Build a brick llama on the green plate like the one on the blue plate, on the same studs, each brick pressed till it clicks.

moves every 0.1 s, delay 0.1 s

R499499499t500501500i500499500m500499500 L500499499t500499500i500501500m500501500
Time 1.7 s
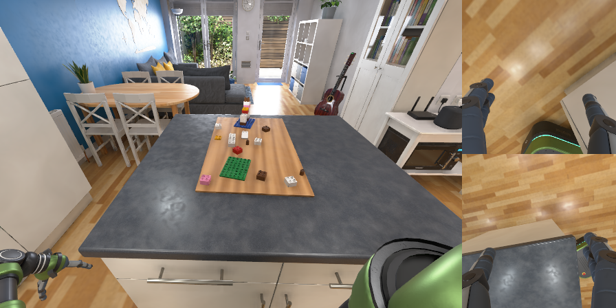C534 R689567337505600503486504401126t500425646i512574647m488574647e632577295 L336710336497600503574500567126t500575645i512426647m488426647e387633267 E477534

R497501507t500509500i500491500m500491500 L501491497t500491500i500509500m500509500
R495504519500500501500t500512500i500488500m500488500 L503479494501500500500t500488500i500512500m500512500
R490508536501500502500t500511500i500489500m500489500 L505463491503500501500t500489500i500511500m500511500
R486511549t500510499i500490499m500490499 L509449487506499502500t500489500i500511500m500511500
R481512557501500502500t500511500i500489500m500489500 L511439485508499503500t500489500i500511500m500511500
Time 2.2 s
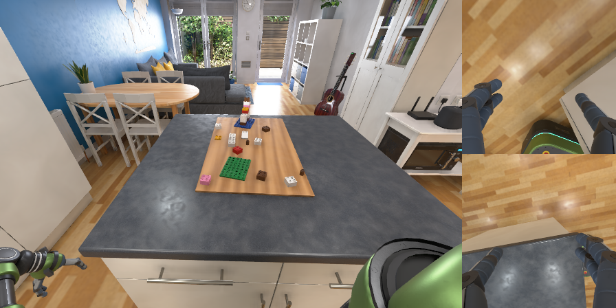C534 R687569347503600504485504401103t500439646i512559647m488559647e629576301 L337700334496600506574499567104t500561646i512440647m488440647e391640262 E477534

R478514560t500511500i500489500m500489500 L512435483510499504500t500489500i500511500m500511500
R476514560500500502500t500512500i500488500m500488500 L512434483511499504500t500489500i500511500m500511500
R474515560t500511500i500489500m500489500 L511434482511499505500t500489500i500511500m500511500
R471515559500499501500t500511500i500489500m500489500 L511433482511499505500t500489500i500511500m500511500
R469515558t500511500i500488500m500488500 L511433483511499505500t500489500i500511500m500511500
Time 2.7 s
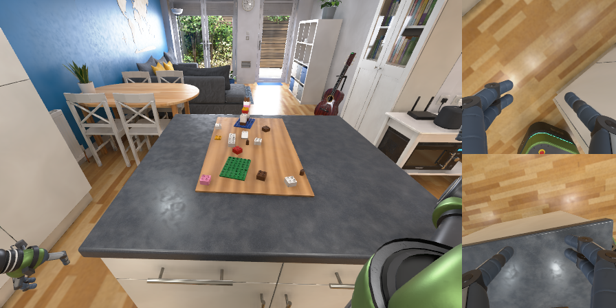C534 R677576372501600504486504401069t500456646i512542647m488542647e621576314 L342673328488597521573494568070t500544646i512457647m488457647e398650253 E477534

R467516557500499501500t500512500i500489500m500489500 L511433483511500504500t500489500i500512500m500512500
R465516555t500509498i500493499m500493499 L511434483511500504500t500495499i500504499m500504499
R463516554499499500500t500503500i500497500m500497500 L511434483511499505500t500483496i500513498m500513498
R461516552t500509498i500493499m500493499 L511434483512499505500t500496499i500503499m500503499
R459517551499498499500t500518495i500485497m500485497 L511435483512499505500t500485497i500512498m500512498
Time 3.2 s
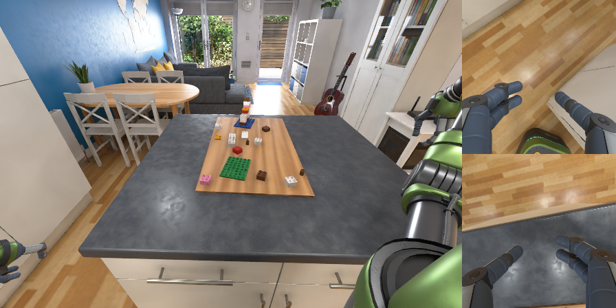C534 R663583396500600502487502401046t500469645i512531646m488531646e611576327 L347645321481591536573488567039t500527644i512471646m488471646e398651250 E477534

R457517549t500506499i500495499m500495499 L511435483512499505500t500505502i500498501m500498501
R455517548499498499500t500493502i500504501m500504501 L511435483512499505500
R453518546499498499500i500508502m500508502 L511434483512499505500
R452518544500498498500 L510434483512499505500
R451518543500497498500 L511434483512499505500
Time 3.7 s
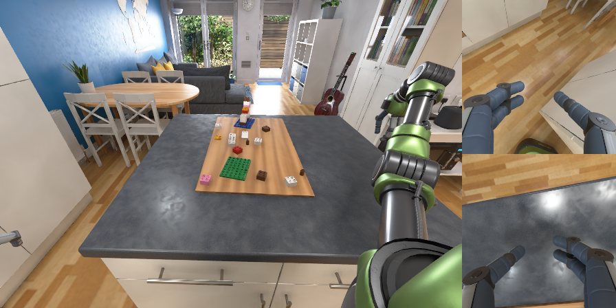C534 R645591417501600500490500401044t500469645i512530647m488530647e599576337 L351617315474582551573482566044t500532646i512470647m488470647e392647250 E477534

R449518541500497498500 L511435483511499505500
R448517538500497497500 L511435483510499505500
R452515533500497497500 L510435483510499505500
R460513525 L511434483510500505500
R473508516 L511435483510500505500
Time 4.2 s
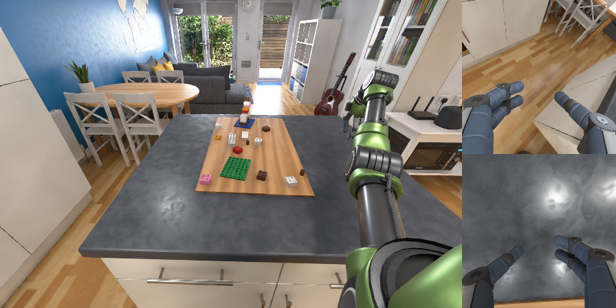C534 R625599433505600500494500400045t500468645i512530647m488530647e587577344 L356589308467571563574478564045t500532646i512470647m488470647e381637251 E477534

L511435483509500505500
R495500502 L510442485507499504500
L508453488505500502500
L505469492
L502483496
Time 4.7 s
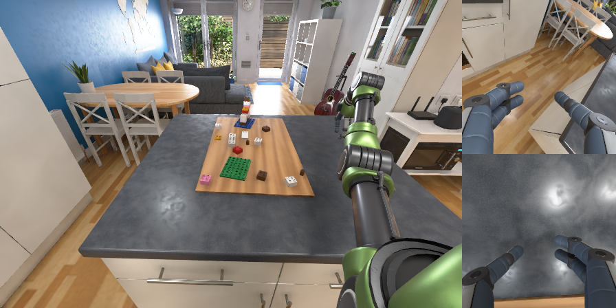C534 R622600435505600500494500400045t500468645i512530647m488530647e585577345 L360567303464563569575475562045t500532646i512470647m488470647e369622252 E477534

hold
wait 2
L500500498
hold
R500498497 L499500497
L499500497
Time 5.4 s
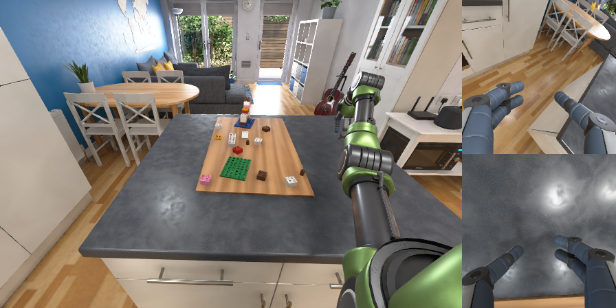C534 R622600435505600500494500400045t500468645i512530647m488530647e585577345 L360565303464563569575475562045t500532646i512470647m488470647e368621252 E477534

hold
hold
R499499498
hold
hold
R500498498 L500499498
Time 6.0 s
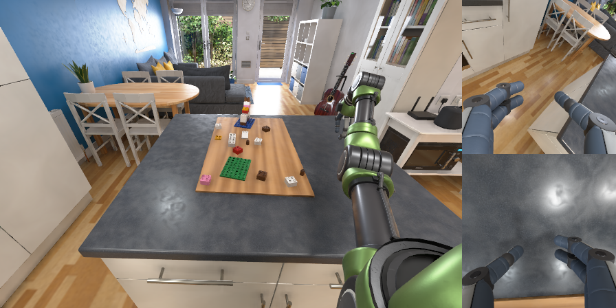C534 R622600435505600500494500400045t500468645i512530647m488530647e585578345 L360565303464563569575475562045t500532646i512470647m488470647e368621252 E477534

R500493498e499492501 L500494498e501495502
R500485498e499484501 L500486498e501487502
R500475499e499474501 L500476499e500478502
R499468498e499467501 L500469499e499470503
R499466498e499465501 L500467499e499468503
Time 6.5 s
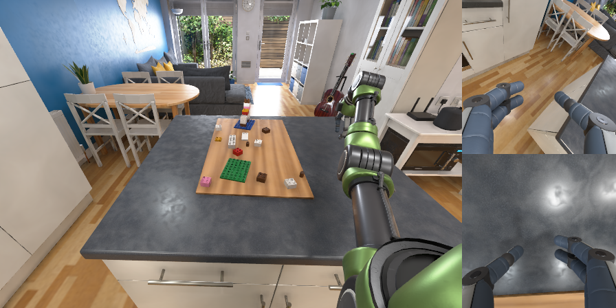C534 R622599435505600500494500400045t500468645i512530647m488530647e585577345 L360565303464563569575475562045t500532646i512470647m488470647e368620252 E477534

R499469498e499468501 L500469498e500470502
R500471499e499469501 L500471498e501472501
R500472499e499470500 L499472498e502474501
R500475498e499474500 L499476499e504478500
R500483498 L499485499e504486500
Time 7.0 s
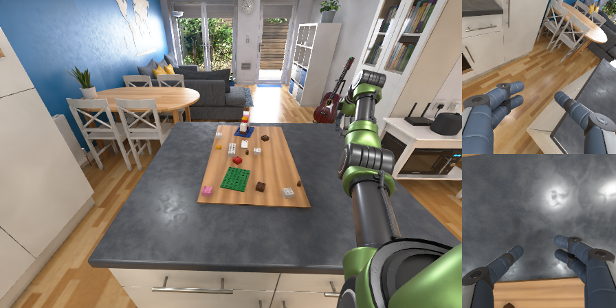C534 R622598435505600500494500400045t500468645i512530647m488530647e585575345 L360564303464563569575475562045t500532646i512470647m488470647e367618252 E477534

L500493499
hold
R499498499
hold
R499498498
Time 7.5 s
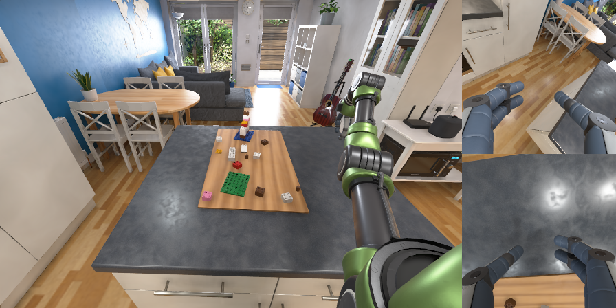C534 R622599435505600500494500400045t500468645i512530647m488530647e585578345 L360565303464563569575475562045t500532646i512470647m488470647e368620252 E477534

hold
B499499502
B497494509
B492485522
B487475537
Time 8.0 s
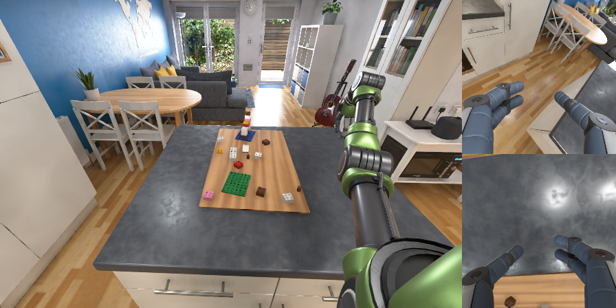C534 R622599435505600500494500400045t500468645i512530647m488530647e586578345 L360566303464563569575475562045t500532646i512470647m488470647e369620252 E477534

B482466550
B479458560
B477453568
B476449574
B476448577
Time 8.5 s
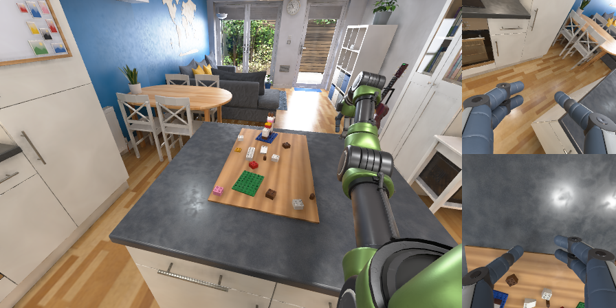C534 R622599435505600500494500400045t500468645i512530647m488530647e585578345 L360565303464563569575475562045t500532646i512470647m488470647e368620252 E477534

B476448577
B477450573
B478454567
B481461558
B485469546
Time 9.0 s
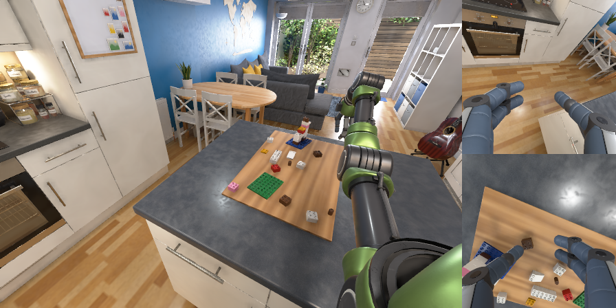C534 R621599435505600500494500400045t500468645i512530647m488530647e584577345 L359565303464563569575475562045t500532646i512470647m488470647e367620252 E477534

B489478533
B493488519
hold
hold
hold
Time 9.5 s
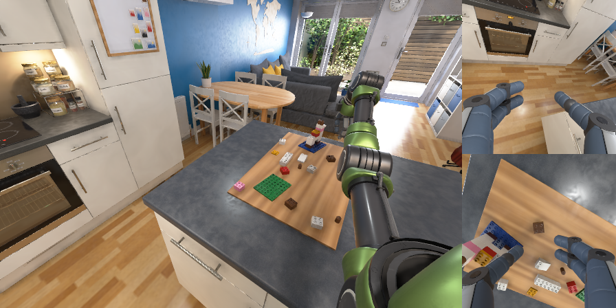C534 R621599435505600500494500400045t500468645i512530647m488530647e584578345 L359565303464563569575475562045t500532646i512470647m488470647e368621252 E477534

hold
hold
hold
hold
L499500498
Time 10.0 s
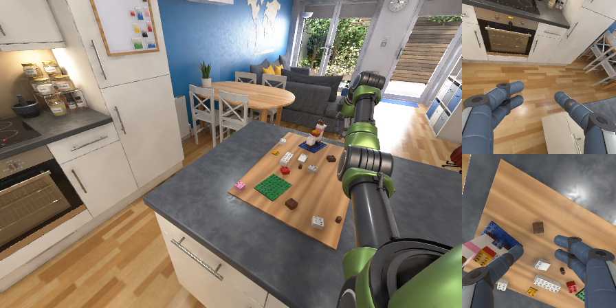C534 R622599435505600500494500400045t500468645i512530647m488530647e585578345 L360565303464563569575475562045t500532646i512470647m488470647e368620252 E477534

hold
hold
hold
R495513501
R490527503500499500500
R488536504
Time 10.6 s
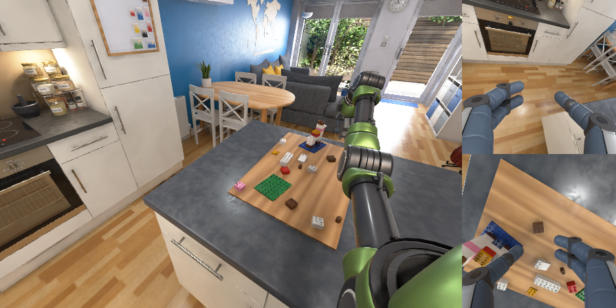C534 R621600435505600500494500400045t500468645i512530647m488530647e585578345 L360565303464563569575475562045t500532646i512470647m488470647e368620252 E477534

R490534504
R495522502500499500500
hold
R499502498
hold
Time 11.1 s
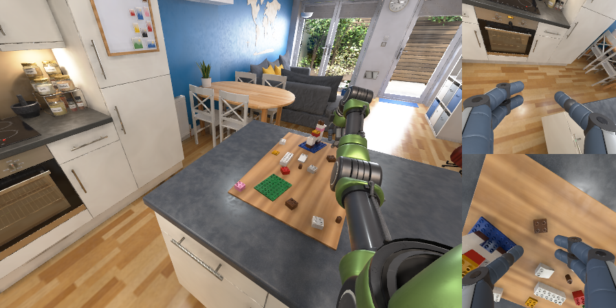C534 R618612437505600500496500400045t500468645i512530647m488530647e582587345 L360565303464563569575475562045t500532646i512470647m488470647e368620252 E477534

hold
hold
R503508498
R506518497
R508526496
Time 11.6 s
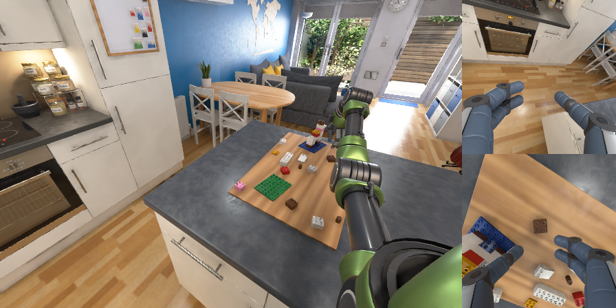C534 R619614437505600500496500400045t500468645i512530647m488530647e583589345 L360565303464563569575475562045t500532646i512470647m488470647e368620252 E477534

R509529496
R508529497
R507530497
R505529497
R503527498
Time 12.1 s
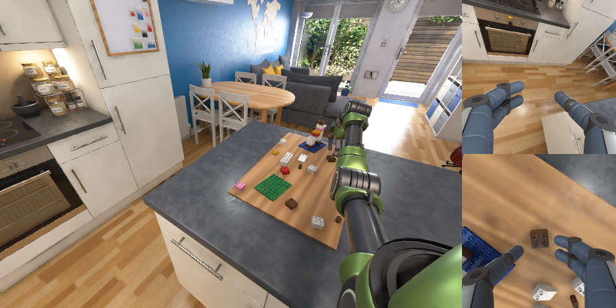C534 R622627436505600500496500400045t500468645i512530647m488530647e584596343 L360565303464563569575475562045t500532646i512470647m488470647e368620252 E477534

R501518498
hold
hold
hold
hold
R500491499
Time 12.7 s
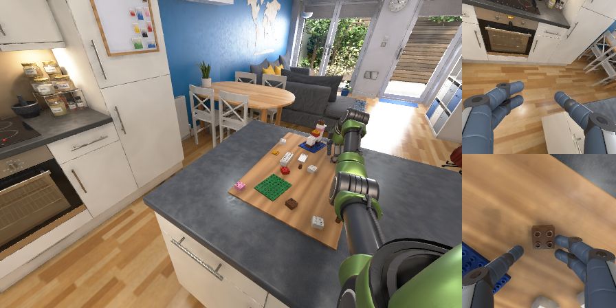C534 R622632436505600500496500400046t500468645i512531647m488530647e584598342 L360565303464563569575475562045t500532646i512470647m488470647e368620252 E477534

R501484498
R506476495500503500500
R511475492500505500500
R512481491500505500500
R510490493500504500500
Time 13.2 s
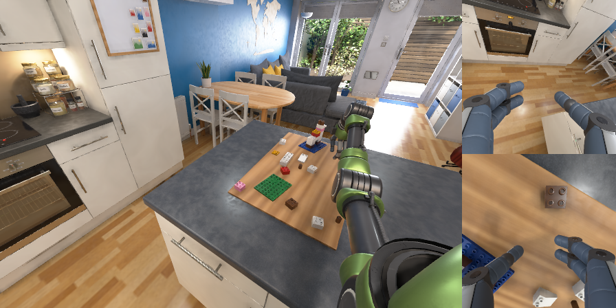C534 R625624434505600500492500400045t500468645i512531647m488530647e585595342 L360565303464563569575475562045t500532646i512470647m488470647e368620252 E477534

hold
hold
hold
hold
R500491498
R502484497
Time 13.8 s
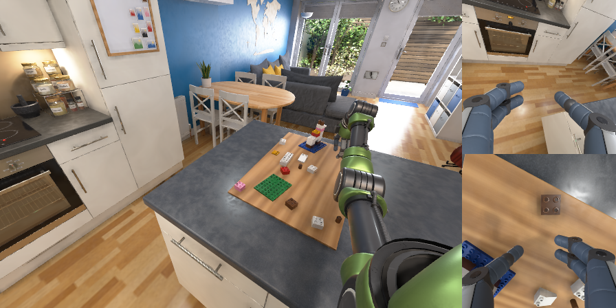C534 R626624433505600499490500401045t500468645i512531647m488530647e586594342 L360565303464563569575475562045t500532646i512470647m488470647e368620252 E477534

R512481492500502500500
R523485486500504500500
R534495480500506500500
R538505478500507500500
R531513482500506500500
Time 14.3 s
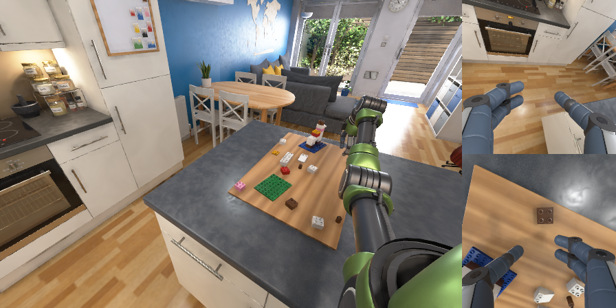C534 R634619429505600499485500401045t500468645i512531647m488530647e591592340 L360565303464563569575475562045t500532646i512470647m488470647e368620252 E477534

R520516488
R509511494
R503506497
hold
hold
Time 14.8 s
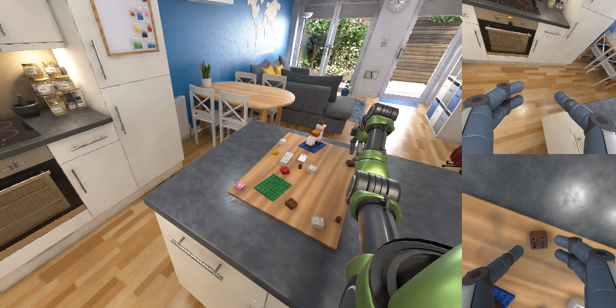C534 R641624425505600499481500402045t500468645i512531647m488530647e593595338 L360565303464563569575475562045t500532646i512470647m488470647e368620252 E477534

hold
R500507499
R499515499
R499521499
R499520499
R500513498
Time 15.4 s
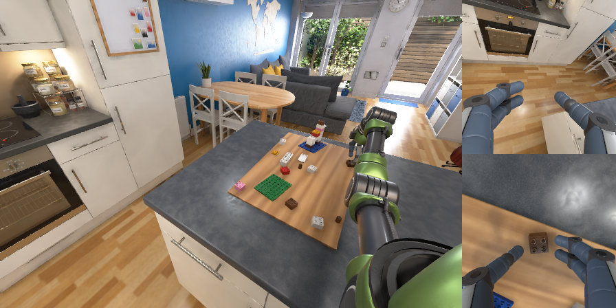C534 R641629426505600499481500402045t500468645i512531647m488530647e592598338 L360565303464563569575475562045t500532646i512470647m488470647e368620252 E477534

R500507498
R500500499501500499500
hold
hold
R499499498
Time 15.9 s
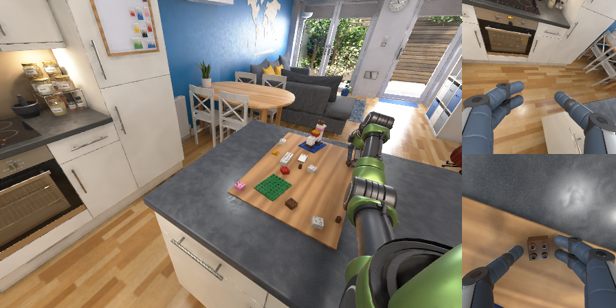C534 R641632426505600500481501402045t500468645i512531647m488530647e592599337 L360565303464563569575475562045t500532646i512470647m488470647e368620252 E477534

hold
hold
hold
R500500499t500505500i500495500m500495500
hold
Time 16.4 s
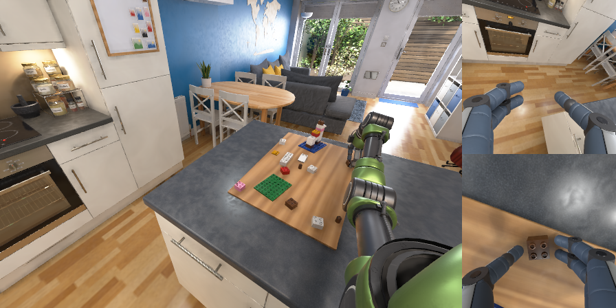C534 R641632425505600500481501402044t500469645i512530647m488530647e592600337 L360565303464563569575475562045t500532646i512470647m488470647e368620252 E477534

R500500499t500505500i500495500m500495500
Rt500505500i500495500m500495500
Rt500505500i500495500m500495500
Rt500505500i500495500m500495500
Rt500505500i500495500m500495500
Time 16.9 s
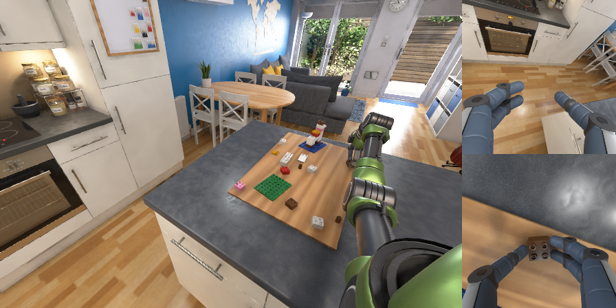C534 R641632426505600500481501402028t500477646i512522647m488522647e592600337 L360565303464563569575475562045t500532646i512470647m488470647e368620252 E477534

Rt500506498i500495498m500495498
Rt500518493i500486495m500486495
Rt500529485i500477490m500477490
Rt500532483i500475489m500474489
Ri500474489
R499498498t500530485m500473489 L500498498
R499494498e499494501 L500495498e501496501
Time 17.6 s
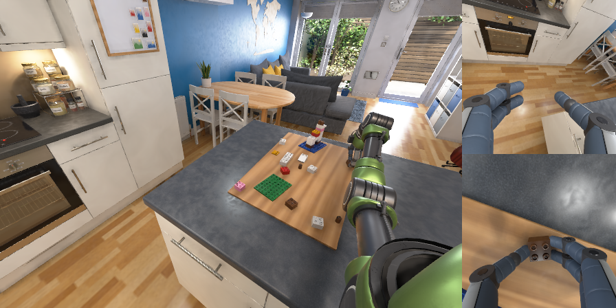C534 R641632425505600500481501402025t500480644i512522646m488522646e592600337 L360565303464563569575475562045t500532646i512470647m488470647e368620252 E477534

R499489499e499488501 L500490499e501491501
R500482499e500481501 L499484499e501485501
R500477499e500476501 L499479498e501480501
R500472498e500472501 L499473498e500474502
R500467498e500469501 L500467498e499468502
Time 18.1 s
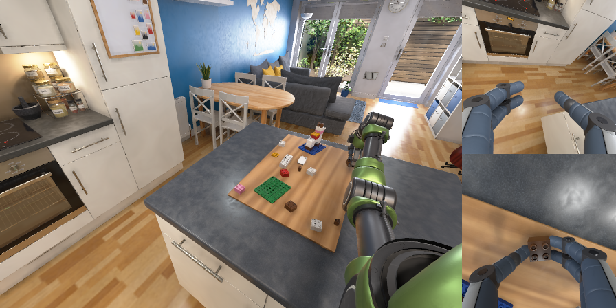C534 R641632425505600499481500402025t500480644i512522646m488522646e592598337 L360565303464563569575475562045t500532646i512470647m488470647e368619252 E477534

R499465498e500467501 L500466498e498467503
R499466499e500467502 L500467499e499468503
R499468499e499469501 L499470499e500471502
R499470499e499470501 L499471499e501472502
R500471498e500470501 L500472498e501473501
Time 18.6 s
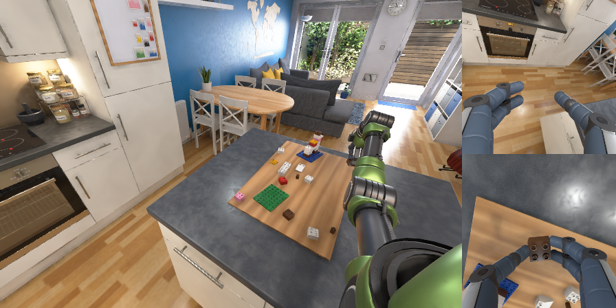C534 R641631426505600499481500402025t500480644i512522646m488522646e592598337 L360563303464563569575475562045t500532646i512470647m488470647e367617252 E477534

R500471498e500470501 L500471498e501473501
R500470498e500470501 L500471498e501472501
R500470498e499469501 L499471498e501472501
R499470499e499469501 L499471498e501472501
R499470499e499469501 L499471498e501472501
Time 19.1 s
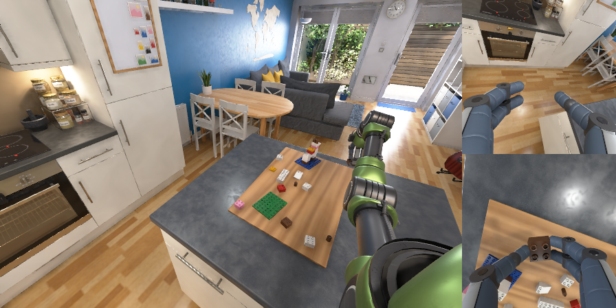C534 R641631425505600499481500402025t500480644i512522646m488522646e592599337 L360563303464563569575475562045t500532646i512470647m488470647e367619252 E477534

R499470499e499469501 L500471498e501472502
R500470498e499470501 L500472498e501473502
R500471498e500471501 L500473499e501474502
R500472498e500472501 L500474499e501475502
R499474498e499473501 L500474499e501475502
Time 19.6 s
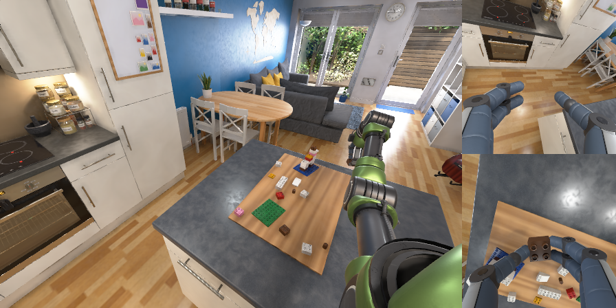C534 R641631425505600499481500402025t500480644i512522646m488522646e592598337 L360564303464563569575475562045t500532646i512470647m488470647e367618252 E477534

R499473498e499472501 L499473498e501474501
R499471498t500529486i500473489e499470501 L499471498e501472501
R500469498e499469501 L499471498e501472501
R500471498e499470501 L500473498e502474501
R500476498e499472501 L500477498e504478500
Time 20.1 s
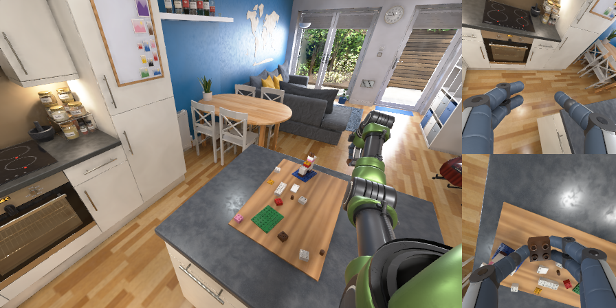C534 R641631425505600499481500402025t500480644i512522646m488522646e592598337 L360564303464563569575475562045t500532646i512470647m488470647e367618252 E477534

R499482499e499478501 L500483498e504484500
R499489499 L499489498
hold
R499497498
hold
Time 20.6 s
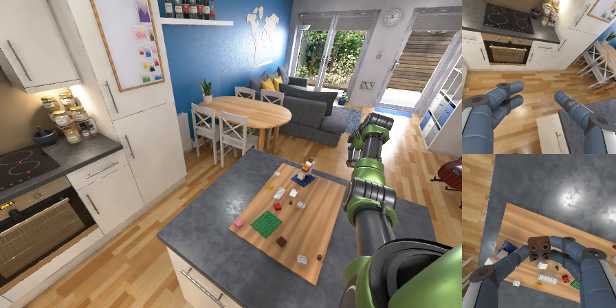C534 R641632426505600499481500402025t500480644i512522646m488522646e592600337 L360565303464563569575475562045t500532646i512470647m488470647e368620252 E477534

hold
hold
R489504494500499500500 L500499498
R476510490500498500500
R460518485500493500500
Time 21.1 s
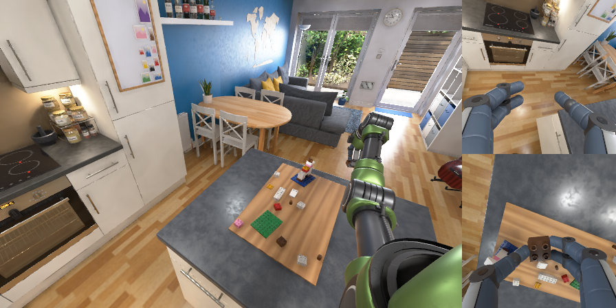C534 R638634424505600500482501402025t500480644i512522646m488522646e590604336 L360565303464563569575475562045t500532646i512470647m488470647e367620252 E477534

R450522482499489500500
R443525480499485500500
R442526478499483500500
R441527478499482501500
R442528478499482501500
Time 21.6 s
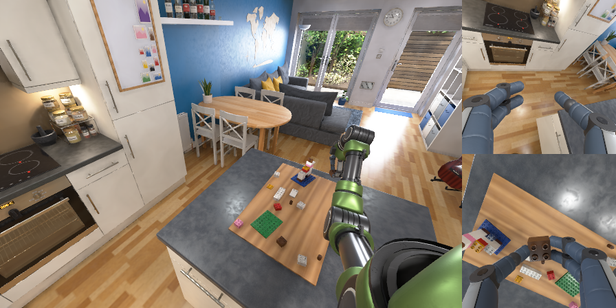C534 R616644417506600500502500400025t500480644i512522646m488522646e580627329 L360565303464563569575475562045t500532646i512470647m488470647e368620252 E477534

R442528479499482501500
R442529479499482500500
R442529479499482500500
R442529478498482500500i500473488m500472488
R443529478498482500500
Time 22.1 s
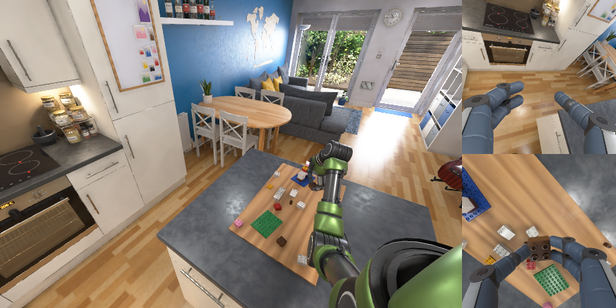C534 R592657409506600500528499404025t500480644i512522646m488522646e568642320 L360565303464563569575475562045t500532646i512470647m488470647e368620252 E477534

R443529479499482500500
R443530479499482500500
R444531480499482500500
R444531479499482500500
R445532480499483500500
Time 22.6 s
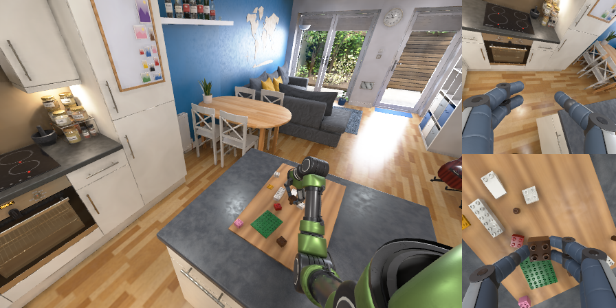C534 R568669401507600500552497414025t500480644i512522646m488522646e557653310 L360565303464563569575475562045t500532646i512470647m488470647e368620252 E477534

R447533480499484501500
R452533482499487501500
R464531486500491501500
R478526491
R490517495
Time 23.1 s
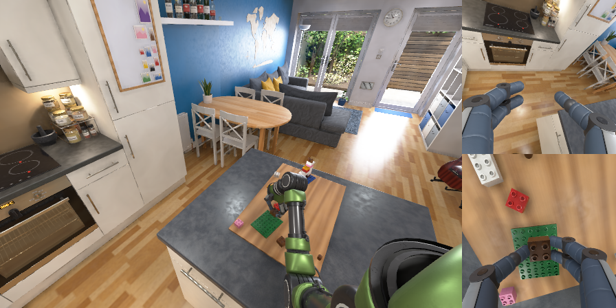C534 R550683394507600501566496425025t500480644i512522646m488522646e550659301 L360565303464563569575475562045t500532646i512470647m488470647e368620252 E477534

R497508498
R500502499500500500500
Rt500528487
hold
hold
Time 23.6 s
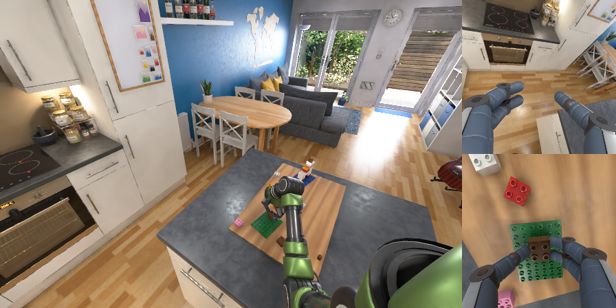C534 R549685394507600501566496425025t500480644i512522646m488522646e549659300 L360565303464563569575475562045t500532646i512470647m488470647e368620252 E477534

hold
hold
R501500500
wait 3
R501506501
R502512503500500501500
R502514502
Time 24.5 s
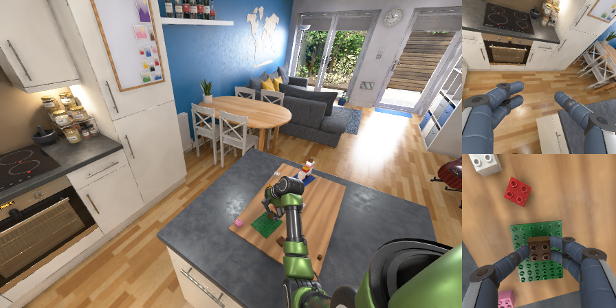C534 R549686395506600501566496425025t500480644i512522646m488522646e549659300 L360565303464563569575475562045t500532646i512470647m488470647e368620252 E477534

R501511501
R501507500501500500500
R501504499
R501502499
hold
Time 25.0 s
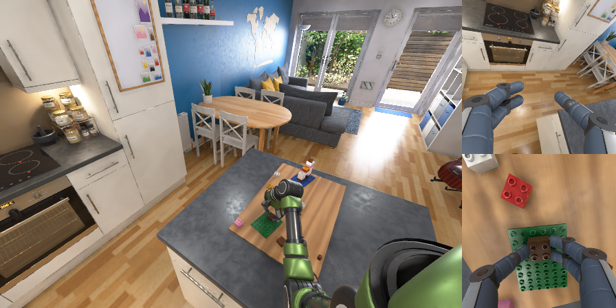C534 R549690395506600502566497425025t500480644i512522646m488521646e549660299 L360565303464563569575475562045t500532646i512470647m488470647e368620252 E477534

hold
hold
R500501499
R499501499
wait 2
R500502499
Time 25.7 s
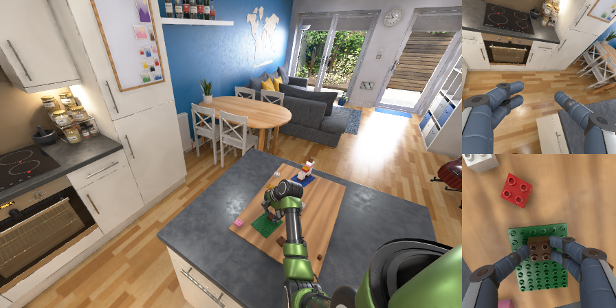C534 R549690395506600502566497425025t500480644i512522646m488522646e549660299 L360565303464563569575475562045t500532646i512470647m488470647e368620252 E477534

R501505499
R501507499 L501499499
R501509499
R501512499
R501512499
R501511499
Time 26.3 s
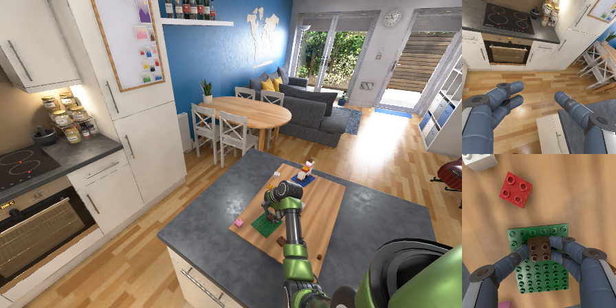C534 R549691396506600502566498425025t500480644i512522646m488522646e549660300 L360565303464563569575475562045t500532646i512470647m488470647e368620253 E477534

Rt500530485i500474490m500474490
R501508499
R501504499
R501502499
R501501499
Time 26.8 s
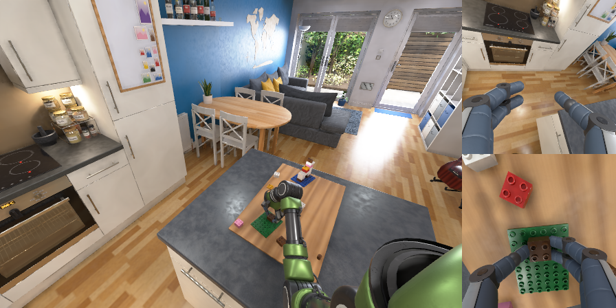C534 R549691396506600502566497425025t500480644i512522646m488522646e549660300 L360565303464563569575475562045t500532646i512470647m488470647e368620253 E477534

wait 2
R500500499t500523490i500480493m500480493
Rt500508497i500493498m500493498
R500499499t500499500i500501500m500501500
Rt500498500i500502500m500502500
R501499499t500497500i500503500m500503500
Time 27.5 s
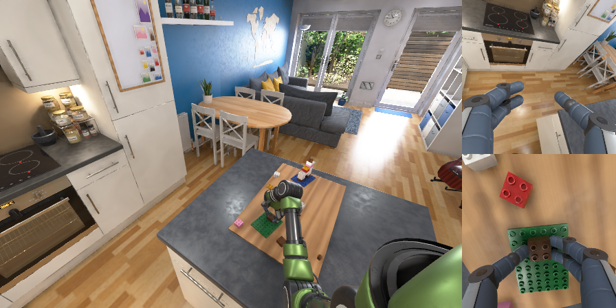C534 R549691395506600502566497425030t500477644i512524647m488524647e549660299 L360565303464563569575475562045t500532646i512470647m488470647e368620252 E477534

R501497499t500497500i500503500m500503500
R501488498t500492501i500506500m500507500
R501478496m500505500
R504471485500502501500t500494501
R506471470499504502500
R510476454499506503500m500501500
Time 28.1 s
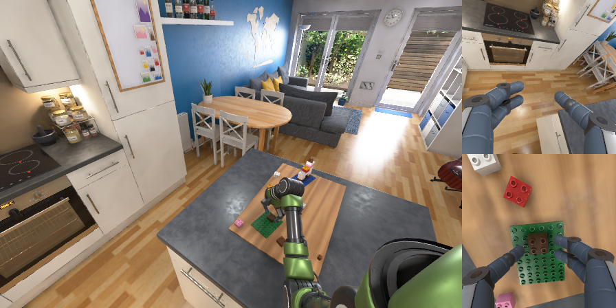C534 R549684393506600502565498424044t500469645i512530647m488530647e550660298 L360565303464563569575475562045t500532646i512470647m488470647e368620252 E477534

R511483443499508503500
R512493439499508503500
R512502441499508503500
R509511455499506503500
R506516471499504502500
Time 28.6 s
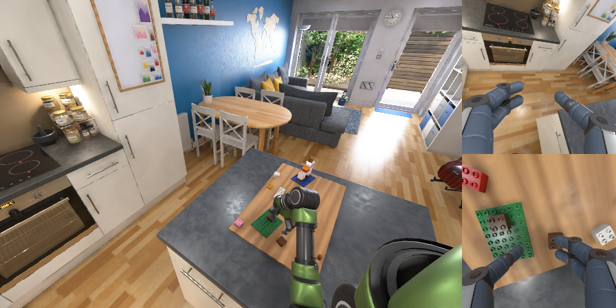C534 R553680370501600501557500418045t500468645i512531647m488531647e549666280 L360565303464563569575475562045t500532646i512470647m488470647e368620252 E477534

R503514486
hold
hold
hold
hold
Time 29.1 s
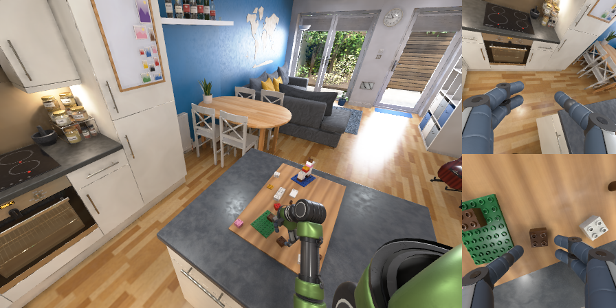C534 R554684365500600500555500416045t500468645i512531647m488531647e548667275 L360565303464563569575475562045t500532646i512470647m488470647e368620252 E477534

R502508499
R503516500
R503523500500499500500
R503522500
R502516499
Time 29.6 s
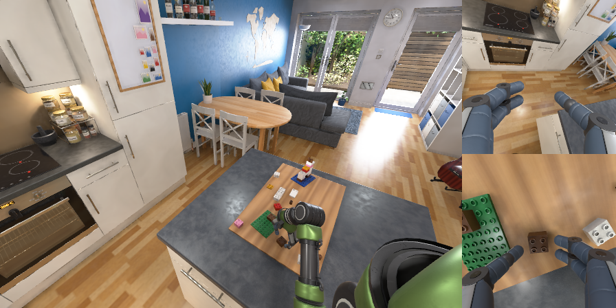C534 R555690365500600500556500417045t500468645i512531647m488531647e548667273 L360565303464563569575475562045t500532646i512470647m488470647e368620252 E477534

hold
hold
hold
hold
R500500500t500505500i500495500m500495500
R500500501
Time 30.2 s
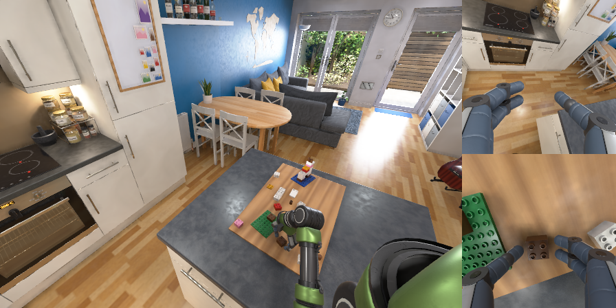C534 R555692365500600500556500417044t500469645i512530647m488530647e548668272 L360565303464563569575475562045t500532646i512470647m488470647e368620252 E477534

Rt500505500i500495500m500495500
R501500500t500505500i500495500m500495500
Rt500505500i500495500m500495500
R500498500t500505500i500495500m500495500
R496489504500499500500t500502500i500495500m500495500
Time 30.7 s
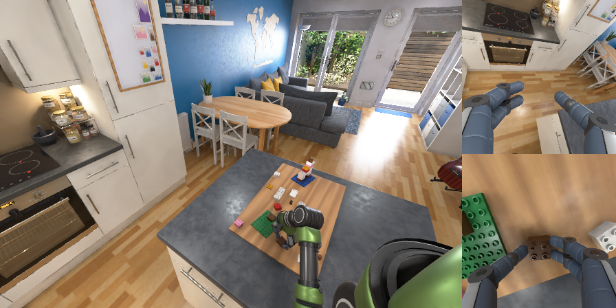C534 R555692366500600500556500417029t500476646i512523647m488523647e548668272 L360565303464563569575475562045t500532646i512470647m488470647e368620252 E477534

R490478511500498500500t500506498i500495499m500495499
R479473523499495499500t500519492i500486495m500486495
R468474534498493499500t500530486i500478491m500478491
R461483542497492498500t500532484i500475489m500475489
R460493542498492498500i500474489m500474489
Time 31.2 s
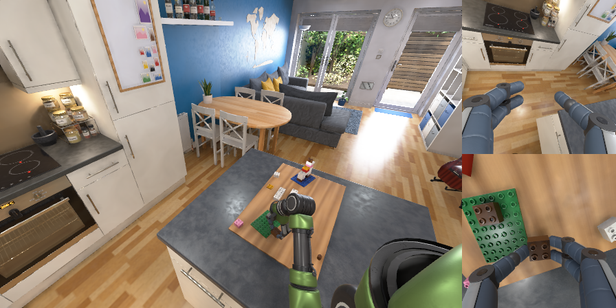C534 R545683376502600498561497421025t500479644i512521647m488522647e548665286 L360565303464563569575475562045t500532646i512470647m488470647e368620252 E477534

R470506532499494499500
R482513519
R493513507500498500500
R498507502
hold
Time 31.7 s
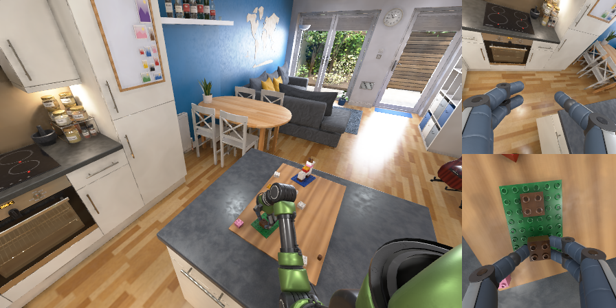C534 R537687384503600497566495425025t500479644i512521647m488521647e546662293 L360565303464563569575475562045t500532646i512470647m488470647e368620252 E477534

hold
hold
hold
R501503499
R500506499
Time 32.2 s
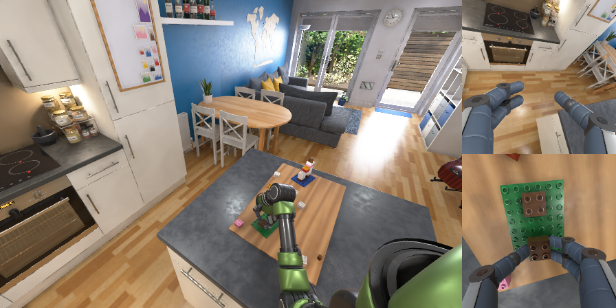C534 R537687385503600497566495425025t500479644i512521647m488521647e546662293 L360565303464563569575475562045t500532646i512470647m488470647e368620252 E477534

R500507500
R500506500
R501505500
R501504499
hold
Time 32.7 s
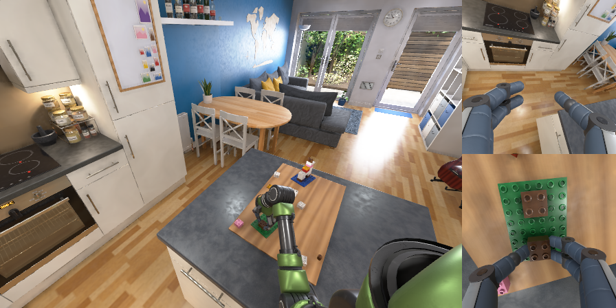C534 R537690385503600497566495425025t500479644i512521647m488521647e546663292 L360565303464563569575475562045t500532646i512470647m488470647e368620252 E477534

R501501499
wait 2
R501503499
R501505499
R501508499
R501510499t500529486i500473488m500473488
R501511499
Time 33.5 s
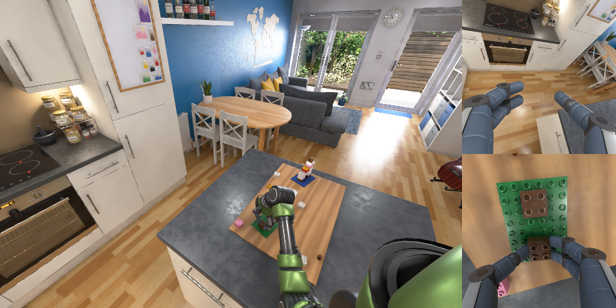C534 R537690385503600497566496425025t500480644i512521647m488522647e546663292 L360565303464563569575475562045t500532646i512470647m488470647e368620252 E477534

R501511499
R501511499
Rt500530485i500474490m500474490
R501508499
R501504499
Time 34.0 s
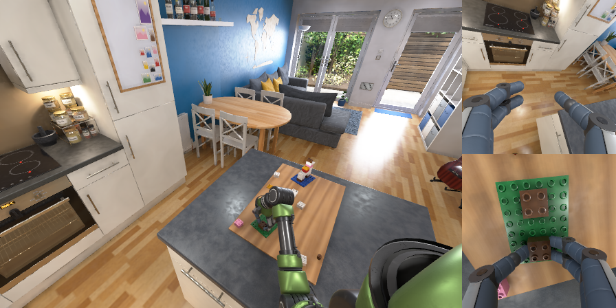C534 R537691386503600498566496425025t500480644i512522646m488522646e546663293 L360565303464563569575475562045t500532646i512470647m488470647e368621253 E477534

R502502499
R501501499500500500500
hold
R501501498
hold
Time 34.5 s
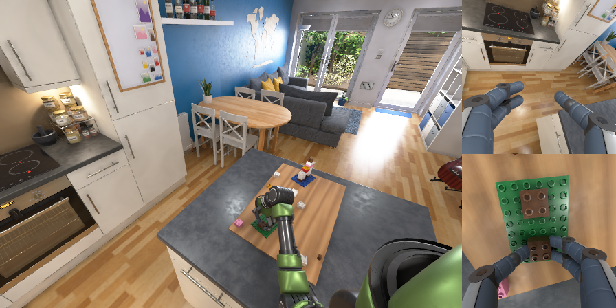C534 R537691385504600497566495425025t500480644i512522646m488522646e546663292 L360565303464563569575475562045t500532646i512470647m488470647e368620252 E477534

hold
R501500499t500523490i500480493m500480493
Rt500508497i500493498m500493498
R501499499t500499500i500501500m500501500
Rt500498500i500502500m500502500
R501499499t500498500i500503500m500503500
R501497499t500497500i500503500m500503500
R501489499
R503480500
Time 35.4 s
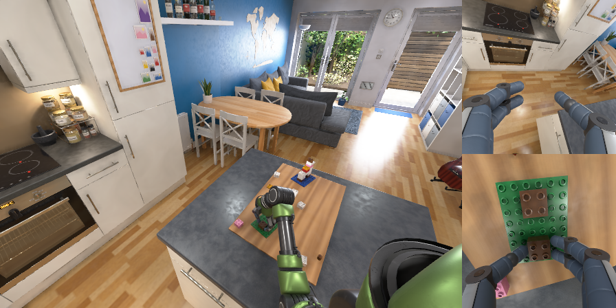C534 R537690385504600497566495425034t500475644i512526647m488526647e546663292 L360565303464563569575475562045t500532646i512470647m488470647e368620252 E477534

R513475506t500498501i500502500m500502500
R525476513t500498501
R540481521t500497501
R550486526501500501500
R556490529
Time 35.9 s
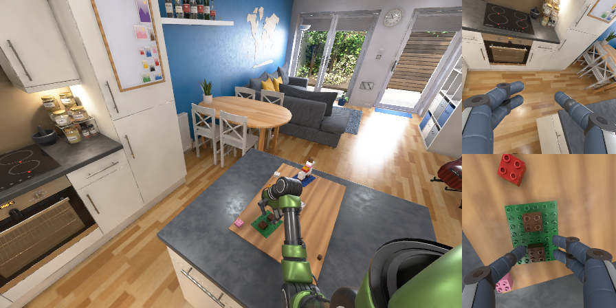C534 R548681391503600497566496425039t500472645i512528647m488528647e550659300 L360565303464563569575475562045t500532646i512470647m488470647e368620252 E477534

R558492531
R558494531501500501500
R558496531
R558499531502500501500
R557501531502500501500
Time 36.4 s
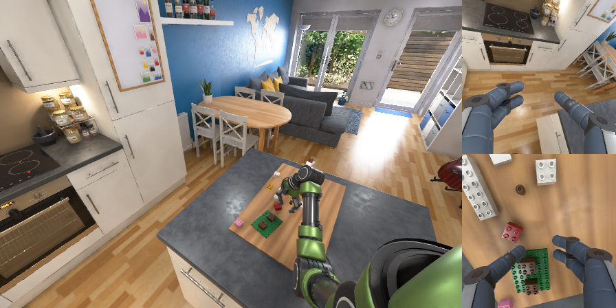C534 R569679402502600498566497425039t500471645i512528647m488528647e558653310 L360565303464563569575475562045t500532646i512470647m488470647e368620252 E477534

R556504529502500501500
R551507527
R539512520501500501500
R525514512
R512511505
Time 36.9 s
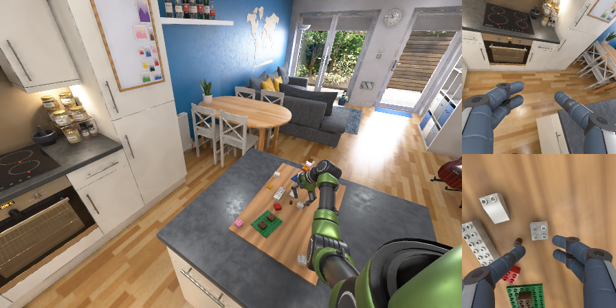C534 R590683414500600499566500425039t500471645i512528647m488528647e569641321 L360565303464563569575475562045t500532646i512470647m488470647e368620252 E477534

hold
hold
hold
hold
hold
hold
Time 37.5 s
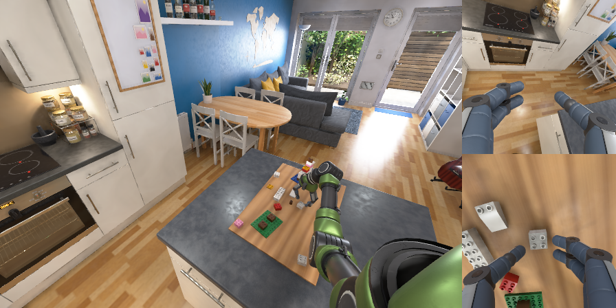C534 R592685415500600500566500425039t500471645i512528647m488528647e571640322 L360565303464563569575475562045t500532646i512470647m488470647e368620252 E477534

hold
hold
R499499499
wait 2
R500507499500501500500
R501515499
R501522499
R501521499
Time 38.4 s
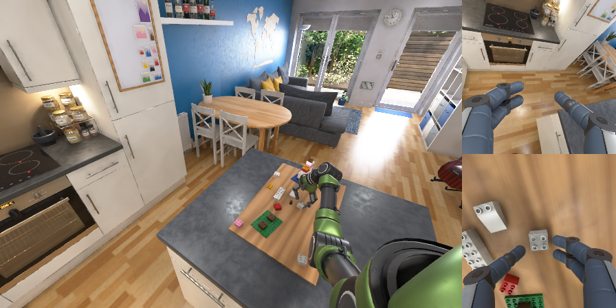C534 R592688415500600500565500424039t500471645i512528647m488528647e571640322 L360565303464563569575475562045t500532646i512470647m488470647e368620252 E477534

R500515499
hold
R500501499501501499500
hold
hold
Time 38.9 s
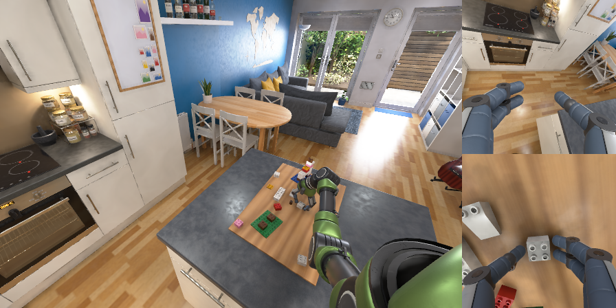C534 R592693415500600500565500424039t500471645i512528647m488528647e570641321 L360565303464563569575475562045t500532646i512470647m488470647e368620252 E477534

R500499498500500500500
Rt500504500i500495500m500495500
R501501499
Rt500504500i500495500m500495500
R501500499t500504500i500495500m500495500
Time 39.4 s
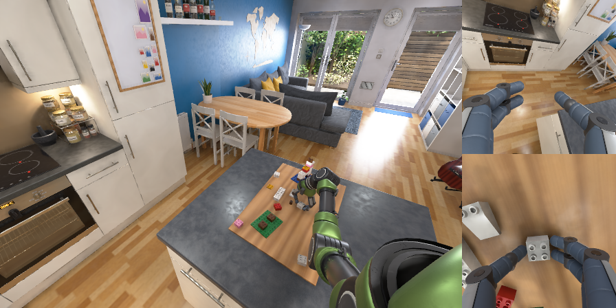C534 R592693415500600500565500424031t500475645i512523647m488524647e571641321 L360565303464563569575475562045t500532646i512470647m488470647e368620252 E477534

R498493497t500504500i500495500m500495500
R493481495t500499500i500499500m500499500
R482471490t500512496i500491497m500491497
R467466484499500499500t500524490i500482493m500482493
R453469477t500533483i500475489m500475489
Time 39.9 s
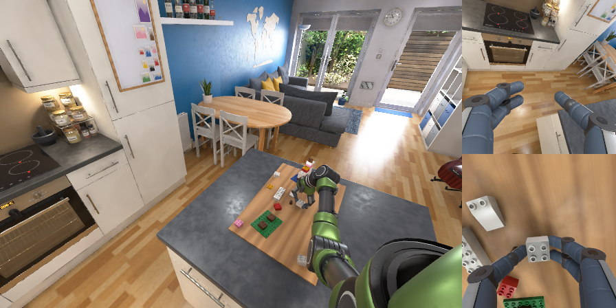C534 R587686413501600500565500424026t500478645i512521646m488521646e568643319 L360565303464563569575475562045t500532646i512470647m488470647e368620252 E477534

R444475473498499499500t500530484i500475489
R441482471t500530485i500474489m500474489
R439488470498500499500t500529486
R440494471
R442501472498500499500
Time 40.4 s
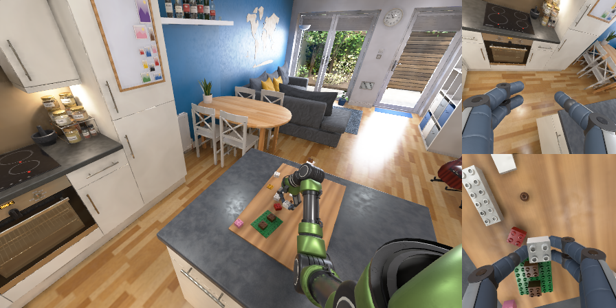C534 R563678401502600498565497424025t500479644i512521646m488521646e556653310 L360565303464563569575475562045t500532646i512470647m488470647e368620252 E477534

R452508476
R467514483
R483515491
R494510496
hold
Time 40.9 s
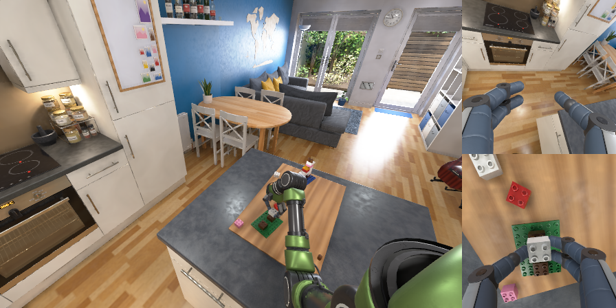C534 R549683395503600497565496424025t500479644i512521646m488521646e550657304 L360565303464563569575475562045t500532646i512470647m488470647e368620252 E477534

hold
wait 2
R500503500500499499500
R499506500
R499508500
R500507499
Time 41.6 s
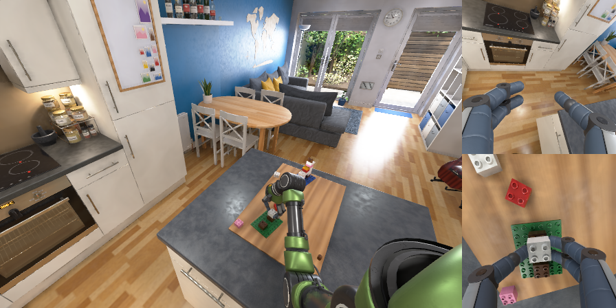C534 R549684395504600497566495425025t500479644i512521646m488521646e550658303 L360565303464563569575475562045t500532646i512470647m488470647e368620252 E477534

R501505499
R501504499
hold
hold
R501501499
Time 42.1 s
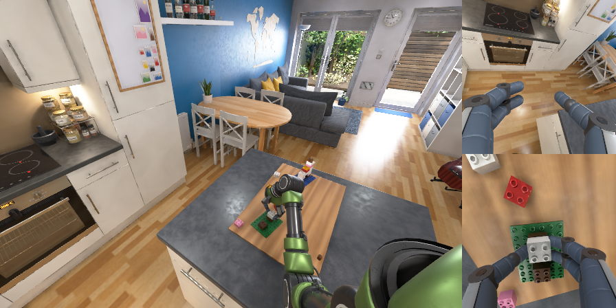C534 R549686396504600497566495425025t500479644i512521646m488521646e550658303 L360565303464563569575475562045t500532646i512470647m488470647e368620252 E477534

Rt500528487i500473488m500473488
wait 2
R501503499
R501506499
R501508499
R501510499
R501512499
R501512499
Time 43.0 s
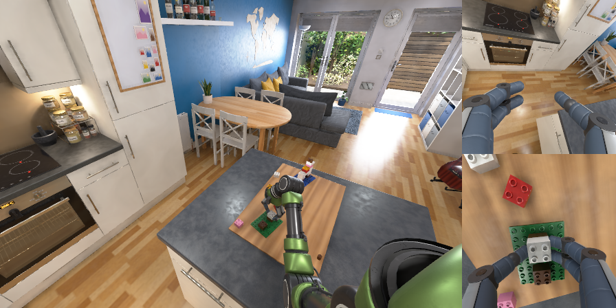C534 R549687396504600497566495425025t500479643i512521646m488521646e550658303 L360565303464563569575475562045t500532646i512470647m488470647e368620253 E477534

hold
R501511499t500529486i500474490m500475490
R501508499
R501505499
R501503499
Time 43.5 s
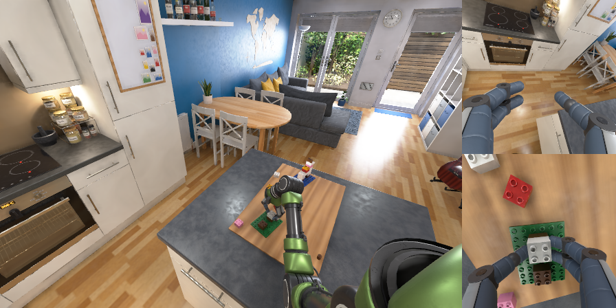C534 R549687396504600497566495425025t500480643i512521646m488521646e550658304 L360565303464563569575475562045t500532646i512470647m488470647e368620253 E477534

R501501499
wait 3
R501501499t500515494i500486496m500486496
R501500499t500501500i500499500m500499500
Rt500499500i500501500m500501500
R501500499t500498500i500503500m500503500
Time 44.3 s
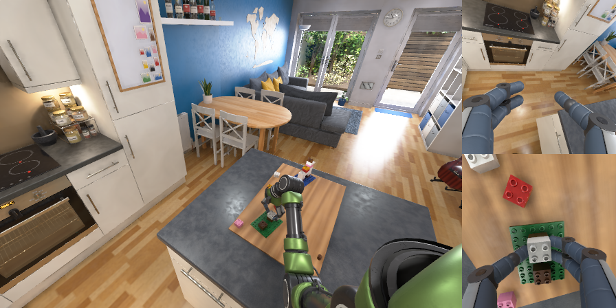C534 R549687396504600497566495425029t500477644i512523647m488523646e550658303 L360565303464563569575475562045t500532646i512470647m488470647e368620252 E477534

R501499499t500497500i500503500m500503500
R501497499t500493501i500508500m500507500
R501488498t500491501i500507500
R502479496500499500500t500494501i500505500
R506476485501497499500t500497501
R512478471502493498500
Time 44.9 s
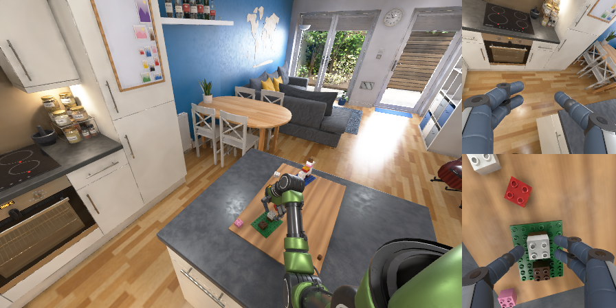C534 R549684395504600497566495425044t500469645i512531647m488530647e550658303 L360565303464563569575475562045t500532646i512470647m488470647e368620252 E477534

R519484455504489498500
R523489444505485497500
R526494438506483497500
R526498436506482497500
R526502435507482498500
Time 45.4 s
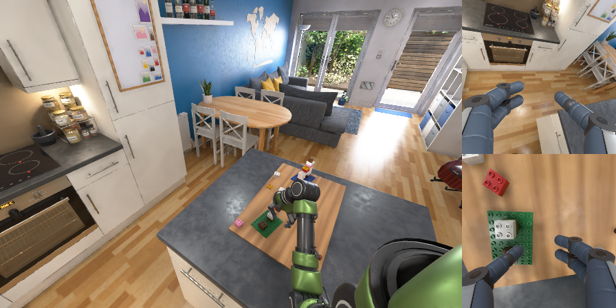C534 R557677375508600505578497438046t500468645i512531647m488531647e551665286 L360565303464563569575475562045t500532646i512470647m488470647e368620252 E477534

R526505436507482498500
R525509437507482498500
R524513442506483498500
R518517455504488499500
R512518471502493500500
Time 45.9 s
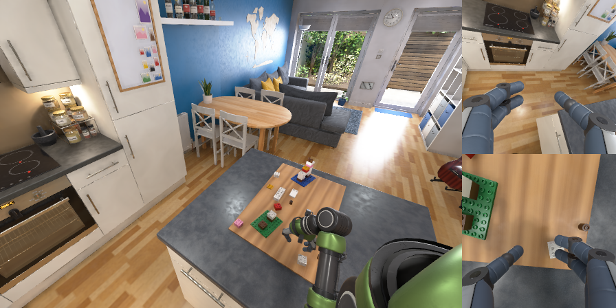C534 R567680350508598518591500460046t500468645i512531647m488531647e547668264 L360565303464563569575475562045t500532646i512470647m488470647e368620252 E477534

R506514485500497500500
hold
R502503498
hold
hold
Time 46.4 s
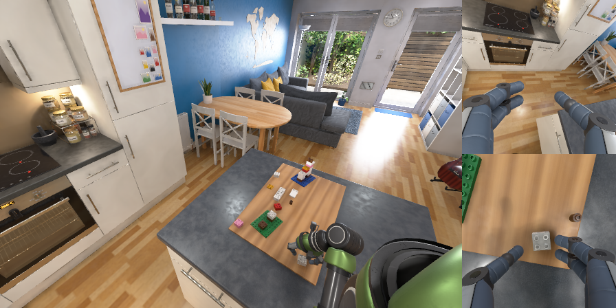C534 R569685345507598519593500464046t500468645i512531647m488531647e545668260 L360565303464563569575475562045t500532646i512470647m488470647e368620252 E477534

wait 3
R501500500
hold
hold
R502500499
hold
R501500499
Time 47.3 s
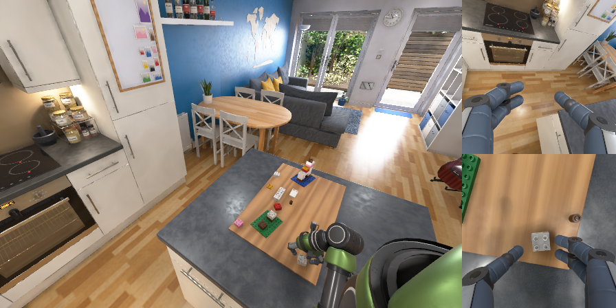C534 R569685345507598519593500463046t500468645i512531647m488531647e545668260 L360565303464563569575475562045t500532646i512470647m488470647e368620252 E477534

hold
R502504500
R505511501
R506518501
R504522501
R502519500
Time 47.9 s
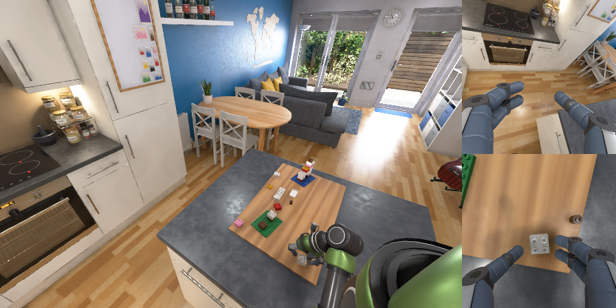C534 R570689345507598518593500463046t500468645i512531647m488531647e545668259 L360565303464563569575475562045t500532646i512470647m488470647e368620252 E477534

hold
R501504499
hold
hold
R501501499t500505500i500495500m500495500
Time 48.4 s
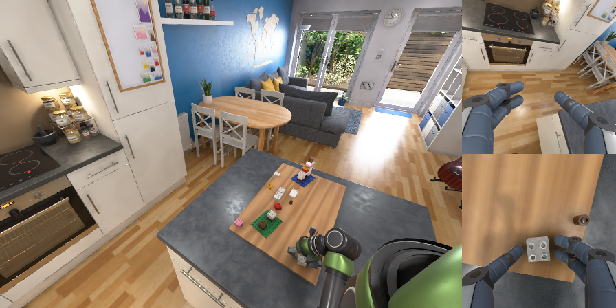C534 R571692346507598519593500464046t500468645i512531647m488531647e544668258 L360565303464563569575475562045t500532646i512470647m488470647e368620252 E477534

hold
Rt500505500i500494500m500495500
Rt500505500i500494500m500495500
Rt500505500i500494500m500495500
R500498500t500505500i500494500m500495500
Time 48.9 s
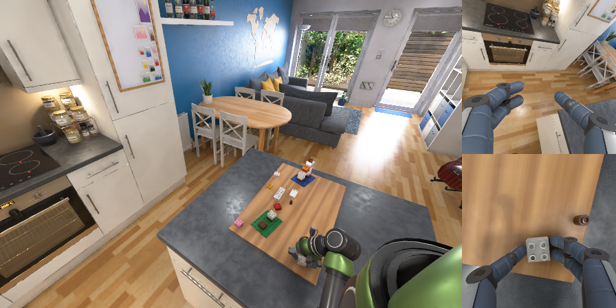C534 R571693345507598519593500463031t500476645i512523647m488524647e544668258 L360565303464563569575475562045t500532646i512470647m488470647e368620252 E477534

R496490505500501500500t500502500i500494500m500495500
R489481513500504500500t500506498i500495498m500496499
R478475526500509499500t500519492i500486494m500487495
R467474538500514499500t500530485i500477490m500478491
R459477547499518499500t500532483i500475489m500475489
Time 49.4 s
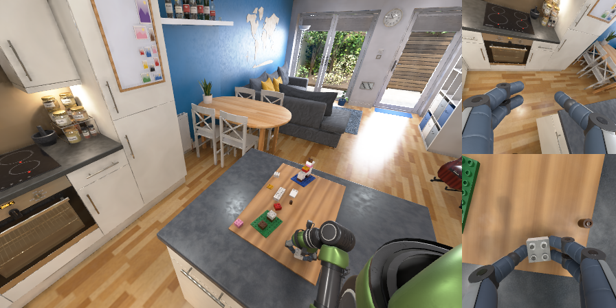C534 R566687351509598518591499458026t500478645i512521646m488521646e546668261 L360565303464563569575475562045t500532646i512470647m488470647e368620253 E477534

R455480551500520499500t500530485i500474489
R453484553500521499500
R453487553500520499500m500474489
R454492551500519499500
R457498548500517499500
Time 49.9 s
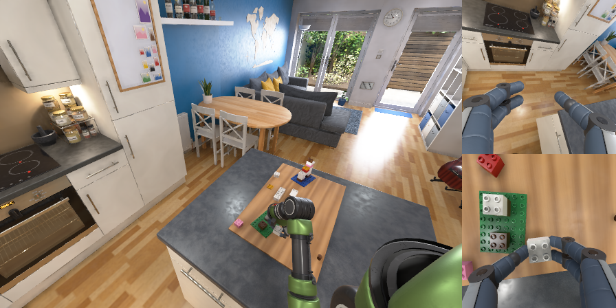C534 R546680375516598512573496432025t500479644i512521646m488522646e546666281 L360565303464563569575475562045t500532646i512470647m488470647e368620252 E477534

R468506536500513500500
R480512522
R492511509
hold
R501502500501500500500
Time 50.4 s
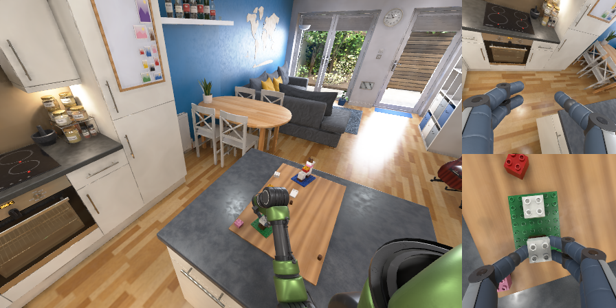C534 R537683384518598509565496424025t500479644i512521646m488522646e544664288 L360565303464563569575475562045t500532646i512470647m488470647e368620252 E477534

hold
hold
hold
R500502500
R500505500499501501500
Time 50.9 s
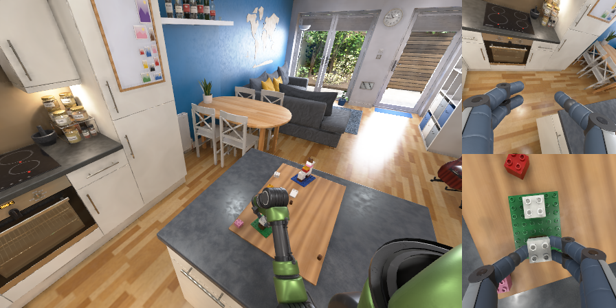C534 R537683385518598510565496424025t500479644i512521646m488522646e544664287 L360565303464563569575475562045t500532646i512470647m488470647e368620252 E477534

R500506500
R500506499
R501505499
R501505499
hold
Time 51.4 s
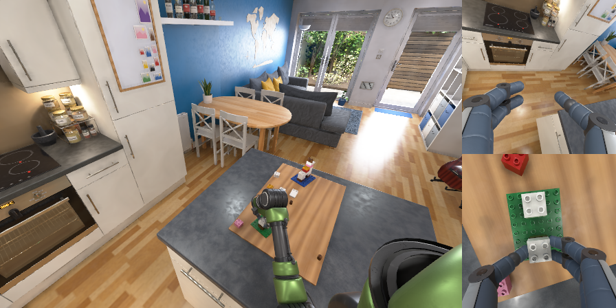C534 R537686385517598509564496423025t500479644i512521646m488522646e544664287 L360565303464563569575475562045t500532646i512470647m488470647e368620252 E477534

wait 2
R501503499
R501505500t500529487i500473489
R502507500
R502510500
R502511500
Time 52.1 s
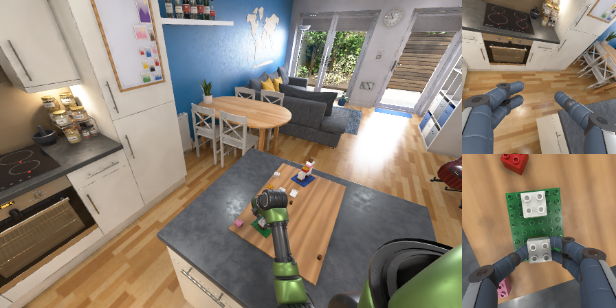C534 R537687385517598509564496423025t500479644i512521646m488522646e544664287 L360565303464563569575475562045t500532646i512470647m488470647e368620253 E477534

R502511500
R502512500
R502511500t500530485i500474489m500475490
R502508500
R502505499
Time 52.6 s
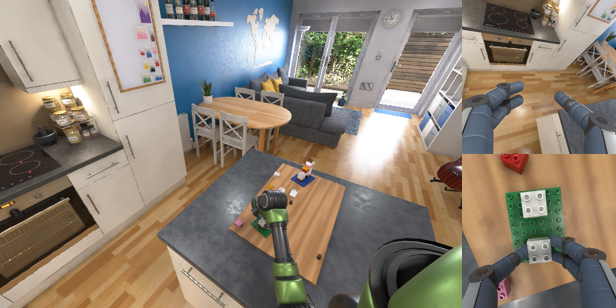C534 R537687386518598510564496423025t500480644i512521646m488522646e544665288 L360565303464563569575475562045t500532646i512470647m488470647e369621254 E477534

R502502499
R501501499
R501501499
hold
hold
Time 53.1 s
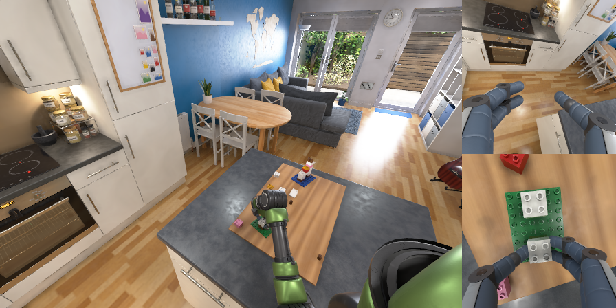C534 R536687385518598509564495423025t500480643i512522646m488522646e544664287 L360565303464563569575475562045t500532646i512470647m488470647e368620252 E477534

hold
R501500499t500523490i500480493m500481493
Rt500508497i500493498m500493498
Rt500499500i500501500m500501500
R502499499t500498500i500502500m500502500
Rt500497500i500503500m500503500
R501497499t500497500i500504500m500504500
R501488500t500492501i500507500m500506500
R503479503
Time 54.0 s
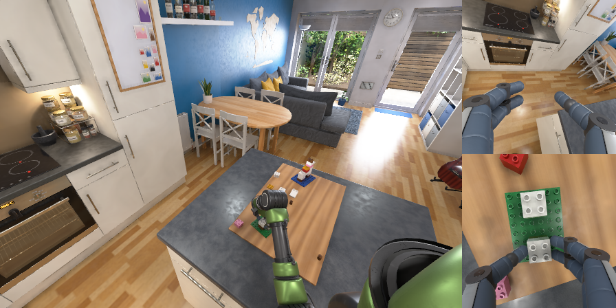C534 R537686385517598509564495423034t500475644i512526647m488526646e544664287 L360565303464563569575475562045t500532646i512470647m488470647e368620252 E477534

R511475515500498500500
R520477529500496500500
R529484544501494501500t500499501
R535490554501492501500
R538495559502492501500
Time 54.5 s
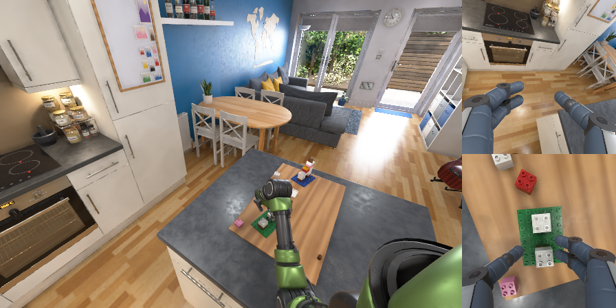C534 R543678395517598510568496427045t500468645i512531647m488530646e546659301 L360565303464563569575475562045t500532646i512470647m488470647e368620252 E477534

R539497561502491501500
R539500560502491501500
R539503559502491501500
R538507558502491501500
R536511555502492501500
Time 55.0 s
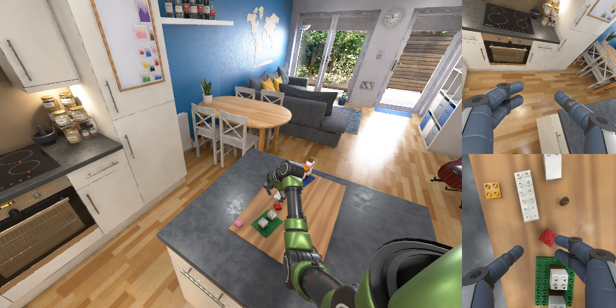C534 R559678420514598513577498436045t500468646i512531647m488530646e555645321 L360565303464563569575475562045t500532646i512470647m488470647e368620252 E477534

R528516543502494501500
R519518528
R509514513
hold
hold
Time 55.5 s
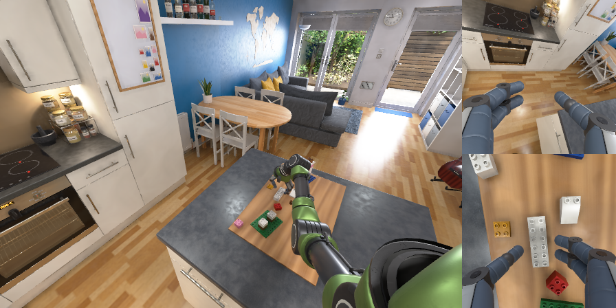C534 R568684435512598515581500441045t500468646i512531647m488530646e559634331 L360565302464563569575475562045t500532646i512470647m488470647e368620251 E477534

hold
hold
hold
hold
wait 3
R499506498
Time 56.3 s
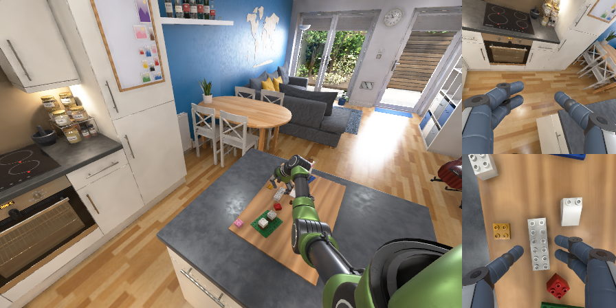C534 R568685435512598516581500441045t500468646i512531647m488530646e559634331 L360565302464563569575475562045t500532646i512470647m488470647e368620252 E477534

R499514498
R500521498
R500520498
R501514499
hold
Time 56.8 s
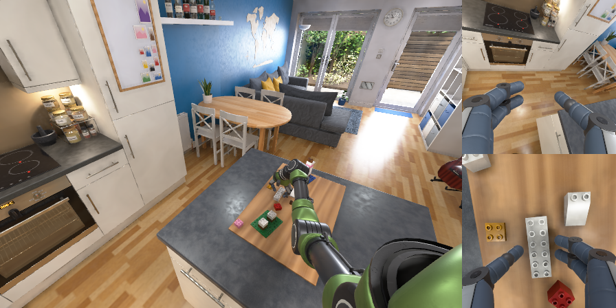C534 R568692435512598516581500441045t500468646i512531647m488530646e559634330 L360565302464563569575475562045t500532646i512470647m488470647e368620252 E477534

hold
hold
R500499498
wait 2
R500500499t500505500i500495500m500496500
R500501499
Rt500505500i500495500m500496500
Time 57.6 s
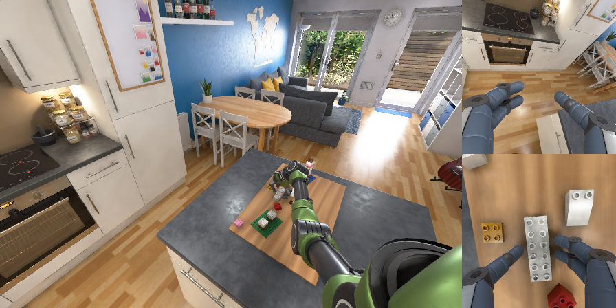C534 R568692435512598516581500441041t500471646i512529647m488529646e559634331 L360565302464563569575475562045t500532646i512470647m488470647e368620252 E477534

R501501498t500505500i500495500m500496500
R501500498t500505500i500495500m500496500
R501498498t500505500i500495500m500496500
R500486498t500505500i500495500m500496500
R498473496t500500499i500501500m500499500
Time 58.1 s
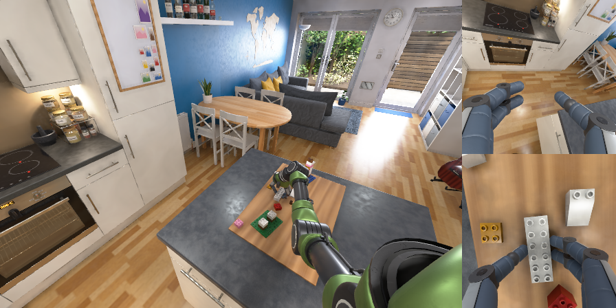C534 R568693435512598516581500441029t500477646i512523647m488524646e559635330 L360565302464563569575475562045t500532646i512470647m488470647e368620252 E477534

R493459487500502500500t500513495i500491497m500492497
R487453475500505499500t500525489i500481493m500482494
R479457461499507499500t500533483i500473489m500475490
R474465451499508499500t500530484m500475490
R470476444498508499500t500529485i500473489m500474490
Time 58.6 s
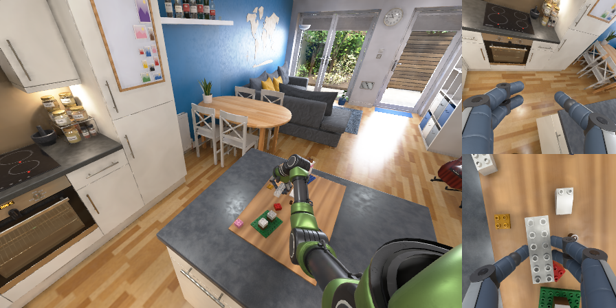C534 R563677426513598515578499437025t500481644i512523646m488523646e555644322 L360565302464563569575475562045t500532646i512470647m488470647e368620252 E477534

R468485441498509499500
R467492440498509499500
R467498440498508499500
R469504442499508499500
R471510447499507499500
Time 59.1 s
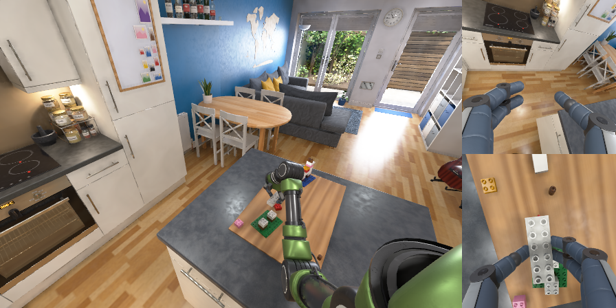C534 R550672403516598512569497428025t500481644i512523646m488523646e548657305 L360565303464563569575475562045t500532646i512470647m488470647e368620252 E477534

R479516460499505499500
R487518475
R495515488499501500500
hold
hold
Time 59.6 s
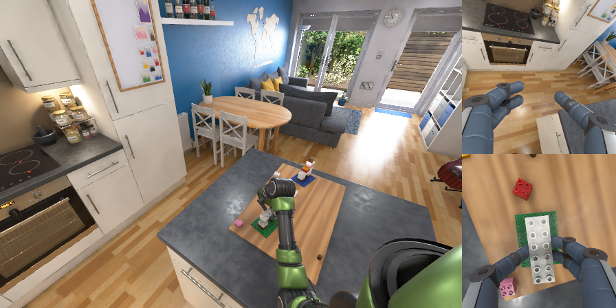C534 R543677390518598510565496424025t500481644i512523646m488523646e545662294 L360565303464563569575475562045t500532646i512470647m488470647e368620252 E477534

hold
hold
hold
R500503501499501500500
R499507502498501499500
R499508502
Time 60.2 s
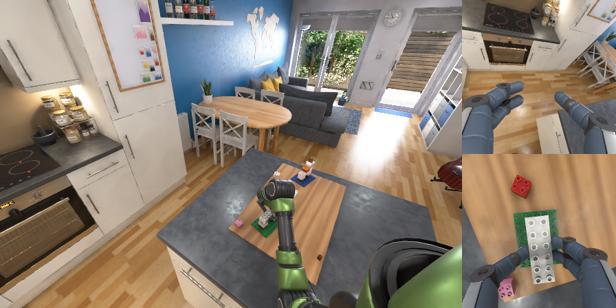C534 R543678390518598509565495424025t500481644i512523646m488523646e545662294 L360565303464563569575475562045t500532646i512470647m488470647e368620252 E477534

R500507501t500528486i500472488m500474489
R501505500
R501504499
hold
hold
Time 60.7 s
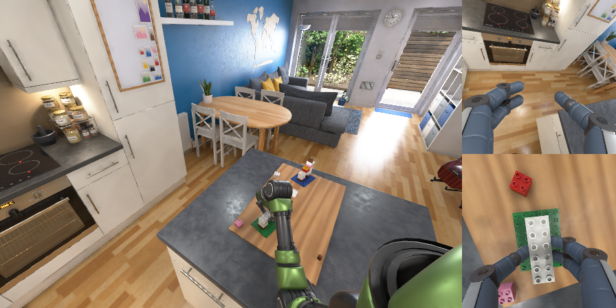C534 R542681390519598508564494424025t500481644i512522646m488523646e545662294 L360565303464563569575475562045t500532646i512470647m488470647e368620252 E477534

hold
hold
R501503499
R502506499
R502509500
R502512500
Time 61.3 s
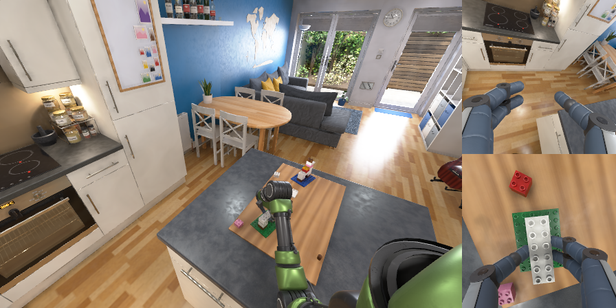C534 R542682391519598509564494424025t500481644i512522646m488523646e545662294 L360565303464563569575475562045t500532646i512470647m488470647e368620253 E477534

R502514500
R503517500t500527487
hold
Rt500529485i500474490m500475491
R502509500
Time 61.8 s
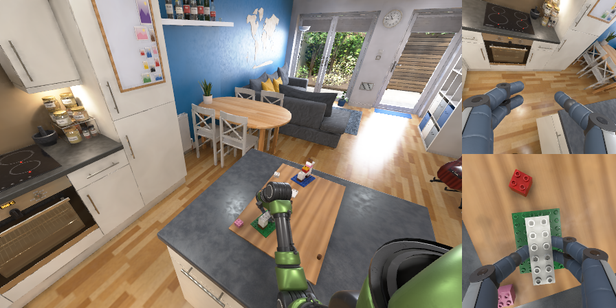C534 R543683392519598509564495424025t500481643i512523646m488523645e545662295 L360565303464563569575475562045t500532646i512470647m488470647e369621254 E477534

R502505499
R502503499
R502501499
R502500499
hold
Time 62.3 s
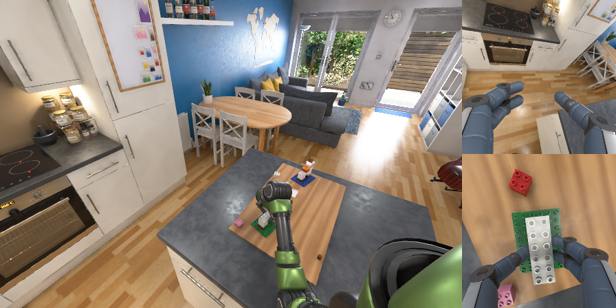C534 R542682391519598508564494424025t500481643i512523646m488523646e545662294 L360565303464563569575475562045t500532646i512470647m488470647e368620252 E477534

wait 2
Rt500515494i500486496m500487496
R502500499t500501500i500499500m500499500
R502499499t500499500i500501500m500501500
Rt500498500i500503500m500503500
Rt500497500i500504500m500504500
R501497499t500493500i500506500m500506500
R501486499500501500500t500491501m500504500
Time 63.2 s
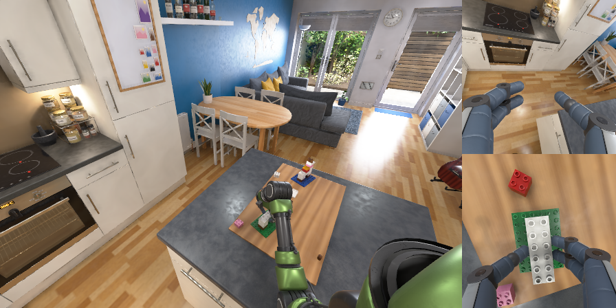C534 R542682390519598508564494424032t500478644i512526646m488526646e545662294 L360565303464563569575475562045t500532646i512470647m488470647e368620252 E477534

R502474501501502500500
R507467509501507500500t500496501
R514468517501513501500t500498501m500501501
R523477528502519502500
R529489535502521502500
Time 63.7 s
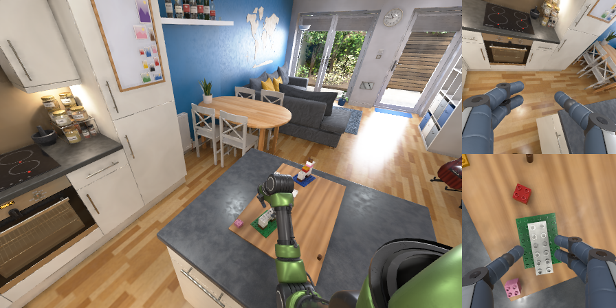C534 R545672394519598507557495418046t500468645i512531646m488531646e545659302 L360565303464563569575475562045t500532646i512470647m488470647e368620252 E477534

R532503538502522501500
R531513537503523501500
R527523533503523500500
R523529527503521500500
R516531518503516500500
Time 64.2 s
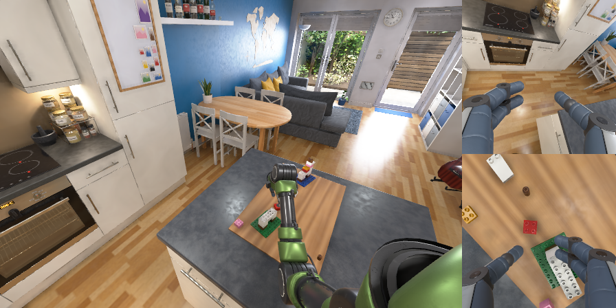C534 R557675409519598504528498404046t500468645i512531646m488531647e548653311 L360565303464563569575475562045t500532646i512470647m488470647e368620252 E477534

R509530510502510500500
R504521504
R501511500501502500500
hold
hold
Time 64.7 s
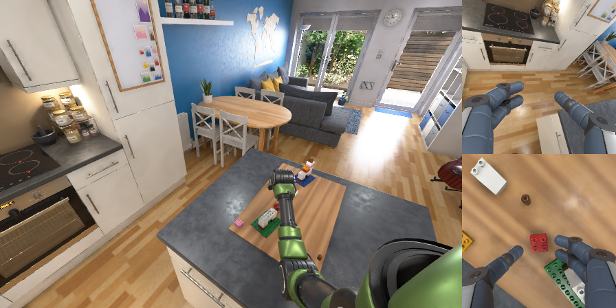C534 R560684413519598503516500401046t500468645i512531646m488531647e548654310 L360565303464563569575475562045t500532646i512470647m488470647e368620252 E477534

hold
hold
R501507500
R502515500500499500500
R502522500
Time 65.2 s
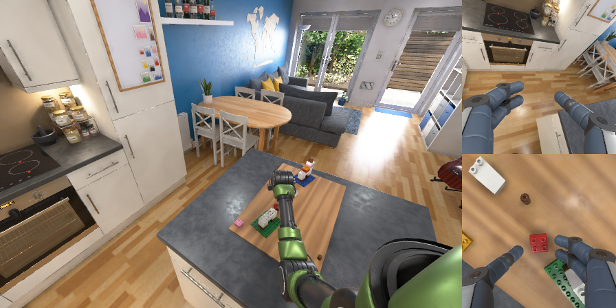C534 R560687413520598503516500401046t500468645i512531646m488531647e548654310 L360565303464563569575475562045t500532646i512470647m488470647e368620252 E477534

R502521500
R501515499
hold
R500502499
hold
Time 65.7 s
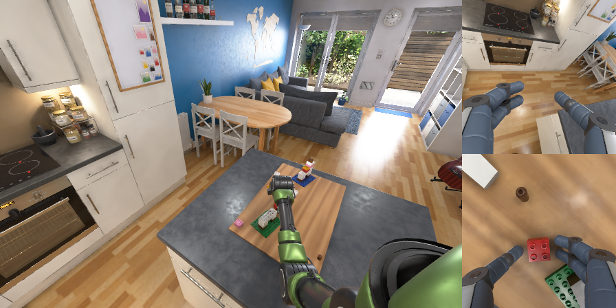C534 R560692413520598503516500401046t500468645i512531646m488531647e548655309 L360565303464563569575475562045t500532646i512470647m488470647e368620252 E477534

hold
R500500499t500505500i500495500m500494500
hold
Rt500505500i500495500m500494500
Rt500505500i500495500m500494500
R501500499t500505500i500495500m500494500
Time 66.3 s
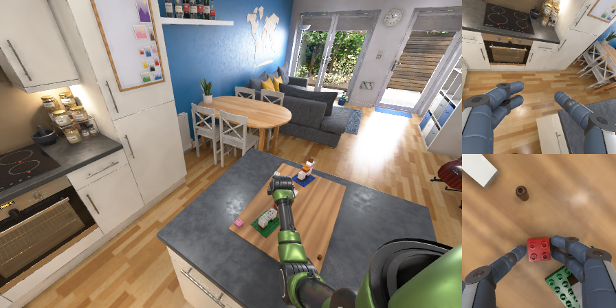C534 R560693413520598503516500401034t500474645i512525646m488524647e548655309 L360565303464563569575475562045t500532646i512470647m488470647e368620252 E477534

R501498499t500505500i500495500m500494500
R500487499500499500500t500502500i500495500m500499499
R499473498500498500500t500505498i500496499m500495498
R496459494499492500500t500518493i500487496m500485495
R492453487499485500500t500529486i500479491m500476491
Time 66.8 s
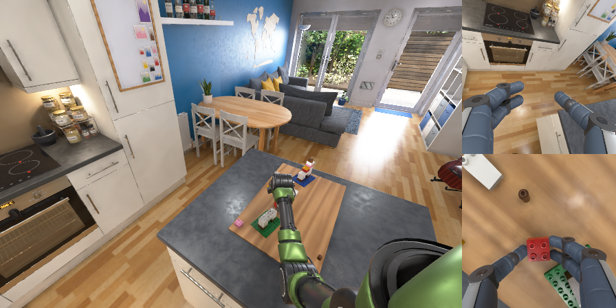C534 R560686412519598504519500402027t500477645i512522647m488521646e548654309 L360565303464563569575475562045t500532646i512470647m488470647e368620252 E477534

R486453478498479499500t500532484i500475490m500473489
R480458470498477499500i500475490
R474467463498476499500t500530486
R471476459498477500500
R470488459498478500500
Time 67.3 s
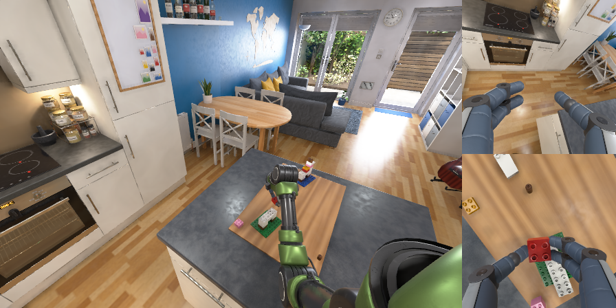C534 R551670401519598508549498413025t500479644i512521646m488521646e547657305 L360565303464563569575475562045t500532646i512470647m488470647e368620252 E477534

R473499462498480500500
R480510472498486500500
R488516482499492500500
R495514491
R498508496
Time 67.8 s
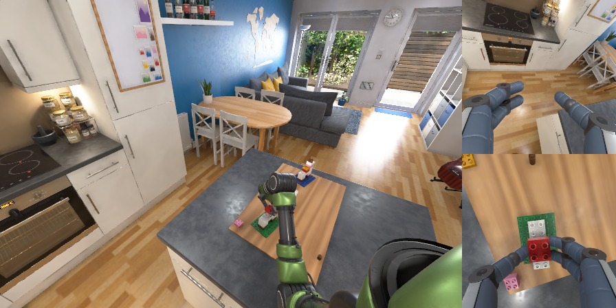C534 R543672391518598510564496423025t500479644i512521646m488521646e545660298 L360565303464563569575475562045t500532646i512470647m488470647e368620252 E477534

hold
hold
hold
R500503499501498499500
R500506499501497498500
R500507499
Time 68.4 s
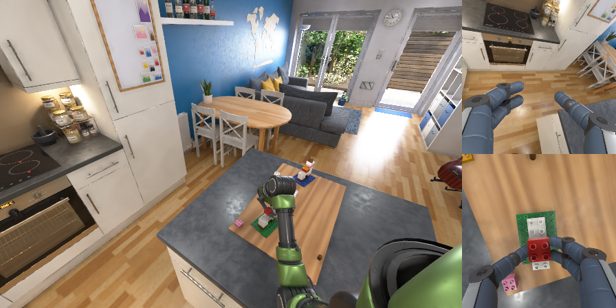C534 R542674390518598511566496425025t500479644i512521646m488521646e545661295 L360565303464563569575475562045t500532646i512470647m488470647e368620252 E477534

R501506499
R501505499
R501505499t500529486i500475489
hold
hold
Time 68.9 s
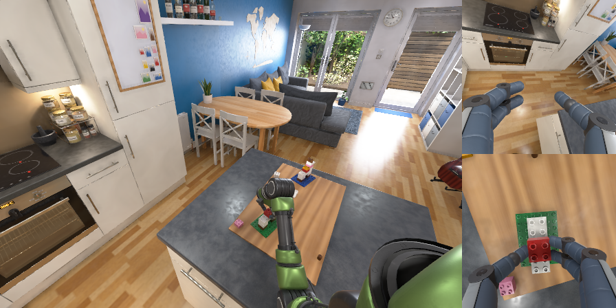C534 R542676390519597511566496425025t500479644i512521646m488521646e545662294 L360565303464563569575475562045t500532646i512470647m488470647e368620252 E477534

hold
R501503500
R501505500
R502508500
R502510500
R502512500
R502511500500500500500
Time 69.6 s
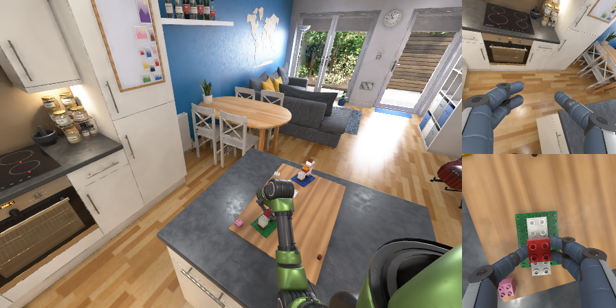C534 R543677391519597512566496425025t500479644i512521646m488521646e545662295 L360565303464563569575475562045t500532646i512470647m488470647e368620253 E477534

R502512500
R502511500
R502508500
R502505500
R502502499
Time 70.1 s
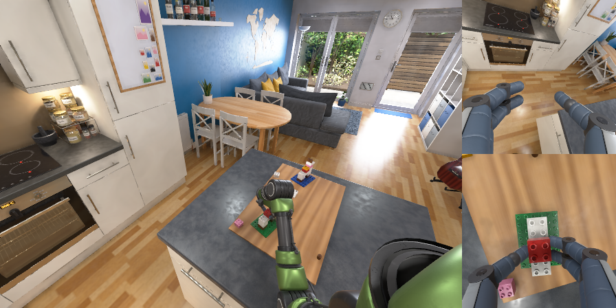C534 R543677391519597512566496425025t500479644i512522646m488521646e545662295 L360565303464563569575475562045t500532646i512470647m488470647e369620253 E477534

R501501499
hold
R501501499
hold
hold
hold
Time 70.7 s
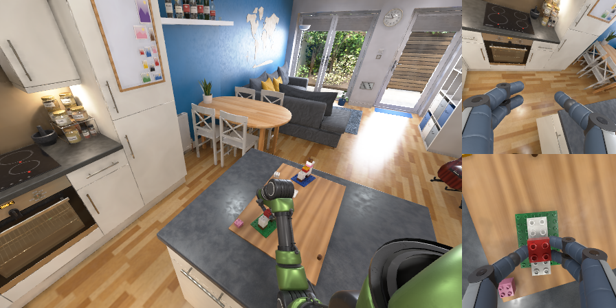C534 R542677390519597512566496425025t500479644i512521646m488521646e545662294 L360565303464563569575475562045t500532646i512470647m488470647e368620252 E477534

Rt500516494i500487496m500486496 Lt500495500i500505500m500505500
R501500500t500499500i500499500m500499500
Rt500499500i500501500m500501500 Lt500494500i500505500m500505500
R501499500t500498500i500502500m500502500 Lt500496499
Rt500497500i500503500m500503500 Lt500487496i500510498m500510498
R501497499t500493501i500506500m500508500 Lt500495499i500503499m500503499
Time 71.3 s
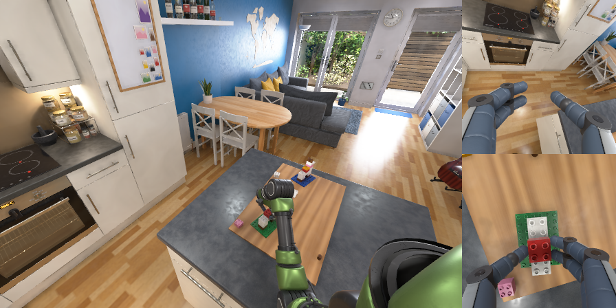C534 R542677390519597511566496425031t500476644i512525646m488524647e545662294 L360565303464563569575475562029t500523645i512477646m488477646e368620252 E477534

R502488499t500492501i500506500 Lt500490497i500508498m500508498
R502478498501498500500 Lt500506502i500497501m500497501
R502475496503494498500t500497501m500502500
R501477493505489496500
R501480492507484495500
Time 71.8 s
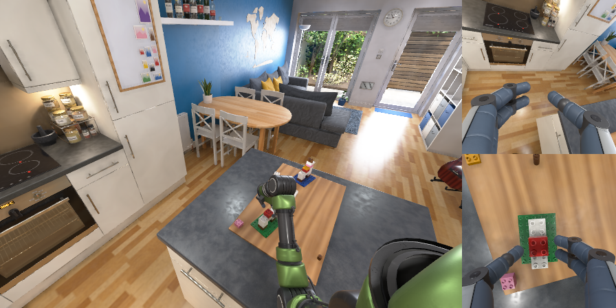C534 R543670389520597515570496429045t500468645i512530646m488531647e545661295 L360565303464563569575475562029t500524645i512478646m488478646e368620252 E477534

R502481491508481494500
R503481490509480494500
R503481489510480494500
R503481489510480495500
R503482489510479496500
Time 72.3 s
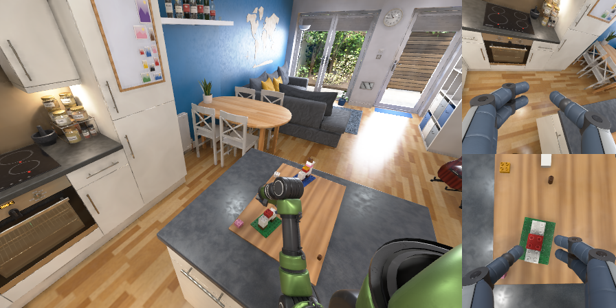C534 R543662386522592534587497451046t500468646i512530646m488531647e546663290 L360565303464563569575475562030t500525645i512477646m488477646e368620252 E477534

R504482490511479497500
R504482489511479497500
R504482489511480498500
R504482489511480498500
R504483489511480499500
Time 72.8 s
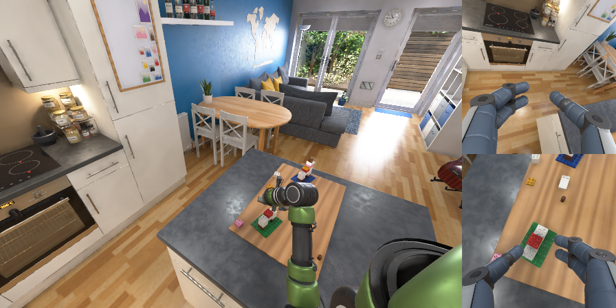C534 R544654382512584553598499479045t500468646i512530646m488531647e548665285 L360565303464563569575475562030t500525645i512477646m488477646e368620252 E477534

R504483490511480500500
R503484490509484500500
R503485492506488500500
R502490494504493500500
R502494497
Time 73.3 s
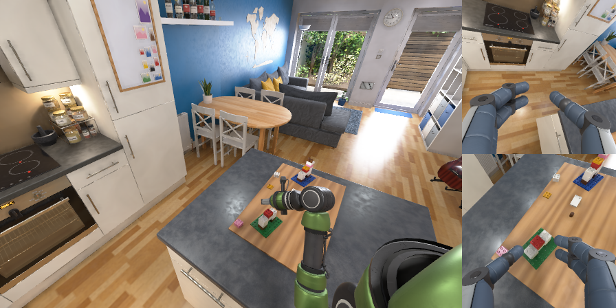C534 R545648379500577564600500501045t500468646i512530646m488531647e550665283 L360565303464563569575475562030t500525645i512477646m488477646e368620252 E477534

hold
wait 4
R502500499 L503498499
hold
hold
hold
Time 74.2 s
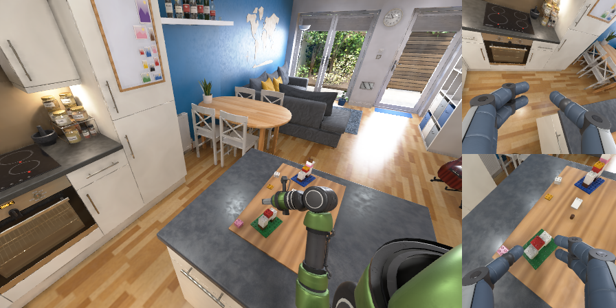C534 R545647379499576565600500502045t500468646i512530646m488531647e550665283 L360565303464563569575475562030t500525645i512477646m488477646e368620252 E477534

hold
B500501499
B501504496
B502508492
B504513488
B505518483
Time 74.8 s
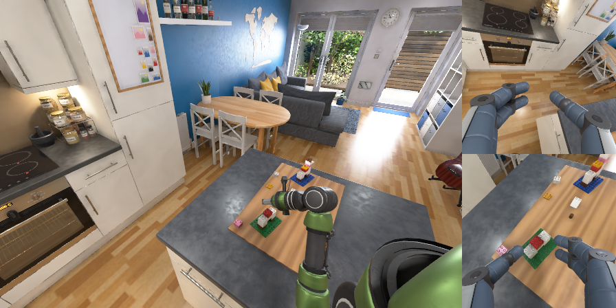C534 R545647379499576565600500502045t500468646i512530646m488531647e549665283 L360564303464563569575475562030t500525645i512477646m488477646e366620253 E477534

B507523479
B508527475
B509531471
B510535466
B512539463
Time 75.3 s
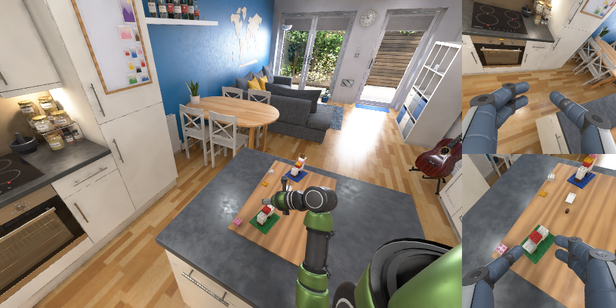C534 R545647379499576565600500502045t500468646i512530646m488531647e549665282 L360565303464563569575475562030t500525645i512477646m488477646e366620254 E477534

B514543459
B515546456
R499500500 B516549452
B517553449
B518556446
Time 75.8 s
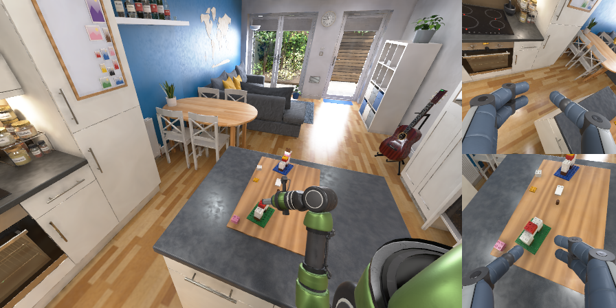C534 R545647379499576565600500502045t500468646i512530646m488531647e548665282 L360565303464563569575475562030t500525645i512477646m488477646e365620255 E477534

B519559444
B520561441
B521564439
L500500500 B522566437
B523567435
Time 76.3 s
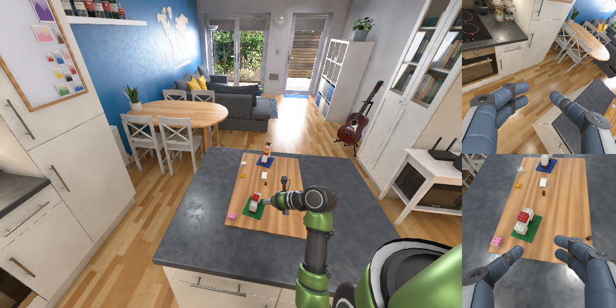C534 R545647379499576565600500502045t500468646i512530646m488531647e548665282 L360565303464563569575475562030t500525645i512477646m488477646e365620256 E477534

B523568433
B524570432
B524572432
B524572431
B524572430
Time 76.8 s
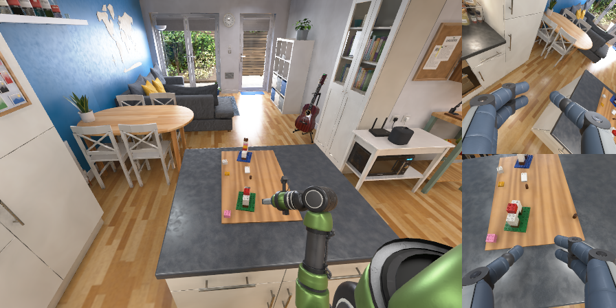C534 R545647379499576565600500502045t500468646i512530646m488531647e548665282 L360565303464563569575475562030t500525645i512477646m488477646e365620256 E477534

B525572430
B525572431
B524572431
B524571431
B524570432
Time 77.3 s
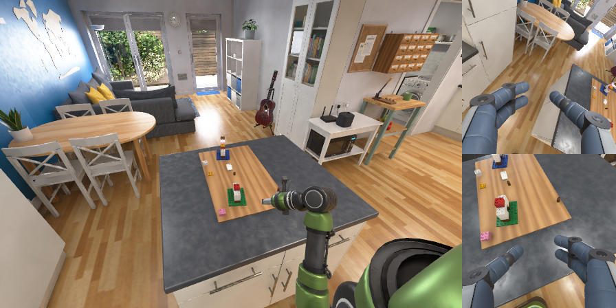C534 R545647379499576565600500502045t500468646i512530646m488531647e548665282 L360565303464563569575475562030t500525645i512477646m488477646e365620256 E477534

B523569434
B522567435
B522565437
B521563439
B520561442
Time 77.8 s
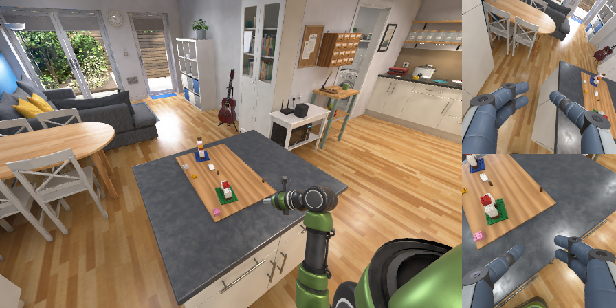C534 R545647379499576565600500502045t500468646i512530646m488531647e549665282 L360565303464563569575475562030t500525645i512477646m488477646e366620256 E477534

B519558444
B518556447
B517553449
B516549452
B515546456
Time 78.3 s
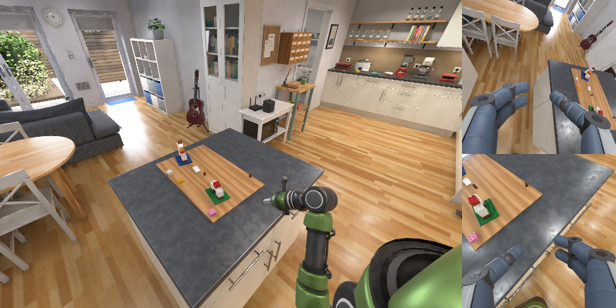C534 R545647379499576565600500502045t500468646i512530646m488531647e549665282 L360565303464563569575475562030t500525645i512477646m488477646e367620255 E477534

B513542460
B512539463
B510534467
B509530471
B507526475
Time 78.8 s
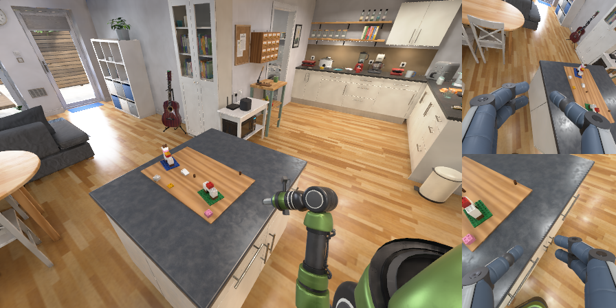C534 R545647379499576565600500502045t500468646i512530646m488531647e550665282 L360565303464563569575475562030t500525645i512477646m488477646e368620254 E477534

B506522479
B505517484
B504513488
B502508492
B501504496
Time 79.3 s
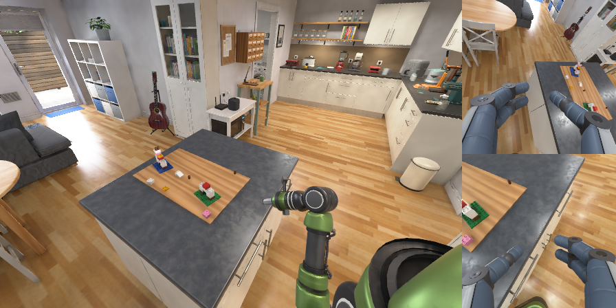C534 R545647379499576565600500502045t500468646i512530646m488531647e551665283 L360565303464563569575475562030t500525645i512477646m488477646e368620253 E477534

B501502496
B501505490
B502510481
B503515473
B504519465
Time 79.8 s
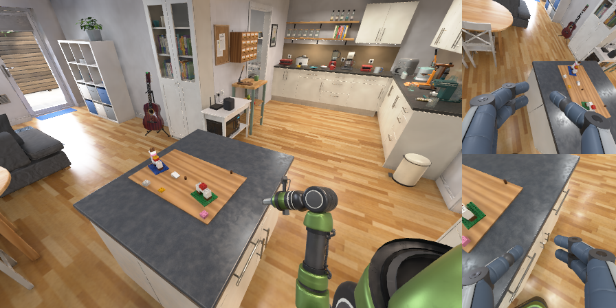C534 R544648379499576565600500502045t500468646i512530646m488531647e549665282 L360564303464563569575475562030t500525645i512477646m488477646e366620254 E477534

B504523457
B506527449
B507530442
B508533436
B508536431
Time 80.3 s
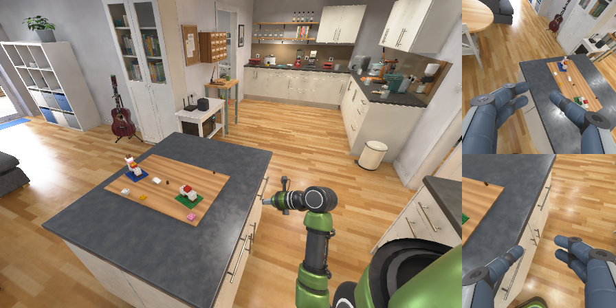C534 R545647379499576565600500502045t500468646i512530646m488531647e550665282 L360565303464563569575475562030t500525645i512477646m488477646e367620256 E477534

B509539427
B510541422
B511542419
B511543416
B511544415
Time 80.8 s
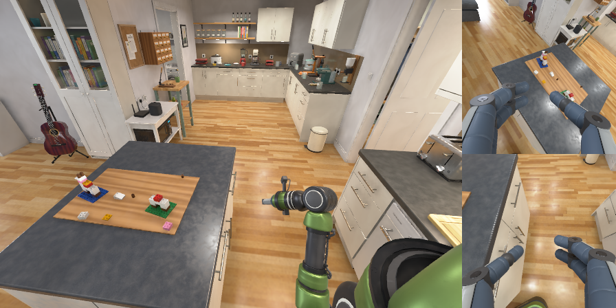C534 R545647379499576565600500502045t500468646i512530646m488531647e550665282 L360565303464563569575475562030t500525645i512477646m488477646e367620257 E477534

B511545414
B512545414
B511544414
B511543416
B510542419
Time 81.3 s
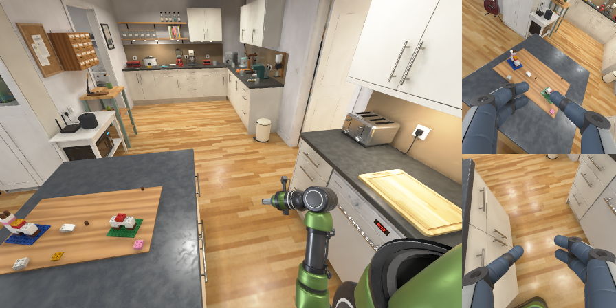C534 R545647379499576565600500502045t500468646i512530646m488531647e550665282 L360565303464563569575475562030t500525645i512477646m488477646e367620257 E477534

B510541423
B509538427
B509535432
B508533437
B507530443
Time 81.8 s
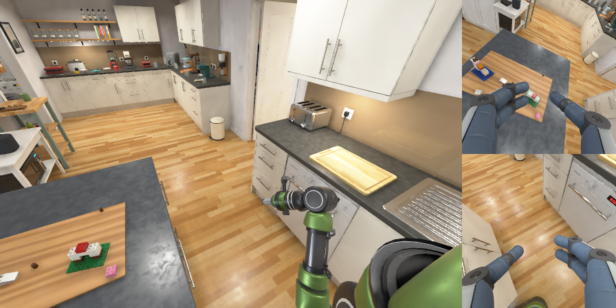C534 R545647379499576565600500502045t500468646i512530646m488531647e550665282 L360565303464563569575475562030t500525645i512477646m488477646e368620256 E477534

B505526450
B505522458
B504518465
B503514473
B501510481
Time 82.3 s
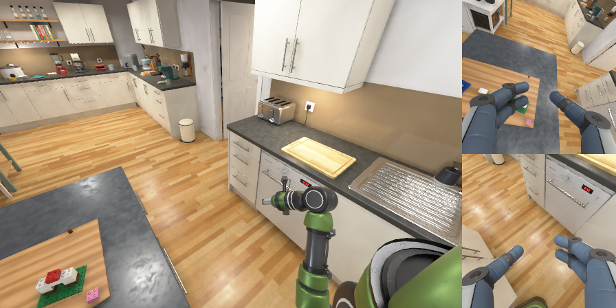C534 R545647379499576565600500502045t500468646i512530646m488531647e551665283 L360565303464563569575475562030t500525645i512477646m488477646e368620253 E477534

B501505490
hold
hold
hold
hold
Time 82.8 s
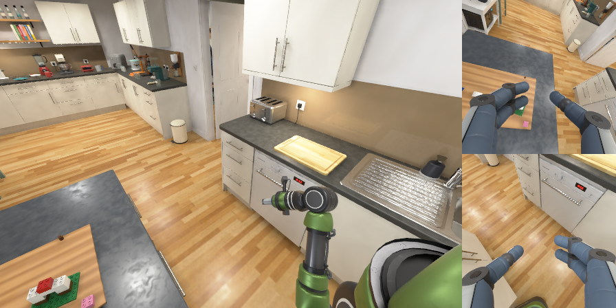C534 R545647379499576565600500502045t500468646i512530646m488531647e550665283 L360565303464563569575475562030t500525645i512477646m488477646e368620253 E477534

hold
hold
E508502
E529508
E561516
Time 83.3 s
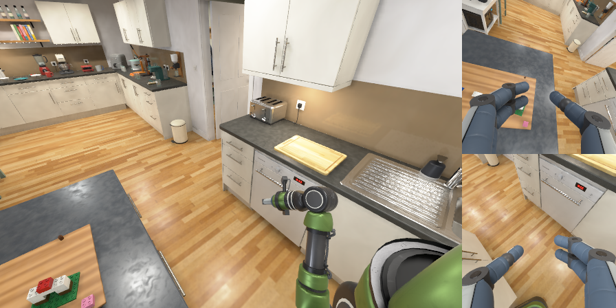C534 R547647378500576565600500500045t500468646i512530646m488531647e551665282 L361565305465563570575475561030t500525645i512477646m488477646e369620254 E478534

E596525
E623532
E638536
E637536
E623532
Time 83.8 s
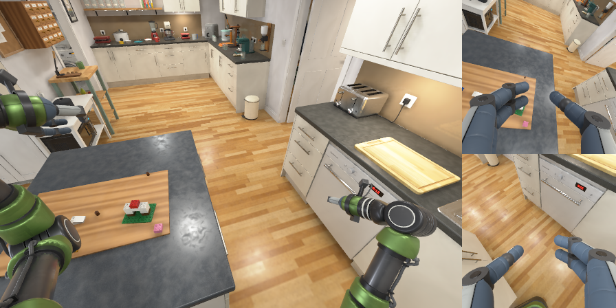C542 R618644332534576555586500448045t500468646i512530646m488531647e571662248 L421562366506563578596475513030t500525645i512477646m488477646e401617319 E509542

E595525
E559515
hold
hold
hold
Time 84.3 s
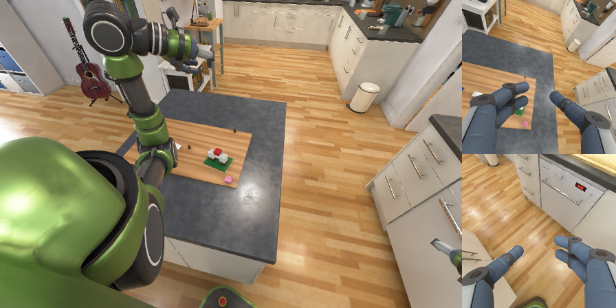C548 R649642277553576538558500419045t500468646i512530646m488531647e573660218 L481560386536563569593475474030t500525645i512477646m488477646e444615351 E533548

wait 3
Li500499500m500499500
Lt500507502i500492502m500492502
Lt500524505i500476505m500476505
Lt500540503i500462503m500462503
Lt500540498i500462498m500462498
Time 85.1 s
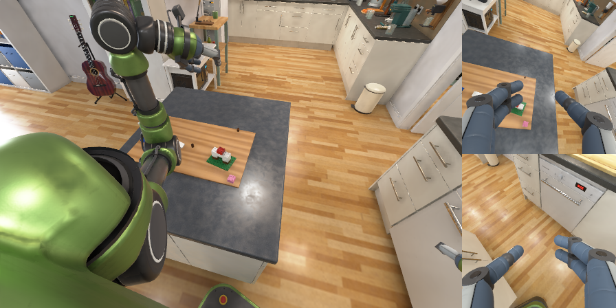C548 R649642276553576537558500418045t500468646i512530646m488531647e573660218 L482560386537563569593475473074t500547650i512455651m488455651e445615351 E533548

Lt500529495i500471495m500471495
Lt500514496
hold
hold
L493511500499499500500t500497500i500504500m500504500
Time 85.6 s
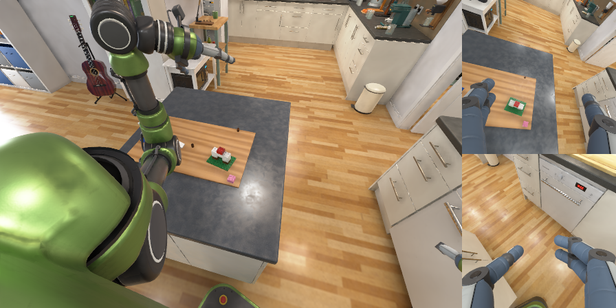C548 R649642276553576537558500418045t500468646i512530646m488531647e573660218 L482560386537563569593475473126t500574646i512427647m488427647e445615351 E533548

L485525502498496501500t500489500i500512500m500512500
L476541505495491501500t500489500i500512500m500512500
L470551507493485501500t500490499i500511499m500511499
L468556507491480500500t500490499i500511499m500511499
L468557507489478500500t500489500i500512500m500512500
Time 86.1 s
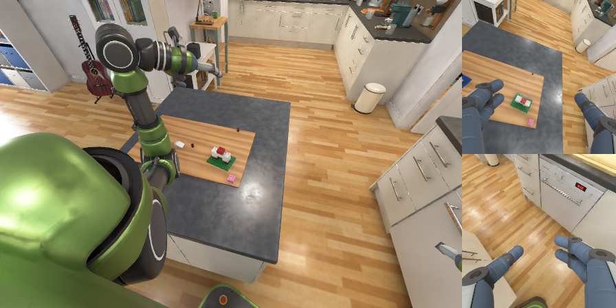C548 R649642276553576537558500418045t500468646i512530646m488531647e573660218 L472576389526568568596474489099t500560646i512444646m488444646e443628342 E533548

L469556507488478500500t500488500i500513500m500513500
L469555507488478500500t500488499i500513495m500513495
L470554507487478501500t500489495i500512491m500512491
L470552507486479501500t500488489i500513485m500513485
L471551507485480502500t500487486i500511489m500511489
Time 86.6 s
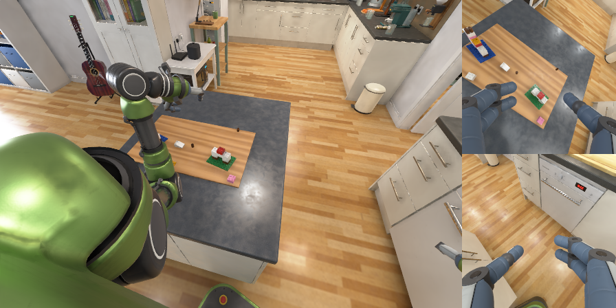C548 R649642277553576537558500418045t500468646i512530646m488531647e573660218 L459599393506580560594476524059t500541641i512464637m488464637e445641329 E533548

L472550508484481502500t500488489i500510493m500510493
L472549508483481502500t500489494i500508498m500508498
L473549508483481501500t500492497
L472550508484481499500t500498498i500505499m500505499
L471551508485480497500t500493496i500508498m500508498
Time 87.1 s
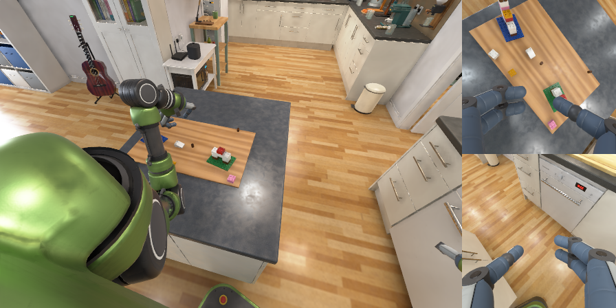C548 R649642277553576537558500418045t500468646i512530646m488531647e573660218 L447621396491592538584486553033t500526629i512476631m488476631e447646322 E533548

L470552508486480496500t500499500i500501500m500501500
L470553508487479495500t500499501i500498500m500498500
L470554508488479494500
L470554507489479494500
L469554507489479493500
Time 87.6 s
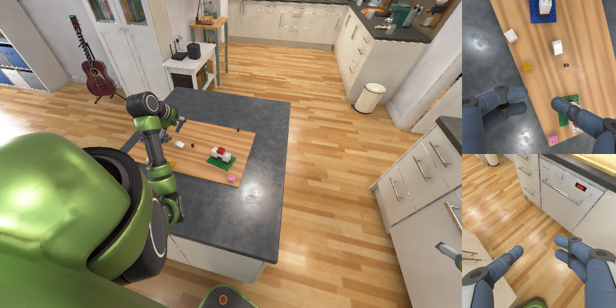C548 R649642277553576537558500418045t500468646i512530646m488531647e573660218 L435644400490598516563494577031t500525629i512477630m488477630e446650317 E533548

L470555507490479492500
L470556508491480492500
L471556507492482492500
L476550505495487494500
L484540503497492497500
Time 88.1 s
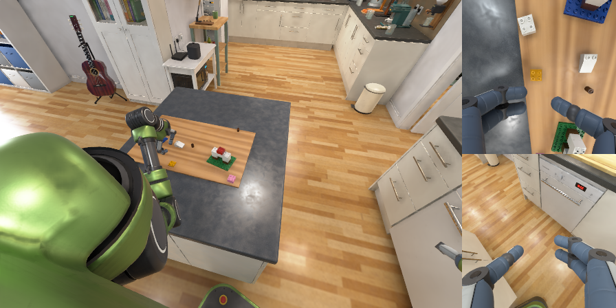C548 R649642277553576537558500418045t500468646i512530646m488531647e573660218 L423667403499600500539500592031t500524629i512476630m488476630e443651314 E533548

L491525501
hold
hold
hold
hold
hold
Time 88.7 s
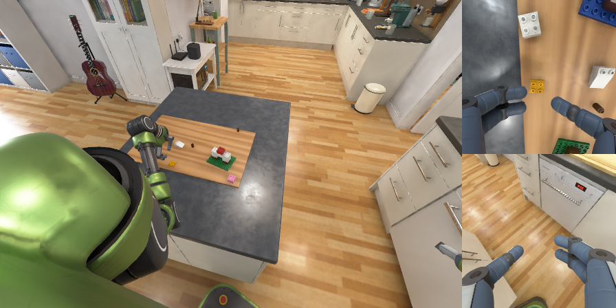C548 R649642277553576537558500418045t500468646i512530646m488531647e573660218 L420674403500600500536500593031t500524629i512476630m488476630e442651313 E533548

hold
L501499500
hold
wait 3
L502506497
L504514495
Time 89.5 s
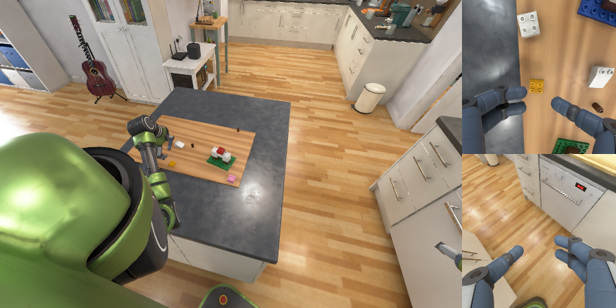C548 R649642277553576537558500418045t500468646i512530646m488531647e573660218 L421674404500600500536500593031t500524629i512476630m488476630e443651313 E533548

L505522493
L506524493501499500500
L505524493
L505524494
L503524495
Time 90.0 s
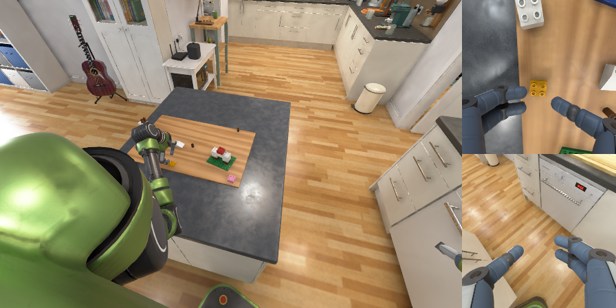C548 R649642277553576537558500418045t500468646i512530646m488531647e573660218 L423682402500600500536500593031t500524629i512476630m488476630e445654308 E533548

L502522497
L500515498
hold
hold
hold
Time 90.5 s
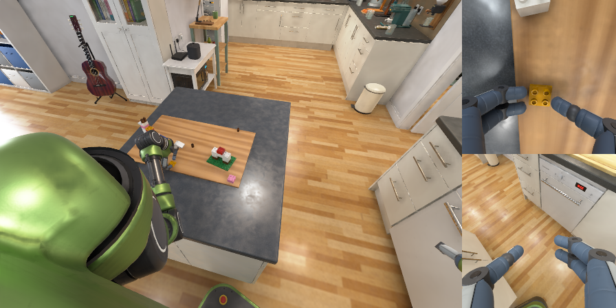C548 R649642277553576537558500418045t500468646i512530646m488531647e573660218 L423690401500600500536500593031t500524629i512476630m488476630e446655305 E533548

hold
L500500499t500495500i500504500m500504500
L500501499
Lt500495500i500504500m500504500
Lt500495500i500504500m500504500
Lt500495500i500504500m500504500
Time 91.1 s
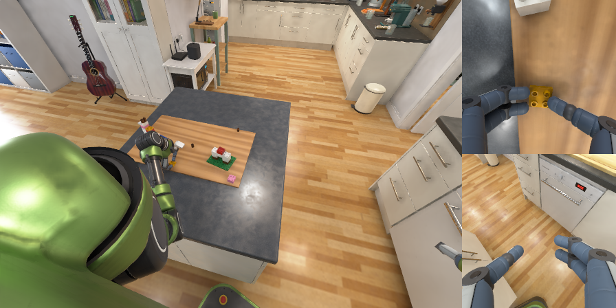C548 R649642277553576537558500418045t500468646i512530646m488531647e573660218 L423691401500600500536500593021t500519629i512481630m488481630e446655305 E533548

Lt500495500i500504500m500504500
Lt500499500i500500501m500500501
Lt500498498i500501499m500501499
Lt500497497i500502498m500502498
L500500499t500497498
Lt500497499i500502499m500502499
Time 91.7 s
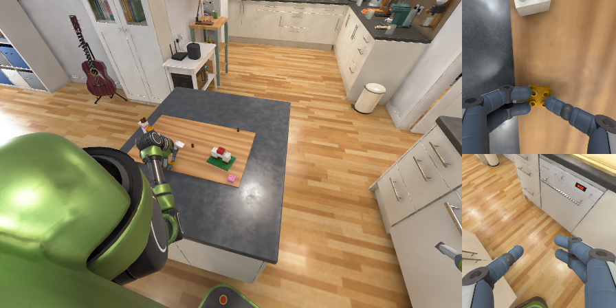C548 R649642277553576537558500418045t500468646i512530646m488531647e573660218 L423691401500600500536500593015t500515628i512483630m488483630e446655305 E533548

Li500502500m500502500
L500497499
L501493499
L506485500
L513477501
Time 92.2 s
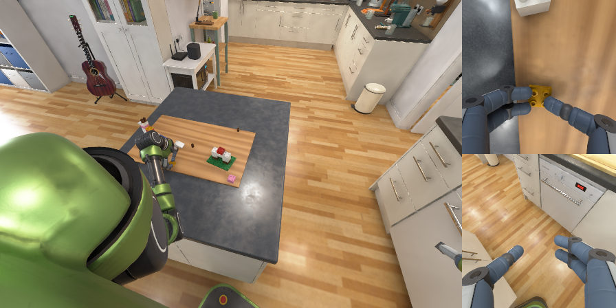C548 R649642277553576537558500418045t500468646i512530646m488531647e573660218 L424689401500600500536500593015t500515628i512483630m488483630e446655305 E533548

L528471502500502500500
L542468503500503500500
L553467504500504500500
L558468505500504499500
L560470505500505499500
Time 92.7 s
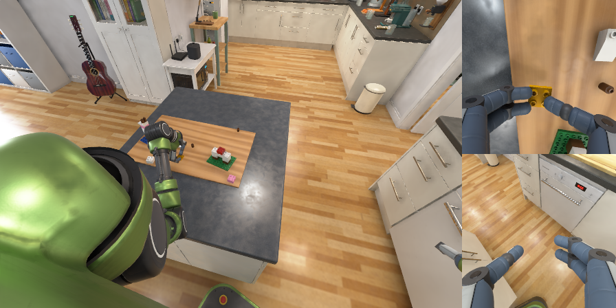C548 R649642277553576537558500418045t500468646i512530646m488531647e573660218 L440676403500600501539500592015t500515628i512483630m488483630e450655308 E533548

L561472505500505499500
L561473505500505500500
L561475505500505500500
L562477505500504500500
L562479506500504499500
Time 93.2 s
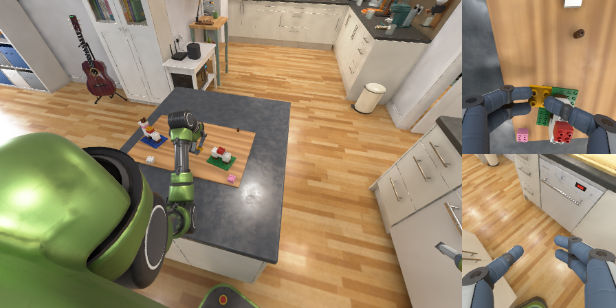C548 R649642277553576537558500418045t500468646i512530646m488531647e573660218 L466666405500600501546500589015t500515628i512483630m488483630e458652314 E533548

L560483505500504499500
L554489504500504499500
L539498503
L523506501
L510507500
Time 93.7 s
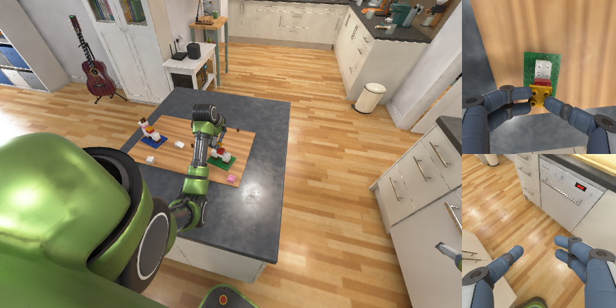C548 R649642276553576537558500418045t500468646i512530646m488531647e573660218 L486662407500600500550500587015t500515628i512483630m488483630e466650317 E533548

hold
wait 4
L499500499
hold
hold
L498507499500499501500
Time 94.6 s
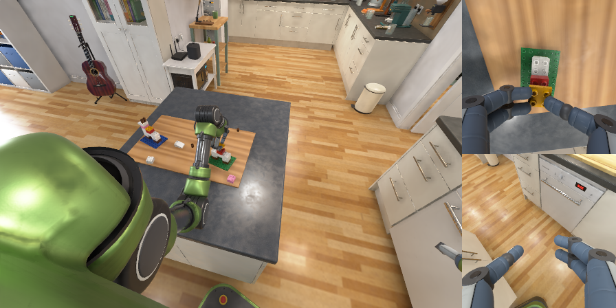C548 R649642276553576537558500418045t500468646i512530646m488531647e573660218 L487664407501600501550499587015t500515628i512483630m488483630e466650317 E533548

L497513499
L497515499500499501500
L498510500
L499507499
L499504499
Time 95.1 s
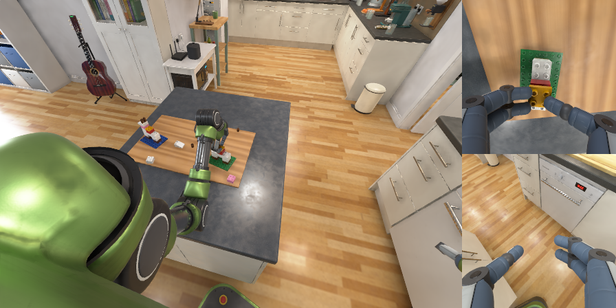C548 R649642276553576537558500418045t500468646i512530646m488531647e573660218 L486668407500600500549500587015t500515628i512483630m488483630e466651315 E533548

hold
hold
L500502499t500496498i500504498m500504498
L501502499500499500500t500490494i500509496m500509496
Lt500483489i500514493m500514493
Lt500481486i500516491m500516491
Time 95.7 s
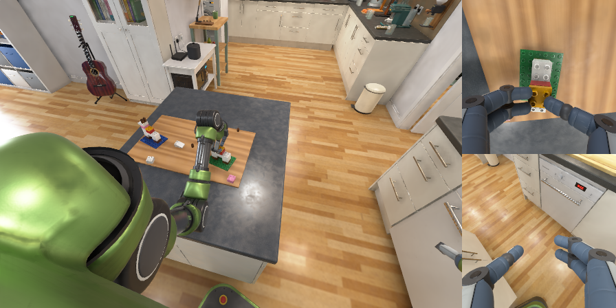C548 R649642277553576537558500418045t500468646i512530646m488531647e573660218 L487669407500600501548500588015t500515628i512483630m488483630e466652315 E533548

L501504499
L500506499
L500508499
L500509499
L500511499
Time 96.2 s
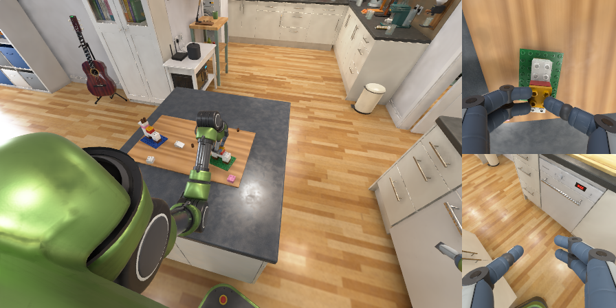C548 R649642277553576537558500418045t500468646i512530646m488531647e573660218 L487670408499600501548499588015t500515628i512483630m488483630e466652315 E533548

L500511499
hold
L500510499
L500507499
L500504499
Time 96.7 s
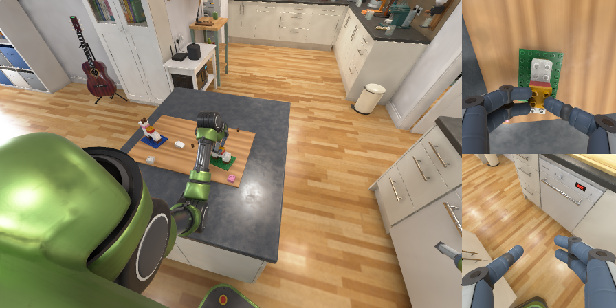C548 R649642277553576537558500418045t500468646i512530646m488531647e573660219 L487670408500600502548499588015t500515628i512483629m488483629e466652315 E533548

L500502499
L500501499
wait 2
L500500499t500485491i500512495m500512495
Lt500495497i500504498m500505498
L500499499t500501500i500499500m500499500
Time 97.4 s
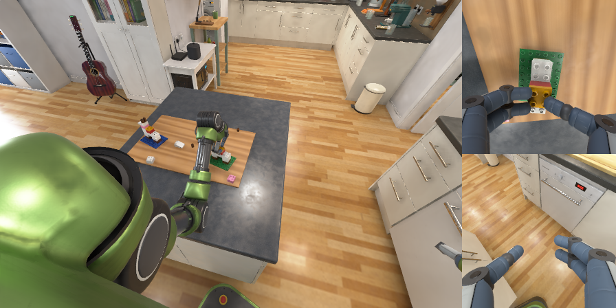C548 R649642277553576537558500418045t500468646i512530646m488531647e573660218 L487670407499600501548500588015t500515628i512483630m488483630e466652315 E533548

Lt500502500i500498500m500498500
Lt500504500i500496500m500496500
L500497499t500505500i500495500m500495500
L500491499t500515501i500488501m500488501
L499484499
L499480499t500510501
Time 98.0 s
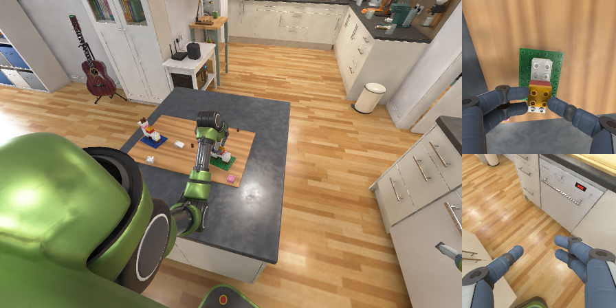C548 R649642276553576537558500418045t500468646i512530646m488531647e573660218 L487669407499600501548500588033t500525628i512474630m488474630e466651315 E533548

L499481499
L500487499
hold
L500497499
hold
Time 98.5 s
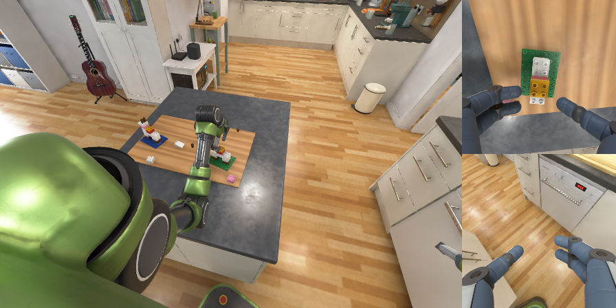C548 R649642276553576537558500418045t500468646i512530646m488531647e573660218 L487663407499600501548500588045t500532629i512470631m488469631e466650317 E533548

hold
Lt500502503i500498502m500498502
Lt500512511i500489510m500489510
Lt500527516i500473516m500473516
Lt500536513i500468514m500468514
Lt500529506i500473506m500473506
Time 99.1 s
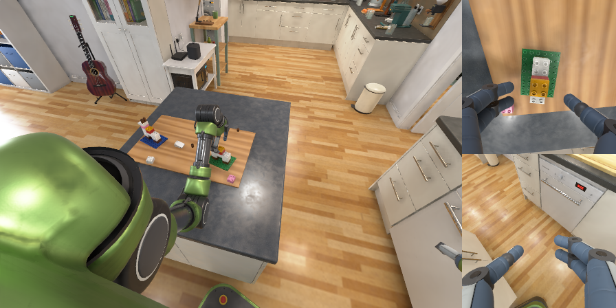C548 R649642276553576537558500418045t500468646i512530646m488531647e573660218 L487663407499600501548500588096t500557645i512444646m488444646e466650317 E533548

Li500486501m500486501
Lt500507499i500491499m500491499
hold
hold
L490492499t500491500i500509500m500509500
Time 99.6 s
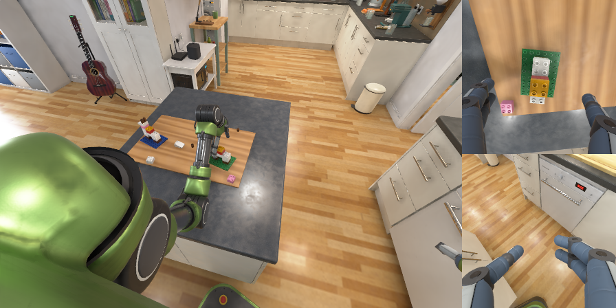C548 R649642276553576537558500418045t500468646i512530646m488531647e573660218 L487663407499600501548500588126t500574645i512426647m488426647e466650317 E533548

L479486499500499501500t500488500i500512500m500512500
L461484499501497501500t500489500i500511500m500511500
L447489498501494502500t500489499i500511499m500510499
L438496498502492503500t500489500i500511500m500511500
L434502498501491504500t500489500i500511500m500511500
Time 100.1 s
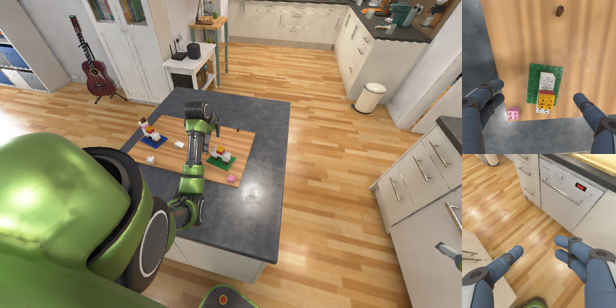C548 R649642276553576537558500418045t500468646i512530646m488531647e573660218 L471659407498600502543500590095t500557645i512445647m488444647e461650318 E533548

L434505498501491504500t500488500i500512500m500512500
L434507498501491504500t500488500i500512500m500512500
L434509498502491505500t500488500i500512500m500512500
L434511498502491505500t500488500i500512500m500512500
L435512498502491505500t500497500i500502500m500502500
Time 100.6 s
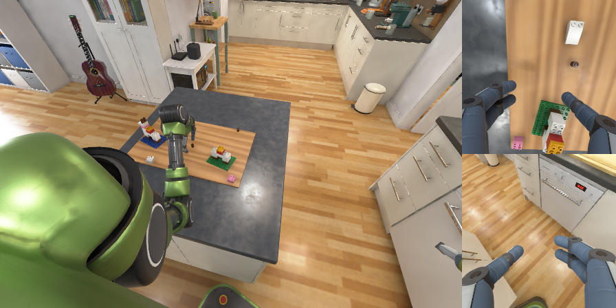C548 R649642277553576537558500418045t500468646i512530646m488531647e573660218 L444662407491600503531500595060t500539646i512462647m488462647e453651315 E533548

L435513498501492504500t500491498i500507499m500507499
L435515498501492504500t500496500i500503500m500504500
L435516498501491504500t500496500i500505500m500505500
L436517498501491505500t500493499i500506499m500506499
L437518498501491505500t500481495i500515497m500515497
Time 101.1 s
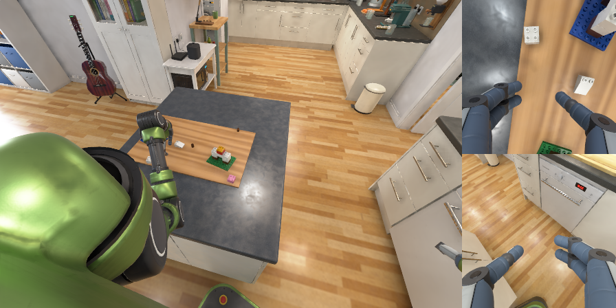C548 R649642277553576537558500418045t500468646i512530646m488531647e573660218 L416669407486599503519500598046t500532645i512468646m488468646e445651314 E533548

L439520498501492505500t500496500i500503500m500504500
L444521498501493504500t500506502i500497501m500497501
L457521498500495503500
L472519499i500496501
L486513499
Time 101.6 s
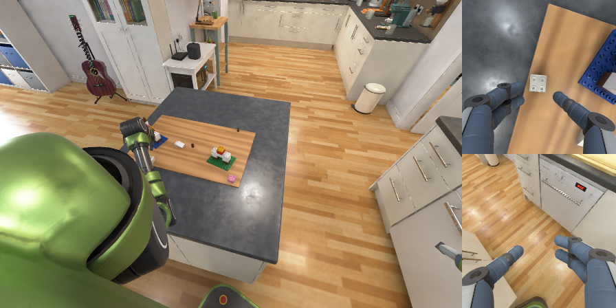C548 R649642277553576537558500418045t500468646i512530646m488531647e573660218 L395677407481598501510501600044t500531646i512470646m488470646e439650314 E533548

hold
L499501498
hold
hold
hold
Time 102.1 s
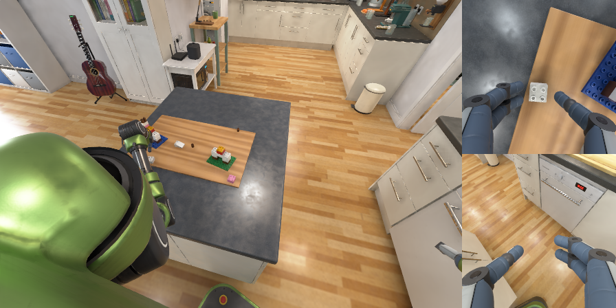C548 R649642277553576537558500418045t500468646i512530646m488531647e573660218 L394679407480598501509501600045t500531646i512469647m488470646e438650314 E533548

hold
L503507498501500500500
L505514498
L505520498
L503519498
L501514499
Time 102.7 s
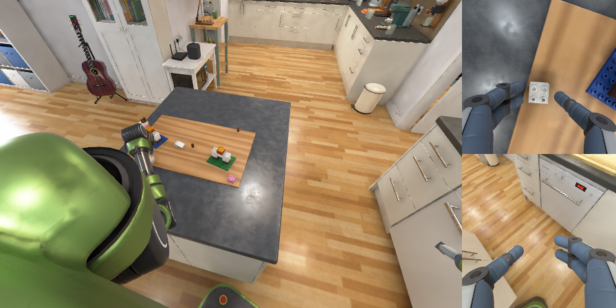C548 R649642277553576537558500418045t500468646i512530646m488531647e573660218 L395685407480598502509500600045t500532646i512469647m488470646e439651312 E533548

hold
L500502499
hold
hold
hold
hold
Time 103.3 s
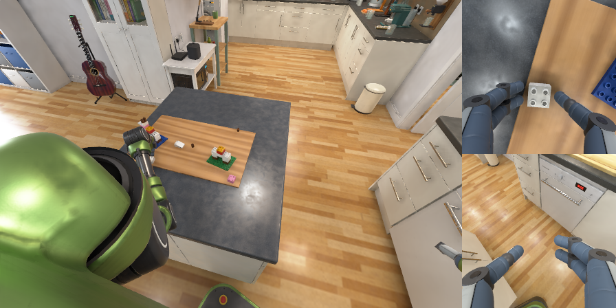C548 R649642277553576537558500418045t500468646i512530646m488531647e573660218 L395687407480598502509500600045t500532646i512469647m488470646e440651311 E533548

Lt500495500i500504500m500504500
Li500505500m500505500
L500500499t500495500i500505500
Lt500494500i500505500m500505500
Lt500495500i500505500m500504500
L500497499t500494500i500505500m500504500
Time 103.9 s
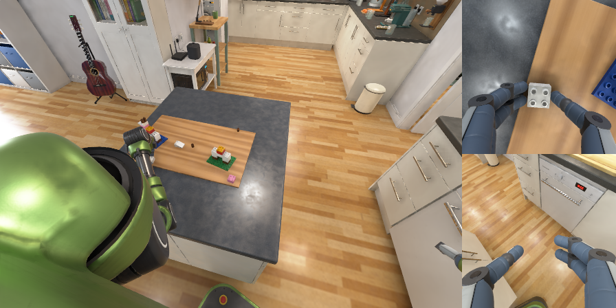C548 R649642277553576537558500418045t500468646i512530646m488531647e573660218 L395687407480598502509500600030t500524646i512476647m488476646e440651311 E533548

L501485498t500499500i500505500m500505500
L504472498t500493498i500505499m500504499
L518460498500502500500t500480492i500514495m500514496
L534456498500504500500t500469484i500523490m500522491
L550459497499506500500t500468483i500526489m500525490
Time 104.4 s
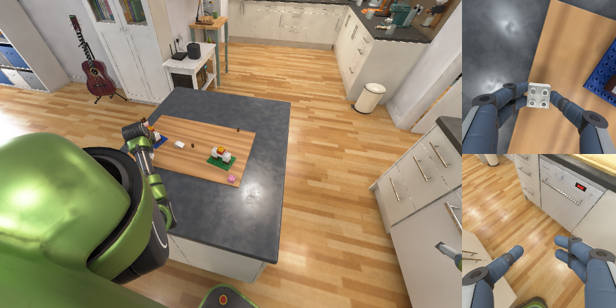C548 R649642277553576537558500418045t500468646i512530646m488531647e573660218 L400677406480598503511500599025t500520645i512478647m488478647e441651312 E533548

L559465497499507500500i500527489m500526489
L565471497499508500500m500527489
L567476497499508500500i500528488
L568480496499509500500t500470485
L568483496499509500500
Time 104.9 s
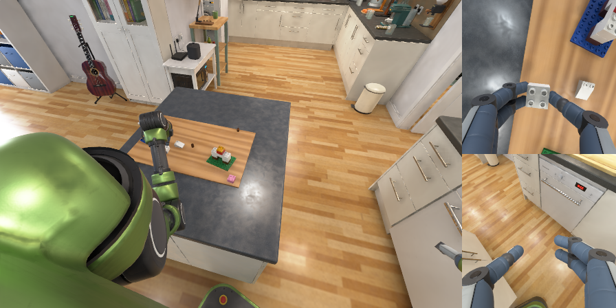C548 R649642277553576537558500418045t500468646i512530646m488531647e573660218 L426665406480598504522501597025t500520644i512478647m488478647e449652313 E533548

L569485496499509500500
L569487497499508500500
L570489497499508500500
L570492497499508499500
L570493496499508499500
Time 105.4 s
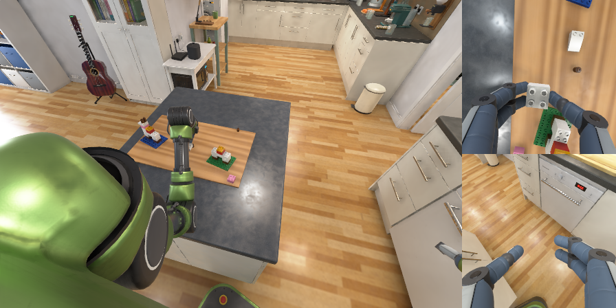C548 R649642277553576537558500418045t500468646i512530646m488531647e573660218 L452660404480598505533502594025t500520644i512478647m488478647e457653313 E533548

L570496496499509500500
L570499496499509500500
L570503497499509500500
L565508497499507500500
L558514497499506500500
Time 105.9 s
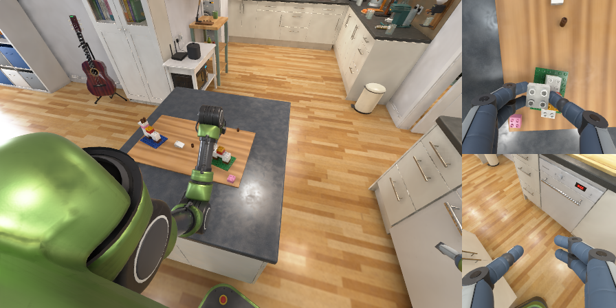C548 R649642277553576537558500418045t500468646i512530646m488531647e573660218 L484660403480598506545504589025t500520644i512478647m488478647e469652314 E533548

L540521497
L522523498
L507518499
hold
hold
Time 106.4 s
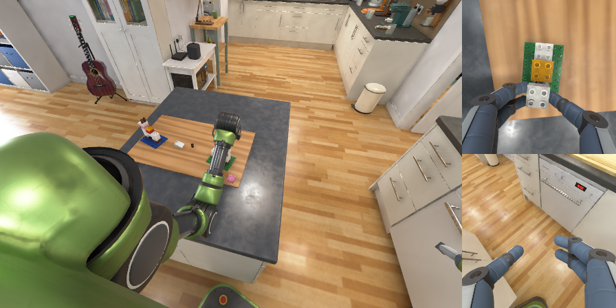C548 R649642276553576537558500418045t500468646i512530646m488531647e573660218 L495667403480598506548504588025t500520644i512478647m488478647e473652311 E533548

hold
hold
L499503500
L498506502499499499500
L497508502t500471486m500527488
L497507502
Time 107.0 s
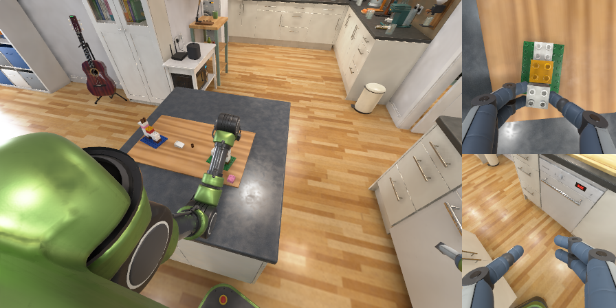C548 R649642277553576537558500418045t500468646i512530646m488531647e573660218 L494669403481598505548505588025t500520644i512478647m488478646e472652312 E533548

L498505501
L499504500
hold
hold
hold
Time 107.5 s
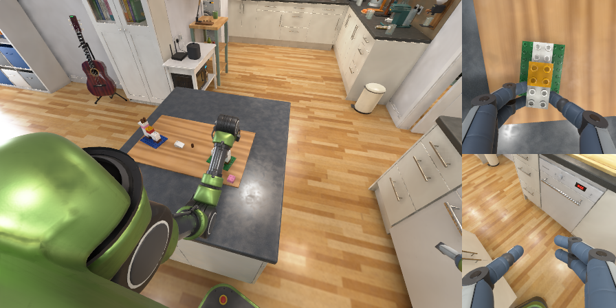C548 R649642277553576537558500418045t500468646i512530646m488531647e573660218 L494671404481598505547505588025t500520644i512478647m488478646e472653311 E533548

L499503499
L499506499
L499508499
L498510499
L498512499
L498512499
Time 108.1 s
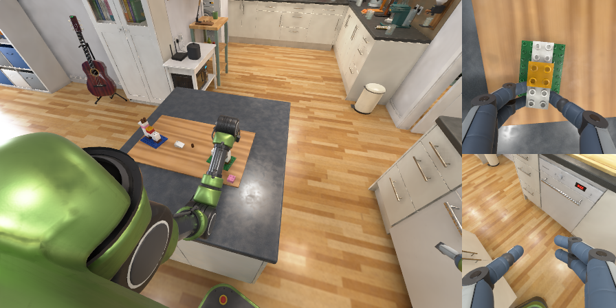C548 R649642277553576537558500418045t500468646i512530646m488531647e573660219 L494672404481598505547504588025t500520644i512478646m488478646e472653311 E533548

hold
Lt500469484i500526489m500525490
L498508499
L498505499
L499503499
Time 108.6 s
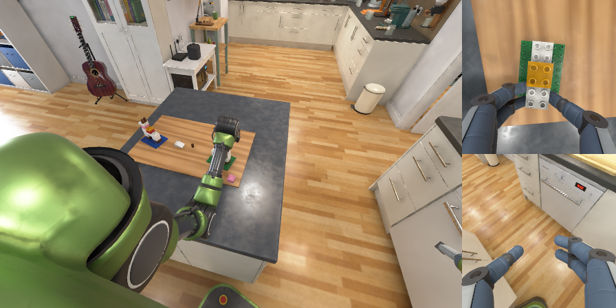C548 R649642277553576537558500418045t500468646i512530646m488531647e573660219 L494672405481598505547504588025t500519644i512477646m488477646e472653312 E533548

L499501498
L499501498500500500500
hold
hold
Lt500477489i500521493m500520493
L499500499t500492497i500507498m500507498
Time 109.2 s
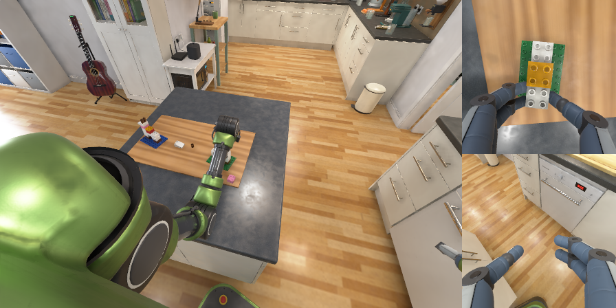C548 R649642277553576537558500418045t500468646i512530646m488531647e573660218 L494672404481598505547505588026t500521644i512477646m488477646e472653311 E533548

Lt500501500i500499500m500499500
L499499499t500501500i500498500m500498500
Lt500502500i500497500m500497500
L499497499t500503500i500496500m500496500
L499488499t500509501i500494500m500493500
L499479498500501500500t500509501m500495500
L500478494501506500500
L502483489501512501500
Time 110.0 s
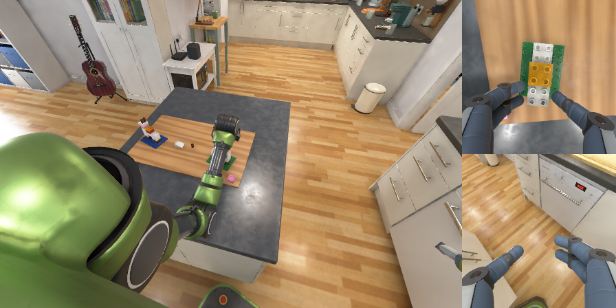C548 R649642276553576537558500418045t500468646i512530646m488531647e573660218 L494668403481598505548505588043t500530645i512470646m488469646e472652312 E533548

L503491484501518501500
L503495482501521501500
L503499481502523501500
L503501482502524500500
L503503482502524500500
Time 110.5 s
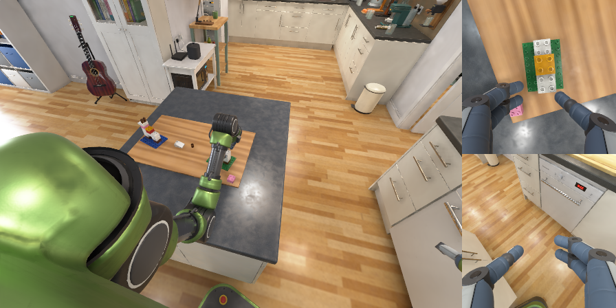C548 R649642276553576537558500418045t500468646i512530646m488531647e573660218 L495665397482598513569504572046t500532645i512469646m488469646e470655307 E533548

L502504483501524500500
L502504483502523500500
L503505483502524500500
L503505482502524500500
L503506483501524500500
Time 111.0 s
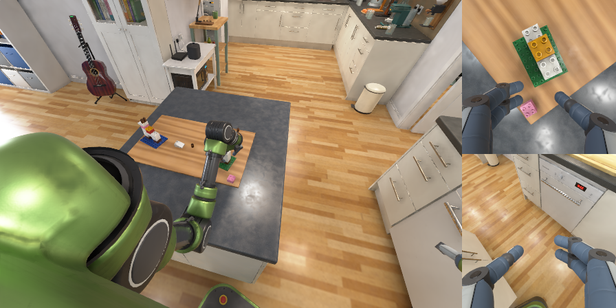C548 R649642277553576537558500418045t500468646i512530646m488531647e573660218 L497667391487597521590502544046t500532645i512469646m488469646e467658300 E533548

L502506483501523500500
L502507484501523500500
L502507484502524499500
L502508484502524499500
L502509484502524499500
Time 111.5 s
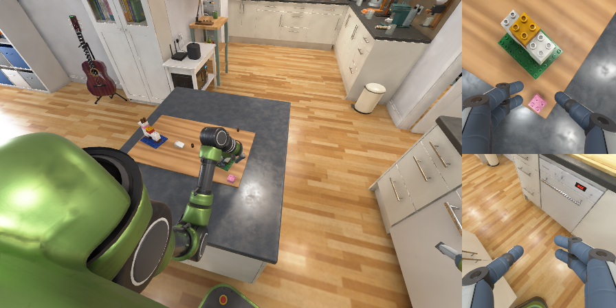C548 R649642277553576537558500418045t500468646i512530646m488531647e573660218 L498669384495596526599502511046t500532645i512469646m488469646e465660295 E533548

L502509485501524499500
L502509486501523499500
L501510486501522499500
L501510488501521499500
L501511489501519499500
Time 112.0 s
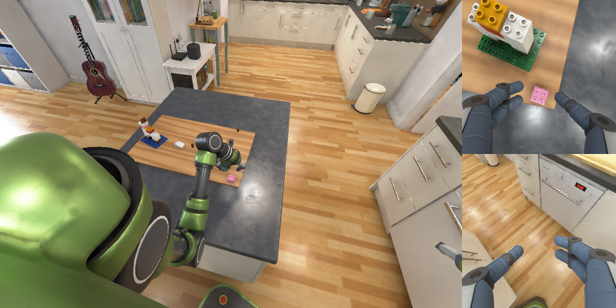C548 R649642277553576537558500418045t500468646i512530646m488531647e573660218 L499674378506596528597501477046t500532645i512469646m488469646e463661292 E533548

L501513491501515499500
L501515493500511499500
L500511496
L499506498
hold
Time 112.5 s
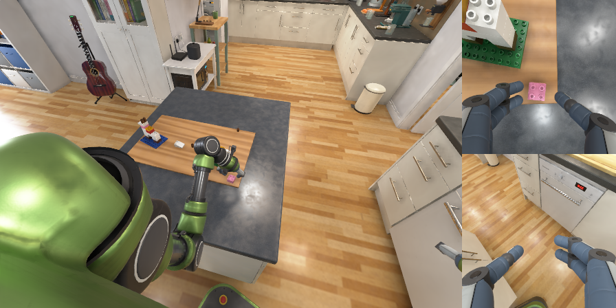C548 R649642277553576537558500418045t500468646i512530646m488531647e573660218 L500679376512596527592500460046t500532645i512469646m488469646e462661290 E533548

L499500499
hold
hold
L498507500
L497514501
L497520501500501500500
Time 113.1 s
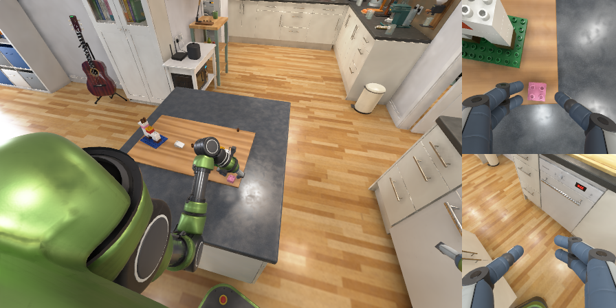C548 R649642277553576537558500418045t500468646i512530646m488531647e573660218 L500681376512596527592500460046t500532645i512469646m488469646e462661289 E533548

L497520500
L498514499
L499508499
hold
hold
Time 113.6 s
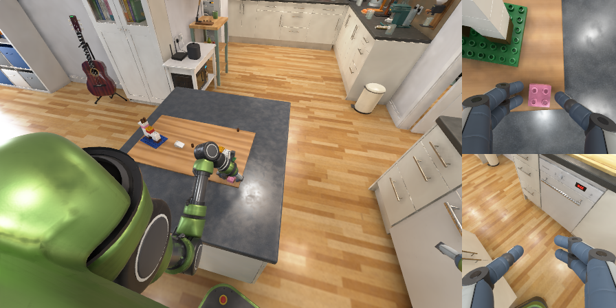C548 R649642277553576537558500418045t500468646i512530646m488531647e573660218 L499687376512596527591500459046t500532645i512469646m488469646e462661288 E533548

hold
Lt500496500i500504500m500503500
L499500499i500505500m500504500
Lt500496500m500504500
Lt500496500i500505500m500504500
Lt500496500i500505500m500504500
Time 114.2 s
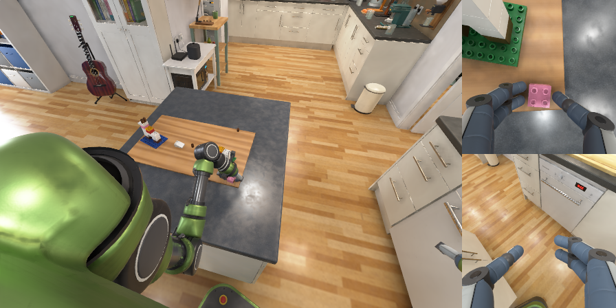C548 R649642277553576537558500418045t500468646i512530646m488531647e573660218 L499687376512596527591500459037t500527645i512474646m488473646e462661288 E533548

Lt500496500i500505500m500504500
Lt500496500i500505500m500504500
L500498500500499500500t500496500i500505500m500504500
L500491501501496500500t500501500i500499500m500504500
L499482504501492500500t500499500i500501500m500499500
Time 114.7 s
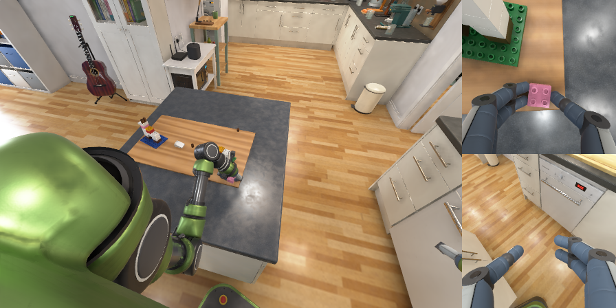C548 R649642277553576537558500418045t500468646i512530646m488531647e573660218 L499686376512596527592500460029t500524646i512478647m488478646e462661288 E533548

L498477506500487501500t500487496i500511497m500508498
L498477508500481501500t500474489i500520493m500517494
L498479509500478501500t500468483i500527488m500525489
L499480511500476500500t500470484
L499480512501475500500t500471485i500528488m500526489
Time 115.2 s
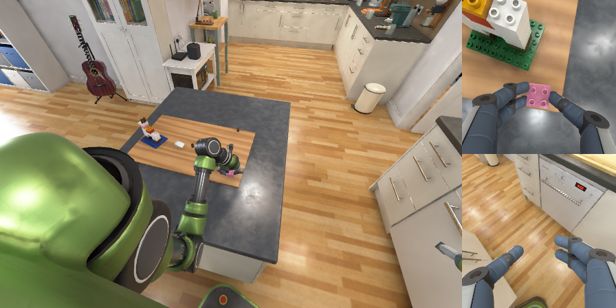C548 R649642277553576537558500418045t500468646i512530646m488531647e573660218 L499677380504596529599501485025t500520644i512479647m488478646e463661290 E533548

L498480512501475500500t500471486
L498480512501475501500
L498481513500475501500
L498481514500475501500
L497481514500475500500
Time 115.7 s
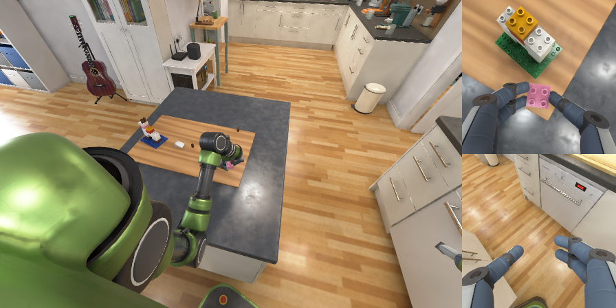C548 R649642277553576537558500418045t500468646i512530646m488531647e573660218 L498670385492595529598502521025t500520644i512479647m488478646e465660294 E533548

L497482514500475500500
L497482515500475500500
L498483515500475501500
L498482516500476501500
L497483516500476501500
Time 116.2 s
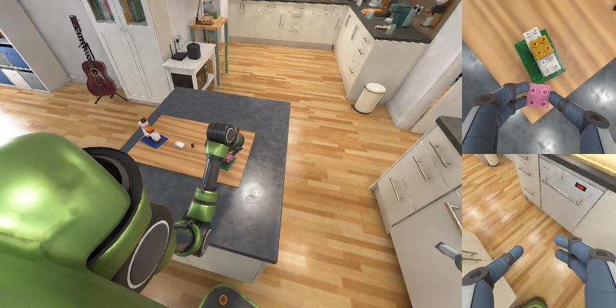C548 R649642277553576537558500418045t500468646i512530646m488531647e573660218 L497662392482596523584503555025t500520644i512479647m488478646e469657302 E533548

L497484517500476501500
L496485518500475501500
L496488518500475501500
L497493518500477500500
L497501517501480500500
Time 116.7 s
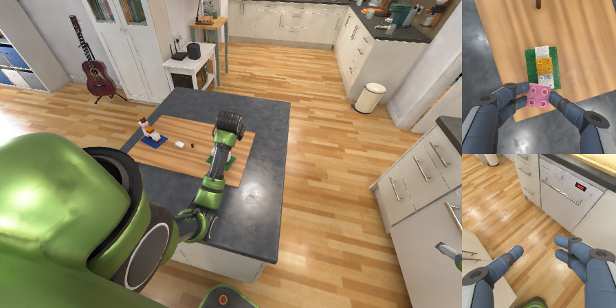C548 R649642277553576537558500418045t500468646i512530646m488531647e573660218 L495657398475595516562504578025t500520644i512479647m488478646e473653309 E533548

L497511513501485500500
L498519507
L498517502500496500500
hold
hold
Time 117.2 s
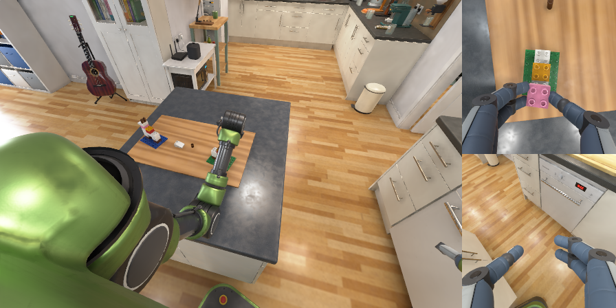C548 R649642276553576537558500418045t500468646i512530646m488531647e573660218 L495662403472595511548504588025t500520644i512479647m488478646e475652311 E533548

Lt500472487
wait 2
L499502500500498501500
L499505501499497501500
L498506502
L498506502
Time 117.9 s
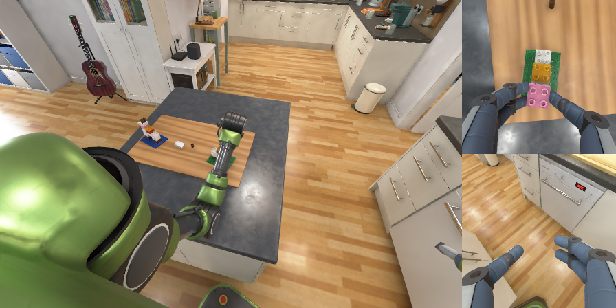C548 R649642277553576537558500418045t500468646i512530646m488531647e573660218 L495664403471595510546505589025t500520644i512479647m488478646e475652312 E533548

L498504501
L498504499
hold
L499501499
hold
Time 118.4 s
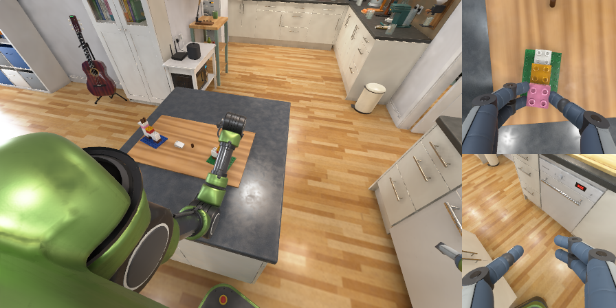C548 R649642277553576537558500418045t500468646i512530646m488531647e573660218 L494665404471595510545505589025t500520644i512479647m488478646e475652311 E533548

hold
L499503499
L499505500
L498507500
L498509500
L498512500
L498512500
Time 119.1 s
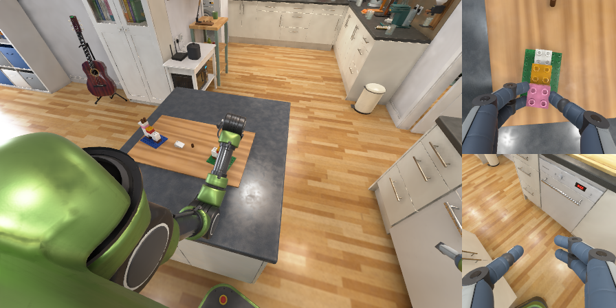C548 R649642277553576537558500418045t500468646i512530646m488531647e573660219 L494667404471595510545504589025t500520644i512479647m488478646e474652312 E533548

hold
Lt500471485i500527489m500525490
L498508500
L498504500
L498502499
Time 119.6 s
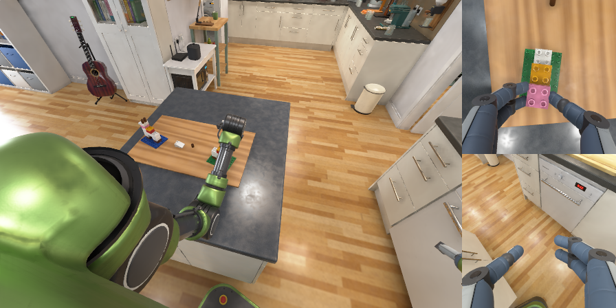C548 R649642277553576537558500418045t500468646i512530646m488531647e573660219 L494667405471595510545504589025t500520643i512478646m488478646e475652312 E533548

L499501499
L499500499
hold
hold
Lt500477490i500521492m500519493
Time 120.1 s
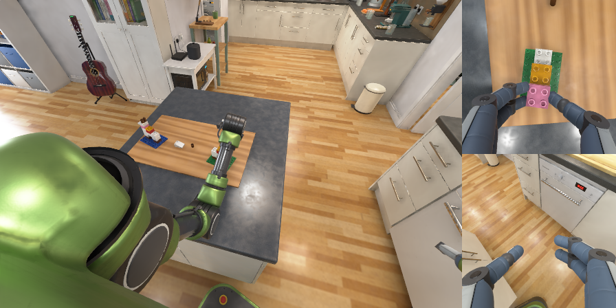C548 R649642277553576537558500418045t500468646i512530646m488531647e573660218 L494666404471595509545505589027t500522644i512477647m488477646e474652311 E533548

L499500499t500492497i500507498m500507498
L499499499t500501500i500499500m500499500
Lt500502500i500498500m500498500
Lt500503500i500497500m500497500
L499497499t500503500i500496500m500496500
L499488499t500506501i500494500m500496500
L496480501i500496500
L486479506500499500500t500504501m500498500
L472485512500499499500
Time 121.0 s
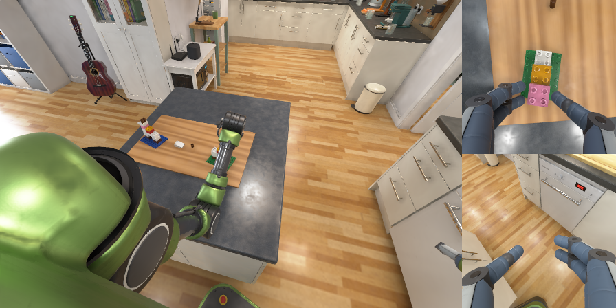C548 R649642276553576537558500418045t500468646i512530646m488531647e573660218 L494663404471595510545505589040t500528644i512471647m488472646e475651313 E533548

L457494518499498497500t500502501
L445501523499497495500
L439505526499497494500
L437509527499496494500
L437511527499496495500
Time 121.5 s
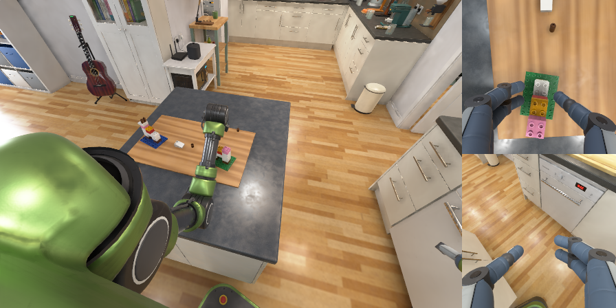C548 R649642276553576537558500418045t500468646i512530646m488531647e573660218 L475661413476597507543504590043t500531645i512471647m488471646e466649319 E533548

L438513527500496495500
L438514527500497495500
L439515526500497494500
L439516526500497494500
L439518526500496494500
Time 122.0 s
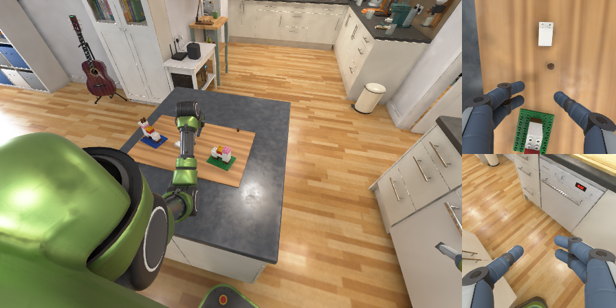C548 R649642276553576537558500418045t500468646i512530646m488531647e573660218 L449667424483599505538502592043t500531646i512471647m488471646e454644326 E533548

L441521525500496495500
L445522523500497495500
L458523517
L473520511501499498500
L487514504
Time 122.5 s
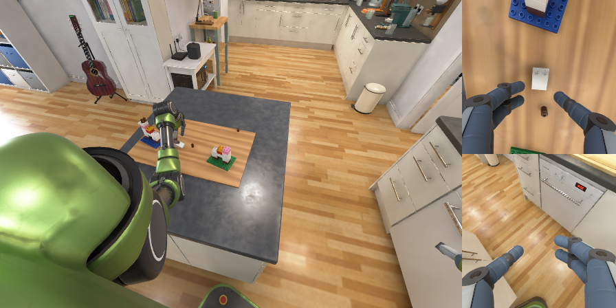C548 R649642276553576537558500418045t500468646i512530646m488531647e573660218 L427677434491600503534500594043t500531646i512471647m488471646e445637333 E533548

hold
L499501499
hold
hold
hold
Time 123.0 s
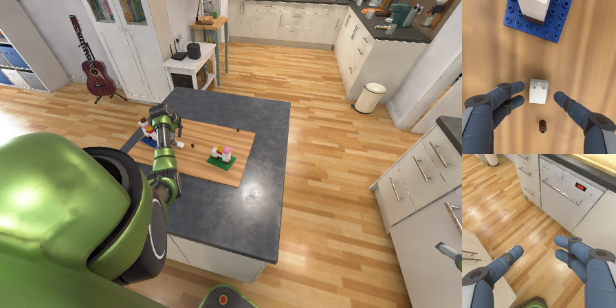C548 R649642276553576537558500418045t500468646i512530646m488531647e573660218 L425680436491599504534500594043t500531646i512471647m488471646e444637333 E533548

hold
hold
L501498498
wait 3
L500507498
L500515498499500500500
L500521498
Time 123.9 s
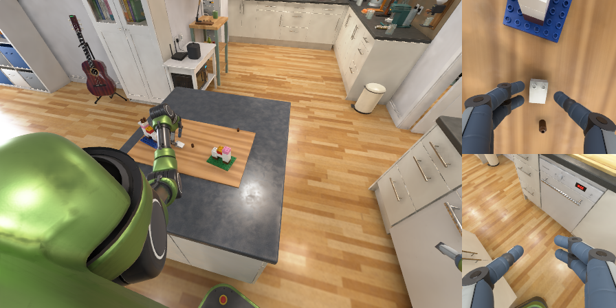C548 R649642276553576537558500418045t500468646i512530646m488531647e573660218 L425681435491600504534500594043t500531646i512471647m488471646e444637333 E533548

L500520498
L500513499
L500507498
hold
hold
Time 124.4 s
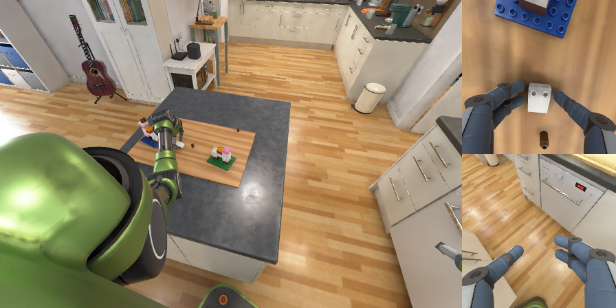C548 R649642276553576537558500418045t500468646i512530646m488531647e573660218 L425687435491600503534501594043t500531646i512471647m488471646e444637333 E533548

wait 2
L500499499t500495500i500506500m500504500
L500499500
Lt500495500i500506500m500504500
Lt500495500i500506500m500504501
Lt500495500i500506500m500504501
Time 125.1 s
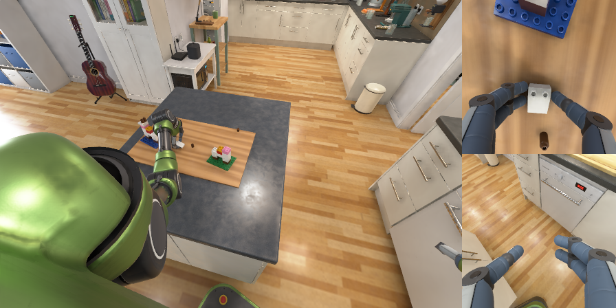C548 R649642276553576537558500418045t500468646i512530646m488531647e573660218 L425687435491600503534501594033t500526645i512477647m488475646e444637333 E533548

L500497498t500495500i500506500m500505500
L504488496t500501500i500500499m500506500
L511476493t500493498i500506498m500505499
L525466488500502500500t500480492i500516494m500514495
L537462482500503500500t500468484i500524490m500522490
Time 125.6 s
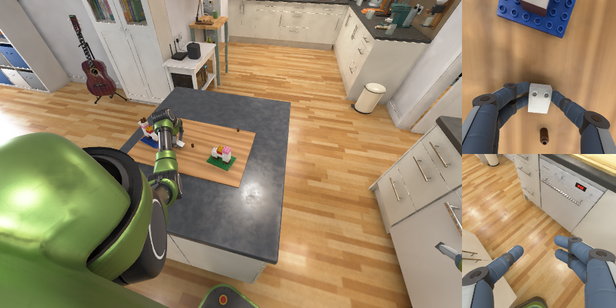C548 R649642276553576537558500418045t500468646i512530646m488531647e573660218 L427683434491600503534500594028t500524646i512479647m488479647e446639332 E533548

L548463477499504500500t500467483i500527489m500525489
L553466474499504500500i500528488
L556469474498504500500t500470485m500526489
L556472473498504501500
L557474473498504501500
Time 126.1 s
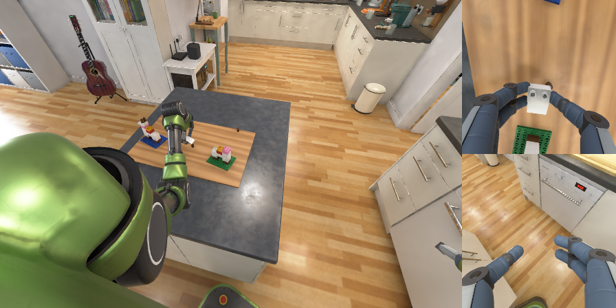C548 R649642276553576537558500418045t500468646i512530646m488531647e573660218 L447669425490600503539501592025t500521644i512479647m488479647e454644326 E533548

L557476473498504500500
L558478473499504500500
L558479472499504500500
L559481472499504500500
L559483472498504500500
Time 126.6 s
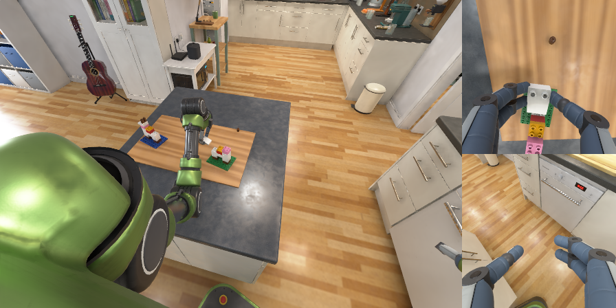C548 R649642276553576537558500418045t500468646i512530646m488531647e573660218 L471659414490599502544503590025t500521644i512479647m488479647e464647322 E533548

L556487473
L551493475499503500500
L537501482499502500500
L522508489
L509508495
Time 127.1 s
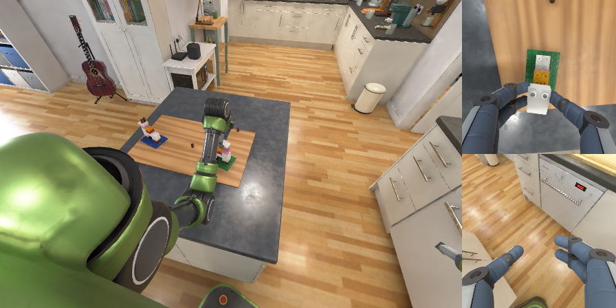C548 R649642276553576537558500418045t500468646i512530646m488531647e573660218 L492656404489599501548505588025t500521644i512479647m488479647e471648319 E533548

hold
L500501499
hold
hold
hold
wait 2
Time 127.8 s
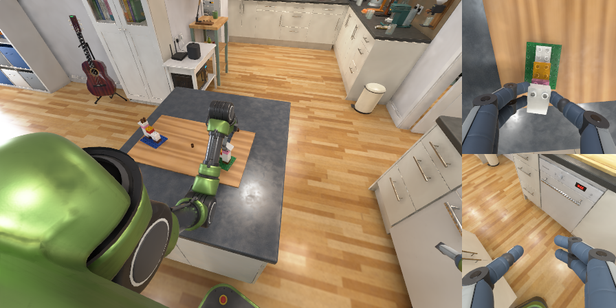C548 R649642276553576537558500418045t500468646i512530646m488531647e573660218 L494658404489599500548505587025t500521644i512479647m488479647e472649318 E533548

L498500499
hold
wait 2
L500502500500499500500
L500505500500498500500
L500507500
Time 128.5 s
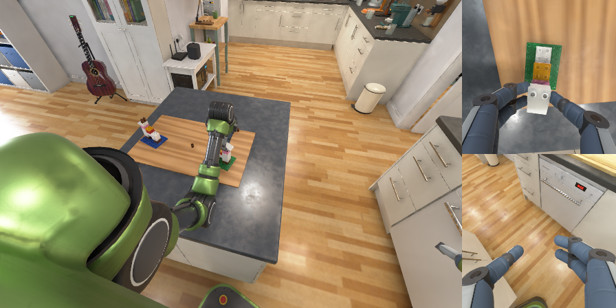C548 R649642276553576537558500418045t500468646i512530646m488531647e573660218 L493659404489599500547505588025t500521644i512479647m488479647e472649318 E533548

L500506499
L500505499501499500500
L500504499t500470486m500527488
hold
L499501499500500500500
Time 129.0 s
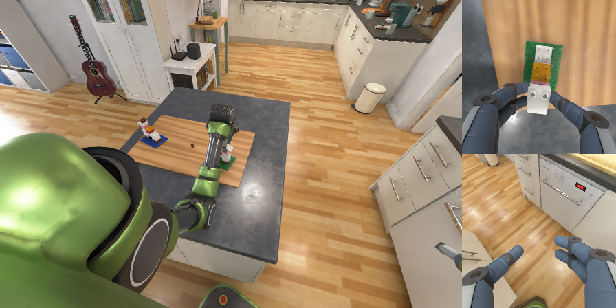C548 R649642277553576537558500418045t500468646i512530646m488531647e573660218 L494661404489599501546504589025t500521644i512479647m488479647e472650317 E533548

hold
hold
L499503500
L499505499
L499507499
L499510499
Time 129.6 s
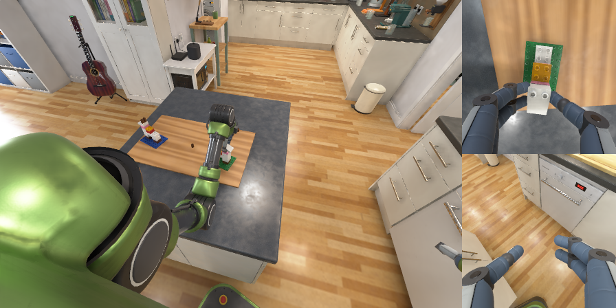C548 R649642277553576537558500418045t500468646i512530646m488531647e573660218 L494662404489599501546504589025t500521644i512479647m488479646e471650317 E533548

L499512500
L499511500
L499511499
Lt500469484i500527488m500526489
L499508500
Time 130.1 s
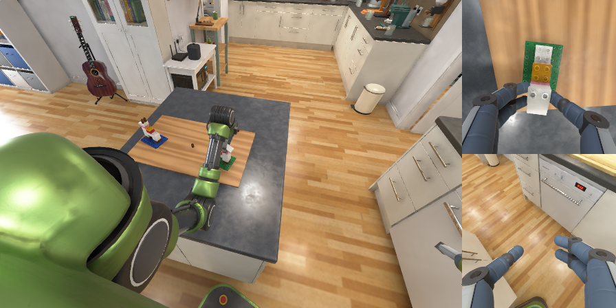C548 R649642277553576537558500418045t500468646i512530646m488531647e573660219 L494663405489599501546504589025t500521644i512479646m488479646e471650317 E533548

L499504500
L499502499
L499500499
hold
hold
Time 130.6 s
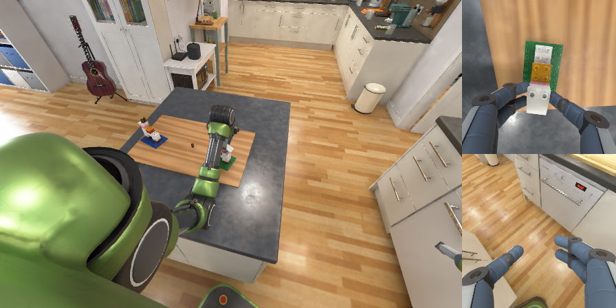C548 R649642277553576537558500418045t500468646i512530646m488531647e573660218 L494662404489599500546505589025t500520644i512479646m488478646e472650317 E533548

hold
L499500499t500484494i500515496m500514496
Lt500499500i500501500m500501500
L499499499t500501500i500499500m500499500
Lt500502500i500497500m500497500
L499499499t500503500i500497500m500497500
L499497499i500497500m500497500
L499488499t500502500
L496480501t500502501i500498500m500498500
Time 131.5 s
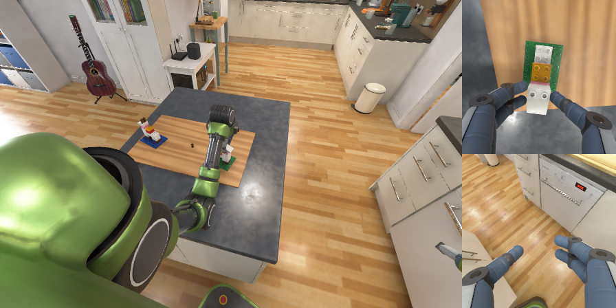C548 R649642276553576537558500418045t500468646i512530646m488531647e573660218 L493662404489599500546505589034t500525644i512474647m488474647e471650317 E533548

L486480507500504499500t500503501
L472488515500508499500
L458500524500515498500i500499500
L447510530499520497500t500502500
L442517533499523496500
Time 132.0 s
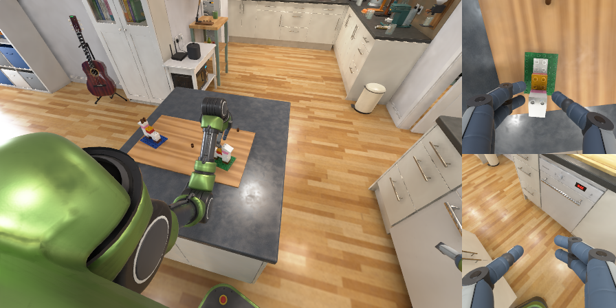C548 R649642277553576537558500418045t500468646i512530646m488531647e573660218 L484657410490600501556504583038t500528645i512473647m488472647e466646323 E533548

L441521534499524495500
L442524534499525495500
L443526533499525496500
L445529532499525496500
L448531529499523497500
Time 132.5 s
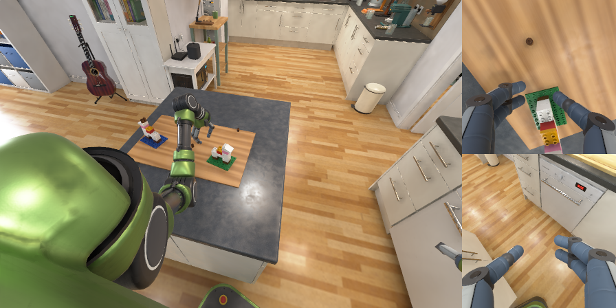C548 R649642276553576537558500418045t500468646i512530646m488531647e573660218 L461667424497600500581502558040t500529645i512472647m488472647e453638333 E533548

L460531522500517497500
L473527514500511498500
L487518506
L495508502
L499502499
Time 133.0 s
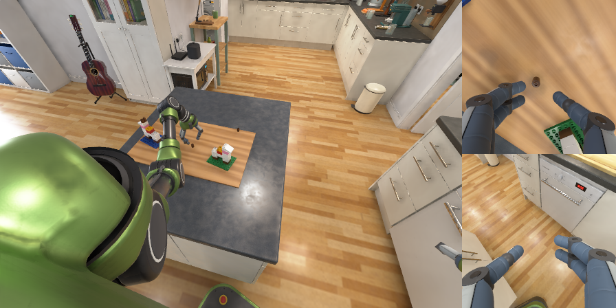C549 R649642276553576537558500418045t500468646i512530646m488531647e573660218 L447678432501600499591500541040t500529645i512472647m488472647e446630340 E533548

hold
hold
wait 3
L501499499
hold
hold
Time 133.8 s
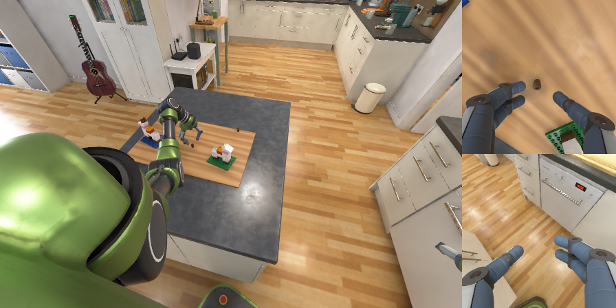C548 R649642276553576537558500418045t500468646i512530646m488531647e573660218 L447679432500600500591500541040t500529645i512472647m488472647e446630340 E533548

L501498498
hold
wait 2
L499507499t500496501i500506500m500505500
L497515500501500501500
L497520500t500495500i500506500m500505500
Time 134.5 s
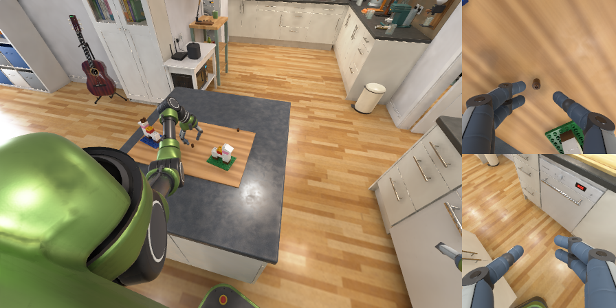C548 R649642276553576537558500418045t500468646i512530646m488531647e573660218 L447679432500600500591500541038t500529645i512473647m488473647e446630340 E533548

L498520499t500496499i500503499m500503499
L499514498500500500500t500487496i500509497m500509497
L500507498t500496499i500504499m500503499
Lt500491497i500507498m500507498
Lt500505502i500496502m500497502
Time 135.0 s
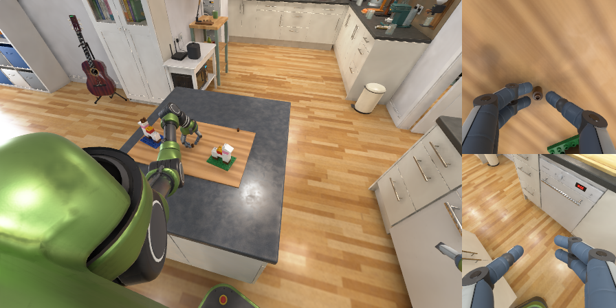C548 R649642276553576537558500418045t500468646i512530646m488531647e573660218 L446686432500600500591500541018t500518644i512483645m488482645e446630340 E533548

hold
hold
Lt500497500i500505500m500504500
L500499499t500495500i500506500m500505500
Lm500505500
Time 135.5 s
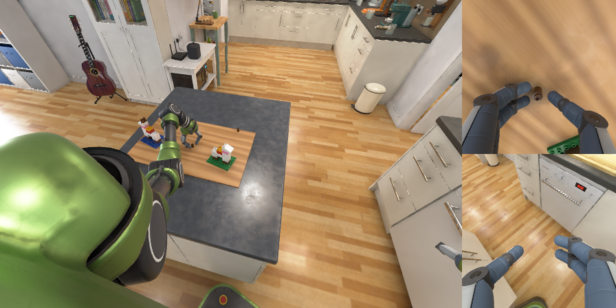C548 R649642276553576537558500418045t500468646i512530646m488531647e573660218 L447686433500600500591500541021t500520645i512482647m488482647e446630340 E533548

Lt500496500i500506500m500505500
Lt500496500i500506500m500505500
Lt500496500i500506500m500505500
Lt500496500i500506500m500505500
Lt500501500i500503500m500501500
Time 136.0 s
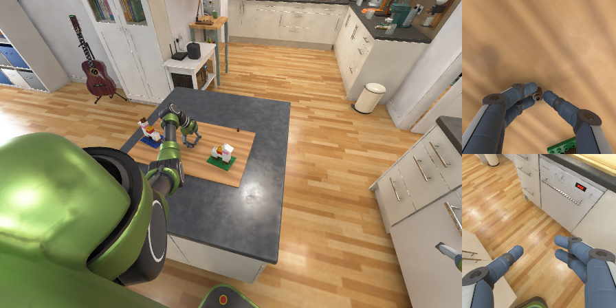C548 R649642276553576537558500418045t500468646i512530646m488531647e573660218 L446686433500600500591500541008t500514645i512490647m488488647e446630340 E533548

Lt500497499i500503499m500503499
Lt500494498i500504498m500504498
hold
Lt500494498i500504498m500505498
hold
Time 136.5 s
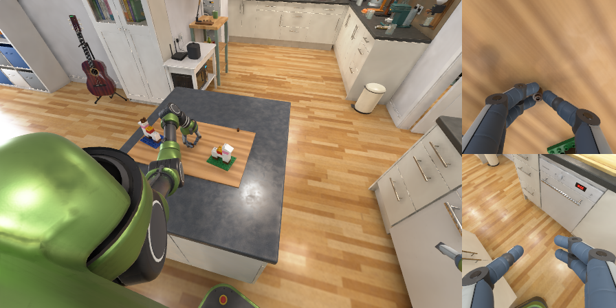C548 R649642276553576537558500418045t500468646i512530646m488531647e573660218 L446686433500600500591500541006t500513645i512492647m488489647e446630340 E533548

hold
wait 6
L500498499
L500496499
L504488497500499500500
L509477494500498500500
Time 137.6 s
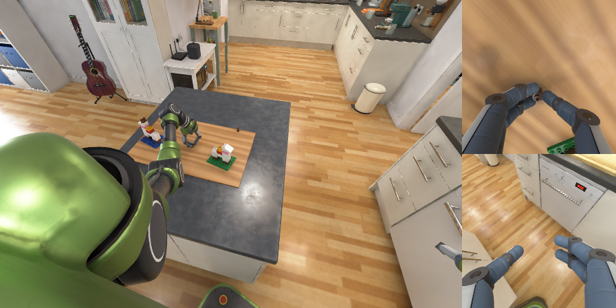C548 R649642276553576537558500418045t500468646i512530646m488531647e573660218 L446686433500600500591500541005t500513645i512492647m488489647e446630340 E533548

L520467488500494500500
L532460481500489500500
L542457475500485500500
L549456472500482500500
L551458471500481500500
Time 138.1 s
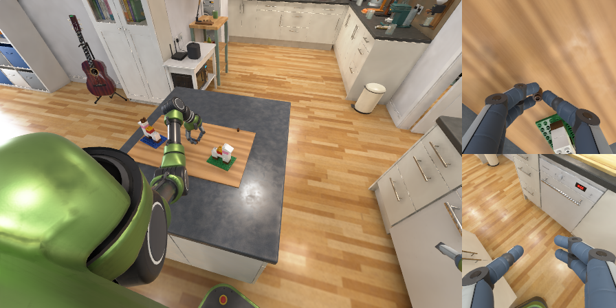C548 R649642276553576537558500418045t500468646i512530646m488531647e573660218 L457672427500600500585500552005t500513645i512492647m488489647e453639333 E533548

L553460470500481500500
L553462470500482500500
L554464469499482500500
L553467470499483500500
L551473471499484499500
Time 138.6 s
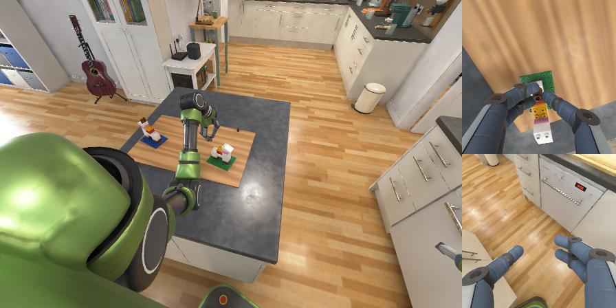C548 R649642276553576537558500418045t500468646i512530646m488531647e573660218 L479656414499600500568501573005t500513645i512492647m488489647e464644327 E533548

L542483476500488499500
L528497483500493500500
L515505490500497500500
hold
hold
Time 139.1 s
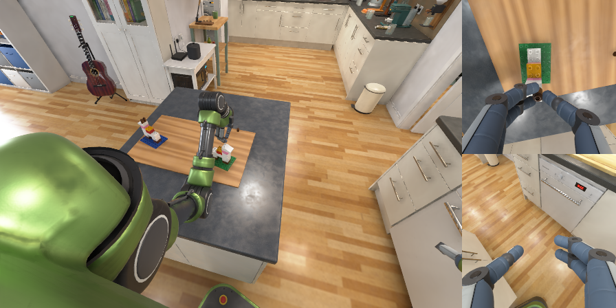C548 R649642276553576537558500418045t500468646i512530646m488531647e573660218 L493652407499600500558500582005t500513645i512492647m488489647e469646323 E533548

hold
hold
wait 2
L499503499
L498506499499499500500
L498507499
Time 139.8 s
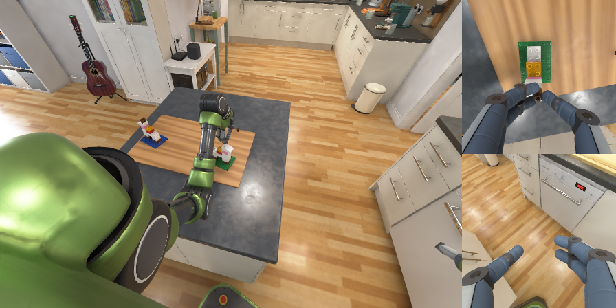C548 R649642276553576537558500418045t500468646i512530646m488531647e573660218 L493653407500600500558500582005t500513645i512492647m488489647e469646323 E533548

L498506499
L499505499
L499504499
L500502499
hold
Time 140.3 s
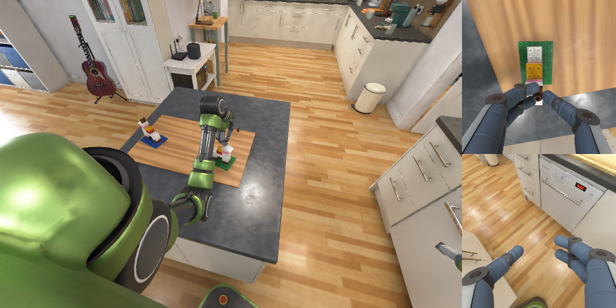C548 R649642276553576537558500418045t500468646i512530646m488531647e573660218 L493655407500600499557501582005t500513645i512492647m488489647e469647322 E533548

hold
L500502499t500491496i500506497m500508497
L499504499t500485494i500510496m500513495
L499506499t500484493i500511495m500514494
L499506499t500485493
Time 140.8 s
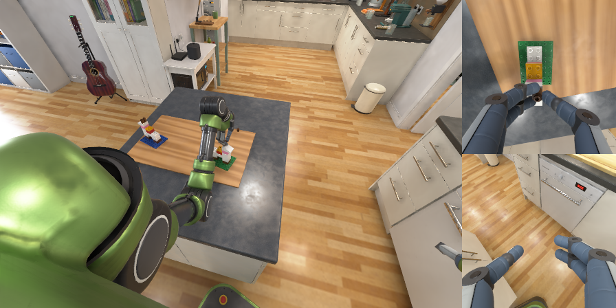C548 R649642277553576537558500418045t500468646i512530646m488531647e573660218 L493656407500600499557501582003t500511645i512492646m488489647e469647322 E533548

L499506499i500511495
L499507499
L499507499t500486494i500510496
hold
L499504498
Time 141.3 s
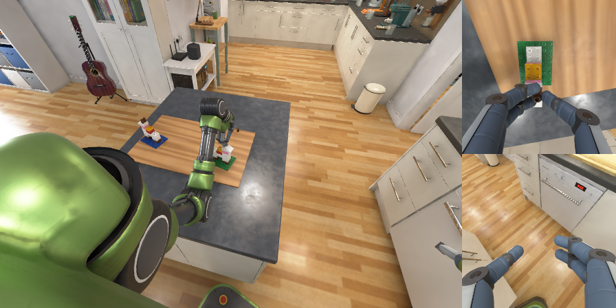C548 R649642277553576537558500418045t500468646i512530646m488531647e573660218 L493657407500600500557501582002t500511644i512494646m488490646e469647322 E533548

L499502498
L499500498
hold
L499500498
hold
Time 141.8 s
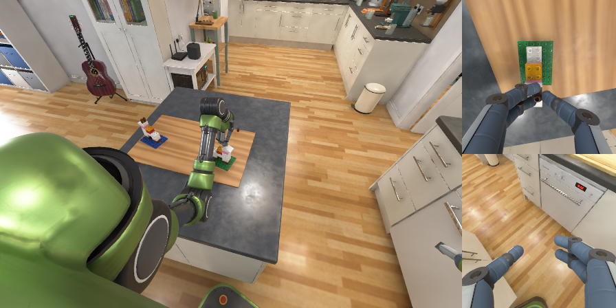C548 R649642276553576537558500418045t500468646i512530646m488531647e573660218 L493656407500600499557501582003t500511644i512494646m488490646e469647321 E533548

hold
L500499499t500493497i500505498m500507497
Lt500501500i500501500m500501500
L500499499t500501500i500499500m500499500
L499498499t500502500i500497500m500497500
Lt500503500i500496500m500496500
L499496499t500508500i500488500m500492500
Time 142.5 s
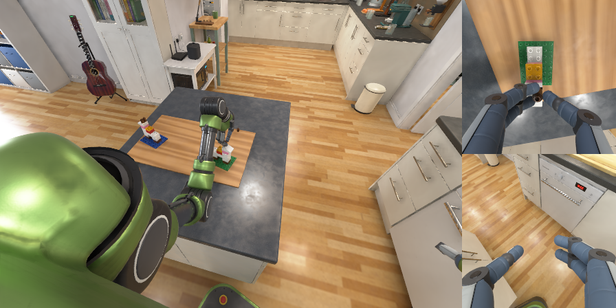C548 R649642276553576537558500418045t500468646i512530646m488531647e573660218 L493656407500600499557501582009t500515645i512491646m488486647e469647321 E533548

L500488499t500509500i500485500m500491500
L500478499t500505500i500490500m500494500
L500465499i500496500
L499458499
L499458499
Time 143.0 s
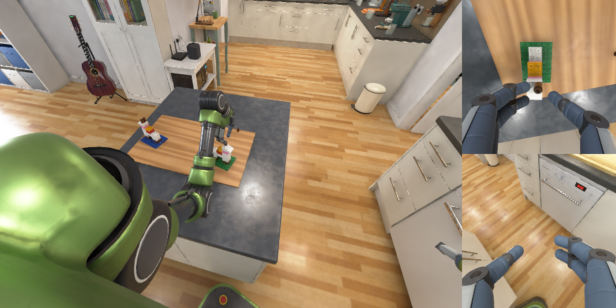C548 R649642276553576537558500418045t500468646i512530646m488531647e573660218 L493647407500600499557501582026t500522645i512479646m488479647e470644326 E533548

L499466499
L500479499
hold
hold
hold
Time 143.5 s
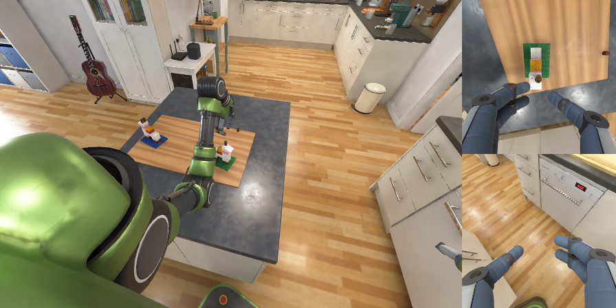C548 R649642276553576537558500418045t500468646i512530646m488531647e573660218 L493638407500600499557501582026t500522645i512479646m488479647e471640330 E533548

L499499499
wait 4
L499500499
hold
hold
L499499499 B500498502
B501491508
B502481518
B503470528
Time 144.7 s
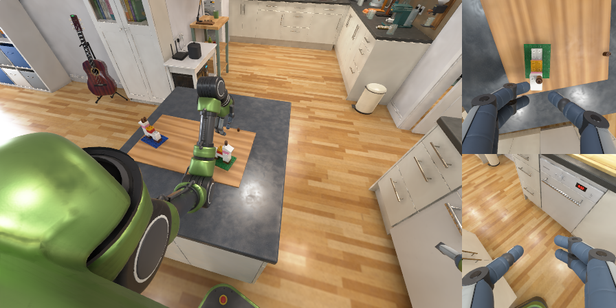C549 R649642276553576537558499418045t500468646i512530646m488531647e575660217 L493638406500600499557501582026t500522645i512479646m488479647e472640329 E533548

B505460537
B506452545
B507445552
B508439558
B510435562
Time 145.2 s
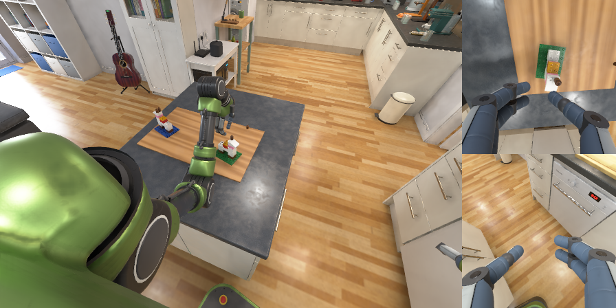C548 R649642276553576537558500418045t500468646i512530646m488531647e576660218 L493638407500600499557501582026t500522645i512479646m488479647e472640328 E533548

B510432565
B510431565
B510431565
L500499498 B510434563
B509437561
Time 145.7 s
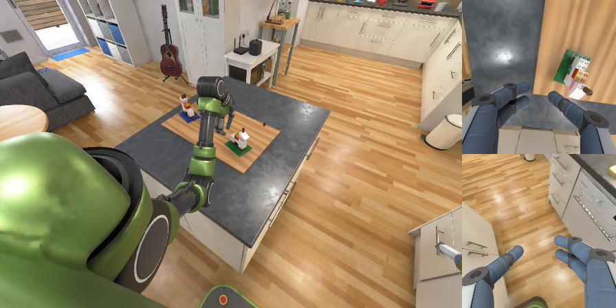C548 R649642277553576537558500418045t500468646i512530646m488531647e576660219 L493638407500600499557501582026t500522645i512479646m488479647e471640329 E533548

B508442556
B507448549
B506456542
B504465534
B503475525
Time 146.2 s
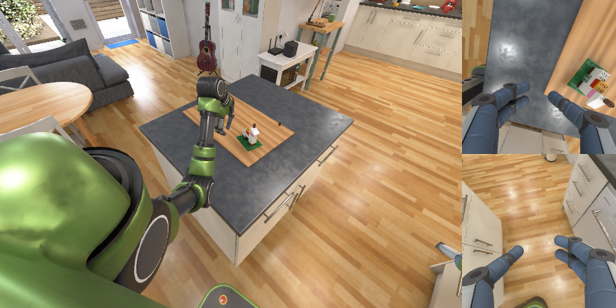C548 R649642277553576537558500418045t500468646i512530646m488531647e573660219 L493638407499600499557501582026t500522645i512479646m488479647e470640330 E533548

B501485514
B501494506
B503496503
B508492506
B514486511
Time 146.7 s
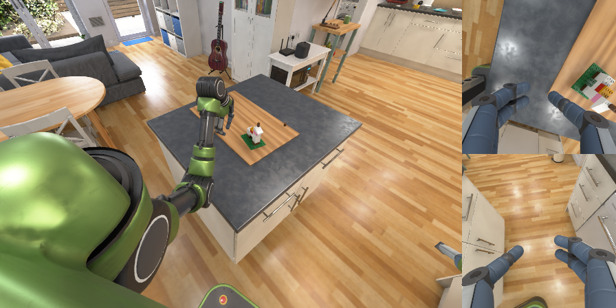C548 R649642277553576537558500418045t500468646i512530646m488531647e574660218 L493638407500600499557501582026t500522645i512479646m488479647e472640330 E533548

B519480516
B525475520
B529470524
B534466528
B538462531
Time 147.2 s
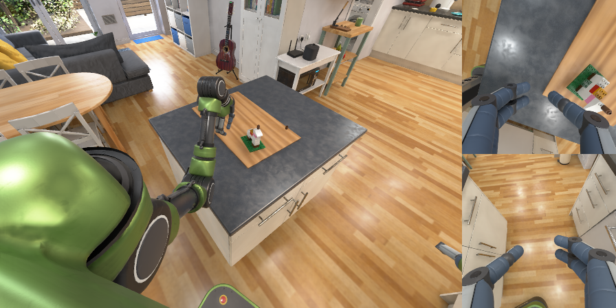C548 R649642277553576537558500418045t500468646i512530646m488531647e576660220 L493638407500600499557501582026t500522645i512479646m488479647e472640331 E533548

B542459534
B545456537
B548453539
B550451541
B552450542
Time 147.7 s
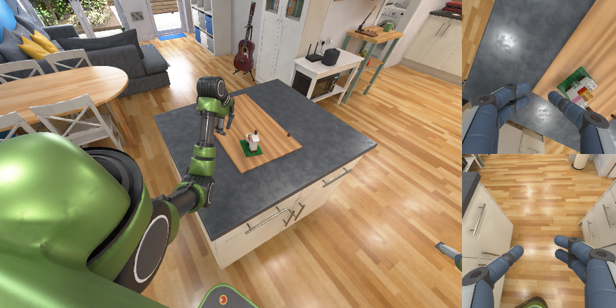C548 R649642277553576537558500418045t500468646i512530646m488531647e577660220 L493638407500600499557501582026t500522645i512479646m488479647e473640331 E533548

B553449544
B554448544
B554447544
B553448543
B551450542
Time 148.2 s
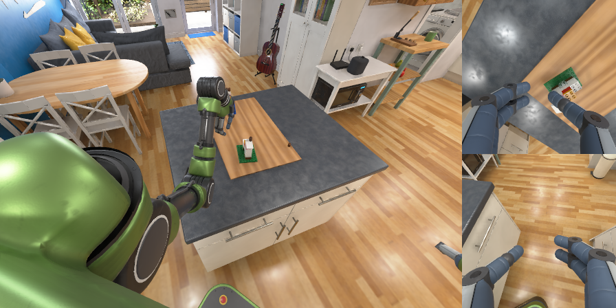C548 R649642277553576537558500418045t500468646i512530646m488531647e577660220 L493638407500600499557501582026t500522645i512479646m488479647e473640331 E533548

B550452540
B548453539
B545456537
B541459534
B537463530
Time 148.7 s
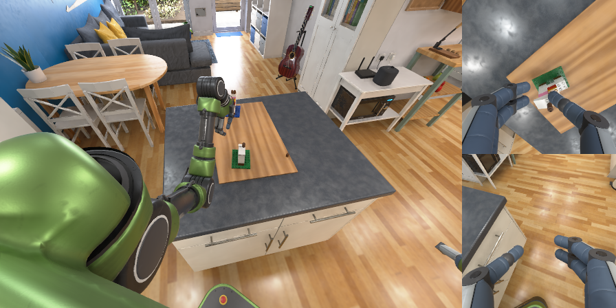C548 R649642276553576537558500418045t500468646i512530646m488531647e575660219 L493638407499600499557501582026t500522645i512479646m488479647e471640330 E533548

B533467527
B529472524
B524476520
B518481516
B513486511
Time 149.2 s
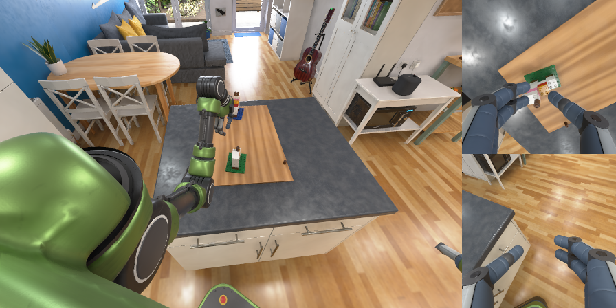C549 R648642276553576537558500418045t500468646i512530646m488531647e573660218 L492638406499600499557501582026t500522645i512479646m488479647e470640330 E533548

B508492507
hold
hold
hold
hold
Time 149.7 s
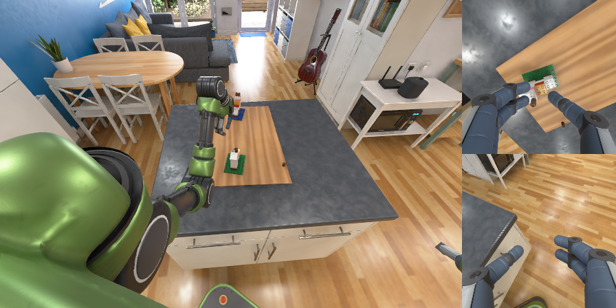C548 R649642276553576537558500418045t500468646i512530646m488531647e572660218 L493638406500600499557501582026t500522645i512479646m488479647e470640330 E533548

hold
hold
hold
hold
hold
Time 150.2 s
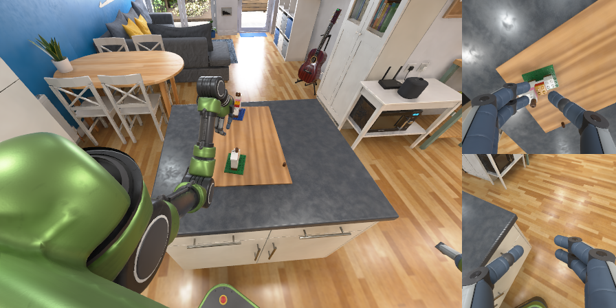C548 R649642276553576537558500418045t500468646i512530646m488531647e572660218 L493638407500600499557501582026t500522645i512479646m488479647e470640330 E533548

hold
hold
hold
L512503498500501500500
L525507497500503500500
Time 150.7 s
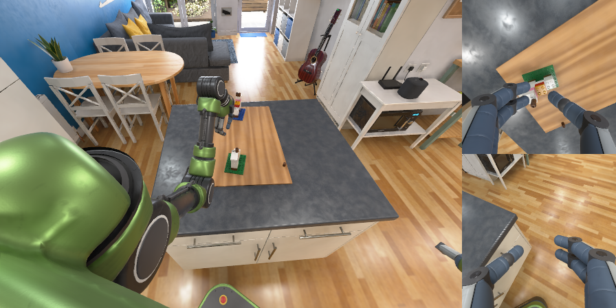C548 R649642276553576537558500418045t500468646i512530646m488531647e573660218 L493638407500600499557501582026t500522645i512479646m488479647e471640330 E533548

L542513495500506500500
L553517495500509500500
L560520494501511500500
L562521494501512500500
L561522494501512499500
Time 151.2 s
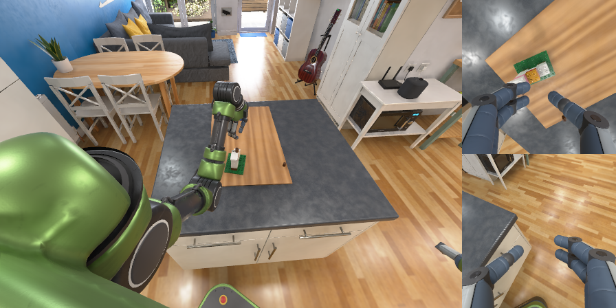C548 R649642276553576537558500418045t500468646i512530646m488531647e573660218 L512644405499600499565501576026t500522645i512479646m488479647e479641327 E533548

L561522494500512499500
L561523494500512499500
L561523494500512499500
L561524494501512499500
L560525494501512499500
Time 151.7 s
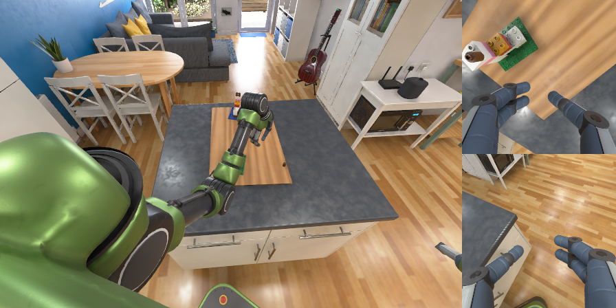C548 R649642276553576537558500418045t500468646i512530646m488531647e573660218 L535653403499600499577501564026t500522645i512479646m488479647e487639325 E533548

L558527494501512499500
L553528495501511499500
L540527496
L526524497500504500500
L512515498
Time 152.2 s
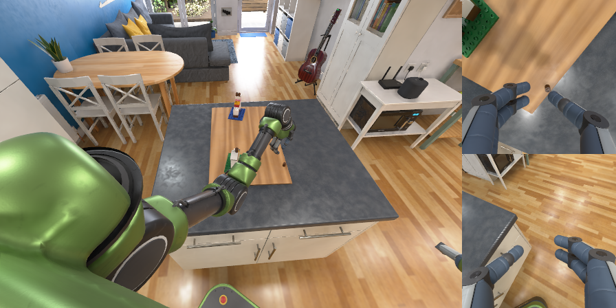C548 R649642276553576537558500418045t500468646i512530646m488531647e572660218 L559665401499600500586501551026t500522645i512479646m488479647e496635325 E533548

hold
L499501499501500499500
hold
hold
hold
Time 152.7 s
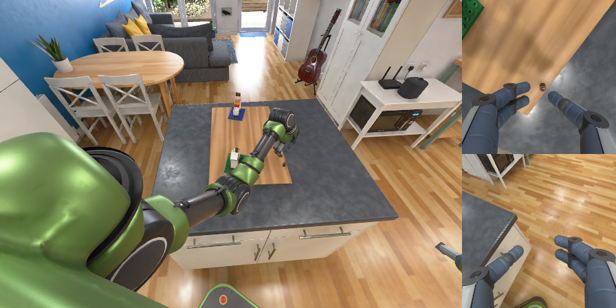C548 R649642276553576537558500418045t500468646i512530646m488531647e572660218 L562669401500600500587500550026t500522645i512479646m488479647e498635324 E533548

L503508498
L506516496
L509523494
L509524494
L509525494500501499500
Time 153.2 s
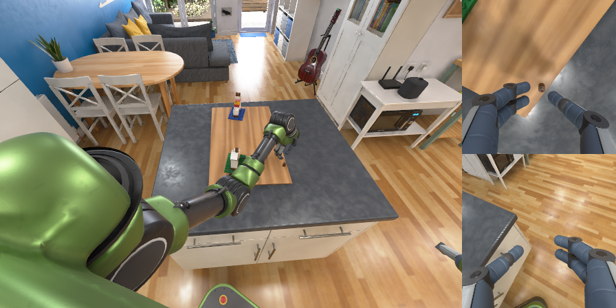C548 R649642276553576537558500418045t500468646i512530646m488531647e572660218 L564674400500600500587500550026t500522645i512479646m488479647e498636323 E533548

L508526495
L505526496
L503524498
L500516499
L499508499
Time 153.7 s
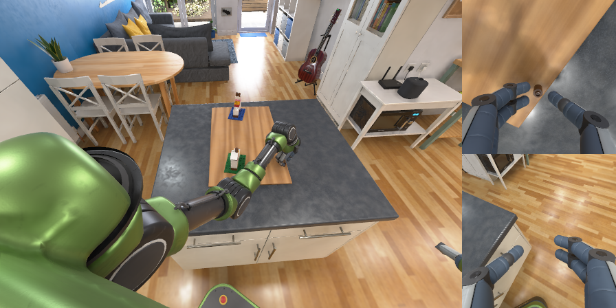C548 R649642276553576537558500418045t500468646i512530646m488531647e572660218 L567685398500600500587500549026t500522645i512479646m488479647e498637321 E533548

hold
hold
hold
L499500499t500497500i500504500m500504500
Lm500505500
L499501499t500497500i500504500m500505500
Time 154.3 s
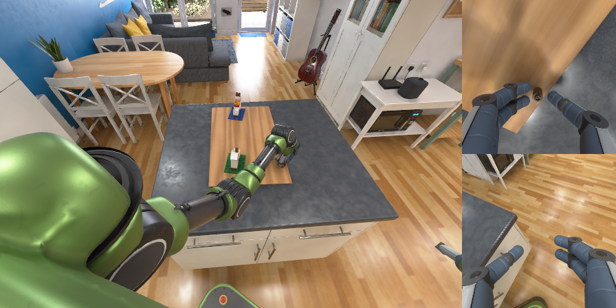C548 R649642276553576537558500418045t500468646i512530646m488531647e572660218 L567686398500600500587500549021t500520645i512481646m488481647e498637321 E533548

Lt500496501i500504500m500505500
Li500504500m500505500
Lt500496500i500504500m500505500
Lt500495500i500504500m500505500
Lt500495500i500504500m500505500
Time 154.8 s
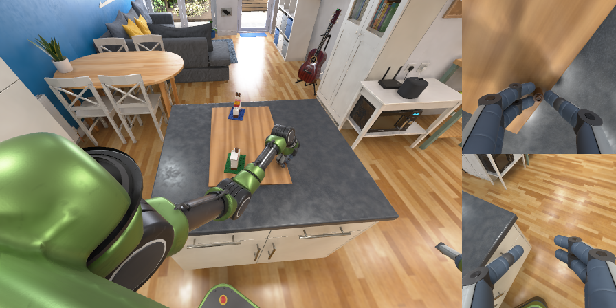C548 R649642276553576537558500418045t500468646i512530646m488531647e572660218 L567687398500600500587500549010t500515646i512487646m488488647e498637321 E533548

Lt500500499i500505500m500501500
Lt500501499i500505500
Li500505500m500500499
Li500505500
Lt500498499i500501499m500503499
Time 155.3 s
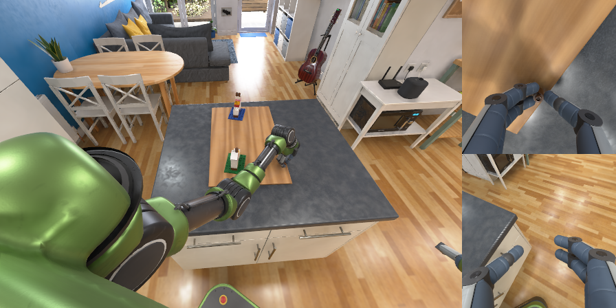C548 R649642276553576537558500418045t500468646i512530646m488531647e572660218 L567687398500600500587500549008t500516645i512492647m488488647e498637321 E533548

Lt500496499i500502499m500505499
L499496499t500497499i500501499m500504499
L499492499
L495483499500499500500
L489473499500498500500t500497499i500502499
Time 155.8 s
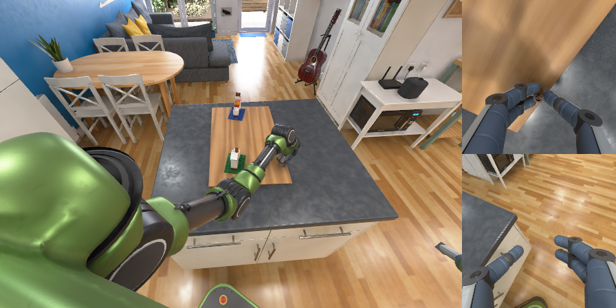C548 R649642276553576537558500418045t500468646i512530646m488531647e572660218 L567685398500600500587500549007t500515645i512493646m488489647e498637321 E533548

L476464499500495500500
L464458499500493500500
L453457499500491500500
L448459498500490500500t500496499m500504499
L445461498499489500500i500502499
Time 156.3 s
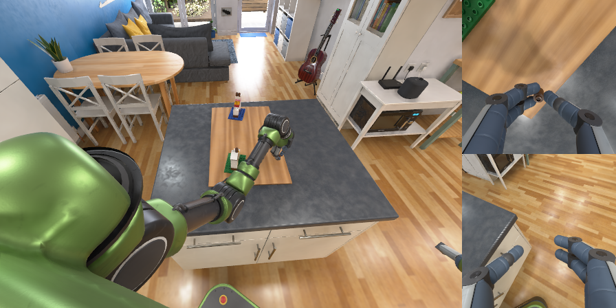C548 R649642276553576537558500418045t500468646i512530646m488531647e572660218 L553669398501600501582499558006t500515645i512493646m488489647e492641320 E533548

L443464497499489501500t500495499i500503499m500505498
L442465497499489501500
L441468497500489501500
L440469498500489500500
L439471498500489500500
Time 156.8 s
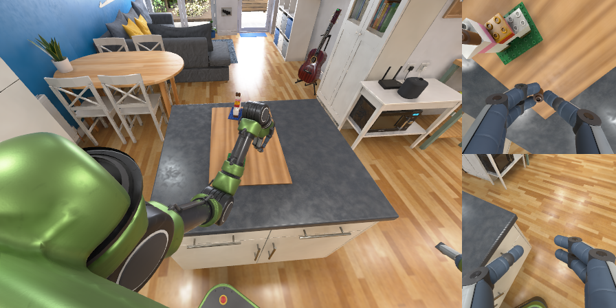C548 R649642276553576537558500418045t500468646i512530646m488531647e572660218 L529654397501600501571499570006t500514645i512493646m488490647e483645319 E533548

L438472498499490500500
L439475497500490501500
L445482497500492501500
L455491497500494501500
L470503498
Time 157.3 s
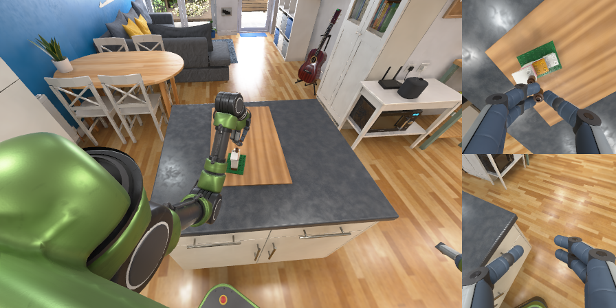C548 R649642276553576537558500418045t500468646i512530646m488531647e573660218 L506646397501600501561499579006t500514645i512493646m488490647e475647320 E533548

L484511499t500497499i500501500m500504499
L494511500
hold
L500502499i500502499
hold
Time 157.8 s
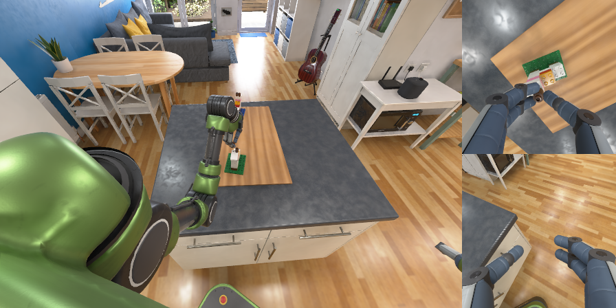C548 R649642276553576537558500418045t500468646i512530646m488531647e573660218 L502649397500600500561499579006t500514645i512492647m488489647e472648319 E533548

hold
hold
L498501498498500502500
L497504497497500504500
L498511497497500505500
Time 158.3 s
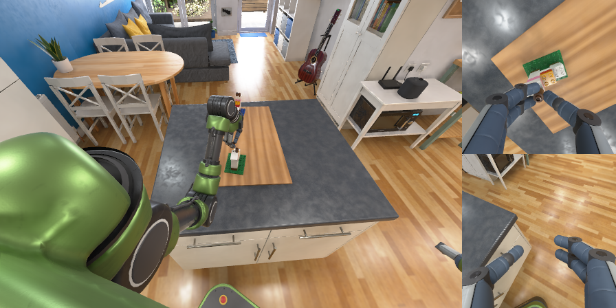C548 R649642276553576537558500418045t500468646i512530646m488531647e573660218 L502649396498600499561502580006t500514645i512493646m488489647e473648319 E533548

L500517497498500503500
L502517498
L502512498
L501506499
L500504499
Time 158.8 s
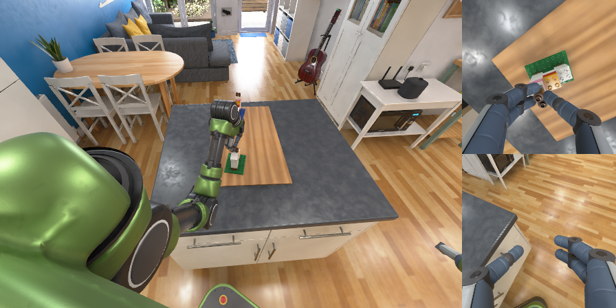C548 R649642276553576537558500418045t500468646i512530646m488531647e573660218 L502655396496600497561505579006t500514645i512493646m488489647e473649317 E533548

hold
hold
hold
L499502499t500496498m500506497
L499504499t500492496i500504498m500509496
L499506499t500489495i500506497m500511495
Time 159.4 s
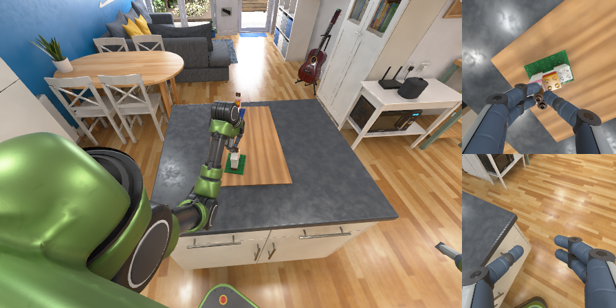C548 R649642277553576537558500418045t500468646i512530646m488531647e573660218 L502656396496600497561505579005t500514645i512493646m488490647e473650316 E533548

L499507499t500488495i500507497m500511495
L499507499t500488495i500508497m500513494
L499507499t500486494i500509497m500514494
Li500508497
hold
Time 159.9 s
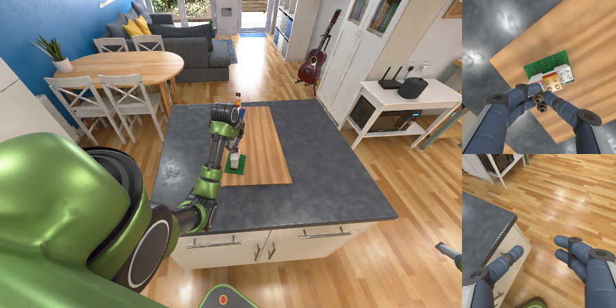C548 R649642277553576537558500418045t500468646i512530646m488531647e573660218 L502657396496600498561504579003t500513644i512495646m488491646e473650316 E533548

L499503498
L499501498
L499500498
L499499499
hold
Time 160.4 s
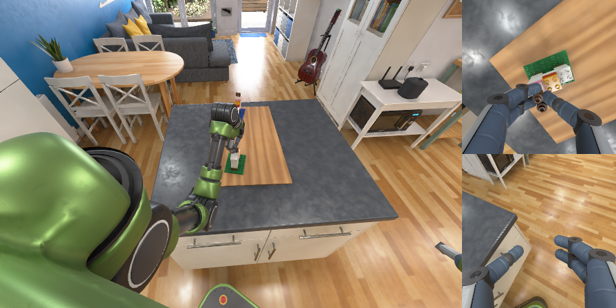C548 R649642277553576537558500418045t500468646i512530646m488531647e573660218 L502657396496600497561505579003t500512644i512495646m488491646e473650316 E533548

hold
L499499498t500490496i500506498m500511496
L499498499t500497499i500502499m500504499
L499498499t500501500i500499500m500499500
L499498499t500502500i500498500m500498500
L499498499t500503500i500497500m500497500
L499496499t500504500i500496500m500496500
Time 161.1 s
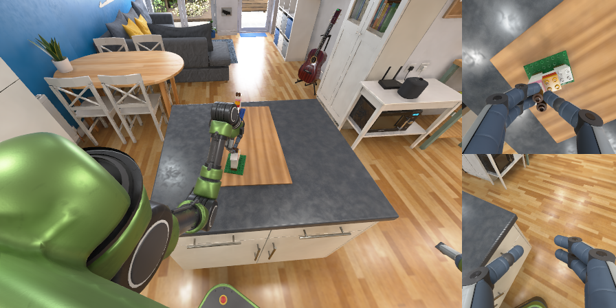C548 R649642276553576537558500418045t500468646i512530646m488531647e573660218 L502657396496600497561505579008t500515644i512493646m488488647e473650316 E533548

L499487499t500513501i500480500m500486500
L499478498502500499500t500517501i500473499m500481499
L498475493506500498500t500512501i500479500m500485500
L496479488511500496500i500491500m500492500
L494484482516500495500
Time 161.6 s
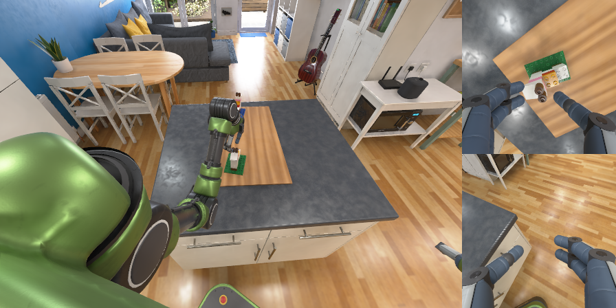C548 R649642276553576537558500418045t500468646i512530646m488531647e573660218 L501650394498600503561499580045t500531645i512468646m488470647e473650316 E533548

L492488477519500493500
L491491474521500493500
L490493473522500493500
L491495473522500493500
L491496473522500493500
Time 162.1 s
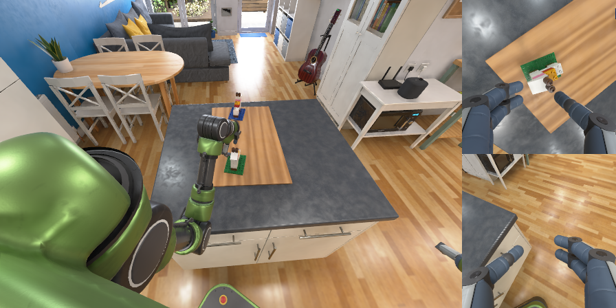C548 R649642277553576537558500418045t500468646i512530646m488531647e573660218 L498646386507594532559470575045t500531646i512469646m488469647e466659296 E533548

L491497473522500492500
L490497473521500493500
L491498476517500494500
L492498479513500496500
L495499487508500497500
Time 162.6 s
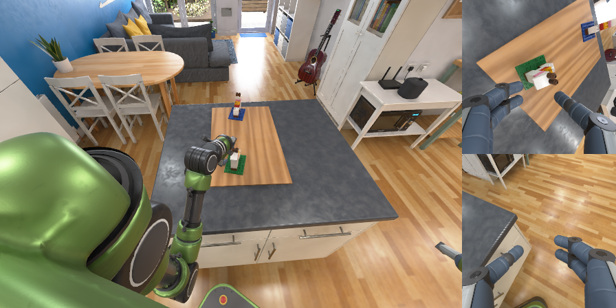C548 R649642277553576537558500418045t500468646i512530646m488531647e573660219 L495644376516581556555445563045t500531646i512469646m488469647e458663269 E533548

L497500493
hold
hold
hold
hold
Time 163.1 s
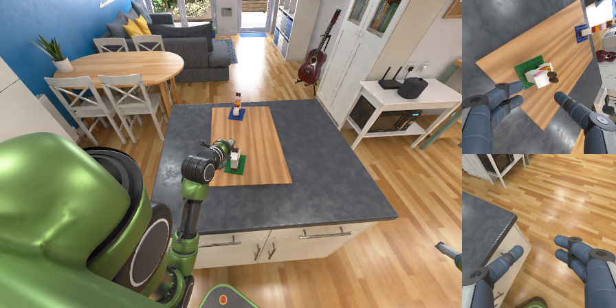C548 R649642277553576537558500418045t500468646i512530646m488531647e573660218 L495644374517579559554442561045t500531646i512469646m488469647e457663265 E533548

hold
hold
hold
hold
hold
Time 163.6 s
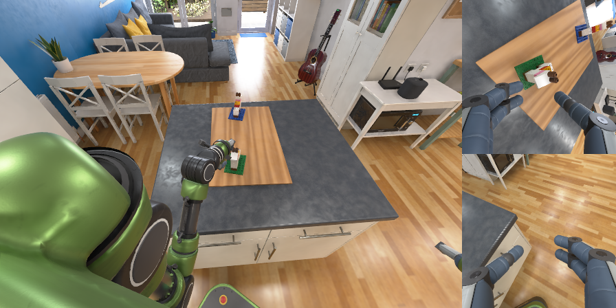C548 R649642277553576537558500418045t500468646i512530646m488531647e573660218 L495644374517579559554443561045t500531646i512469646m488469647e457663265 E533548

hold
hold
hold
hold
hold
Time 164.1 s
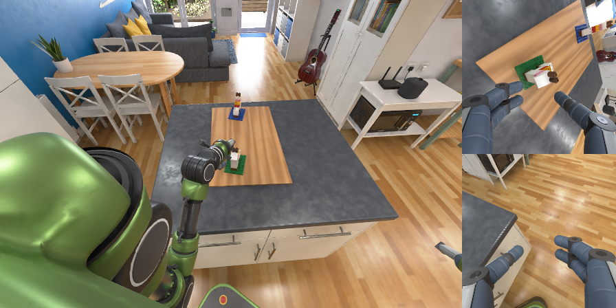C548 R649642277553576537558500418045t500468646i512530646m488531647e573660218 L495644374517579559554443561045t500531646i512469646m488469647e457663265 E533548

done
